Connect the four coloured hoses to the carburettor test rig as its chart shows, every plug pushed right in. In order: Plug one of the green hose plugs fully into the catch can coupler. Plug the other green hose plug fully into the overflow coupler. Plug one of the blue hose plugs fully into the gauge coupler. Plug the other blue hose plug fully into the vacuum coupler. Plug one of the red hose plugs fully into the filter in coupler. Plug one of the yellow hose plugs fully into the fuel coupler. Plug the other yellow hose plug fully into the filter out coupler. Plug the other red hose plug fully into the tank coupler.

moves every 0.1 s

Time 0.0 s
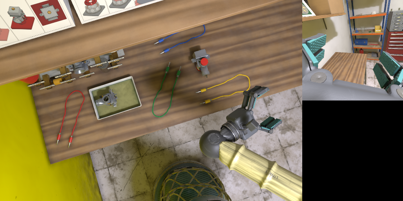C582 R596695272584510554546540421112e641648178

hold
R500498500
R500493500e500494500
R500487500e500486501
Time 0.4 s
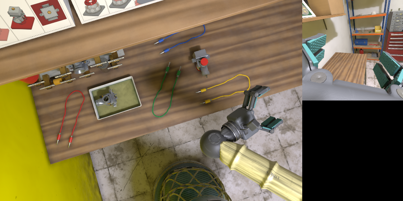C582 R596693272584510554546540421112e641647178

R499482499e500480501
R499477499e500478499
R500472500e500478497
R500475500e500479498
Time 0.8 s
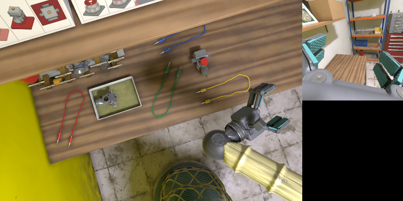C582 R596682272584510554546540421112e641638178

R500479500e500480500
R499481500e500480500
R500480500e500480500
R500481500e500480500
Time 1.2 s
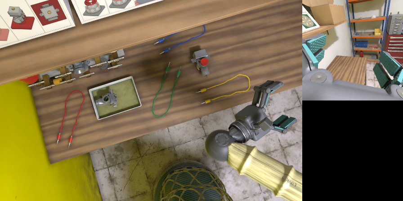C582 R596673272584510554546540421112e641629177

R500481500e500480500
R499481500e500480500
R499479500e500480500
R500481499e500480500
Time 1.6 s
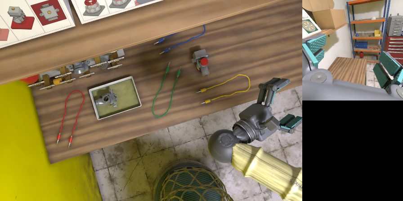C582 R596664272584510554546540421112e641620178

R500481499e500480500
R500480500e500480500
R500481500e500480501
R500486500e500481503
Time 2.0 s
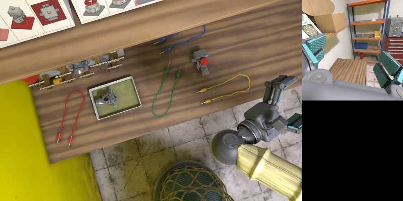C582 R596656271584510554546540421112e641611178

R499492500e499488503
hold
hold
hold
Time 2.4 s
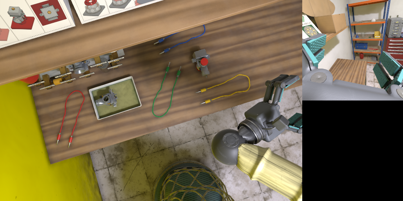C582 R596655272584510554546540421112e641608178

hold
hold
B501500503
B504500512
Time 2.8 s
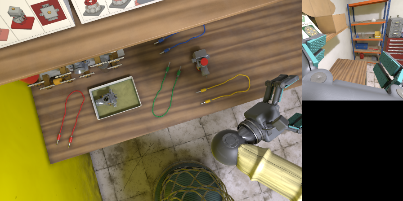C582 R595655272583510555547540421112e641608179

B509500526
B514500541
R497501503 B518501553
B521501562
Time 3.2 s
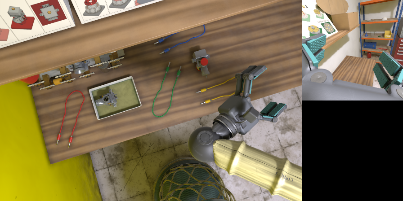C582 R573655280575510565557540428112e633608192

R497500500 B522501567
B524502572
R499499499 B525502572
B523502566
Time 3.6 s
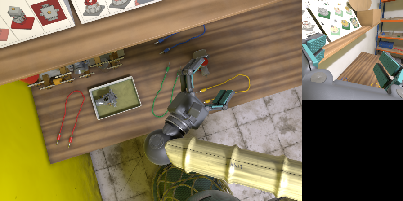C582 R537655287559510580571540442112e615608213

B521501561
B518501551
B514501541
R501500500 B509501527
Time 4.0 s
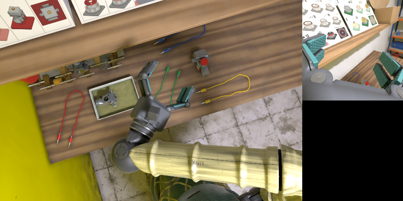C582 R512655287547510588579540453112e599608226

B504500512
R504499499
hold
hold
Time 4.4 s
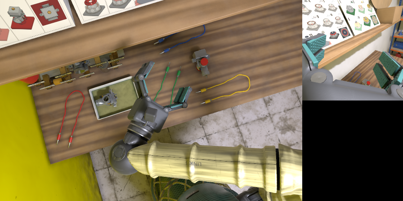C582 R512655287546510588579540454112e597608228

hold
hold
hold
hold
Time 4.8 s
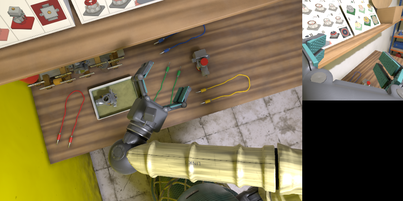C582 R511655287546510588579540454112e597608228

hold
hold
R502514503497499500460
R506529508493498500460e506506517
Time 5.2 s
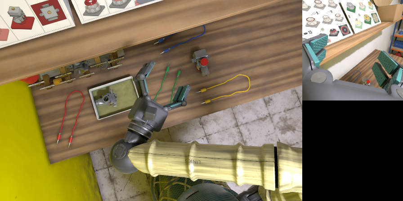C582 R512659287545513588580538454098e597608229

R509541513491497500460e509509527
R511549516489496500469e511511532
R511552516488496500500e512513533
R511551516488496500500e513515533
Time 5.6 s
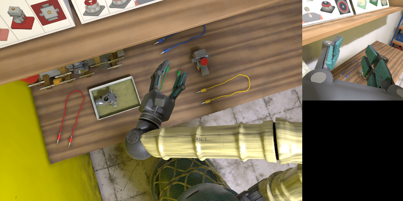C582 R517681295540527588583531453056e601613242

R512551517487495500500e514517534
R513551518487495500500e515518534
R513551518488496500500e515520534
R513550518488496500500e515522534
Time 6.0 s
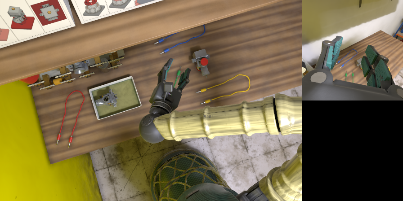C582 R522703303534543584586522454056e607621257

R513549518488496500500e517523533
R513549519488496500500e517524533
R514550519488496500500e517526532
R513550518488496500500e517527530
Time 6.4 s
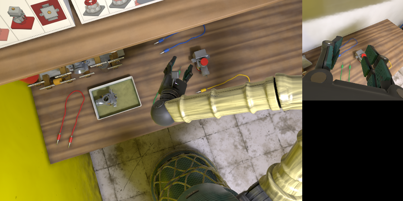C582 R528726311529557576589513456056e614631271

R512550517489496500500e516528528
R511550516490496500500e514528527
R511551515491496501500e511527526
R510552513491497501500e508528525
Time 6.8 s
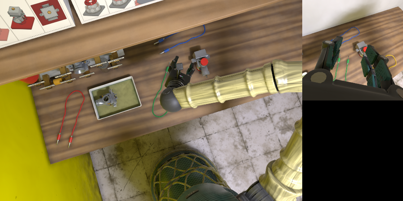C582 R534749319525569568591507459056e620644283

R509552511492497500500e505528523
R508553510493497500500e502529522
R507553509494498500500e499529522
R506553508494498500500e496529521
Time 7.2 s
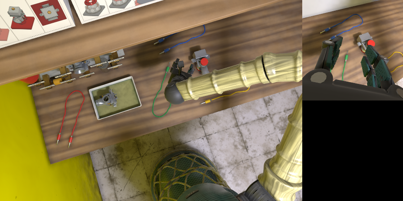C582 R537773323523575562592503462056e620657293

R505553507495498500500e494529520
R504553505496498501500e492530520
R504554504496498501500e491531519
R504552505496498500500e490530517
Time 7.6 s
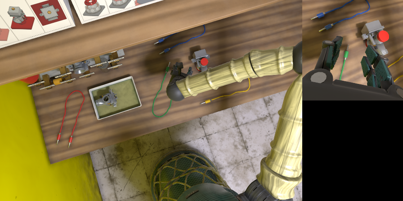C582 R539797326521579557593501464056e616670302

R503543504497499500500e491525513
R502530502498499501500e495519509
R501515500e499511505
Re502505502
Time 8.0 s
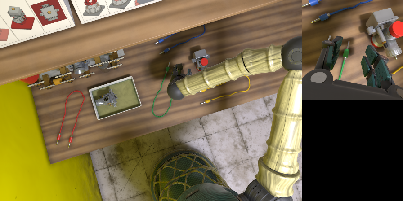C582 R540808327520581555594500465056e614678307

hold
hold
R497509502500500499469
R495519504501499499500
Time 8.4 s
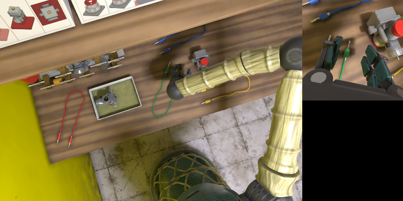C582 R539811328521581555594500465051e613680307

R494524504
R496522503e490517507
R499518501
R500515500
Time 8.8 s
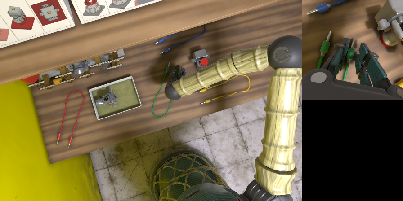C582 R538820329521580556594500466025e607686310

R499508500
hold
R500500499
R501500500500500500475
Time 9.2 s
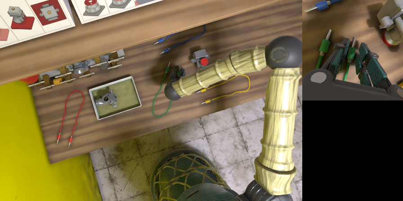C582 R538821329520580556594500466025e606687311

R500500500
hold
hold
hold
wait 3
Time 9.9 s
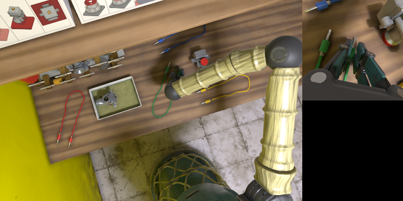C582 R538821329521580556594500466014e606687311

R494487501500499500500
R487476503499498500500e503487495
R472476506497494501500
R458482510495489501500
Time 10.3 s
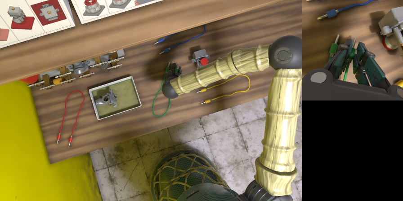C582 R531814331517581555596500470014e606683309

R450488510495487501500e482495498
R447491506495486501500e480500499
R448491498497485502500e477500498
R449490490499486502500e474498497
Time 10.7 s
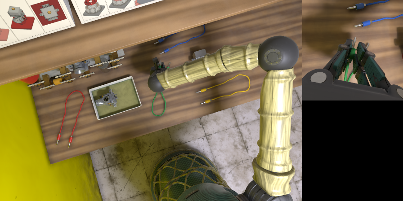C582 R509809333506585552600499491014e596681308

R450489484501487501500e470496495
R451489480501488501500e469497494
R452488477502489501500e468495492
R455488475503490501500e467494491
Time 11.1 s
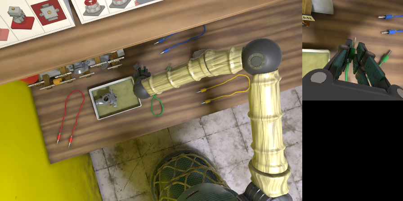C582 R487804325495584553600500509014e582680305

R455488473503490501500e467495490
R455490475503490501500e467497489
R456500484503491501500e467505492
R460512495503492501500e469515496
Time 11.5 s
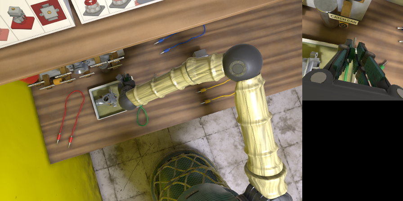C582 R467801316487582556597500523014e566679301

R473520506
R488520512
R498512509500499501500
hold
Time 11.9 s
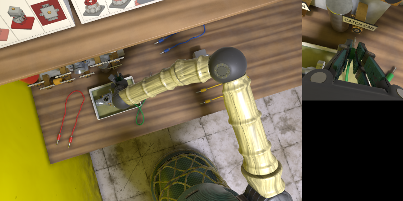C582 R460809319484581557596500528014e560685301

R501500500
hold
R499500501
R497500505
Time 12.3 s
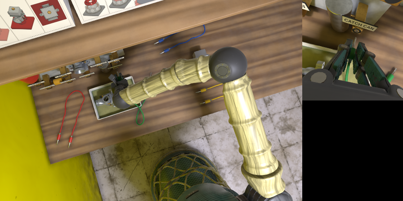C582 R459809319483581557596500528014e560685301

R495500509499501500500
R495500511e500505502
R496500510e500505502
R498500508e500503501
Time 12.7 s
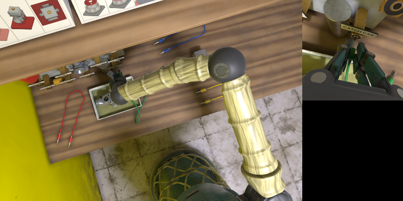C582 R458809323484582556596500527014e559687302

R498499508501500500500e500502501
R498499509
hold
hold
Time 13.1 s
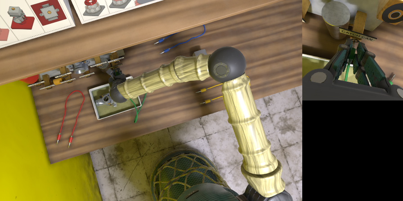C582 R457809325484581556596500527014e560687302

hold
R498500505
R497500509
R497500509
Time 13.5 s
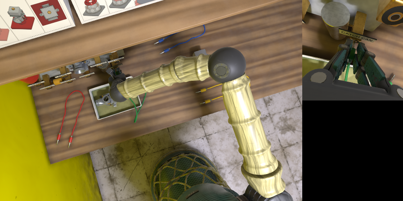C582 R457809326485582556596500527014e559688302

R498500508
hold
hold
hold
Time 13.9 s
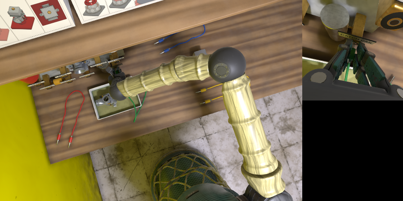C582 R457809327485582555596500527014e560688302

R500500499509500503510e494499497
R502501494517500505507
R503501491520500505500
R502499490520500506500e479504492
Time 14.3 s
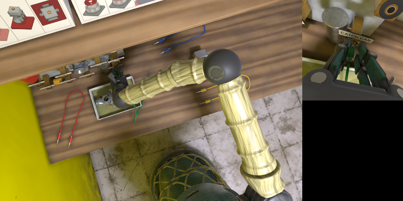C582 R458809326481569570596500527021e554687300

R502499490519500506500e480509494
R502501492517500505500e479510493
R501501495511500503500
R500500497
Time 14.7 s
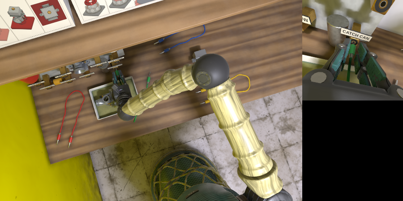C582 R458809322476549584596500527021e547690297

hold
R501500500500500500479
hold
hold
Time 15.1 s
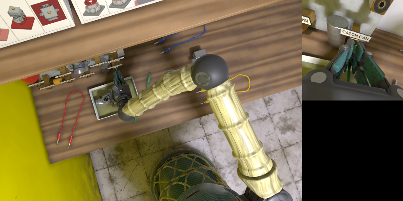C582 R458809322476548584596500527008e547690297

hold
R499500500
R497500507
R495500514
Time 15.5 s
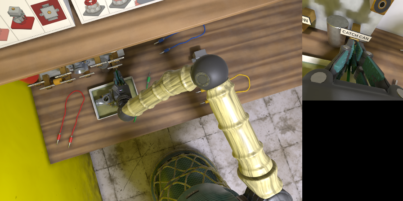C582 R458809322476549584596500527008e547690297

R494501519
R494501522e502506503
R494502520e502508504
R495502518e500505502
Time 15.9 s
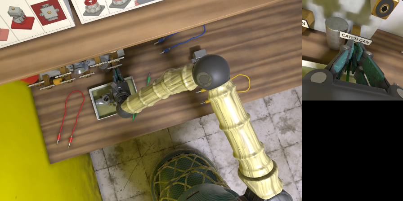C582 R457808325476550583596500528008e548690298

Re498505501
hold
hold
hold
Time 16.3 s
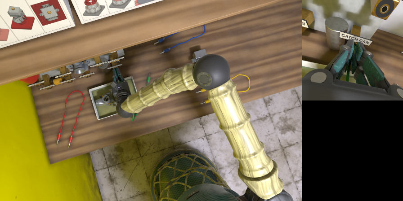C582 R457808325476551583596500528008e548690298

R498501508
R500501501
R500501499
R500501499501501500522
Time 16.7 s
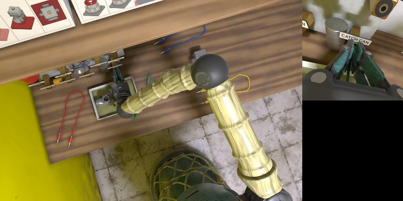C582 R457808325476548584596500527008e547690297

hold
hold
hold
hold
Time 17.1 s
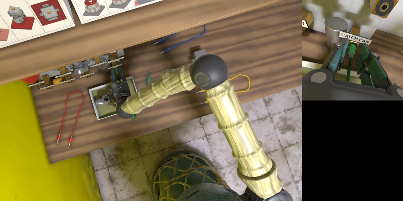C582 R457809325477549584596500527030e546690297

hold
hold
R503488492e505491499
R506475484e509481497
R512465480498503500500e514472496
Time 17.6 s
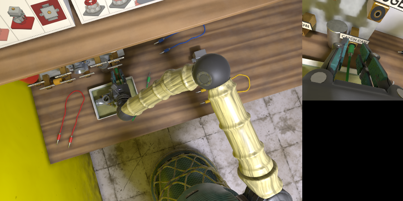C582 R458804322476548584596500527030e548686296

R518464482495506500508e519470496
R525476491491510500500e525478501
R532490501488513499500e529489507
R536498506488515499500e531495511
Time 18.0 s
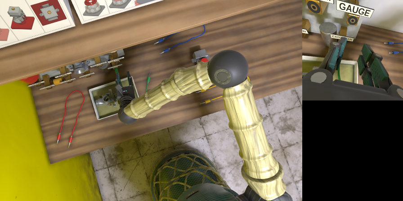C582 R469793317488558580599502513038e559677297

R538500506487515500500e532497511
R539506505487515500500e532501512
R539513505488515499500e529508513
R536527505488514499500e523517515
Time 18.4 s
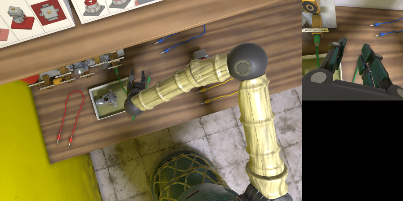C582 R486796319504572569600503491038e573677302

R532537504489513499500e517524515
R523536503492509499500e509524512
R513529501496505499500e502519508
R506515500498503500500
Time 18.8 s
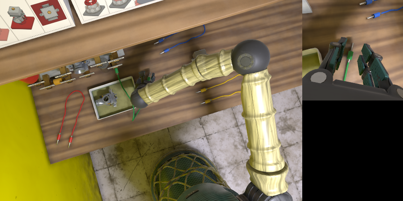C582 R496810320514580558597500477038e577687307

hold
R500500499
hold
R499500500
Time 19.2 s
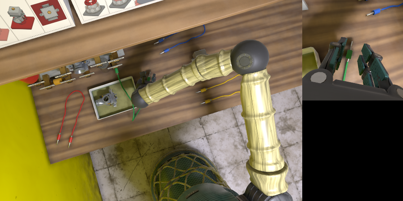C582 R497812320514581557597500476038e578688308

hold
R499499500
hold
hold
hold
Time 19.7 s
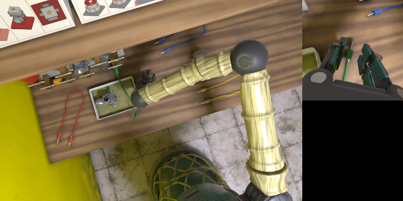C582 R497812321514581557597500476038e577688308

R500510500501500500487
R500520500
R500524499e491516503
R500520500e493515503
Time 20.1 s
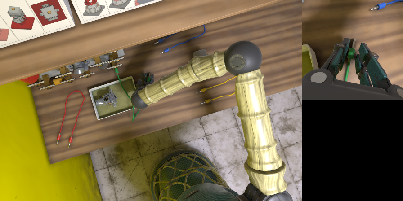C582 R497820320515580558597500475025e574692308

R501511499e496509502
R500502499501499500500e499503501
hold
R500500500500500500475
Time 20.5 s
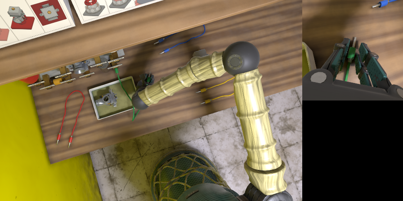C582 R497821320514580559597500476025e573694309

hold
hold
hold
hold
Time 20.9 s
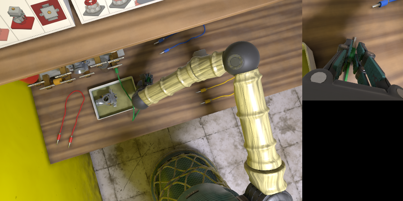C582 R497821320514580559597500476014e574694309

hold
hold
hold
R501500499
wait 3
R497489499
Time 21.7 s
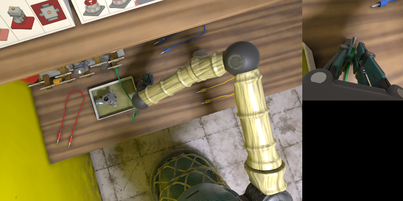C582 R497821320514580559597500476014e574694309

R493475499
R487463497e502478493
R481458495500498499500e501478492
R471462494500495500500e493480490
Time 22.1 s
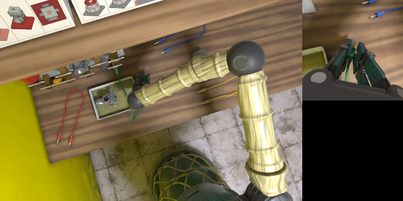C582 R492807319514580559597500477014e574685306

R463470492500492500500e485485489
R456480490500489500500e479492490
R452488490500488500500e475499491
R450492489499487500500e473502491
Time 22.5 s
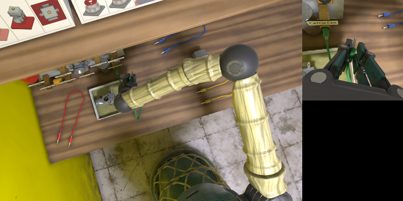C582 R473797315505580560600499492014e565681302

R451494488499487501500e474503491
R451493488500488501500e474504491
R451494489500489501500e473506491
R450494489500490501500e473506490
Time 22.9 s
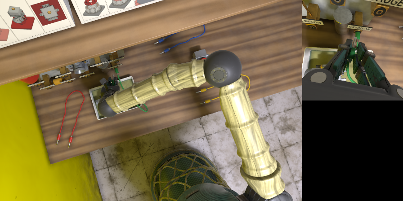C582 R451794311495580559599499510014e553683297

R451494489500490501500e473507489
R452497489500490501500e473510489
R454504491500491501500e473515490
R464520496500493501500e475522493
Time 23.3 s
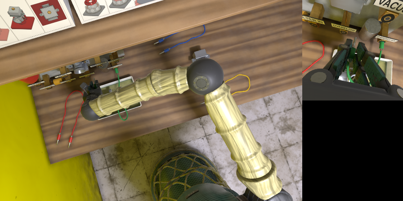C582 R430794306486581558597499524014e540688292

R477535501500496501500e479528497
R489535504500498501500e488525501
R497527504e493519502
R501515502
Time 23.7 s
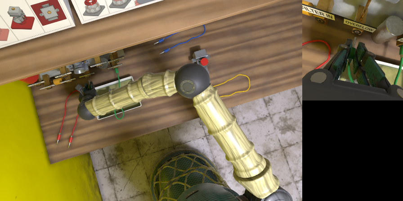C582 R423807307484581557596500528014e534698292

hold
R500500500
hold
R500500501
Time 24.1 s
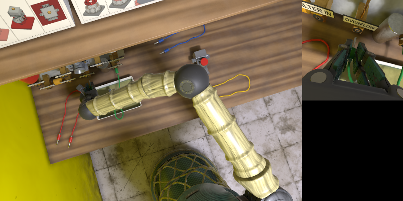C582 R423808308483581557596500528014e533699292

R498500506
R496500512501499500500
R496500513
R497500511
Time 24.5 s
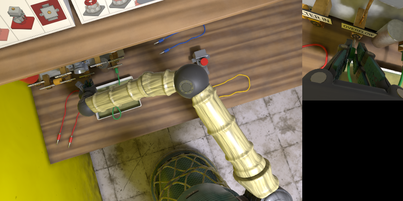C582 R422808312483580557596500529014e533699292

R498500508e502505503
R498500507
hold
hold
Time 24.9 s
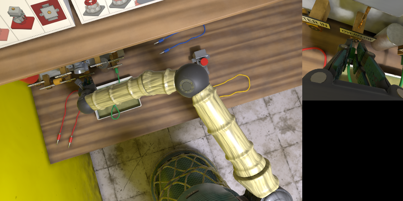C582 R421808314483580557596500529014e534701293

hold
hold
R498501505
R497501510
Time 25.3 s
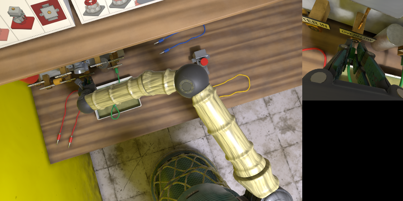C582 R421808315483581557596500529014e533701293

R497501510
R498501508502500501510
R500501499508500503507
R502500490515500505500e489491489
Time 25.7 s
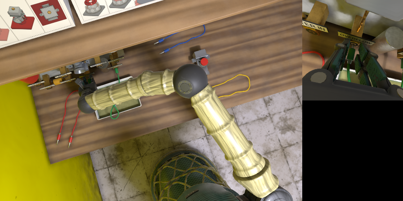C582 R421809316481576563596500529021e532700292

R504498485518500506500e485492486
R504499488517500505500e484495486
R502500494511500503500e489498491
R500500499
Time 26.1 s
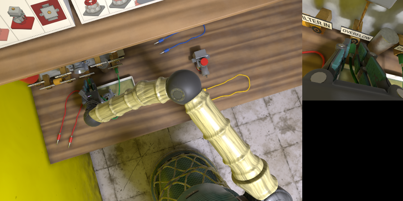C582 R422808312477560576596500529021e527698287

hold
R500499499500500500479
hold
R500500500
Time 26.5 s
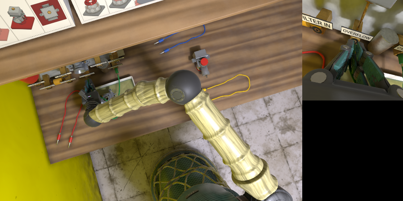C582 R422808312477560577596500529008e526698287

hold
R500500501
R498501508
R496501515
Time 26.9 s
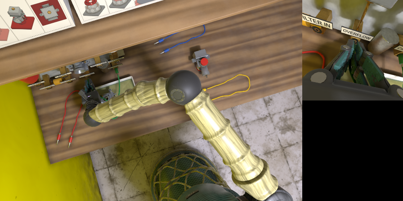C582 R422808312477561576596500529007e526698287

R494501520
R493501524e501507503
R493501524e501507503
R493501524e500506502
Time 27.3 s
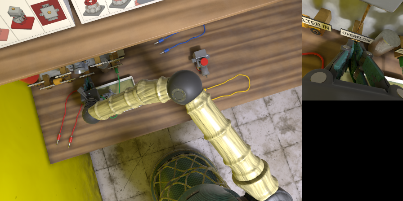C582 R421808314477563574596499529007e527699288

hold
R496501516
hold
hold
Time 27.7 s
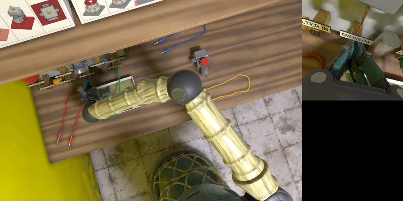C582 R421808315477563575596499529007e527699288

R498500508
R500500502
R501500500
R501500499501500500522
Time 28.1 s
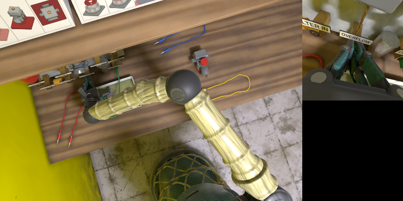C582 R421808315477560576596500529007e527698287

hold
hold
hold
hold
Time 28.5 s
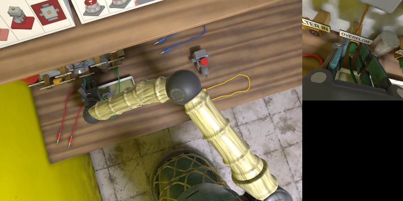C582 R421808315477561576596500529030e527698287

hold
hold
R502488494e504492500
R505474486e507482499
R509464478500499500500e511471497
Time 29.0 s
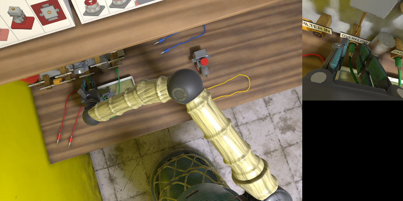C582 R422803312477561576596500529030e528694287

R514460473500497499508e515464496
R521464469500493499500e521463499
R527470466499490498500e527463501
R531474465499489498500e530465501
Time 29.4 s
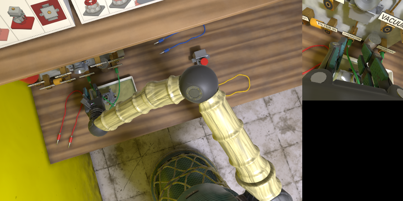C582 R431788298470561573592498539038e537678286

R533475466499488498500e533467502
R537477470499485497500e540468505
R541479476499483496500e547471508
R543484484498482496500e554476511
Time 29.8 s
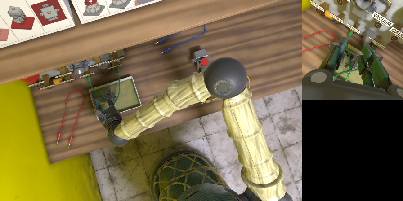C582 R447777285457563565581495558038e554664288

R543488491498482497500e558482512
R543492497498482497500e562487513
R543494501498482496500e565490513
R543496506498481496500
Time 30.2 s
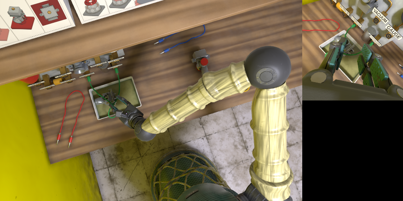C582 R466773283445567550562493578038e581658293

R543499508498481497500
R542500510498482497500
R542500512498482496500
R542500512499481496500
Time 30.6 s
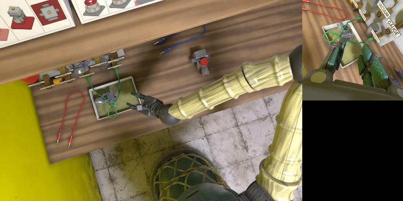C582 R484773287437571531538493592038e609655294

R542500511499481497500
R541501512498482497500
R540502515498482496500
R539504519499482496500
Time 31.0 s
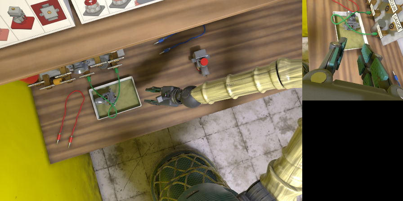C582 R503774292433574511510494599038e627648286

R537507523499482496500e494472476
R535512530499482496500e477476481
R531515537499483496500e465483489
R524520542499485496500e460495502
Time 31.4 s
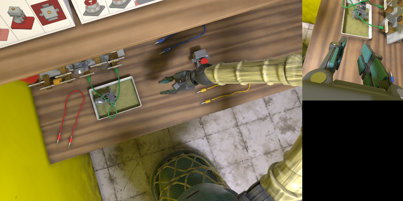C582 R519778304436577492482496598038e622639279

R517524545499488496500e456506511
R509527547499491497500e456515517
R503527547500493498500e464523522
R500528546500494498500e464526523
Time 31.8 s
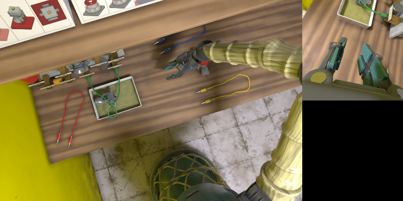C582 R524789325441579481467498594038e605646286

R499528546500495499500e462528522
R498528546501495499500
R497528546501495499500
R499528545500496499500e473538521
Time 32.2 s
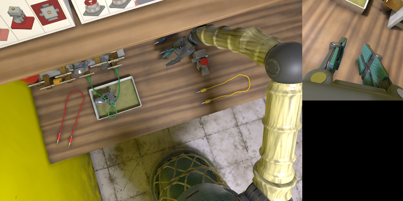C582 R523801345445580475459499591038e591660296

R499526544500496499500e469538517
R498521536501496499500e478533514
R498515525501497500500e489526511
R500507513e496514506
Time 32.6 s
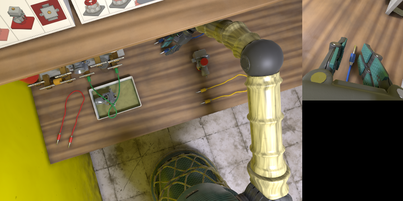C582 R523811361447580471453500588038e581675303

Re500504502
hold
R499500499
hold
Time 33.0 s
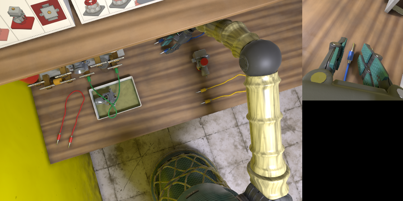C582 R523811362447580472453500588038e581676303

hold
R500510502500500499487
R499520503500501498500
R499524503
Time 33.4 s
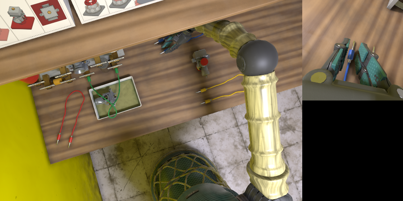C582 R523816363448581472453501588025e579679305

R499519501
R500511500
R500502500
hold
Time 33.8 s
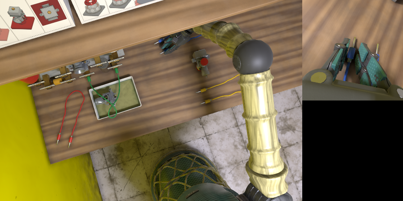C582 R523821363448581472454501589025e578683306

R500500500501500500475
hold
hold
hold
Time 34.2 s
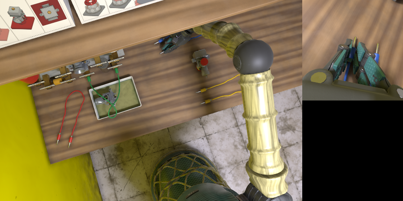C582 R523821364448581473454500589014e579683306

hold
hold
R495487496
R490474491500502500500
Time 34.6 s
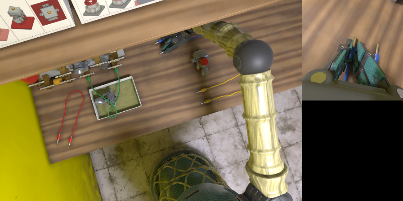C582 R522820363448581473454500589014e579681305

R481470484500508500500
R473475478500513500500e496469484
R469482476500516499500e496471484
R470487477499518500500e495476485
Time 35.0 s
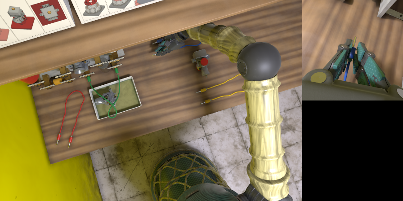C582 R512809355444581483470500595014e577668298

R471489478499519500500e496478485
R471489477500518500500e497480486
R473489478501518500500
R475489480500518500500
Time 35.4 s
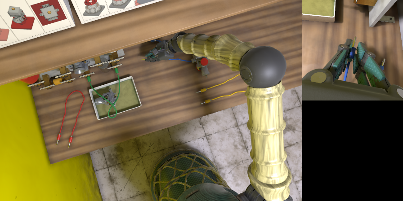C582 R499804345442581499498500600014e575659292

R476489481500518500500
R478489482500518500500
R481490484500517500500
R483490486500516500500
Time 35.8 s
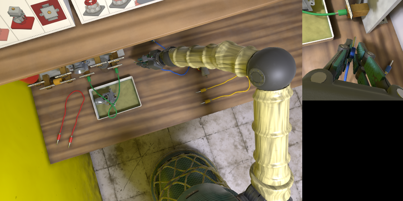C582 R489800337444581515526500597014e580656291

R484490486500516500500e555528529
R484489487500517500500e548533528
R484487488500518501500e526526518
R482487487500519501500e506515509
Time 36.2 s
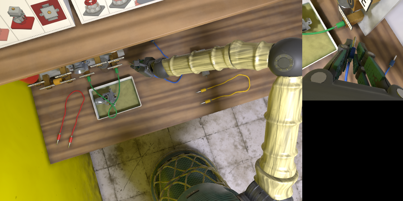C582 R482795332450581529550500587014e598667301

R483487486500518500500e492506503
R485488487500518499500
R486489488500519500500
R485489487500519500500
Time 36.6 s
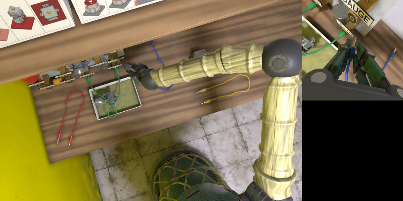C582 R476790326460581542573501569014e591667301

R485488487501518499500e472493491
R485487487501518499500
R486489488500518500500
R486489489500518500500
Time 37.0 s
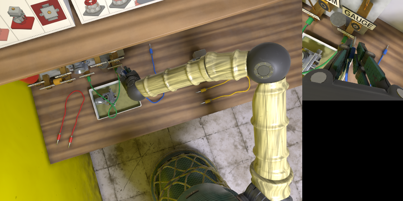C582 R469784321473581552589500546014e579663296

R487494493500516499500e472497490
R488499499500512499500
R493503502500507500500
hold
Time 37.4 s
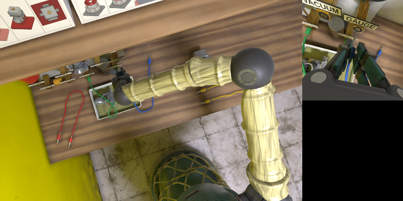C582 R464783319484581556596500529014e569663293

hold
hold
hold
R499500502
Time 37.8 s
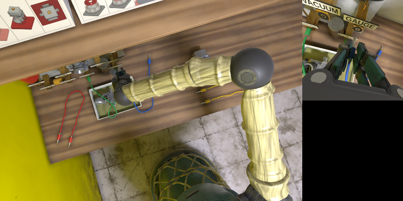C582 R464783319483581556596500529014e569663293

R497500507500501500500
R496500512
R496500513500501500500
R496500511e500505504
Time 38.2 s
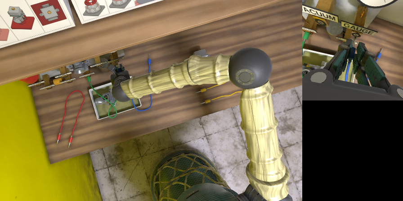C582 R463783324484581556596500527014e568664293

R497500508e501505504
R498500508
hold
hold
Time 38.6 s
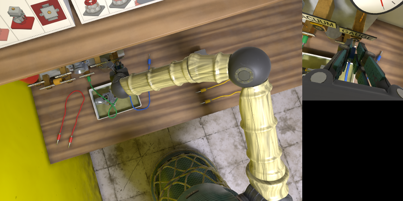C582 R462784326484581556596500527014e568666295

hold
R498500506
R497500510
R497499510
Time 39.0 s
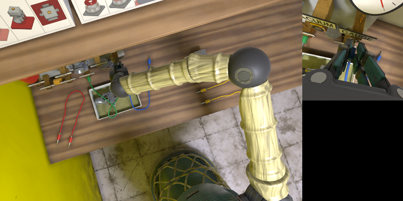C582 R462784327485582555596500527014e568666295

R497500508503500501510
R500500501510500503507
R502500496517500505500e486493490
R502500493519500505500e483497491
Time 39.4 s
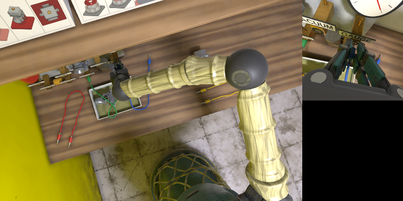C582 R462783327482574565596500527014e565665293

R503501491519500505500e480499491
R503501490519500505500e477502491
R502500492517500505500
R500500495511500503500
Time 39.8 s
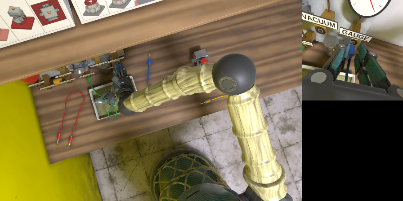C582 R463784324477552582596500527021e556665289

hold
hold
R501500499500500500479
R500500499
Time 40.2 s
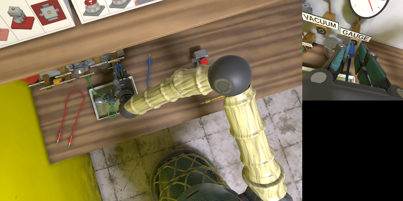C582 R463784324476549584596500527019e555666289

hold
hold
R499499501
R497500508
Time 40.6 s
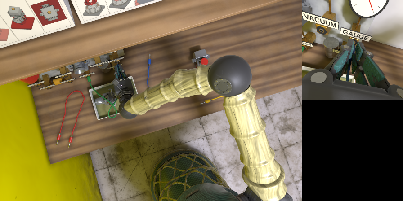C582 R463784324476549584596500527008e554666289

R495500515
R494500520
R493501523e502507506
R493502524
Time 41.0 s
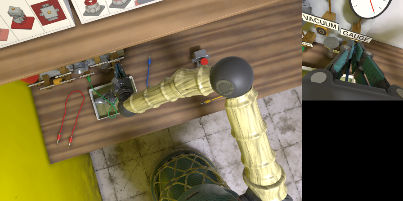C582 R463783325477552582596499527007e555666289

R493502524
hold
hold
hold
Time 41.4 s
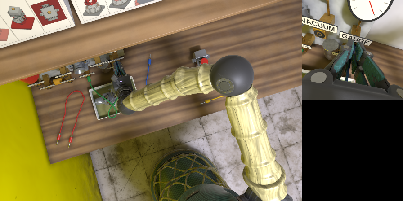C582 R462783327477551583596500527007e556666290

R498502508
R500501502
R500501500
R500501499501500501530
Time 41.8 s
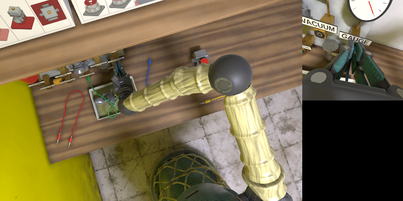C582 R462783327476549584596500527007e555666289

hold
hold
R500500500
hold
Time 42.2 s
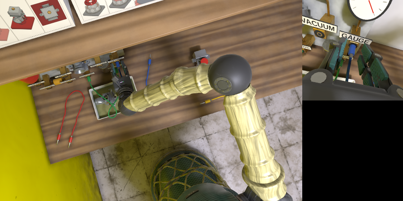C582 R462784327476549584596501527038e555666289

hold
R502488493e504492496
R506478486500501500500e509483493
R515477486497503499500e517481495
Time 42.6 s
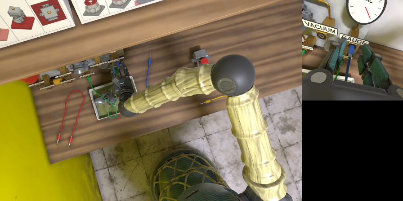C582 R463779324476549584596501527038e557662288

R523486494493504499500
R529507509490506498500
R532525522489508498500e523511517
R531534527488509498500e523519522
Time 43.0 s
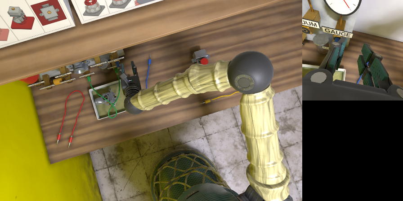C582 R475781326485560579598502518038e567661291

R532534527488509498500e523520521
R532534525488508498500e522520519
R530535524489508499500e520521518
R528537523490507499500e516524517
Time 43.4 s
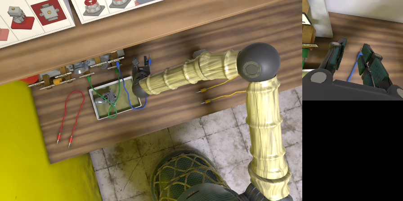C582 R489796338495573568600502505038e577670300

R525538521492506498500e514525516
R519532515494504499500
R513524509496502499500
R506512504499501500500
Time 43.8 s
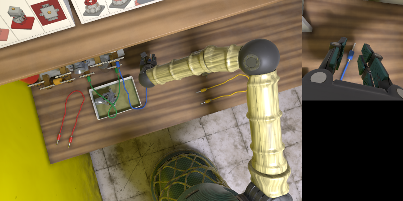C582 R498811345501580560600500499038e581679305

hold
R500499500500500500500
hold
hold
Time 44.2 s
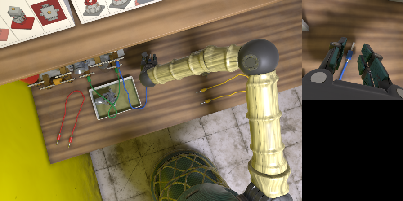C582 R499812345501580560600500498038e581680305

R499503499500504500487
R499508499499507500500
R499513500499507500500e492512503
R500517500499506500500e492515504
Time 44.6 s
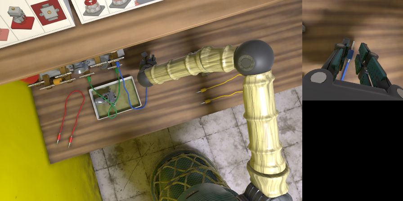C582 R498815345506580559600500490025e578682306

R501517500e493514504
R500514499
R500508499
R500502500
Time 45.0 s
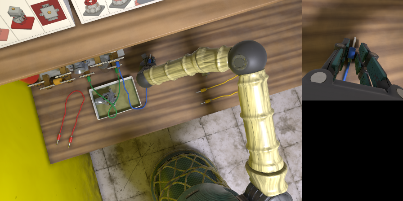C582 R498821345508581558599500487025e576687307

hold
R500500500500500500475
hold
hold
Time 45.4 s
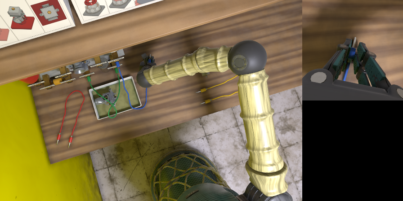C582 R498821345507581558599500487014e576687307

hold
hold
R500499499
hold
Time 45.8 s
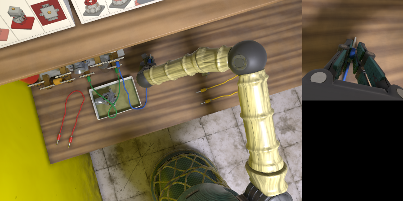C582 R498821345507581558599500487014e576687307

hold
R500500500
R500498500
R499487498
R497474495e506483495
R496461492e509476492
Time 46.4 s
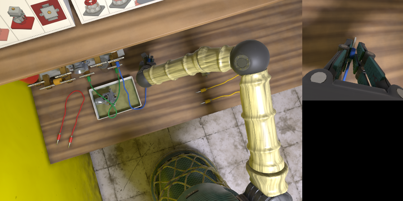C582 R498815344507581558599500487014e577683306

R495454491e510471489
R494451489e511469487
R493452486e510470487
R490453483499498500500e510472487
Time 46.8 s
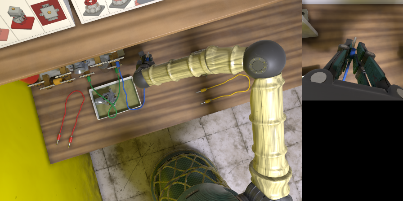C582 R496794340507581559599500488014e582670301

R487456478498496499500e507474486
R484462472497495499500e503477486
R481469466496494500500e500481488
R478477461495493500500e497486490
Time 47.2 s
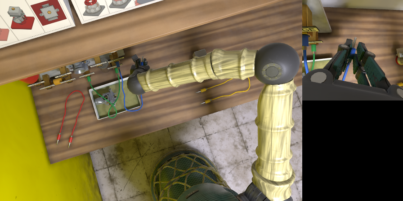C582 R489777327503583556600500495014e584659295

R475484459495491500500e492491492
R470489461496490500500e485495493
R464492465498490501500e479497493
R458495472500490501500e472500492
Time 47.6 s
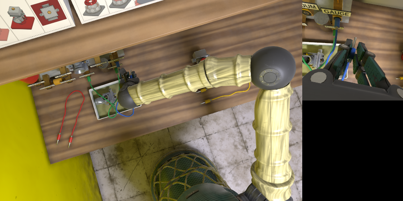C582 R476772310495586551600500509014e577656291

R454496480502490501500e467503491
R451499487504491501500e464506491
R451503495505491502500e463510492
R457513507504493502500e468516497
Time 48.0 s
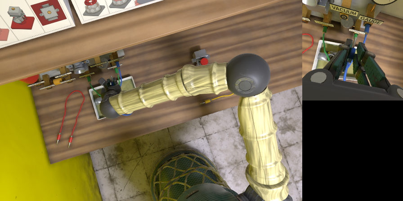C582 R454772305487583554597499523014e561659287

R466521518503495501500e474522503
R479522522502497501500e483522507
R490518520
R498509511
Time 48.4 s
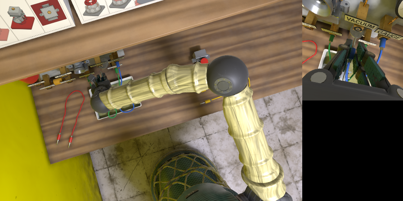C582 R444780313484582556596499528014e553667289

hold
hold
hold
hold
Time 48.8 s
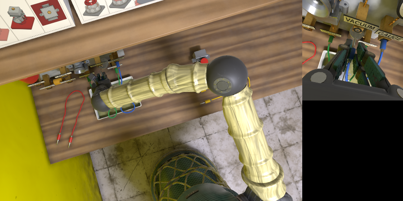C582 R444781313484581556596500528014e553668289

R500500500
hold
hold
hold
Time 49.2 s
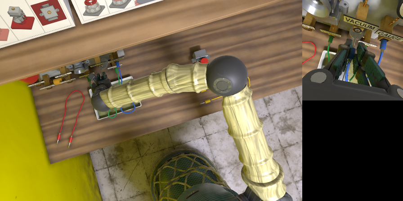C582 R444781313484581556596500528014e553668289

R498500507500499500500
R497500513499498500500
R497500513
R497500511
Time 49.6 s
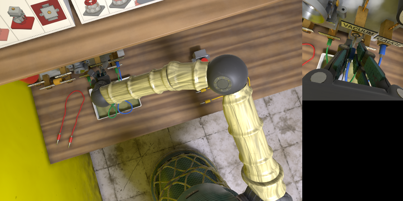C582 R443781318483582555596500530014e553669290

R497499508
R497500507
R498501504501500500500
Re501503502
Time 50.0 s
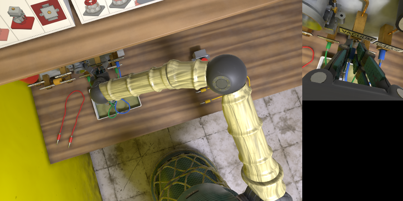C582 R442781321483582555595500530014e553670290

hold
hold
R498500505
R497500510
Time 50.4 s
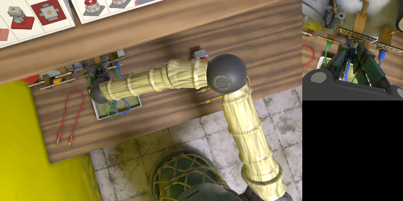C582 R442781321483582555595500530014e553671291

R497500509
R498500506502500501510
R500500499509500503507
R502500494516500505500e487488486
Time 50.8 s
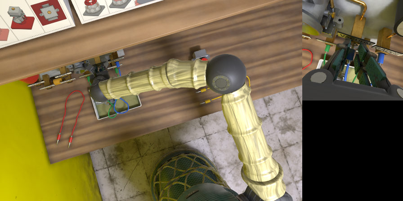C582 R441781323482579558596500530025e552670290

R503500489519499506500e483489484
R502499490520499506500e480492483
R503501492519500506500e477498484
R502502492517501505500e479501487
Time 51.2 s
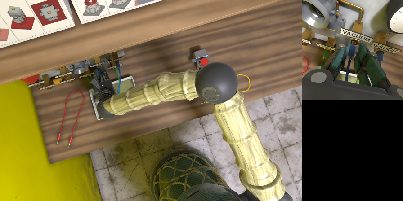C582 R443781319475557578595500530021e544667283

R501500494511500503500
hold
hold
R500500501500500500479
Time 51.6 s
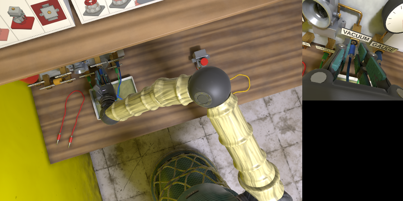C582 R443781317474549583595499530021e541667281

hold
hold
hold
R500500500
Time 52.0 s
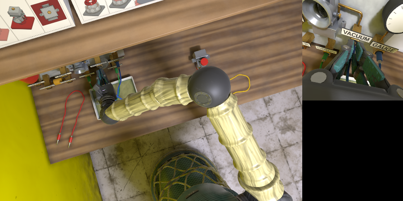C582 R443781318474548583595499531008e540667281

R498500507
R496500514500501500500
R495501519
R494502521
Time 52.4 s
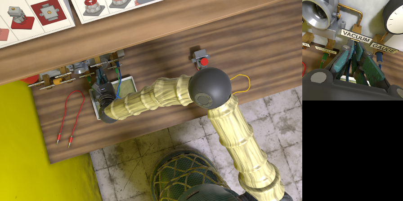C582 R442781318475550583595499530008e540667281

R494502523502500501500
R494502522
R496502515
hold
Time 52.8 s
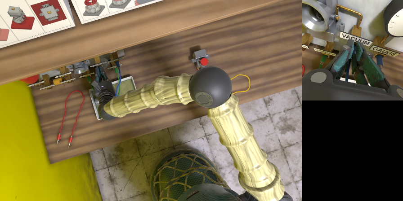C582 R442781321475551582595499530008e541668282

hold
R499502507e500504503
R501501501
R501501500
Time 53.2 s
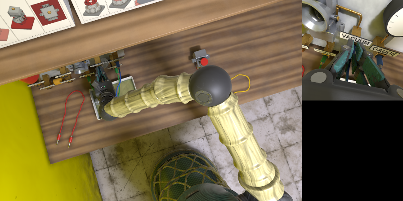C582 R442781321474550583595500530008e541668282

R501501499501500500530
hold
hold
hold
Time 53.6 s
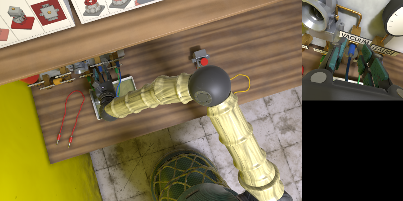C582 R442781321474549583595499530038e541668282

hold
hold
hold
hold
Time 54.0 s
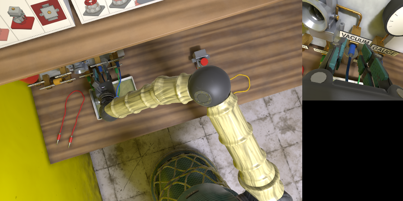C582 R442781321474549583595499530038e541668282

R502488492
R505475483500501500500e507481491
R506469475498505500500e507478489
R506472471496509501500e503481487
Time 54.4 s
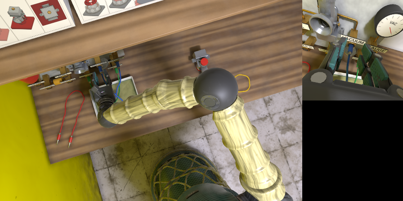C582 R444771312478550583597501525038e543661279

R503485474494513502500e495491489
R500499479493516502500e488503493
R499504482492518502500e485508496
R499505482492518502500e485510497
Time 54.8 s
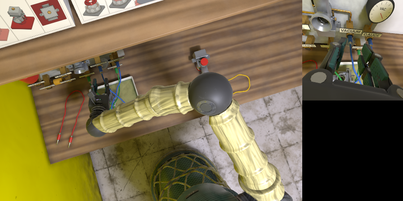C582 R444770303496559581600506501038e539660275

R499505481493517502500e486511498
R500505481493517502500e487512498
R499504482492518502500e489511499
R499505482492518502500e489512500
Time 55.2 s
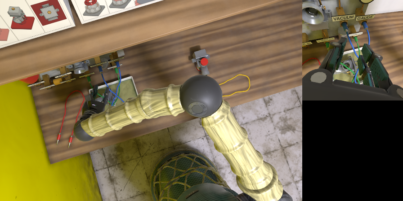C582 R444772295514568572596508474038e534665275

R499505481492517502500e491511501
R500505481492517502500e491512501
R499504481493518503500e492512502
R498504482493518503500
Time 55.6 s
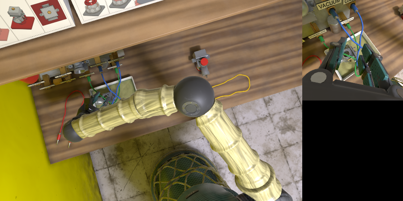C582 R444774286528576558585507449038e530670275

R497505482493517502500
R496506483493517502500
R494505483494518503500e491515502
R492505484495518503500e491516502
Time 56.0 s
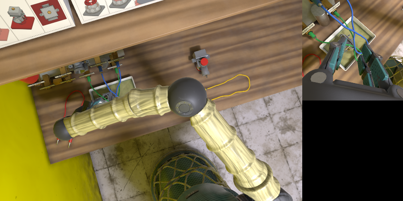C582 R441776278538583541568505427038e526676275

R491505486496518503500e490515500
R490506486496518502500
R488506486496518503500
R486506487497519503500
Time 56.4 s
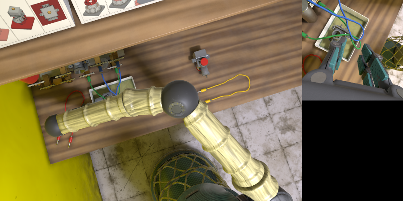C582 R436779272544587524545502411038e521682275

R485505489498519502500
R483506489499518502500e488517496
R482506489499518503500
R482506491499519503500
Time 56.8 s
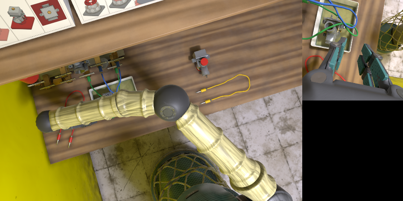C582 R428781268546588510518502402038e515689273

R481506491500519502500
R480507491500519502500
R479506491500518502500e489517494
R481506491500518502500e489517495
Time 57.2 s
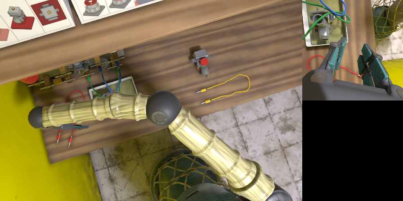C582 R419784264544590497489502401038e509696269

R482507491500519502500e491515495
R482507491499519502500
R482507491499519501500
R484508492499519501500
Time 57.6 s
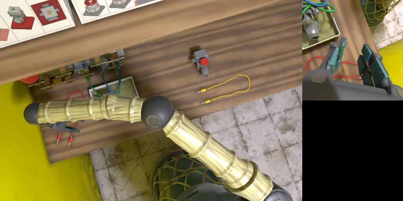C582 R411787260540590483460500408038e505703267

R485509491498519501500
R487508492497518500500
R488509492497518499500e497518501
R488510492497519499500
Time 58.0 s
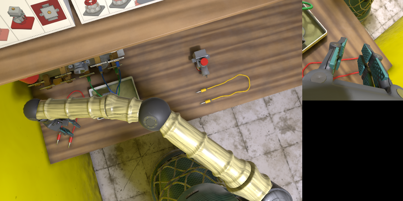C582 R405791256533589469436497423038e502710266

R490511492496519499500
R491510492496518499500
R492510493495518499500
R493511493495518498500
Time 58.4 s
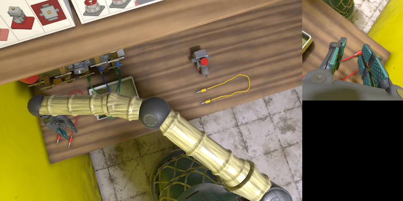C582 R401796253525586455417495445038e503715267

R494512493494518498500
R495512492494518498500
R495511493494518498500e510511513
R495510493494518498500e509512514
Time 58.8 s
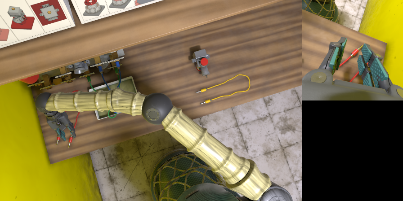C582 R399801250513581442405494470038e505720272

R495511493494518498500e511510514
R494511493494518498500e511509513
R494511493494518498500e511509513
R494511493494518498500e511508513
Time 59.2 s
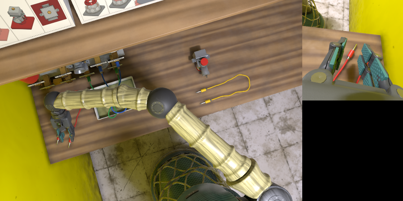C582 R396806247499575434400496497038e510725277

R495512493494518498500e511507513
R495511494494517499500e512506513
R496509494495514499500e510508511
R497506497497510499500
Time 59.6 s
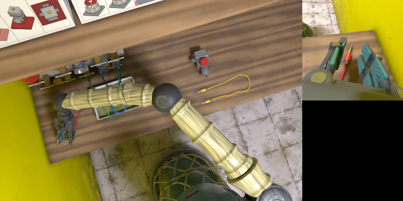C582 R394811244485570430402499521038e514728282

R498503498498506499500
hold
hold
hold
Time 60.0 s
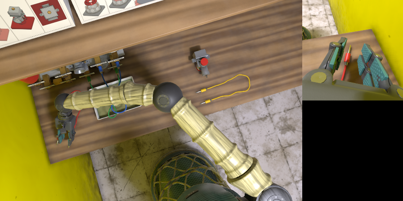C582 R393811244483569430403500524038e515728283

R502511500500499501487
R504523500500498501500
R503526500
R501520500
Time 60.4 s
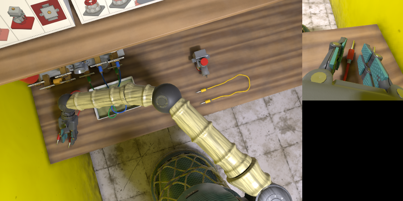C582 R394820244483568429403500523038e515733282

R500511499
hold
R499503499500500500476
hold
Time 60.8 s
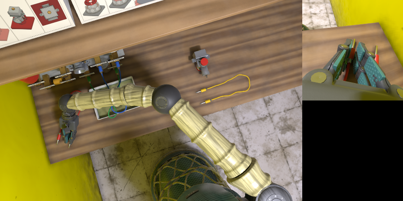C582 R395821244484568429403500523014e514735282

R499502499500500501500
hold
hold
hold
R503489497
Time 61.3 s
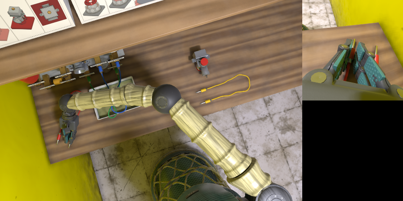C582 R395821244483568429403500523014e515735282

R506476496500502500500e513479511
R509473496500509500500
R511481496500515500500
R510490496499518500500
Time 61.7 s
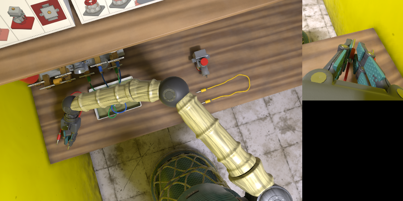C582 R398812242474569432406499535014e522724289

R508496497499519500500
R507499497500519500500
R507498498500519500500
R507497499500518500500
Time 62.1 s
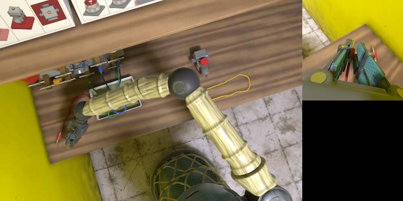C582 R401811241456568442420500560014e530713293

R506498502500518499500
R504499504500519499500
R503498505500519500500
R503498507500519500500
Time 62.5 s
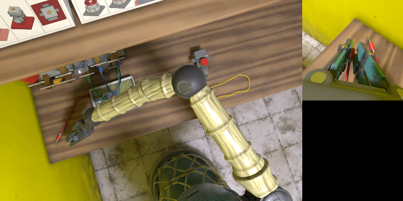C582 R403810242441568457441500581014e532702292

R503498509500519500500
R502498510500519499500
R501498511501519499500
R500498512501519500500
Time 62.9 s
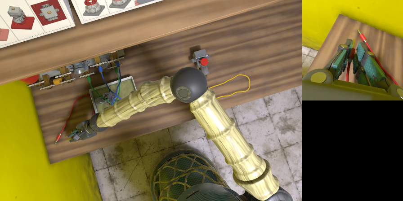C582 R404810247431568475467501594014e530690286

R500498513500519500500e487474477
R500497514500518499500e484474473
R500497515501518499500e483475471
R500498515501519499500e482477469
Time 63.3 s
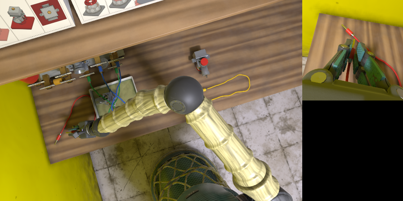C582 R404809253427569495494501600014e524680276

R499498515500519500500e481479467
R499498516500519500500e481481466
R499497517501519499500e483486471
R499497517501519499500e488492480
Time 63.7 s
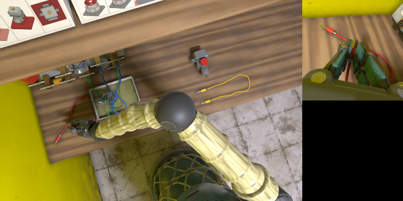C582 R404807261429569516523501597014e516673264

R499498517500519500500e491498487
R499498517500519500500e493502493
R499497517500519499500e496505499
R500497517501519499500e498510506
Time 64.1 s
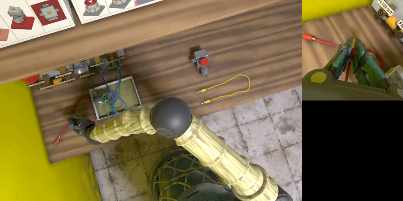C582 R404806269437569536550501586014e514673261

R500498517501519500500e501516513
R499498518500519500500e503521518
R499498517500519500500e504525521
R500497517500519500500e501525517
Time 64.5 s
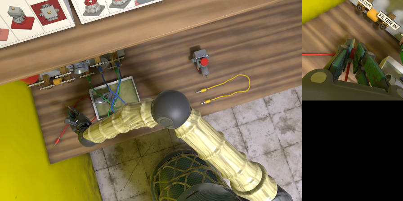C582 R403805276451569553573501568014e515682268

R500498517500519500500e495518505
R499498517500519500500e490512496
R498498518501519499500e492518501
R497501526501518499500e495529509
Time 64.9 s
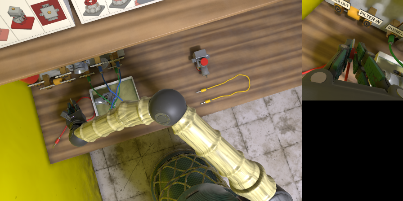C582 R403804284468570564590500544014e512690270

R495505535500516500500e495528507
R493507534500510500500e495523504
R493507525501504500500e497515502
R496504514e498508501
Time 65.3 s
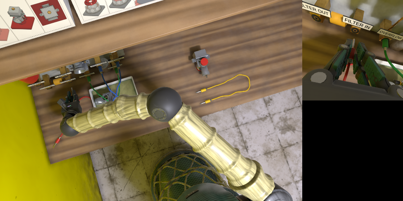C582 R401807298480570569596500528014e511700273

hold
hold
hold
R496500506500501500500
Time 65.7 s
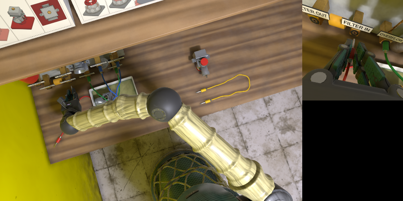C582 R400807299480569569596500528014e511701273

R493501512499501500500
R493501512
R496500510
R498499508
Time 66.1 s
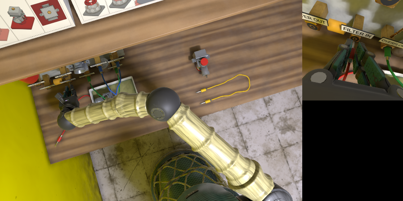C582 R398808304480570568596500527014e510704273

R498499506
R499500504
hold
hold
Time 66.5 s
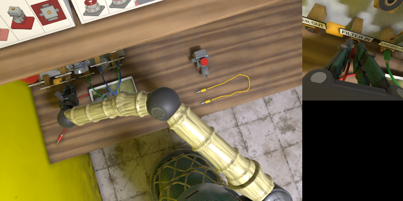C582 R397808306480570569596500528014e510704274

hold
R498499505
R497499509
R498500508
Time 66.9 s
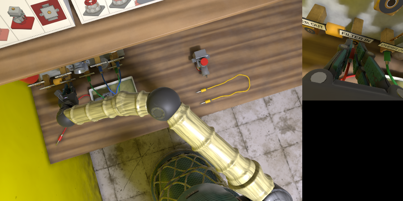C582 R397808307481571568596500527014e510705274

R498500506502500501510
R500501499509500503507
R503502491515500504500e491501490
R503502486518500505500e492508492
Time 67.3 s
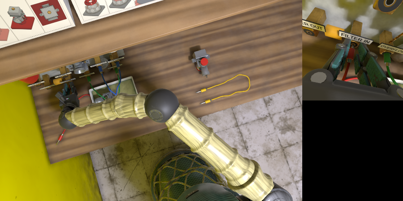C582 R397808307479562576596500527021e508705272

R503501489517500506500e493514496
R502502494510500504500e496510498
hold
R500499499501500500500
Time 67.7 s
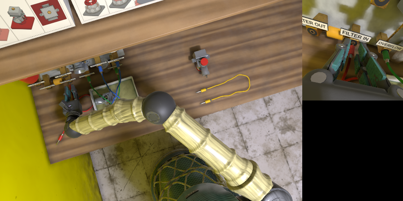C582 R398809304476548584596501527021e507709271

R500499499500500500479
R500500499500500500500
hold
hold
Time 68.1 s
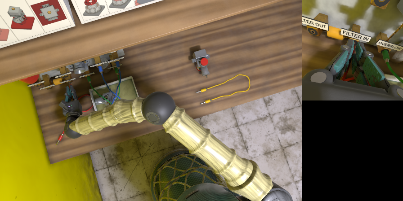C582 R398809304476548584596501528008e506709271

R500500501
R498500507e504510508
R496500514e508517514
R495501519e507514511
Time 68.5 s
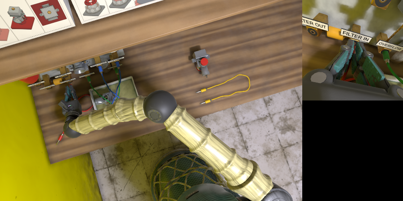C582 R398809304476549584596500527008e508712273

R494501523
R493501524
R493502525
R493502526
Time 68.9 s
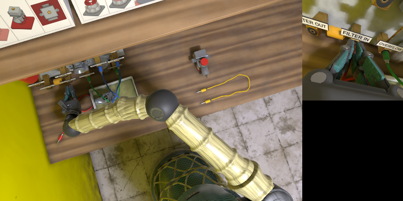C582 R397808304477551582596499528007e509713275

hold
hold
R496502514
R496501513
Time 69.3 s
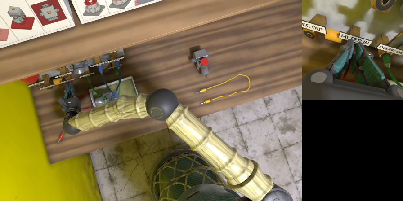C582 R397808307476550583596500528008e509714275

R498501507
R500501501
R500501499
R501500499501500500530
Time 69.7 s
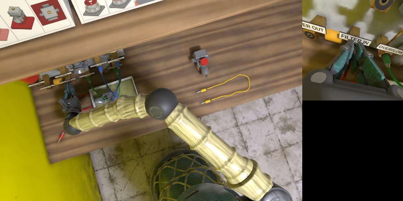C582 R397809307476548584596501528008e509713275

R501500499
hold
hold
hold
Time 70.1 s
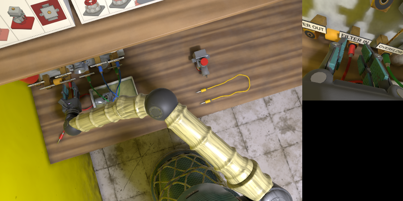C582 R397809307476548584596500528038e509713275

hold
R502488492
R505476485
R511465480497498499500
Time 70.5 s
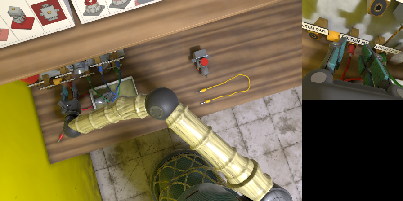C582 R398804303475548584596500528038e510709274

R517461480494496496500
R522465488490494494500
R525474495487492492500
R527478499485491492500
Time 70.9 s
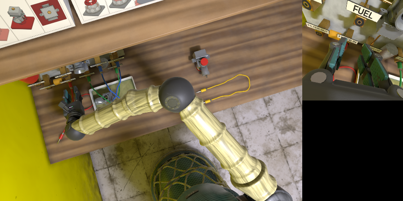C582 R407789297473561574593497537038e523693282

R527478499485491492500
R529479499486490492500
R533480499486489492500
R540483499487488492500
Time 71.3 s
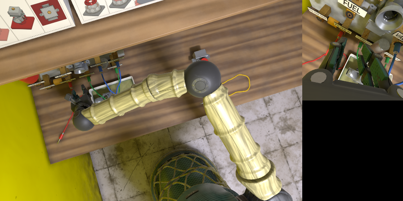C582 R420780296471578556586496551038e542684292

R546484499489487492500
R551488499491487493500
R553490498493487494500
R554494499495486495500
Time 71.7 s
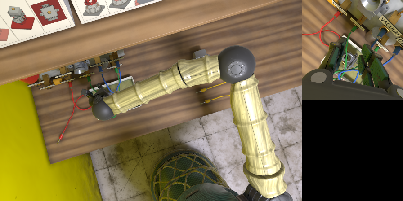C582 R442774296469587539574496568038e567679301

R554497499496486496500
R555500499497487497500
R554501499498487498500
R555500499498487498500
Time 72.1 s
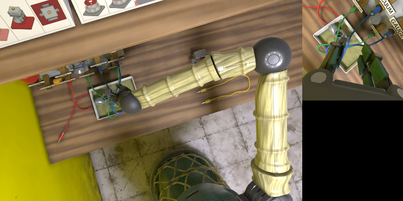C582 R465773295466589529558496581038e593678306

R555500498499487497500
R554501498499487497500
R553501499498487498500e563511500
R554501499498487498500e566515498
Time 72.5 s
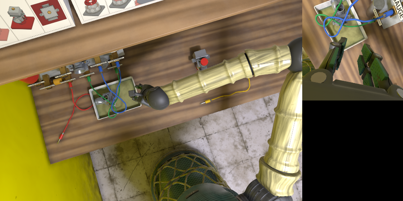C582 R489773294463590521541495591038e620680307

R555501499499487497500
R555501499499487497500
R554501498499487498500
R554501498498487498500
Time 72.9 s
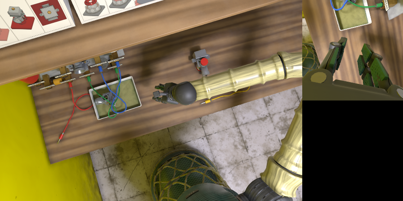C582 R513774293462592513522495598038e649687302

R555502499498487498500
R555506499499487498500
R553510498499487500500e562538474
R551516498498487501500e562544471
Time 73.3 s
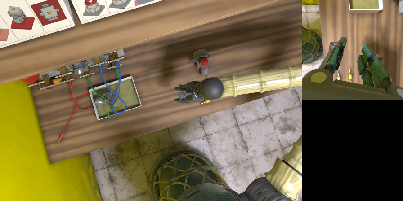C582 R536776292461592504502497600038e677700292

R550522498498488503500
R546527498498489504500
R543532498497489505500
R539536498497490507500
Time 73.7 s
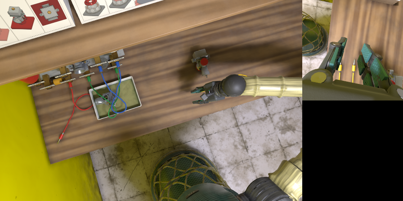C582 R557787292455589494484499599038e701721276

R536539498497491508500
R532541498497492509500
R529541499497492509500
R523535498498494507500
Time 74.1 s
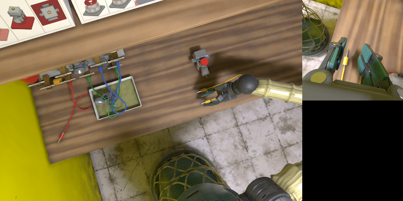C582 R572805291444581483472500596038e715737258

R517524499499496505500
R509512499
hold
R499500500
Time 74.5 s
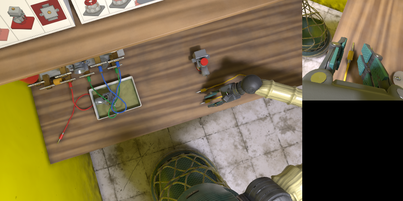C582 R577812291441578480468500595038e717741253

R499500500500500500500
hold
hold
hold
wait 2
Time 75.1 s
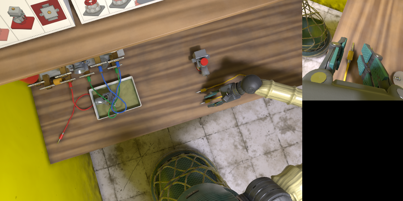C582 R577812291441578480468500595038e717741253

R499499500
hold
hold
R499500499
hold
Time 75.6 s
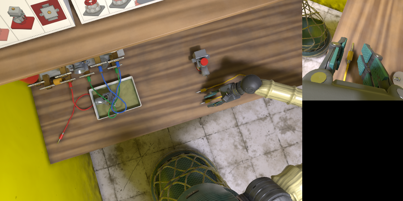C582 R576812291441578480468500595038e717741253

R499505500500500499487
R499516502501499497500
R499522502501499497500
R499521501500500498500
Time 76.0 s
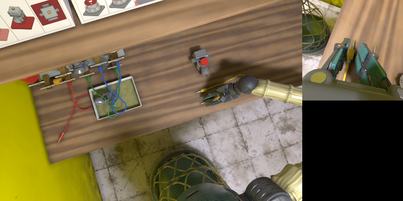C582 R576819291444580480467500595025e715738257

R500514500
hold
R500501499
R499500499500500500475
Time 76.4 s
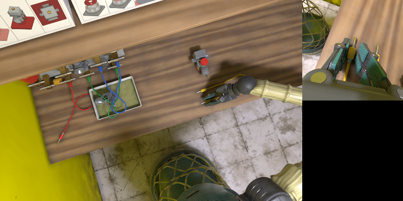C582 R576822292444580481468500595025e714737259

hold
hold
hold
hold
hold
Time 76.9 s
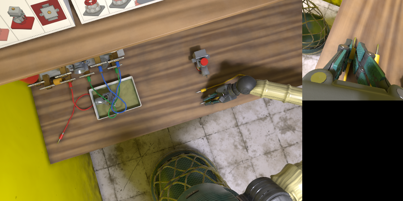C582 R576822291444580480468500595014e714737259

R497486501
R493470503
R490458504
R487451505
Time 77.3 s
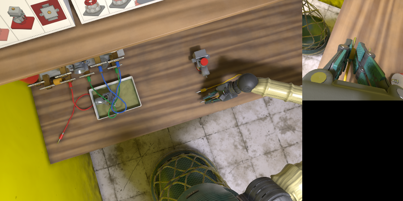C582 R574810293444581481468500595014e714737259

R484448507500501500500
R481450508500502500500
R474453511500504500500
R468458513500506500500
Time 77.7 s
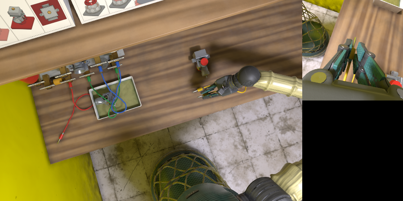C582 R566788296444581483471500596014e710731265

R462465516500508501500
R457472518500511501500
R454479521501513500500e464466534
R451485522501513500500
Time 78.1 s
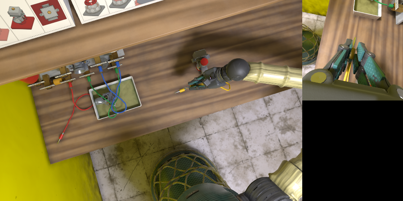C582 R548775305442581491486501599014e696716279

R450490521500514501500
R450493521501515501500
R449494518501515501500
R447495514501515500500
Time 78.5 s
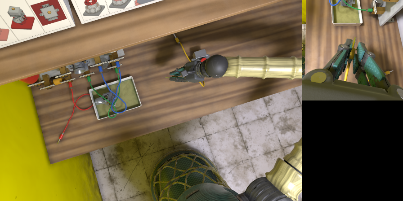C582 R526772314441581503507501600014e676701293

R446495510501516500500
R445496506501516500500
R446497502501516501500e437475517
R446498499501516501500e436481515
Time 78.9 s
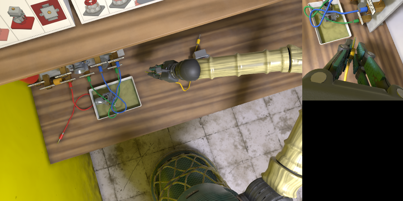C582 R502770317444581517530501595014e648687302

R446498496501516501500e434482512
R446499493501516500500e431484509
R446500490501516500500e431488506
R447501488501516500500e430491503
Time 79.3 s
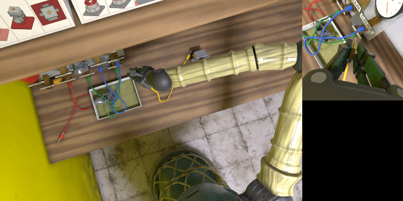C582 R478769314450581531552500585014e618680307

R448500486501516500500
R448501484500515501500
R448502482501515501500
R449502482501515500500
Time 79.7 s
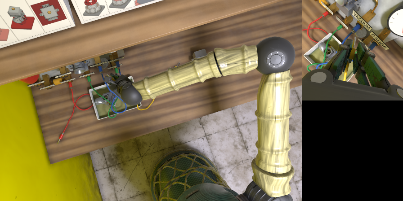C582 R455770308458581541571500571014e588677305

R449502481501515500500
R450502481501515500500
R450501481500515500500
R449501481500515500500
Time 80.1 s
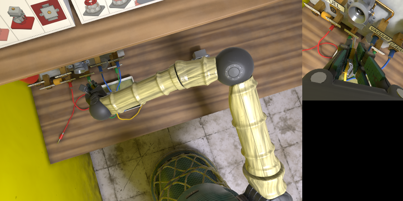C582 R432771300469581550585500553014e558677297

R449502481501515500500
R450504484501514501500
R454512496500512501500
R461520510500510500500
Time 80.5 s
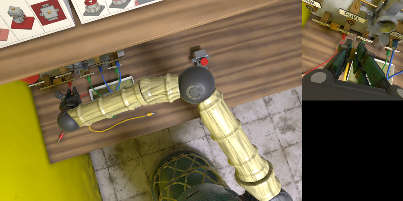C582 R410773294481581556594500533014e531684285

R475523518
R488519519501501501500
R498510513
hold
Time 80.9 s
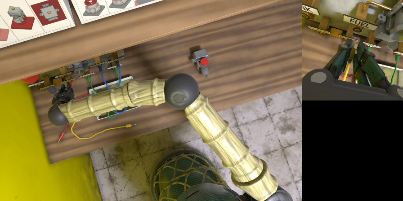C582 R403781301483581557596500528014e524693283

R501500501
hold
hold
hold
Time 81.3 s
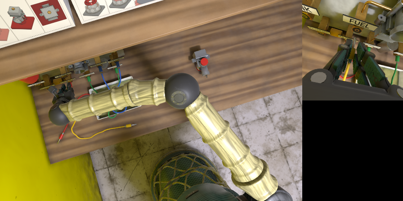C582 R403781301483580557596500529014e524693283

R501500501
R502500501
hold
hold
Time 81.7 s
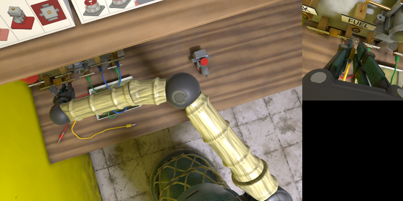C582 R404781302483580557596500529014e525692283

hold
hold
R496500505
R493500511
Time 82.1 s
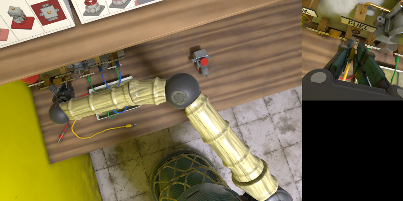C582 R402781303483581557596500528014e524693283

R494500512
R496499510
R498499507500500500500
R498500507
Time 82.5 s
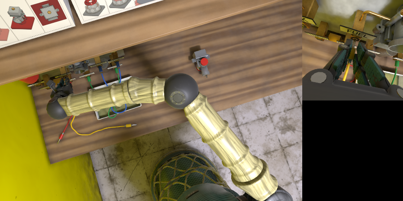C582 R401781307483581557596500529014e524695283

hold
R500500501
R500500500
hold
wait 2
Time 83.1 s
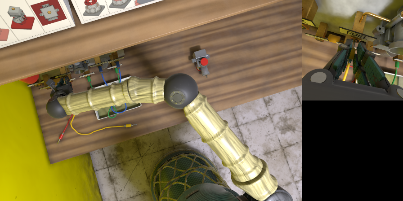C582 R401781308483581557596500529014e523695283

R498500505
R497500510
R497500510
R498500508502500501510
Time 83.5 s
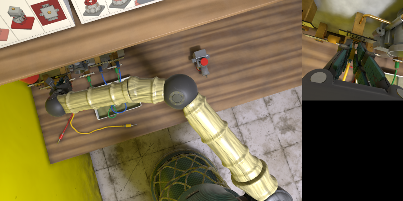C582 R400781309484581556596500528014e523697283

R500500501509500503507
R502500495516499506500
R502499488519499506500
R502498489519500506500
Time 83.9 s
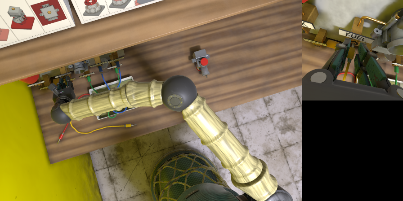C582 R401781308479568570596500529021e521692280

R502500491519500506500
R502500493518500505500
R501499495511500503500
R501499498
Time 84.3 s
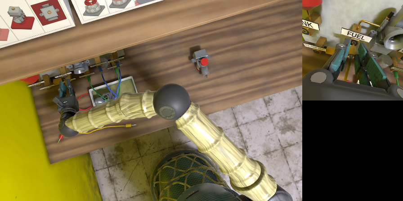C582 R401781305474548584596500529021e516689273

hold
R501501500500500500479
R500500499
hold
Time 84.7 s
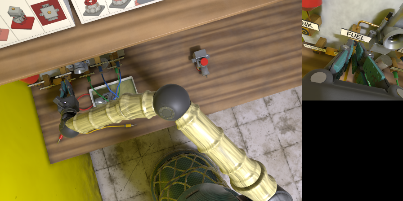C582 R402781305474547584596500529008e516689273

hold
R499500501
R498500507
R496501514
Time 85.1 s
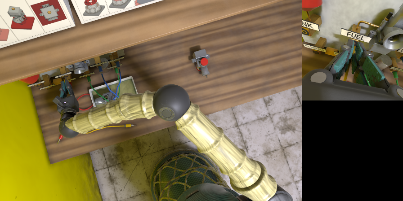C582 R401781305475548584596500529008e516689273

R494501519500500500500
R494502522
R493503523
R494503523
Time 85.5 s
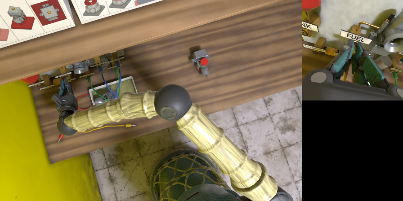C582 R401781306476551583596499529008e516690274

hold
R495503520
R495503517
hold
R495503515
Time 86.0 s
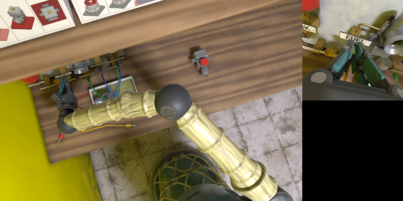C582 R401780308475550583596499529008e516690275

R498503508
R500502502
R501502500
R501502499501501500530
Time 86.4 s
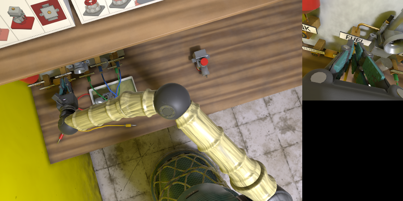C582 R401781308474548584596500529008e516690274

R501502500500501500500
hold
hold
hold
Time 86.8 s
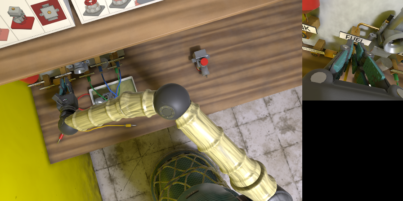C582 R401781308475548584596500529018e516690274

hold
hold
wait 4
R500499499
R499500499
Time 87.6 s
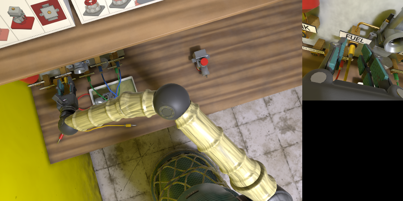C582 R401781307475548584596500528038e516690274

R499500499
hold
hold
R501500498
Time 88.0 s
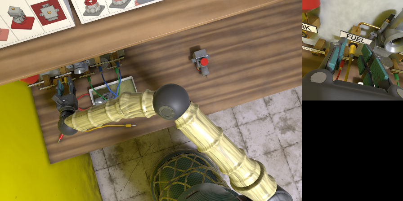C582 R401781307475548584596500528038e516690274

R501500498500500500462
R500499498
hold
R500500500
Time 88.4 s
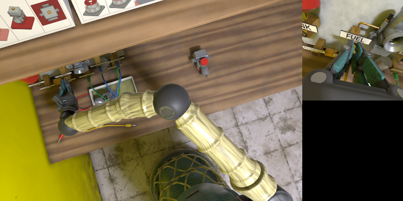C582 R401781307475548584596500528007e516690274

hold
hold
hold
R498501505
R496501510
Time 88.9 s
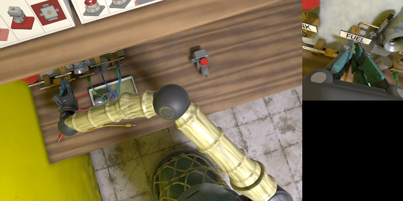C582 R401781307475548584596500528007e516690274

R495502515
R493503519
R493502521
R492501522
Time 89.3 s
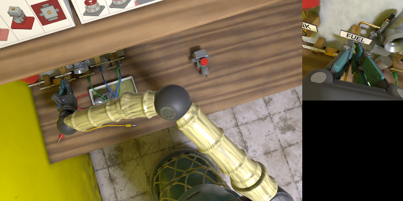C582 R401781307476551583596499528007e516691274

R492501522
R493502523
R493502521
R493502521
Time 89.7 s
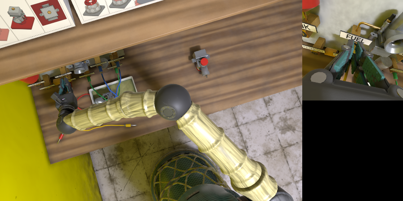C582 R401781308476551582596499528007e516691275

hold
hold
R496502510
R499501501
R500501499
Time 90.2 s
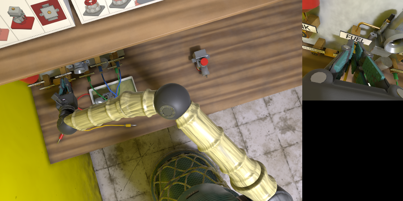C582 R401781307476549583596500528007e516690274

R500501499502500501531
hold
R500500499
hold
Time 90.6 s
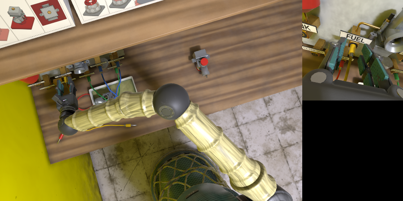C582 R401781307475548584596500528038e516690274

hold
hold
hold
R502489493
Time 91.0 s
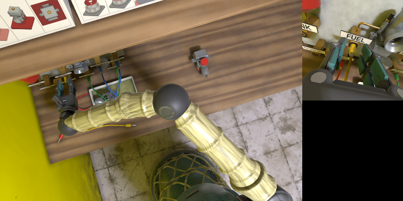C582 R401781307475548584596500528038e516690274

R505478485
R512470477
R519469472
R528479469
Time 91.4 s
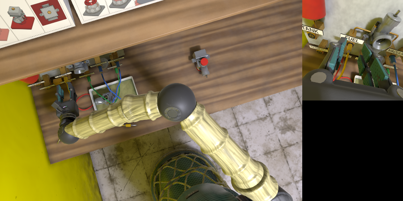C582 R405770297475548584596500529038e520680272

R536491469e516474498
R539498469
R539499471
R532500476
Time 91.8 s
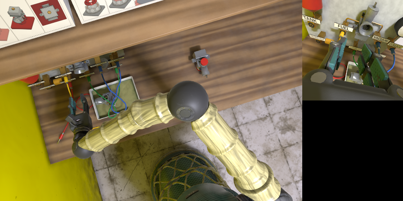C582 R422767283474547584596501529038e527670272

R523501483
R512501492
hold
R501500500
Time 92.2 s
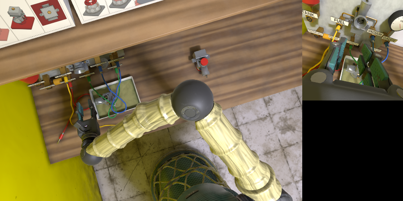C582 R428768279475548584596500528038e528668272

hold
R500500500
R500501500
R500504501500499499500
R500508503499498498500
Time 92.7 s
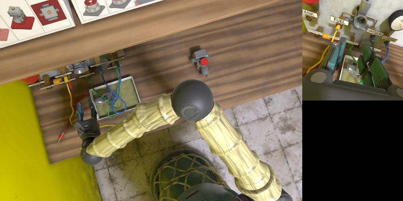C582 R428768279475548584596500529038e528668272

R500512505499498498500
R500517506499498497500
R501521507498498496500
R501526508498497495500
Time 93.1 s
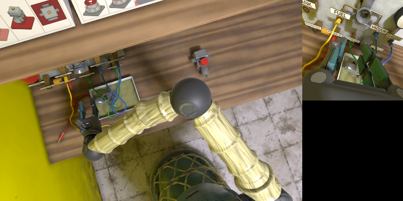C582 R428776282475551582595496532038e528672275

R502530509498496495500
R503534510498496494500
R503538510497495493500
R505542510497494492500e497520509
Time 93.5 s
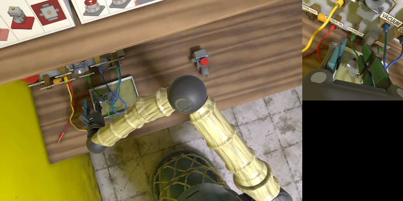C582 R429791286475556579592488538038e527680279

R501540507497491493500e497519508
R487525498496486497500
R474509489496481500500
R469501483496477500500
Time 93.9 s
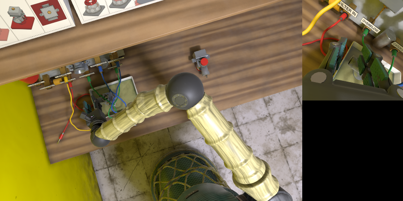C582 R424802286463562570581485556038e526686282

R468499480497475500500
R468497478498473501500
R469496474499471501500e510505510
R472494471500471501500
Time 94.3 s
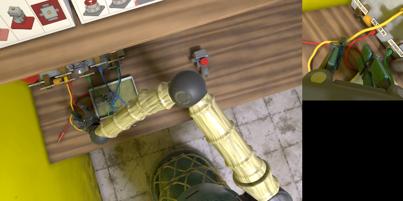C582 R410802276440563548553487584038e529687284

R476493469501469502500
R479492467502468502500
R484492465503467502500e511508512
R489492463504466502500e511508512
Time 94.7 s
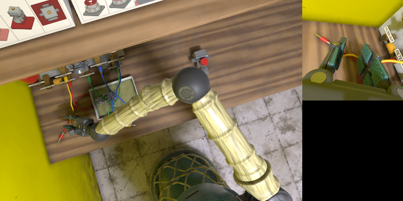C582 R401799262423561518509484598038e532689288

R494492463505465502500e511507511
R499492463507465502500e511506510
R505491463508465503500e511507510
R511491464508465503500
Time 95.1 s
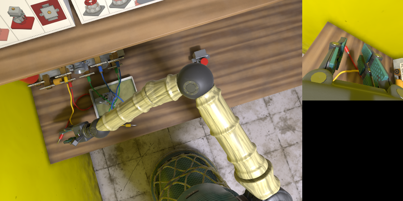C582 R400796246421559483460473588038e536691291

R516491467509464503500
R521493470510464504500
R525496474510464504500
R525498481511465503500e507506507
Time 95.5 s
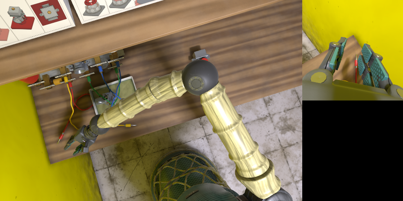C582 R409794233436561453424459550038e540693294

R526502485512465503500e503506504
R530511485512465501500e499508502
R534516486511465500500e496510501
R536518490511466499500e496510501
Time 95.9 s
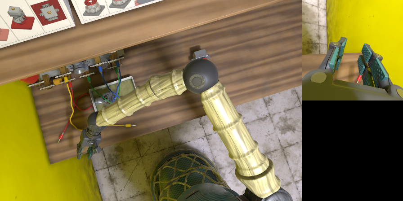C582 R422798227464570438412453498038e540696295

R537518496511467498500e496510501
R537517502510468497500e495510500
R536516507510469497500e494509499
R535515512510470496500e496509500
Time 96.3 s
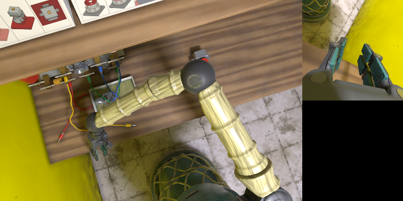C582 R439806227496580440423459450038e539700296

R532513516509472495500e496509500
R529511519509474495500e495507499
R527509521509475495500e496506499
R525507522508477494500e496506499
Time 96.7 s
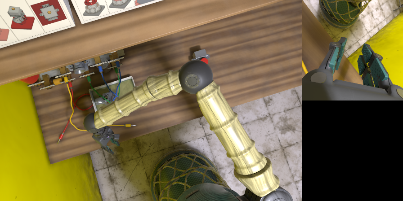C582 R452811235523586455447473420038e538704296

R523505523508479494500e496506499
R520503524507480494500e496506499
R517501523507482493500e496507499
R514499522507484493500e497505499
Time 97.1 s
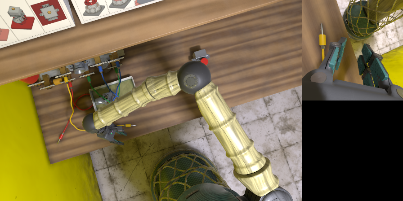C582 R461813246542587474471485405038e537707297

R512498521506486494500e496503498
R510498519505488494500e496503498
R509497517505489495500e497504499
R507497514504490495500e498502499
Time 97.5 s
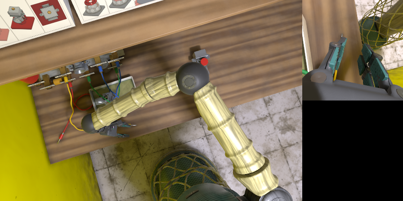C582 R466813254553584489489494401038e536709296

R506497512504492496500e498502499
R504497510503494497500e499503500
R503498508502496497500e499503500
R503499506502497498500e498501499
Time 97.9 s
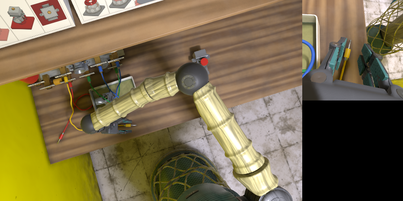C582 R468811259558582498498499400038e535710296

Re500500500
R500499500
R500499500
hold
hold
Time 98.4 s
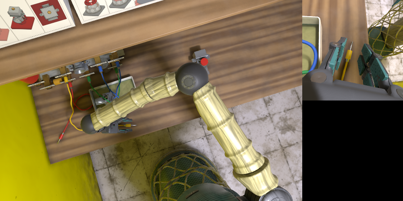C582 R469811260558581500500500400038e535710296

R500511501500500499487
R500521502
R499524501e496517500
R499519500
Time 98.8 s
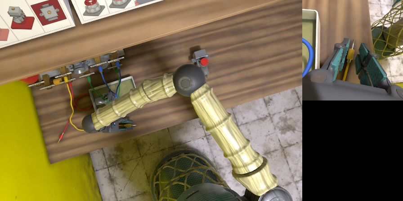C582 R468818261559580500500500400025e534715296

R501511499
hold
R500500500
R500500501500500500475
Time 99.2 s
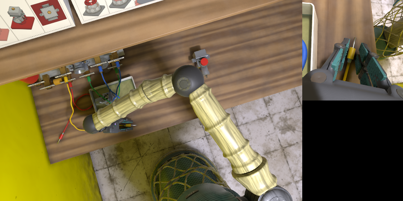C582 R469821260559581500500500400025e533717296

hold
R500499500
hold
hold
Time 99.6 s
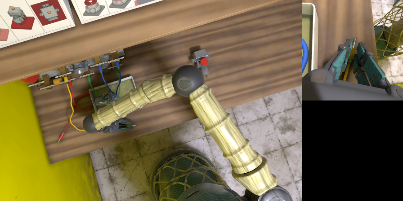C582 R469821261559581500500500400014e533716296

hold
R497487497
R494472495e501484498
R491459493e501479497
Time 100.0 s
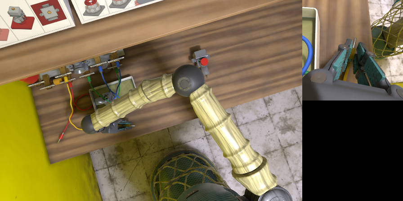C582 R467815259559581500500500400014e533713295

R488452491500498500500e498473493
R484452488500493500500e492473488
R480456485500488500500e483466478
R479468484500484499500e476464470
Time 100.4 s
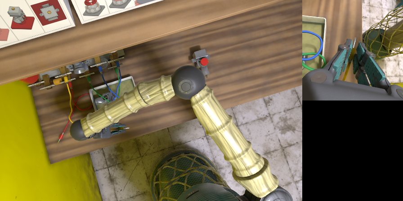C582 R461795255558581505510500400014e530700290

R479480484500482499500
R481490486500482500500
R482495488500481501500
R482496487500481501500e483497483
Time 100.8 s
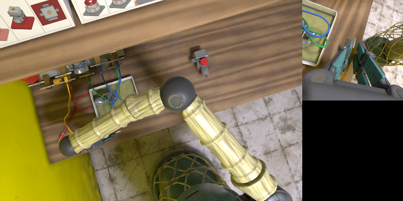C582 R452789249555581521537500407014e520693279

R482496486500481500500e484499484
R481497489500481500500e485498484
R480498491500481501500e487497485
R479498494500482501500e488498486
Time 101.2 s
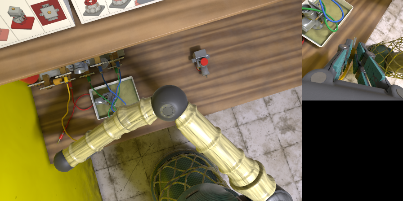C582 R443788244547581536562499421014e514692272

R477499496500482500500e488499486
R475500499500481500500e490500488
R473501503500481501500e491501490
R471502507500481501500e492502491
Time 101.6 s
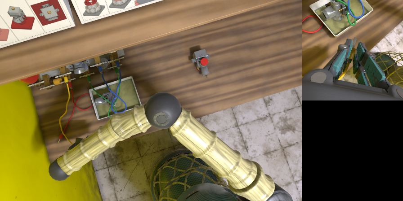C582 R432788243535581548581499442014e509692267

R470503510500481501500e494510497
R467504515501481501500e495513500
R465506519500481501500e495510499
R463507523500481501500e495509498
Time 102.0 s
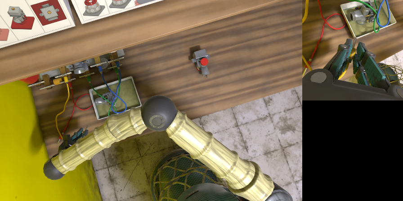C582 R418789250520581555594499467014e506696265

R461508526500481501500e495511498
R459509530500481501500e496512499
R458509534500481502500e496514501
R458509535500481502500e495516501
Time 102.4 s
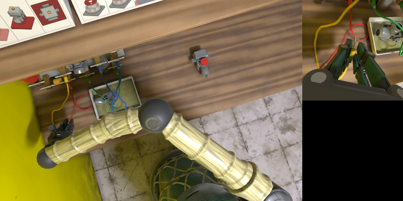C582 R400793263504581559600499494014e503702264

R458510534500482501500e496518500
R459511534501483501500e494521498
R461514535501483502500e495524500
R467519537500487502500e495528500
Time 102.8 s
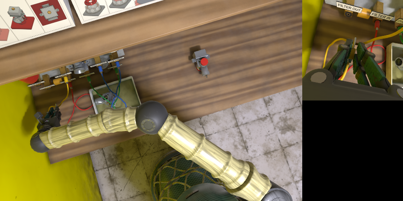C582 R382798277489581558598499520014e500712263

R474523538500491501500e494532498
R483524532500495501500
R491520523
R497511513
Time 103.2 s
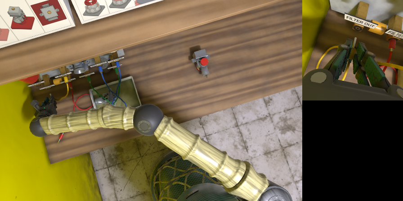C582 R373808291484581556596499529014e497724261

hold
hold
hold
R498501507500499500500
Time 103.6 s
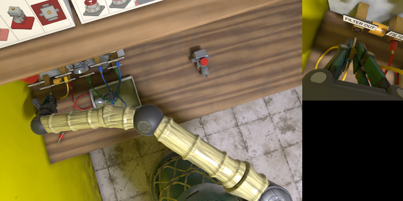C582 R373808292483581557596500529014e497725261

R496501514500498500500
R496500514
R496499511
R497499508
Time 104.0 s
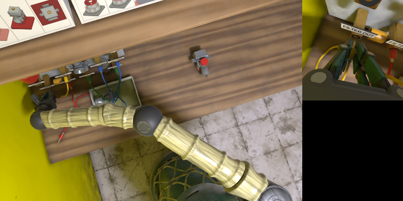C582 R372809297483581556595500530014e497727261

R498500508501500501500
hold
R499500501
hold
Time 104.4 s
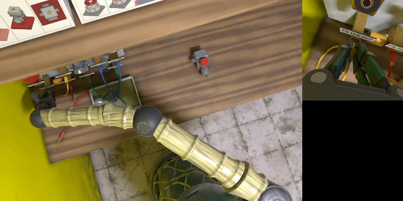C582 R371809299482581556595500530014e496728260

hold
R498500505
R497500510
R497500510
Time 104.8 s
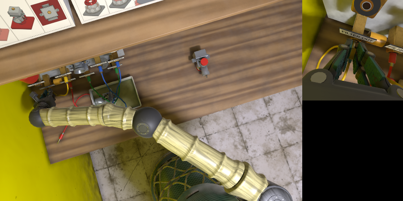C582 R371808300483582555595500530014e496729260

R498500508503499501510
R500500501510499503507e502495503
R501500496516500506500
R502501489518500506500e499492497
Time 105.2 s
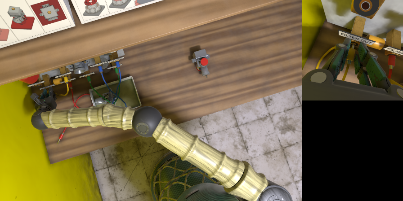C582 R371809301480573565595500530021e496727260

R503499490519500506500e500500499
R503500491519500506500e500509500
R503500493517500505500e499510498
R502501495511500503500
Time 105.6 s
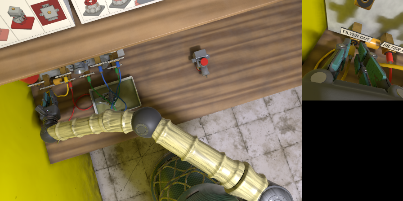C582 R372809297474551582595499530021e496729259

hold
hold
R500500500500500500479
hold
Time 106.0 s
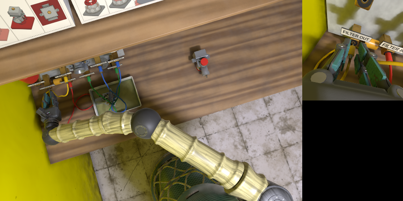C582 R372809296474547584595499530021e495729259

hold
hold
hold
hold
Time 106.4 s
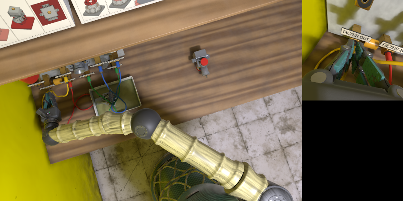C582 R372808296474547584595499530007e495729258

R500500502
R498501508
R495501515
R494501521
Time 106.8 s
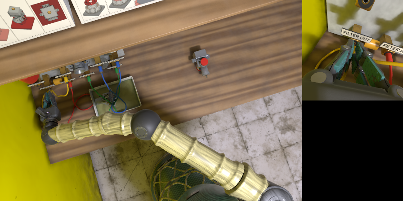C582 R372808297474549583595499530007e495730258

R493501524
R493502526
R494503527e501510502
R494503527e502510502
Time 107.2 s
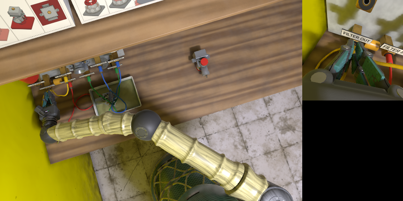C582 R371808297475551582595498530007e495730258

Re501509501
hold
hold
R495504523
R494504523
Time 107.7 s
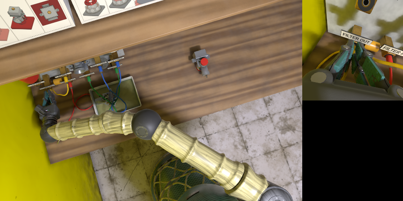C582 R371808298474551582595499531007e495731259

R494504524
R493503525
R493503526
hold
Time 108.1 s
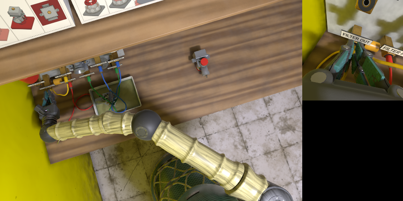C582 R371808298475551582595498530007e495731258

hold
R498503513
R501502502
R502502499e499499501
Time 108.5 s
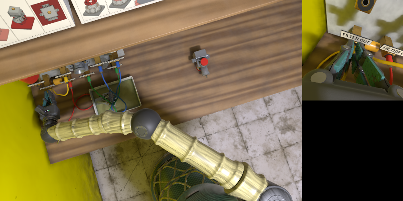C582 R371808298474549583595499530007e495729259

R502502499501500500530e499505501
hold
R500501500
hold
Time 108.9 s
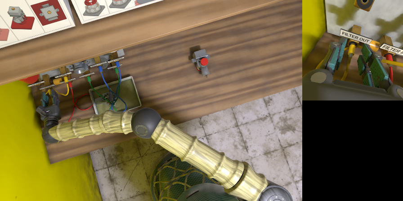C582 R372809298474548584595499531037e495730259

R500499499
R501500500
R501500501
hold
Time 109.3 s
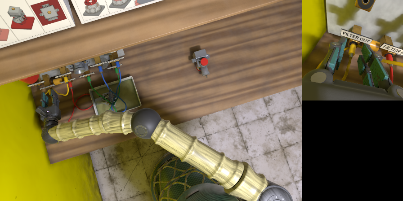C582 R372809298474548584595499531038e495730259

hold
R501500499
R501500499500500500462
hold
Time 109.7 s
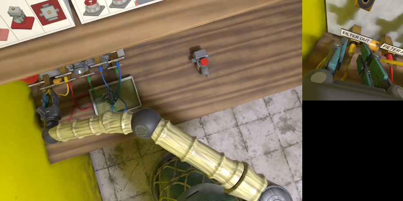C582 R372809298474548584595499531024e495730259

hold
hold
hold
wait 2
R499500505
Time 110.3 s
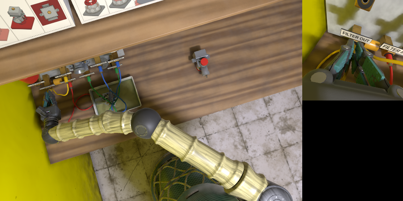C582 R372809298474548584595499531007e495730259

R497500510
R495501516
R494502521501500501500
R494501523
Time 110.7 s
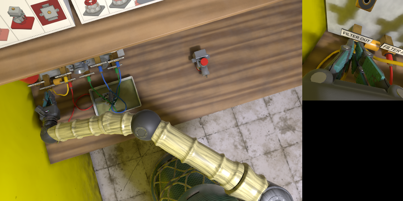C582 R371809298475550583595498530007e495731258

R494500525
R494501526
R494502526
R494502526
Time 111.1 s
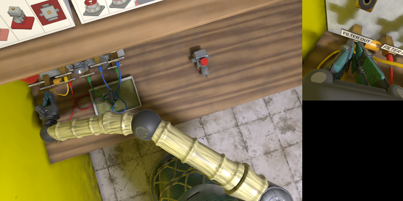C582 R371808298475552582595498531007e495731258

hold
hold
R498501513e499505501
R501501502e502500502
R502501499
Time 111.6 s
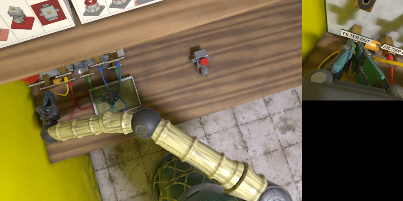C582 R371809298474549583595499531007e495730259

R502500500502501501531
R501500500501501500500
R500500499
hold
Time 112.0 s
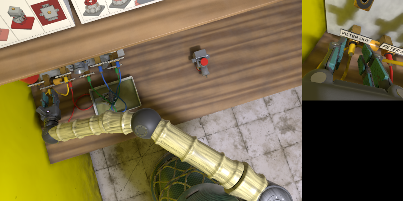C582 R372809298474548584595499530038e495730259

hold
hold
R501500501
hold
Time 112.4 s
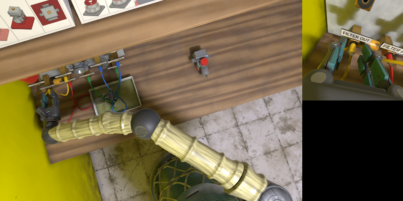C582 R372809297474548584595499530038e495730258

hold
R500499500
R500499501500500500462
hold
hold
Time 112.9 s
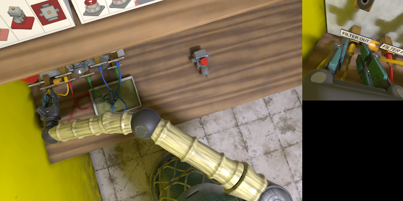C582 R372808298474548584595499530020e495730258

R500500500
hold
hold
R500500501
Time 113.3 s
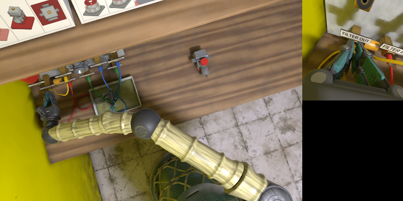C582 R372808298474548584595499530007e495730258

R498500505
R497501511
R495502517
R494502522
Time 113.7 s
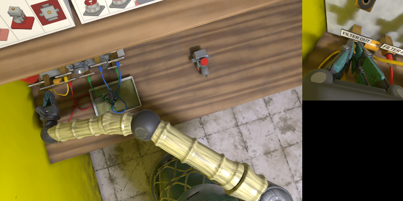C582 R371809298475550583595499530007e495731258

R493501524
R493500526
R493501527
R493501528
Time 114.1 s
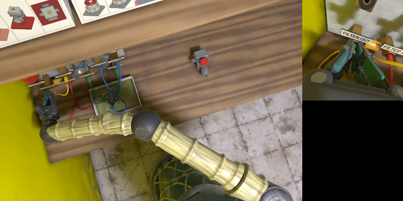C582 R371808298475552582595498530007e495731258

R493502528e501512501
hold
hold
R498501515
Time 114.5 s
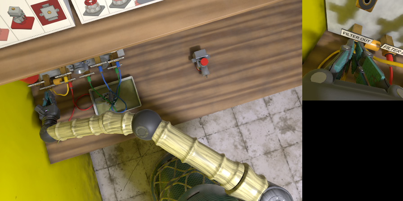C582 R371808298475552582595498530007e495731258

R501501502
R501501499
R502500500502500501531
hold
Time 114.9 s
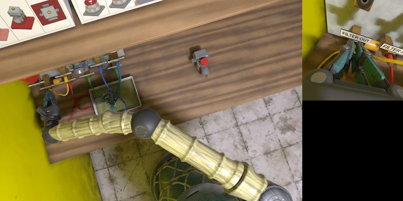C582 R372809298473548584595500531012e495729259

R500499500
hold
hold
R501500500
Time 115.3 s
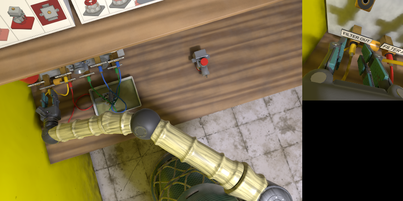C582 R371808297473548584595500530038e495729258

R502500501
hold
hold
R499500503500500499484e500504502
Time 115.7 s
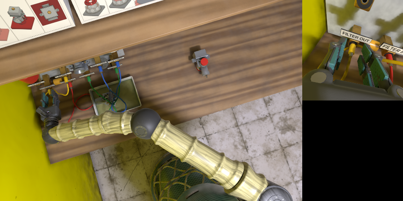C582 R372808298473548584595499531038e495729258

R498500507e500507501
R498500508
R498499507
hold
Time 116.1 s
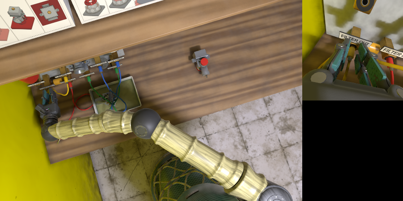C582 R371809301474548584595499530022e495731258

hold
R500500501500500501478
hold
R500500500500500500500
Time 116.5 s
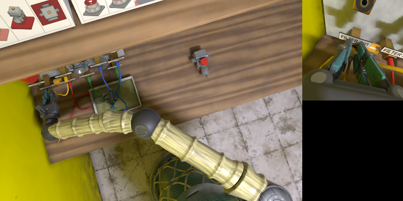C582 R371809301474548584595500530014e495731259

hold
hold
R501500497
R502500494
R503500489
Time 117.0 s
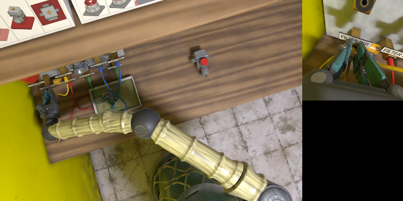C582 R371809301473547584595500530014e495731259

R505499485
R507499479
R509499473e501493501
R510495467e502489501
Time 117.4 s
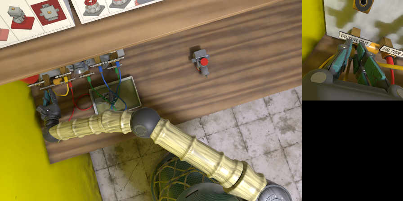C582 R371809299473545585595500530015e495730259

R512489463e502485503
R511477464
R506468481
R502476492
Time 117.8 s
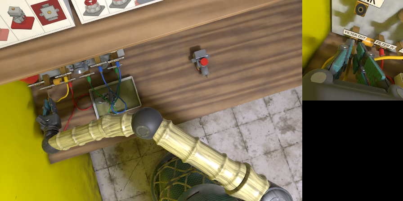C582 R375800287473547584595500531013e496721259

R501484496
R501490497
R501495498e500500501
Re501502502
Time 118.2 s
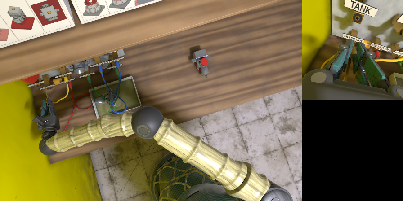C582 R375795286474548584595499530013e497717259

hold
hold
hold
hold
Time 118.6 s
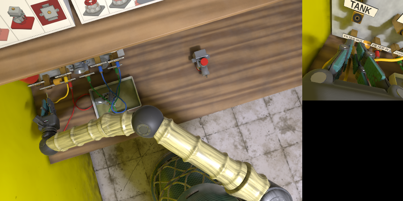C582 R375795286474548584595499530013e497717260

hold
hold
hold
hold
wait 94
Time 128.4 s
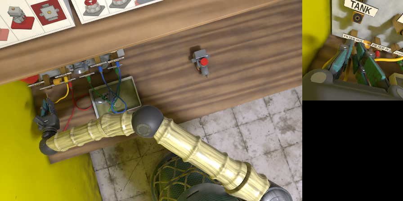C582 R375796286474548584595499530013e497717260

R498496506501501500500
R496494512503501501500
R496504511503501501500
R498517505e497517498
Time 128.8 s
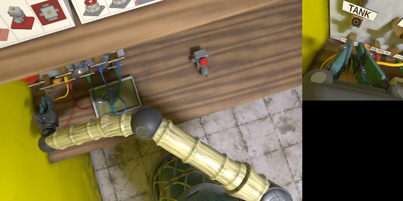C582 R374796290475545586596499529013e496718258

R500524501e500525503
R500524500e501529505
R501522500e499524502
R501518499e499516500
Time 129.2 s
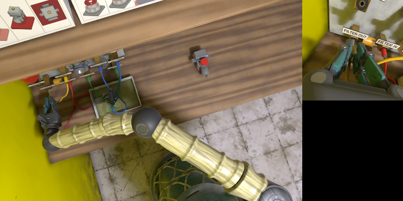C582 R374807290475545586596499529013e496729259

R500511498e499508499
hold
hold
hold
hold
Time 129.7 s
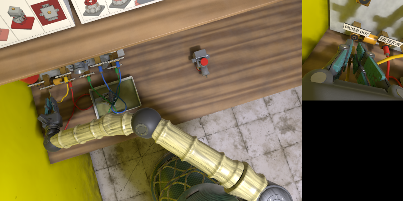C582 R374808290475545586596499529013e495731259

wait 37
R500500501
R499501504
R499502507
R498502509
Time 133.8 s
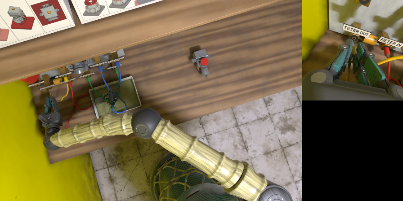C582 R374809291475545586596499529013e495732259

R497501509
R497500508
R498500507
hold
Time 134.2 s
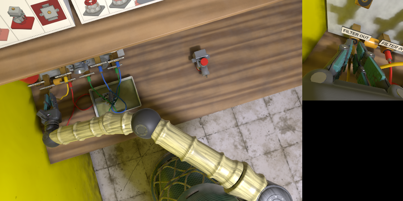C582 R372809295475545586596499529013e495733259

hold
R499500506
R497500510
R497500510
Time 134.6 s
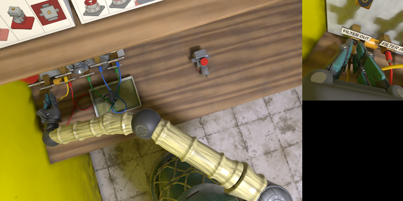C582 R372809296475546585596499529013e495733258

R498500509501500501510
R499500506501500501508
R500500503
R501499501e502502503
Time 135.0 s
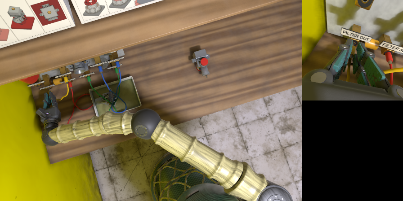C582 R372809296475546585596499529013e495733258

R501499500
R501499500
hold
hold
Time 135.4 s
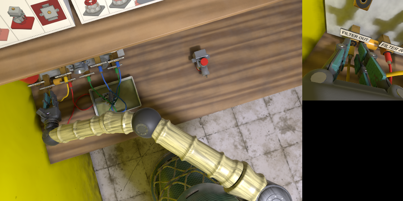C582 R372808296475545586596499528021e496733259

R500500500500500500479
hold
hold
hold
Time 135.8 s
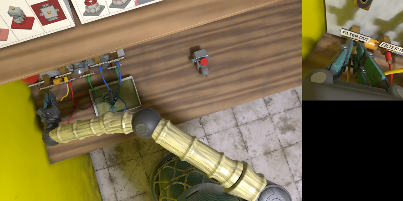C582 R372808296475545586596499529011e495733259

R501500501
R499501508
R496501515
R495501520
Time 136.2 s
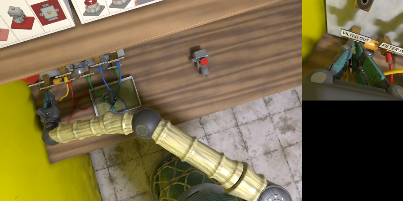C582 R372808297475546585596499529008e495734259

R494502524
R493503525
R494503527
hold
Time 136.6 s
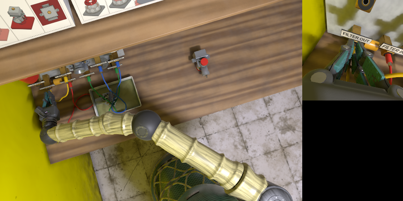C582 R371808297476549584596498529008e495734258

hold
R494504527
hold
R494504529
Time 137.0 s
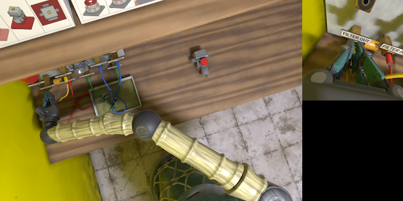C582 R371808297476549584596498529008e495734258

R493503530
R493503529
R499503502500500500500
hold
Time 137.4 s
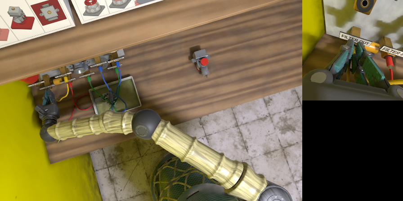C582 R371808300476549584596499529008e495733259

R499503503
R499503503
hold
hold
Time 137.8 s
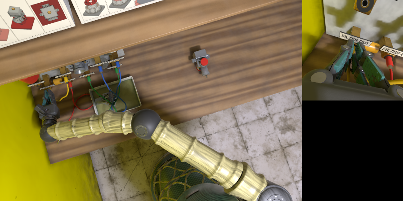C582 R371808300476548584596499529008e495733258

R499503502501500501500
R500504501503500502530
R501504501503500502500
hold
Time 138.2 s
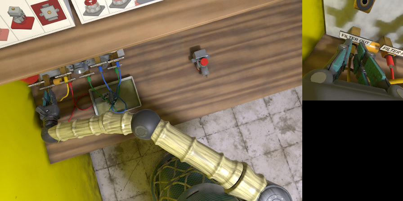C582 R371809300475545585596499529026e495734258

hold
hold
hold
hold
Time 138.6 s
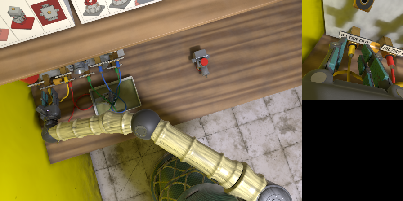C582 R371809300475545586596500529038e495734258

hold
hold
hold
R500500499501500500462
hold
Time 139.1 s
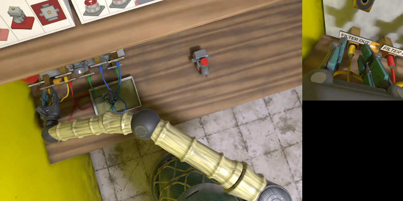C582 R371809300475545586596499528032e495734258

hold
hold
hold
R499500504
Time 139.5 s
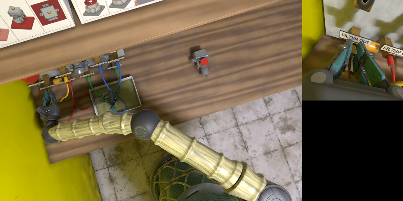C582 R371809300475545586596499529013e495734258

R497500509
R496501513
R496502515e502507502
R495501516
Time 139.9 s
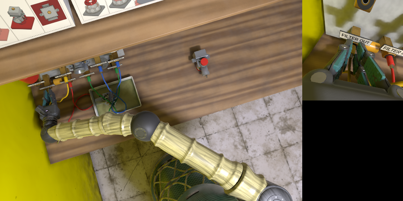C582 R371809300476546586596499528013e494735257

R495500517501499501500
R495501518
R494502519
hold
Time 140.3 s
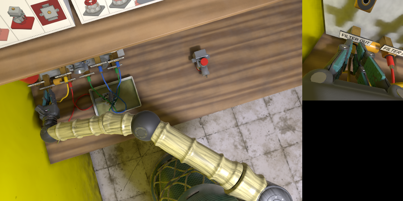C582 R371809300476547585596498528013e494735257

hold
R497501511
R500501504
R500500501
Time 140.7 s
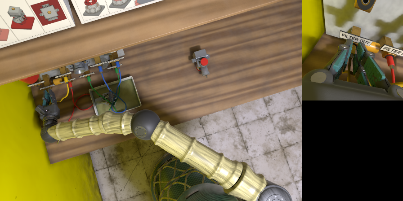C582 R371809300475546585596499528013e495734258

R500500501501500501525
hold
R500500502501500500500
hold
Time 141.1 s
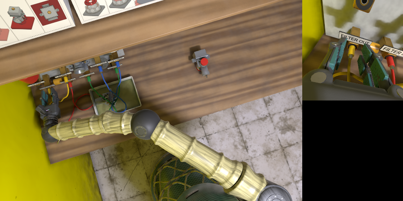C582 R371809300475545586596499529038e495734258

R500500498
R501499499
hold
R500500501
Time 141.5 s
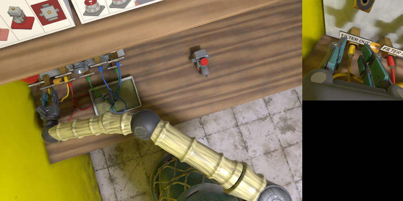C582 R371809300475545586596499529038e495733258

hold
R501498498
R503489492e503492505
R505478485e505483507
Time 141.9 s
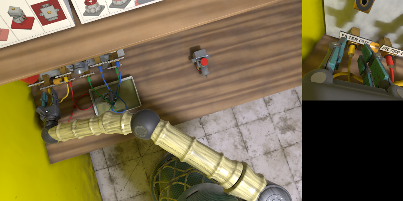C582 R371807298475545586596499529038e495732258

R508470474500497499500e506469508
R510469465500493499518e509463511
R511477459499488498500e511463512
R512488457499484497500e513468513
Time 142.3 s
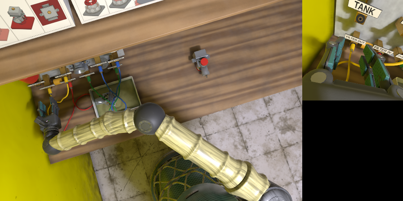C582 R375796284466545582592498539056e499717263

R512495458500482497500e514474513
R510496461499482497500e513477511
R508497466499482497500e513480511
R506498473499482497500e513485512
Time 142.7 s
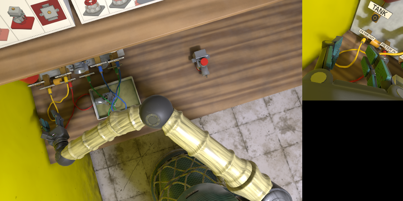C582 R380794267447548571578494562056e505707268

R504498480499482497500e514485512
R503499484499481497500e515489514
R502499487500481497500e516491515
R501500490500481497500e516491514
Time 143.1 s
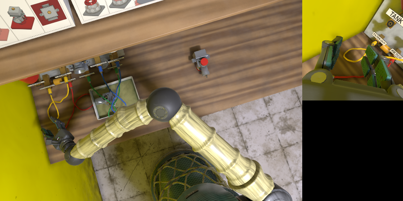C582 R381793259432550554558491581056e512701274

R500500493499481497500e516491514
R500499496499481497500e516492514
R500500497499481497500e516493513
R499500498500481497500
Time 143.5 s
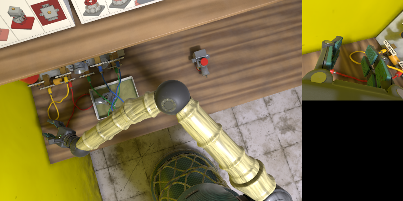C582 R381793257423554533533490594056e518698279

R499500499500481497500
R499500499499482497500e511492507
R499500499499482497500
R499500500500481497500
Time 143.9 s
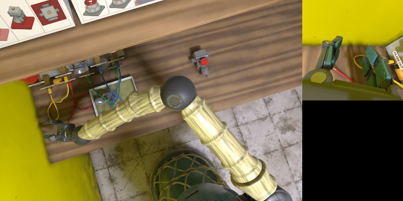C582 R381793256419558511505489599056e522694281

R499500499500481497500e502488497
R500500499499482496500
R500500499499482497500
R499500498499481497500
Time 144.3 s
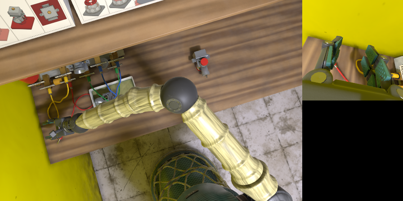C582 R380793255422562488477490597056e521688278

R500501498500481497500e487488481
R500501498500482497500
R500504496499482497500
R500506496500482497500
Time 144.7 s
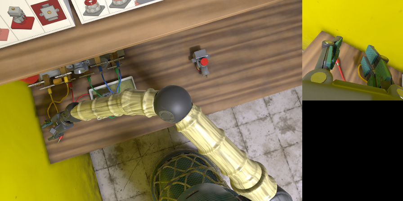C582 R380794254432565466450493586056e516686271

R501508497500482497500
R501509495500482497500e487516493
R501510494500482497500
R502513493499482497500
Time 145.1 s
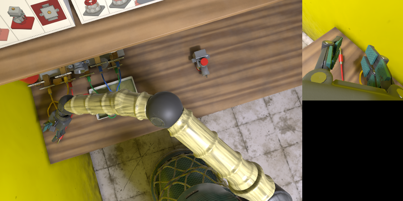C582 R381798252447568449428495569056e509692267

R502515493499482497500
R502517491500483497500
R502515493500486497500
R502511493500490498500
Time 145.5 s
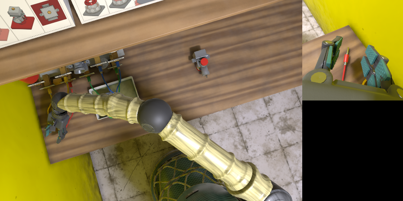C582 R381805249465569437413500549056e502703263

R501506497500495499500
hold
R500500500
hold
R500502500500500500469
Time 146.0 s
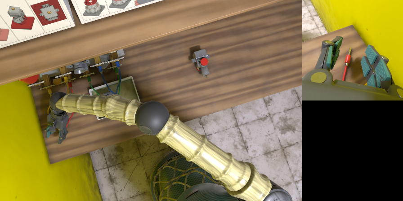C582 R382807248468570436411500545056e501706262

R500511500499500501500
R500521500
R500526501499500501500e500523506
R500525500
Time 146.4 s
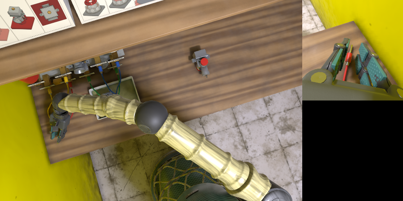C582 R381815248468569435410500545025e500713264

R501521500
R501516499
R500509500
hold
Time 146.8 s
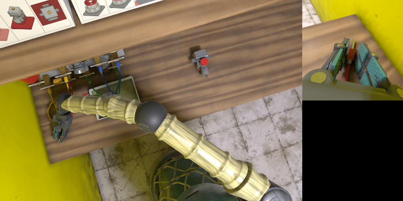C582 R382821248467568435410500545025e500718264

R500502500500500500475
hold
hold
hold
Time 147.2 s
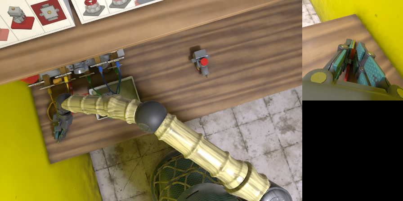C582 R382821248467568434411500545014e500719264

hold
hold
R502496492500504500500
R504489483500510500500
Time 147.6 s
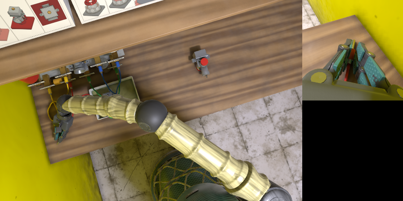C582 R382820246464568436413500549014e500716265

R506482478500514500500
R507479480500516499500
R504482489500518499500
R500486498500518500500e513475506
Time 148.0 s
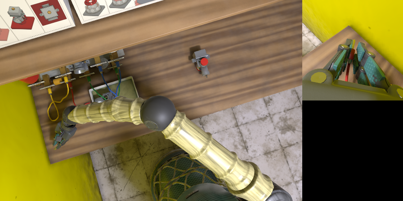C582 R384813239449568448428500570014e506699266

R498488506500518500500e512483508
R496490513500518500500
R495491514500518500500
R495491515500518500500
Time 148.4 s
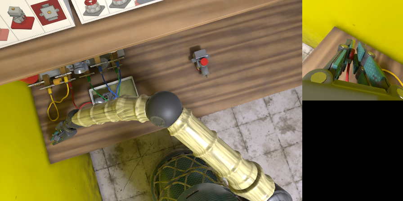C582 R382808245437568464450500587014e510692268

R496491515500518500500
R496491515500518500500
R495491515500519500500
R495491515500519499500
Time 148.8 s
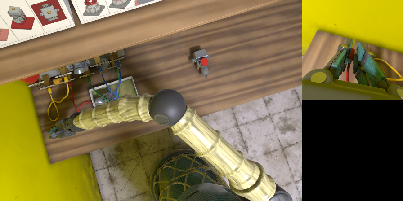C582 R380804252429568482476501597014e513688269

R496492515500518499500
R496491515500518500500
R496491515501518500500
R496491515501518500500
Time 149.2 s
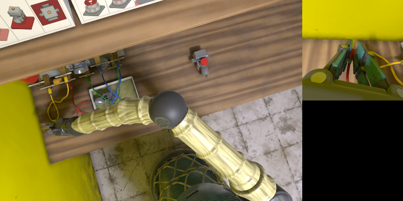C582 R379800259427568502504500600014e513685267

R495491514500519500500
R495492514500519500500
R496491515500518500500e494497491
R496490515501518500500e499506502
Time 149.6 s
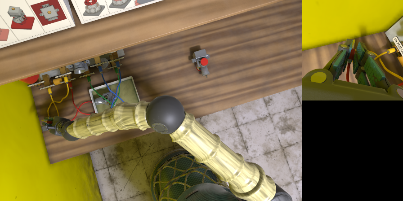C582 R377796265431568522531501595014e511683264

R496491515501518499500e501515511
R496492516500519499500e501520513
R496492516500519500500e497514504
R496491514500518500500e491506492
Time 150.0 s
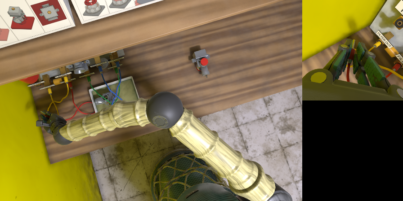C582 R375793272440569541557500582014e510689267

R496490513501518500500e490506491
R496490514501518500500e492515498
R497491516500519500500e490515496
R497492516500519500500e488510489
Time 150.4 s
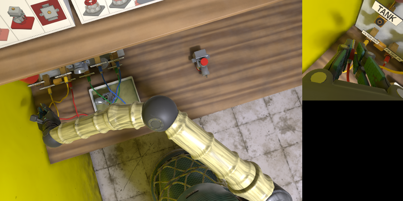C582 R374789279454570556577500563014e507694265

R496490513501518500500e486512488
R496491513501518500500e489521494
R496492516500518500500e487522492
R496492518500517500500e484517486
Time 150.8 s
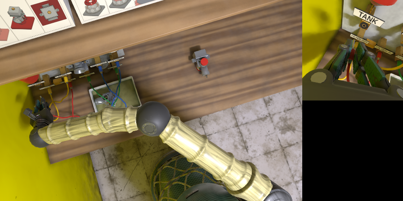C582 R373785286471570566592500540014e501702261

R495492517501514500500e487514486
R495495516501509500500
R497498512
hold
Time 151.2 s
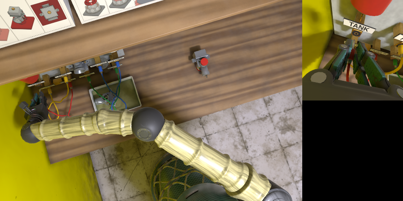C582 R371783292479569569596500529014e497707257

hold
hold
R500500499500501500500
R500500500
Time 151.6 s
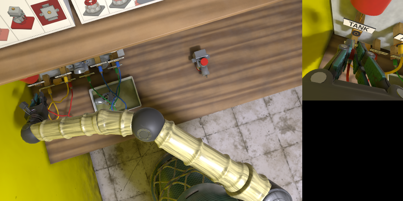C582 R371783291480569569596500529014e497707257

R499499503
R497497509500502500500
R496498512
R497500511e500510503
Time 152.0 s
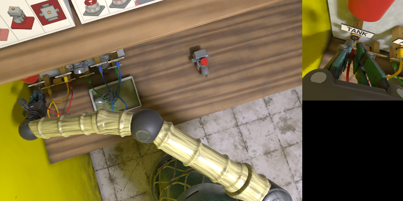C582 R370783295481569570596499527014e496709256

R498499509e500512506
R498499508e501511505
R499499506e500508504
hold
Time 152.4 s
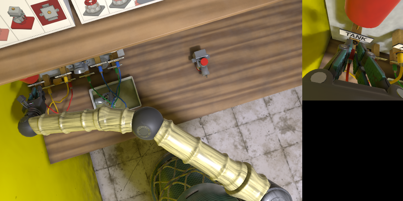C582 R369783298481569569596500527014e496713258

R500500500
hold
hold
R499500505
R497500509
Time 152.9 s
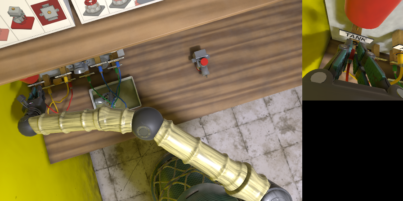C582 R369783299481569569596499527014e496713258

R497500509
R498500506502500501510
R501501500508500503507
R503502494514500505500e501495500
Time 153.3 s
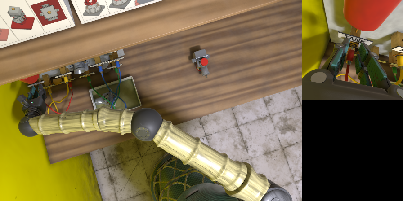C582 R369783299480564574596500526021e496713257

R504502487517499505500e501502502
R503500488516500505500e501506501
R502501493510500503500
R501502498503500501500
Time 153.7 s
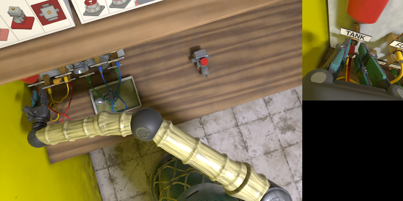C582 R370784295476548585596500527021e496714257

hold
R500499500500500500479
hold
hold
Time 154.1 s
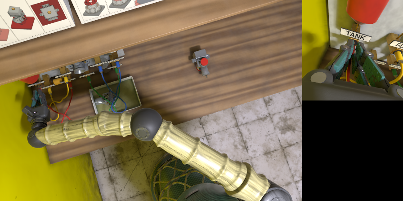C582 R370783295476548585596500527008e496714257

hold
R500500501
R498500508
R496501515
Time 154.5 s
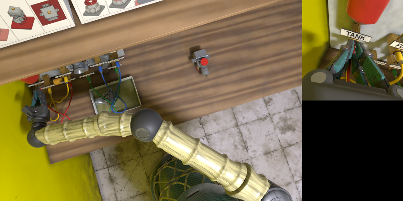C582 R369783296477549584596500527008e495715257

R494501520
R493502524
R493503524e499511502
R493503526
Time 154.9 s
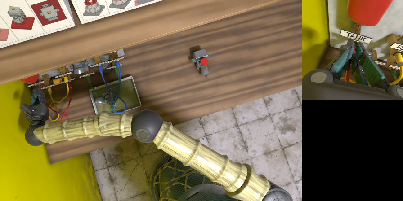C582 R369783296477551583596499527007e495716257

R494503526
hold
hold
R499503503500500500500
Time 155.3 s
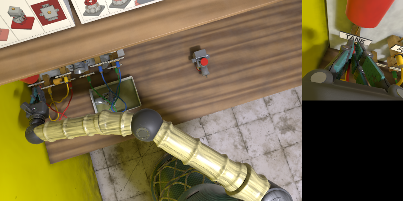C582 R369783298477551583596499527007e495716257

hold
hold
R499503504
R498503503
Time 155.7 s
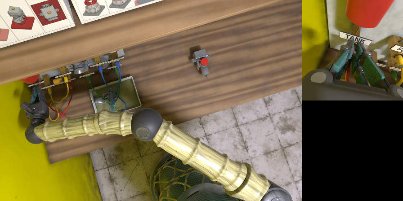C582 R369783298477551583596499527007e496716257

R499502502
hold
R500501501
R500500500
R501500499501500501500
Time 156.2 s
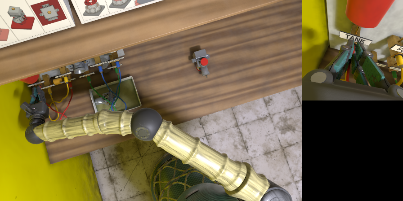C582 R369783298477551583596499527007e496715257

R502500498503501502500
R502499498503501502530
R502499498
hold
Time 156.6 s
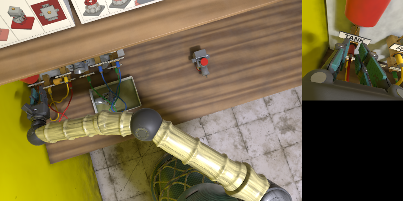C582 R369783298476548585596501527036e496714257

R501500500
hold
hold
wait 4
R500500499
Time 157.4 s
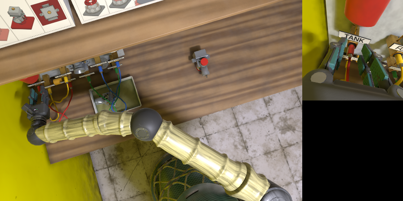C582 R369783298476548585596501527038e496714257

hold
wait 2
R501499499
R501499497500500500462
hold
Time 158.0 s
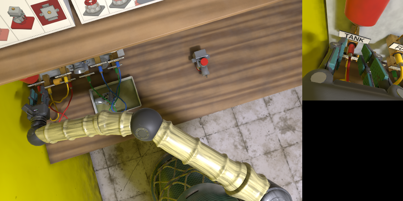C582 R370783297476548585596501527036e496714257

hold
hold
hold
hold
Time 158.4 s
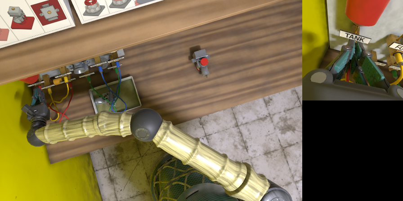C582 R369783297476548584596501527004e496714257

R500500501
R499500506e501506503
R497501511
R496502516
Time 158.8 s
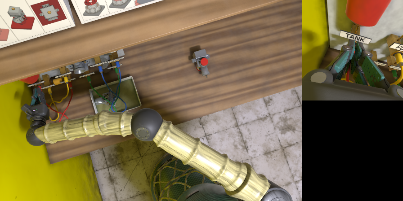C582 R369783297477549584596500527004e496715257

R495502520
R495501521
R495501522
R495501521
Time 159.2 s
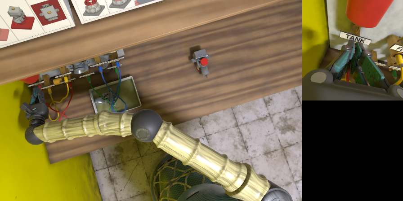C582 R369783298477551583596500527004e495716257

R495502521
hold
R495502522
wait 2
R499502511
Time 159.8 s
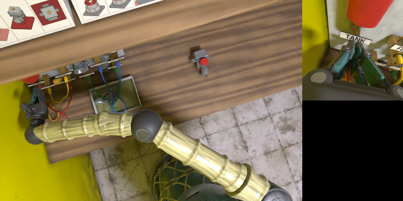C582 R369783298477551583596500527004e495716257

R502501501e501497502
R503501498
R502501498502500500532
R501500498
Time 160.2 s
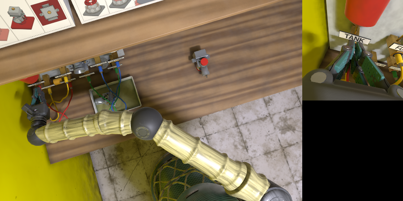C582 R369783297476548585596501527006e496715258

hold
hold
hold
hold
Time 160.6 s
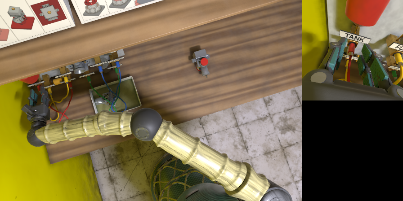C582 R369783297476547585596500527038e496715257

R500500500
hold
hold
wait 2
R503489494
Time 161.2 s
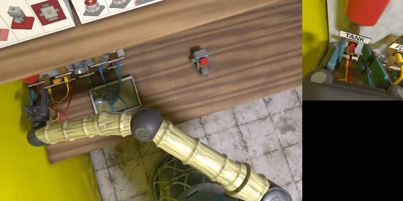C582 R370783296476547585596500527038e496715257

R506478486
R510468478499500500500e508473504
R516466473497501499540e512471507
R524472471495500499540e517466511
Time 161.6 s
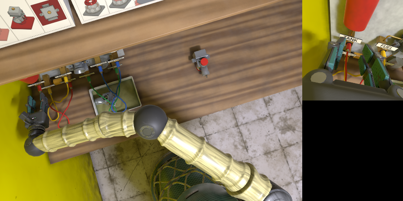C582 R375769286477550583596500527052e499703259

R532480469492500498540e522467516
R537483469491500497540e524470518
R538485469491500497528e523475517
R537486468491500497500e523478516
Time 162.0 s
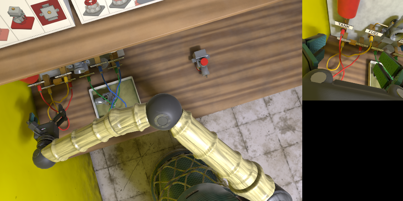C582 R391762272477560576596501528112e509690266

R536487470491500496500e522481515
R530489476492500497500e517486512
R522492483494501498500e512491508
R511497491
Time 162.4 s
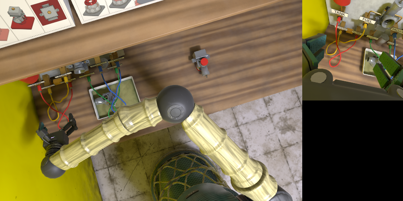C582 R403758262479568570596501528112e517683271

R503499497
R500500500
hold
hold
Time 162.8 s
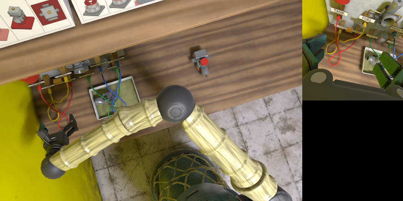C582 R403758262480568570596501528112e518682271

hold
hold
hold
hold
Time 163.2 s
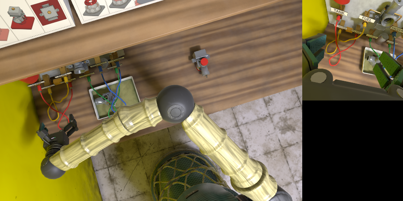C582 R403758262480568570596500528112e518682271

hold
hold
hold
hold
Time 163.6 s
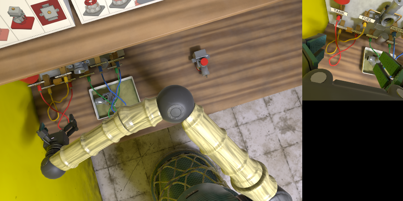C582 R403758262480568570596500528112e518682271

done
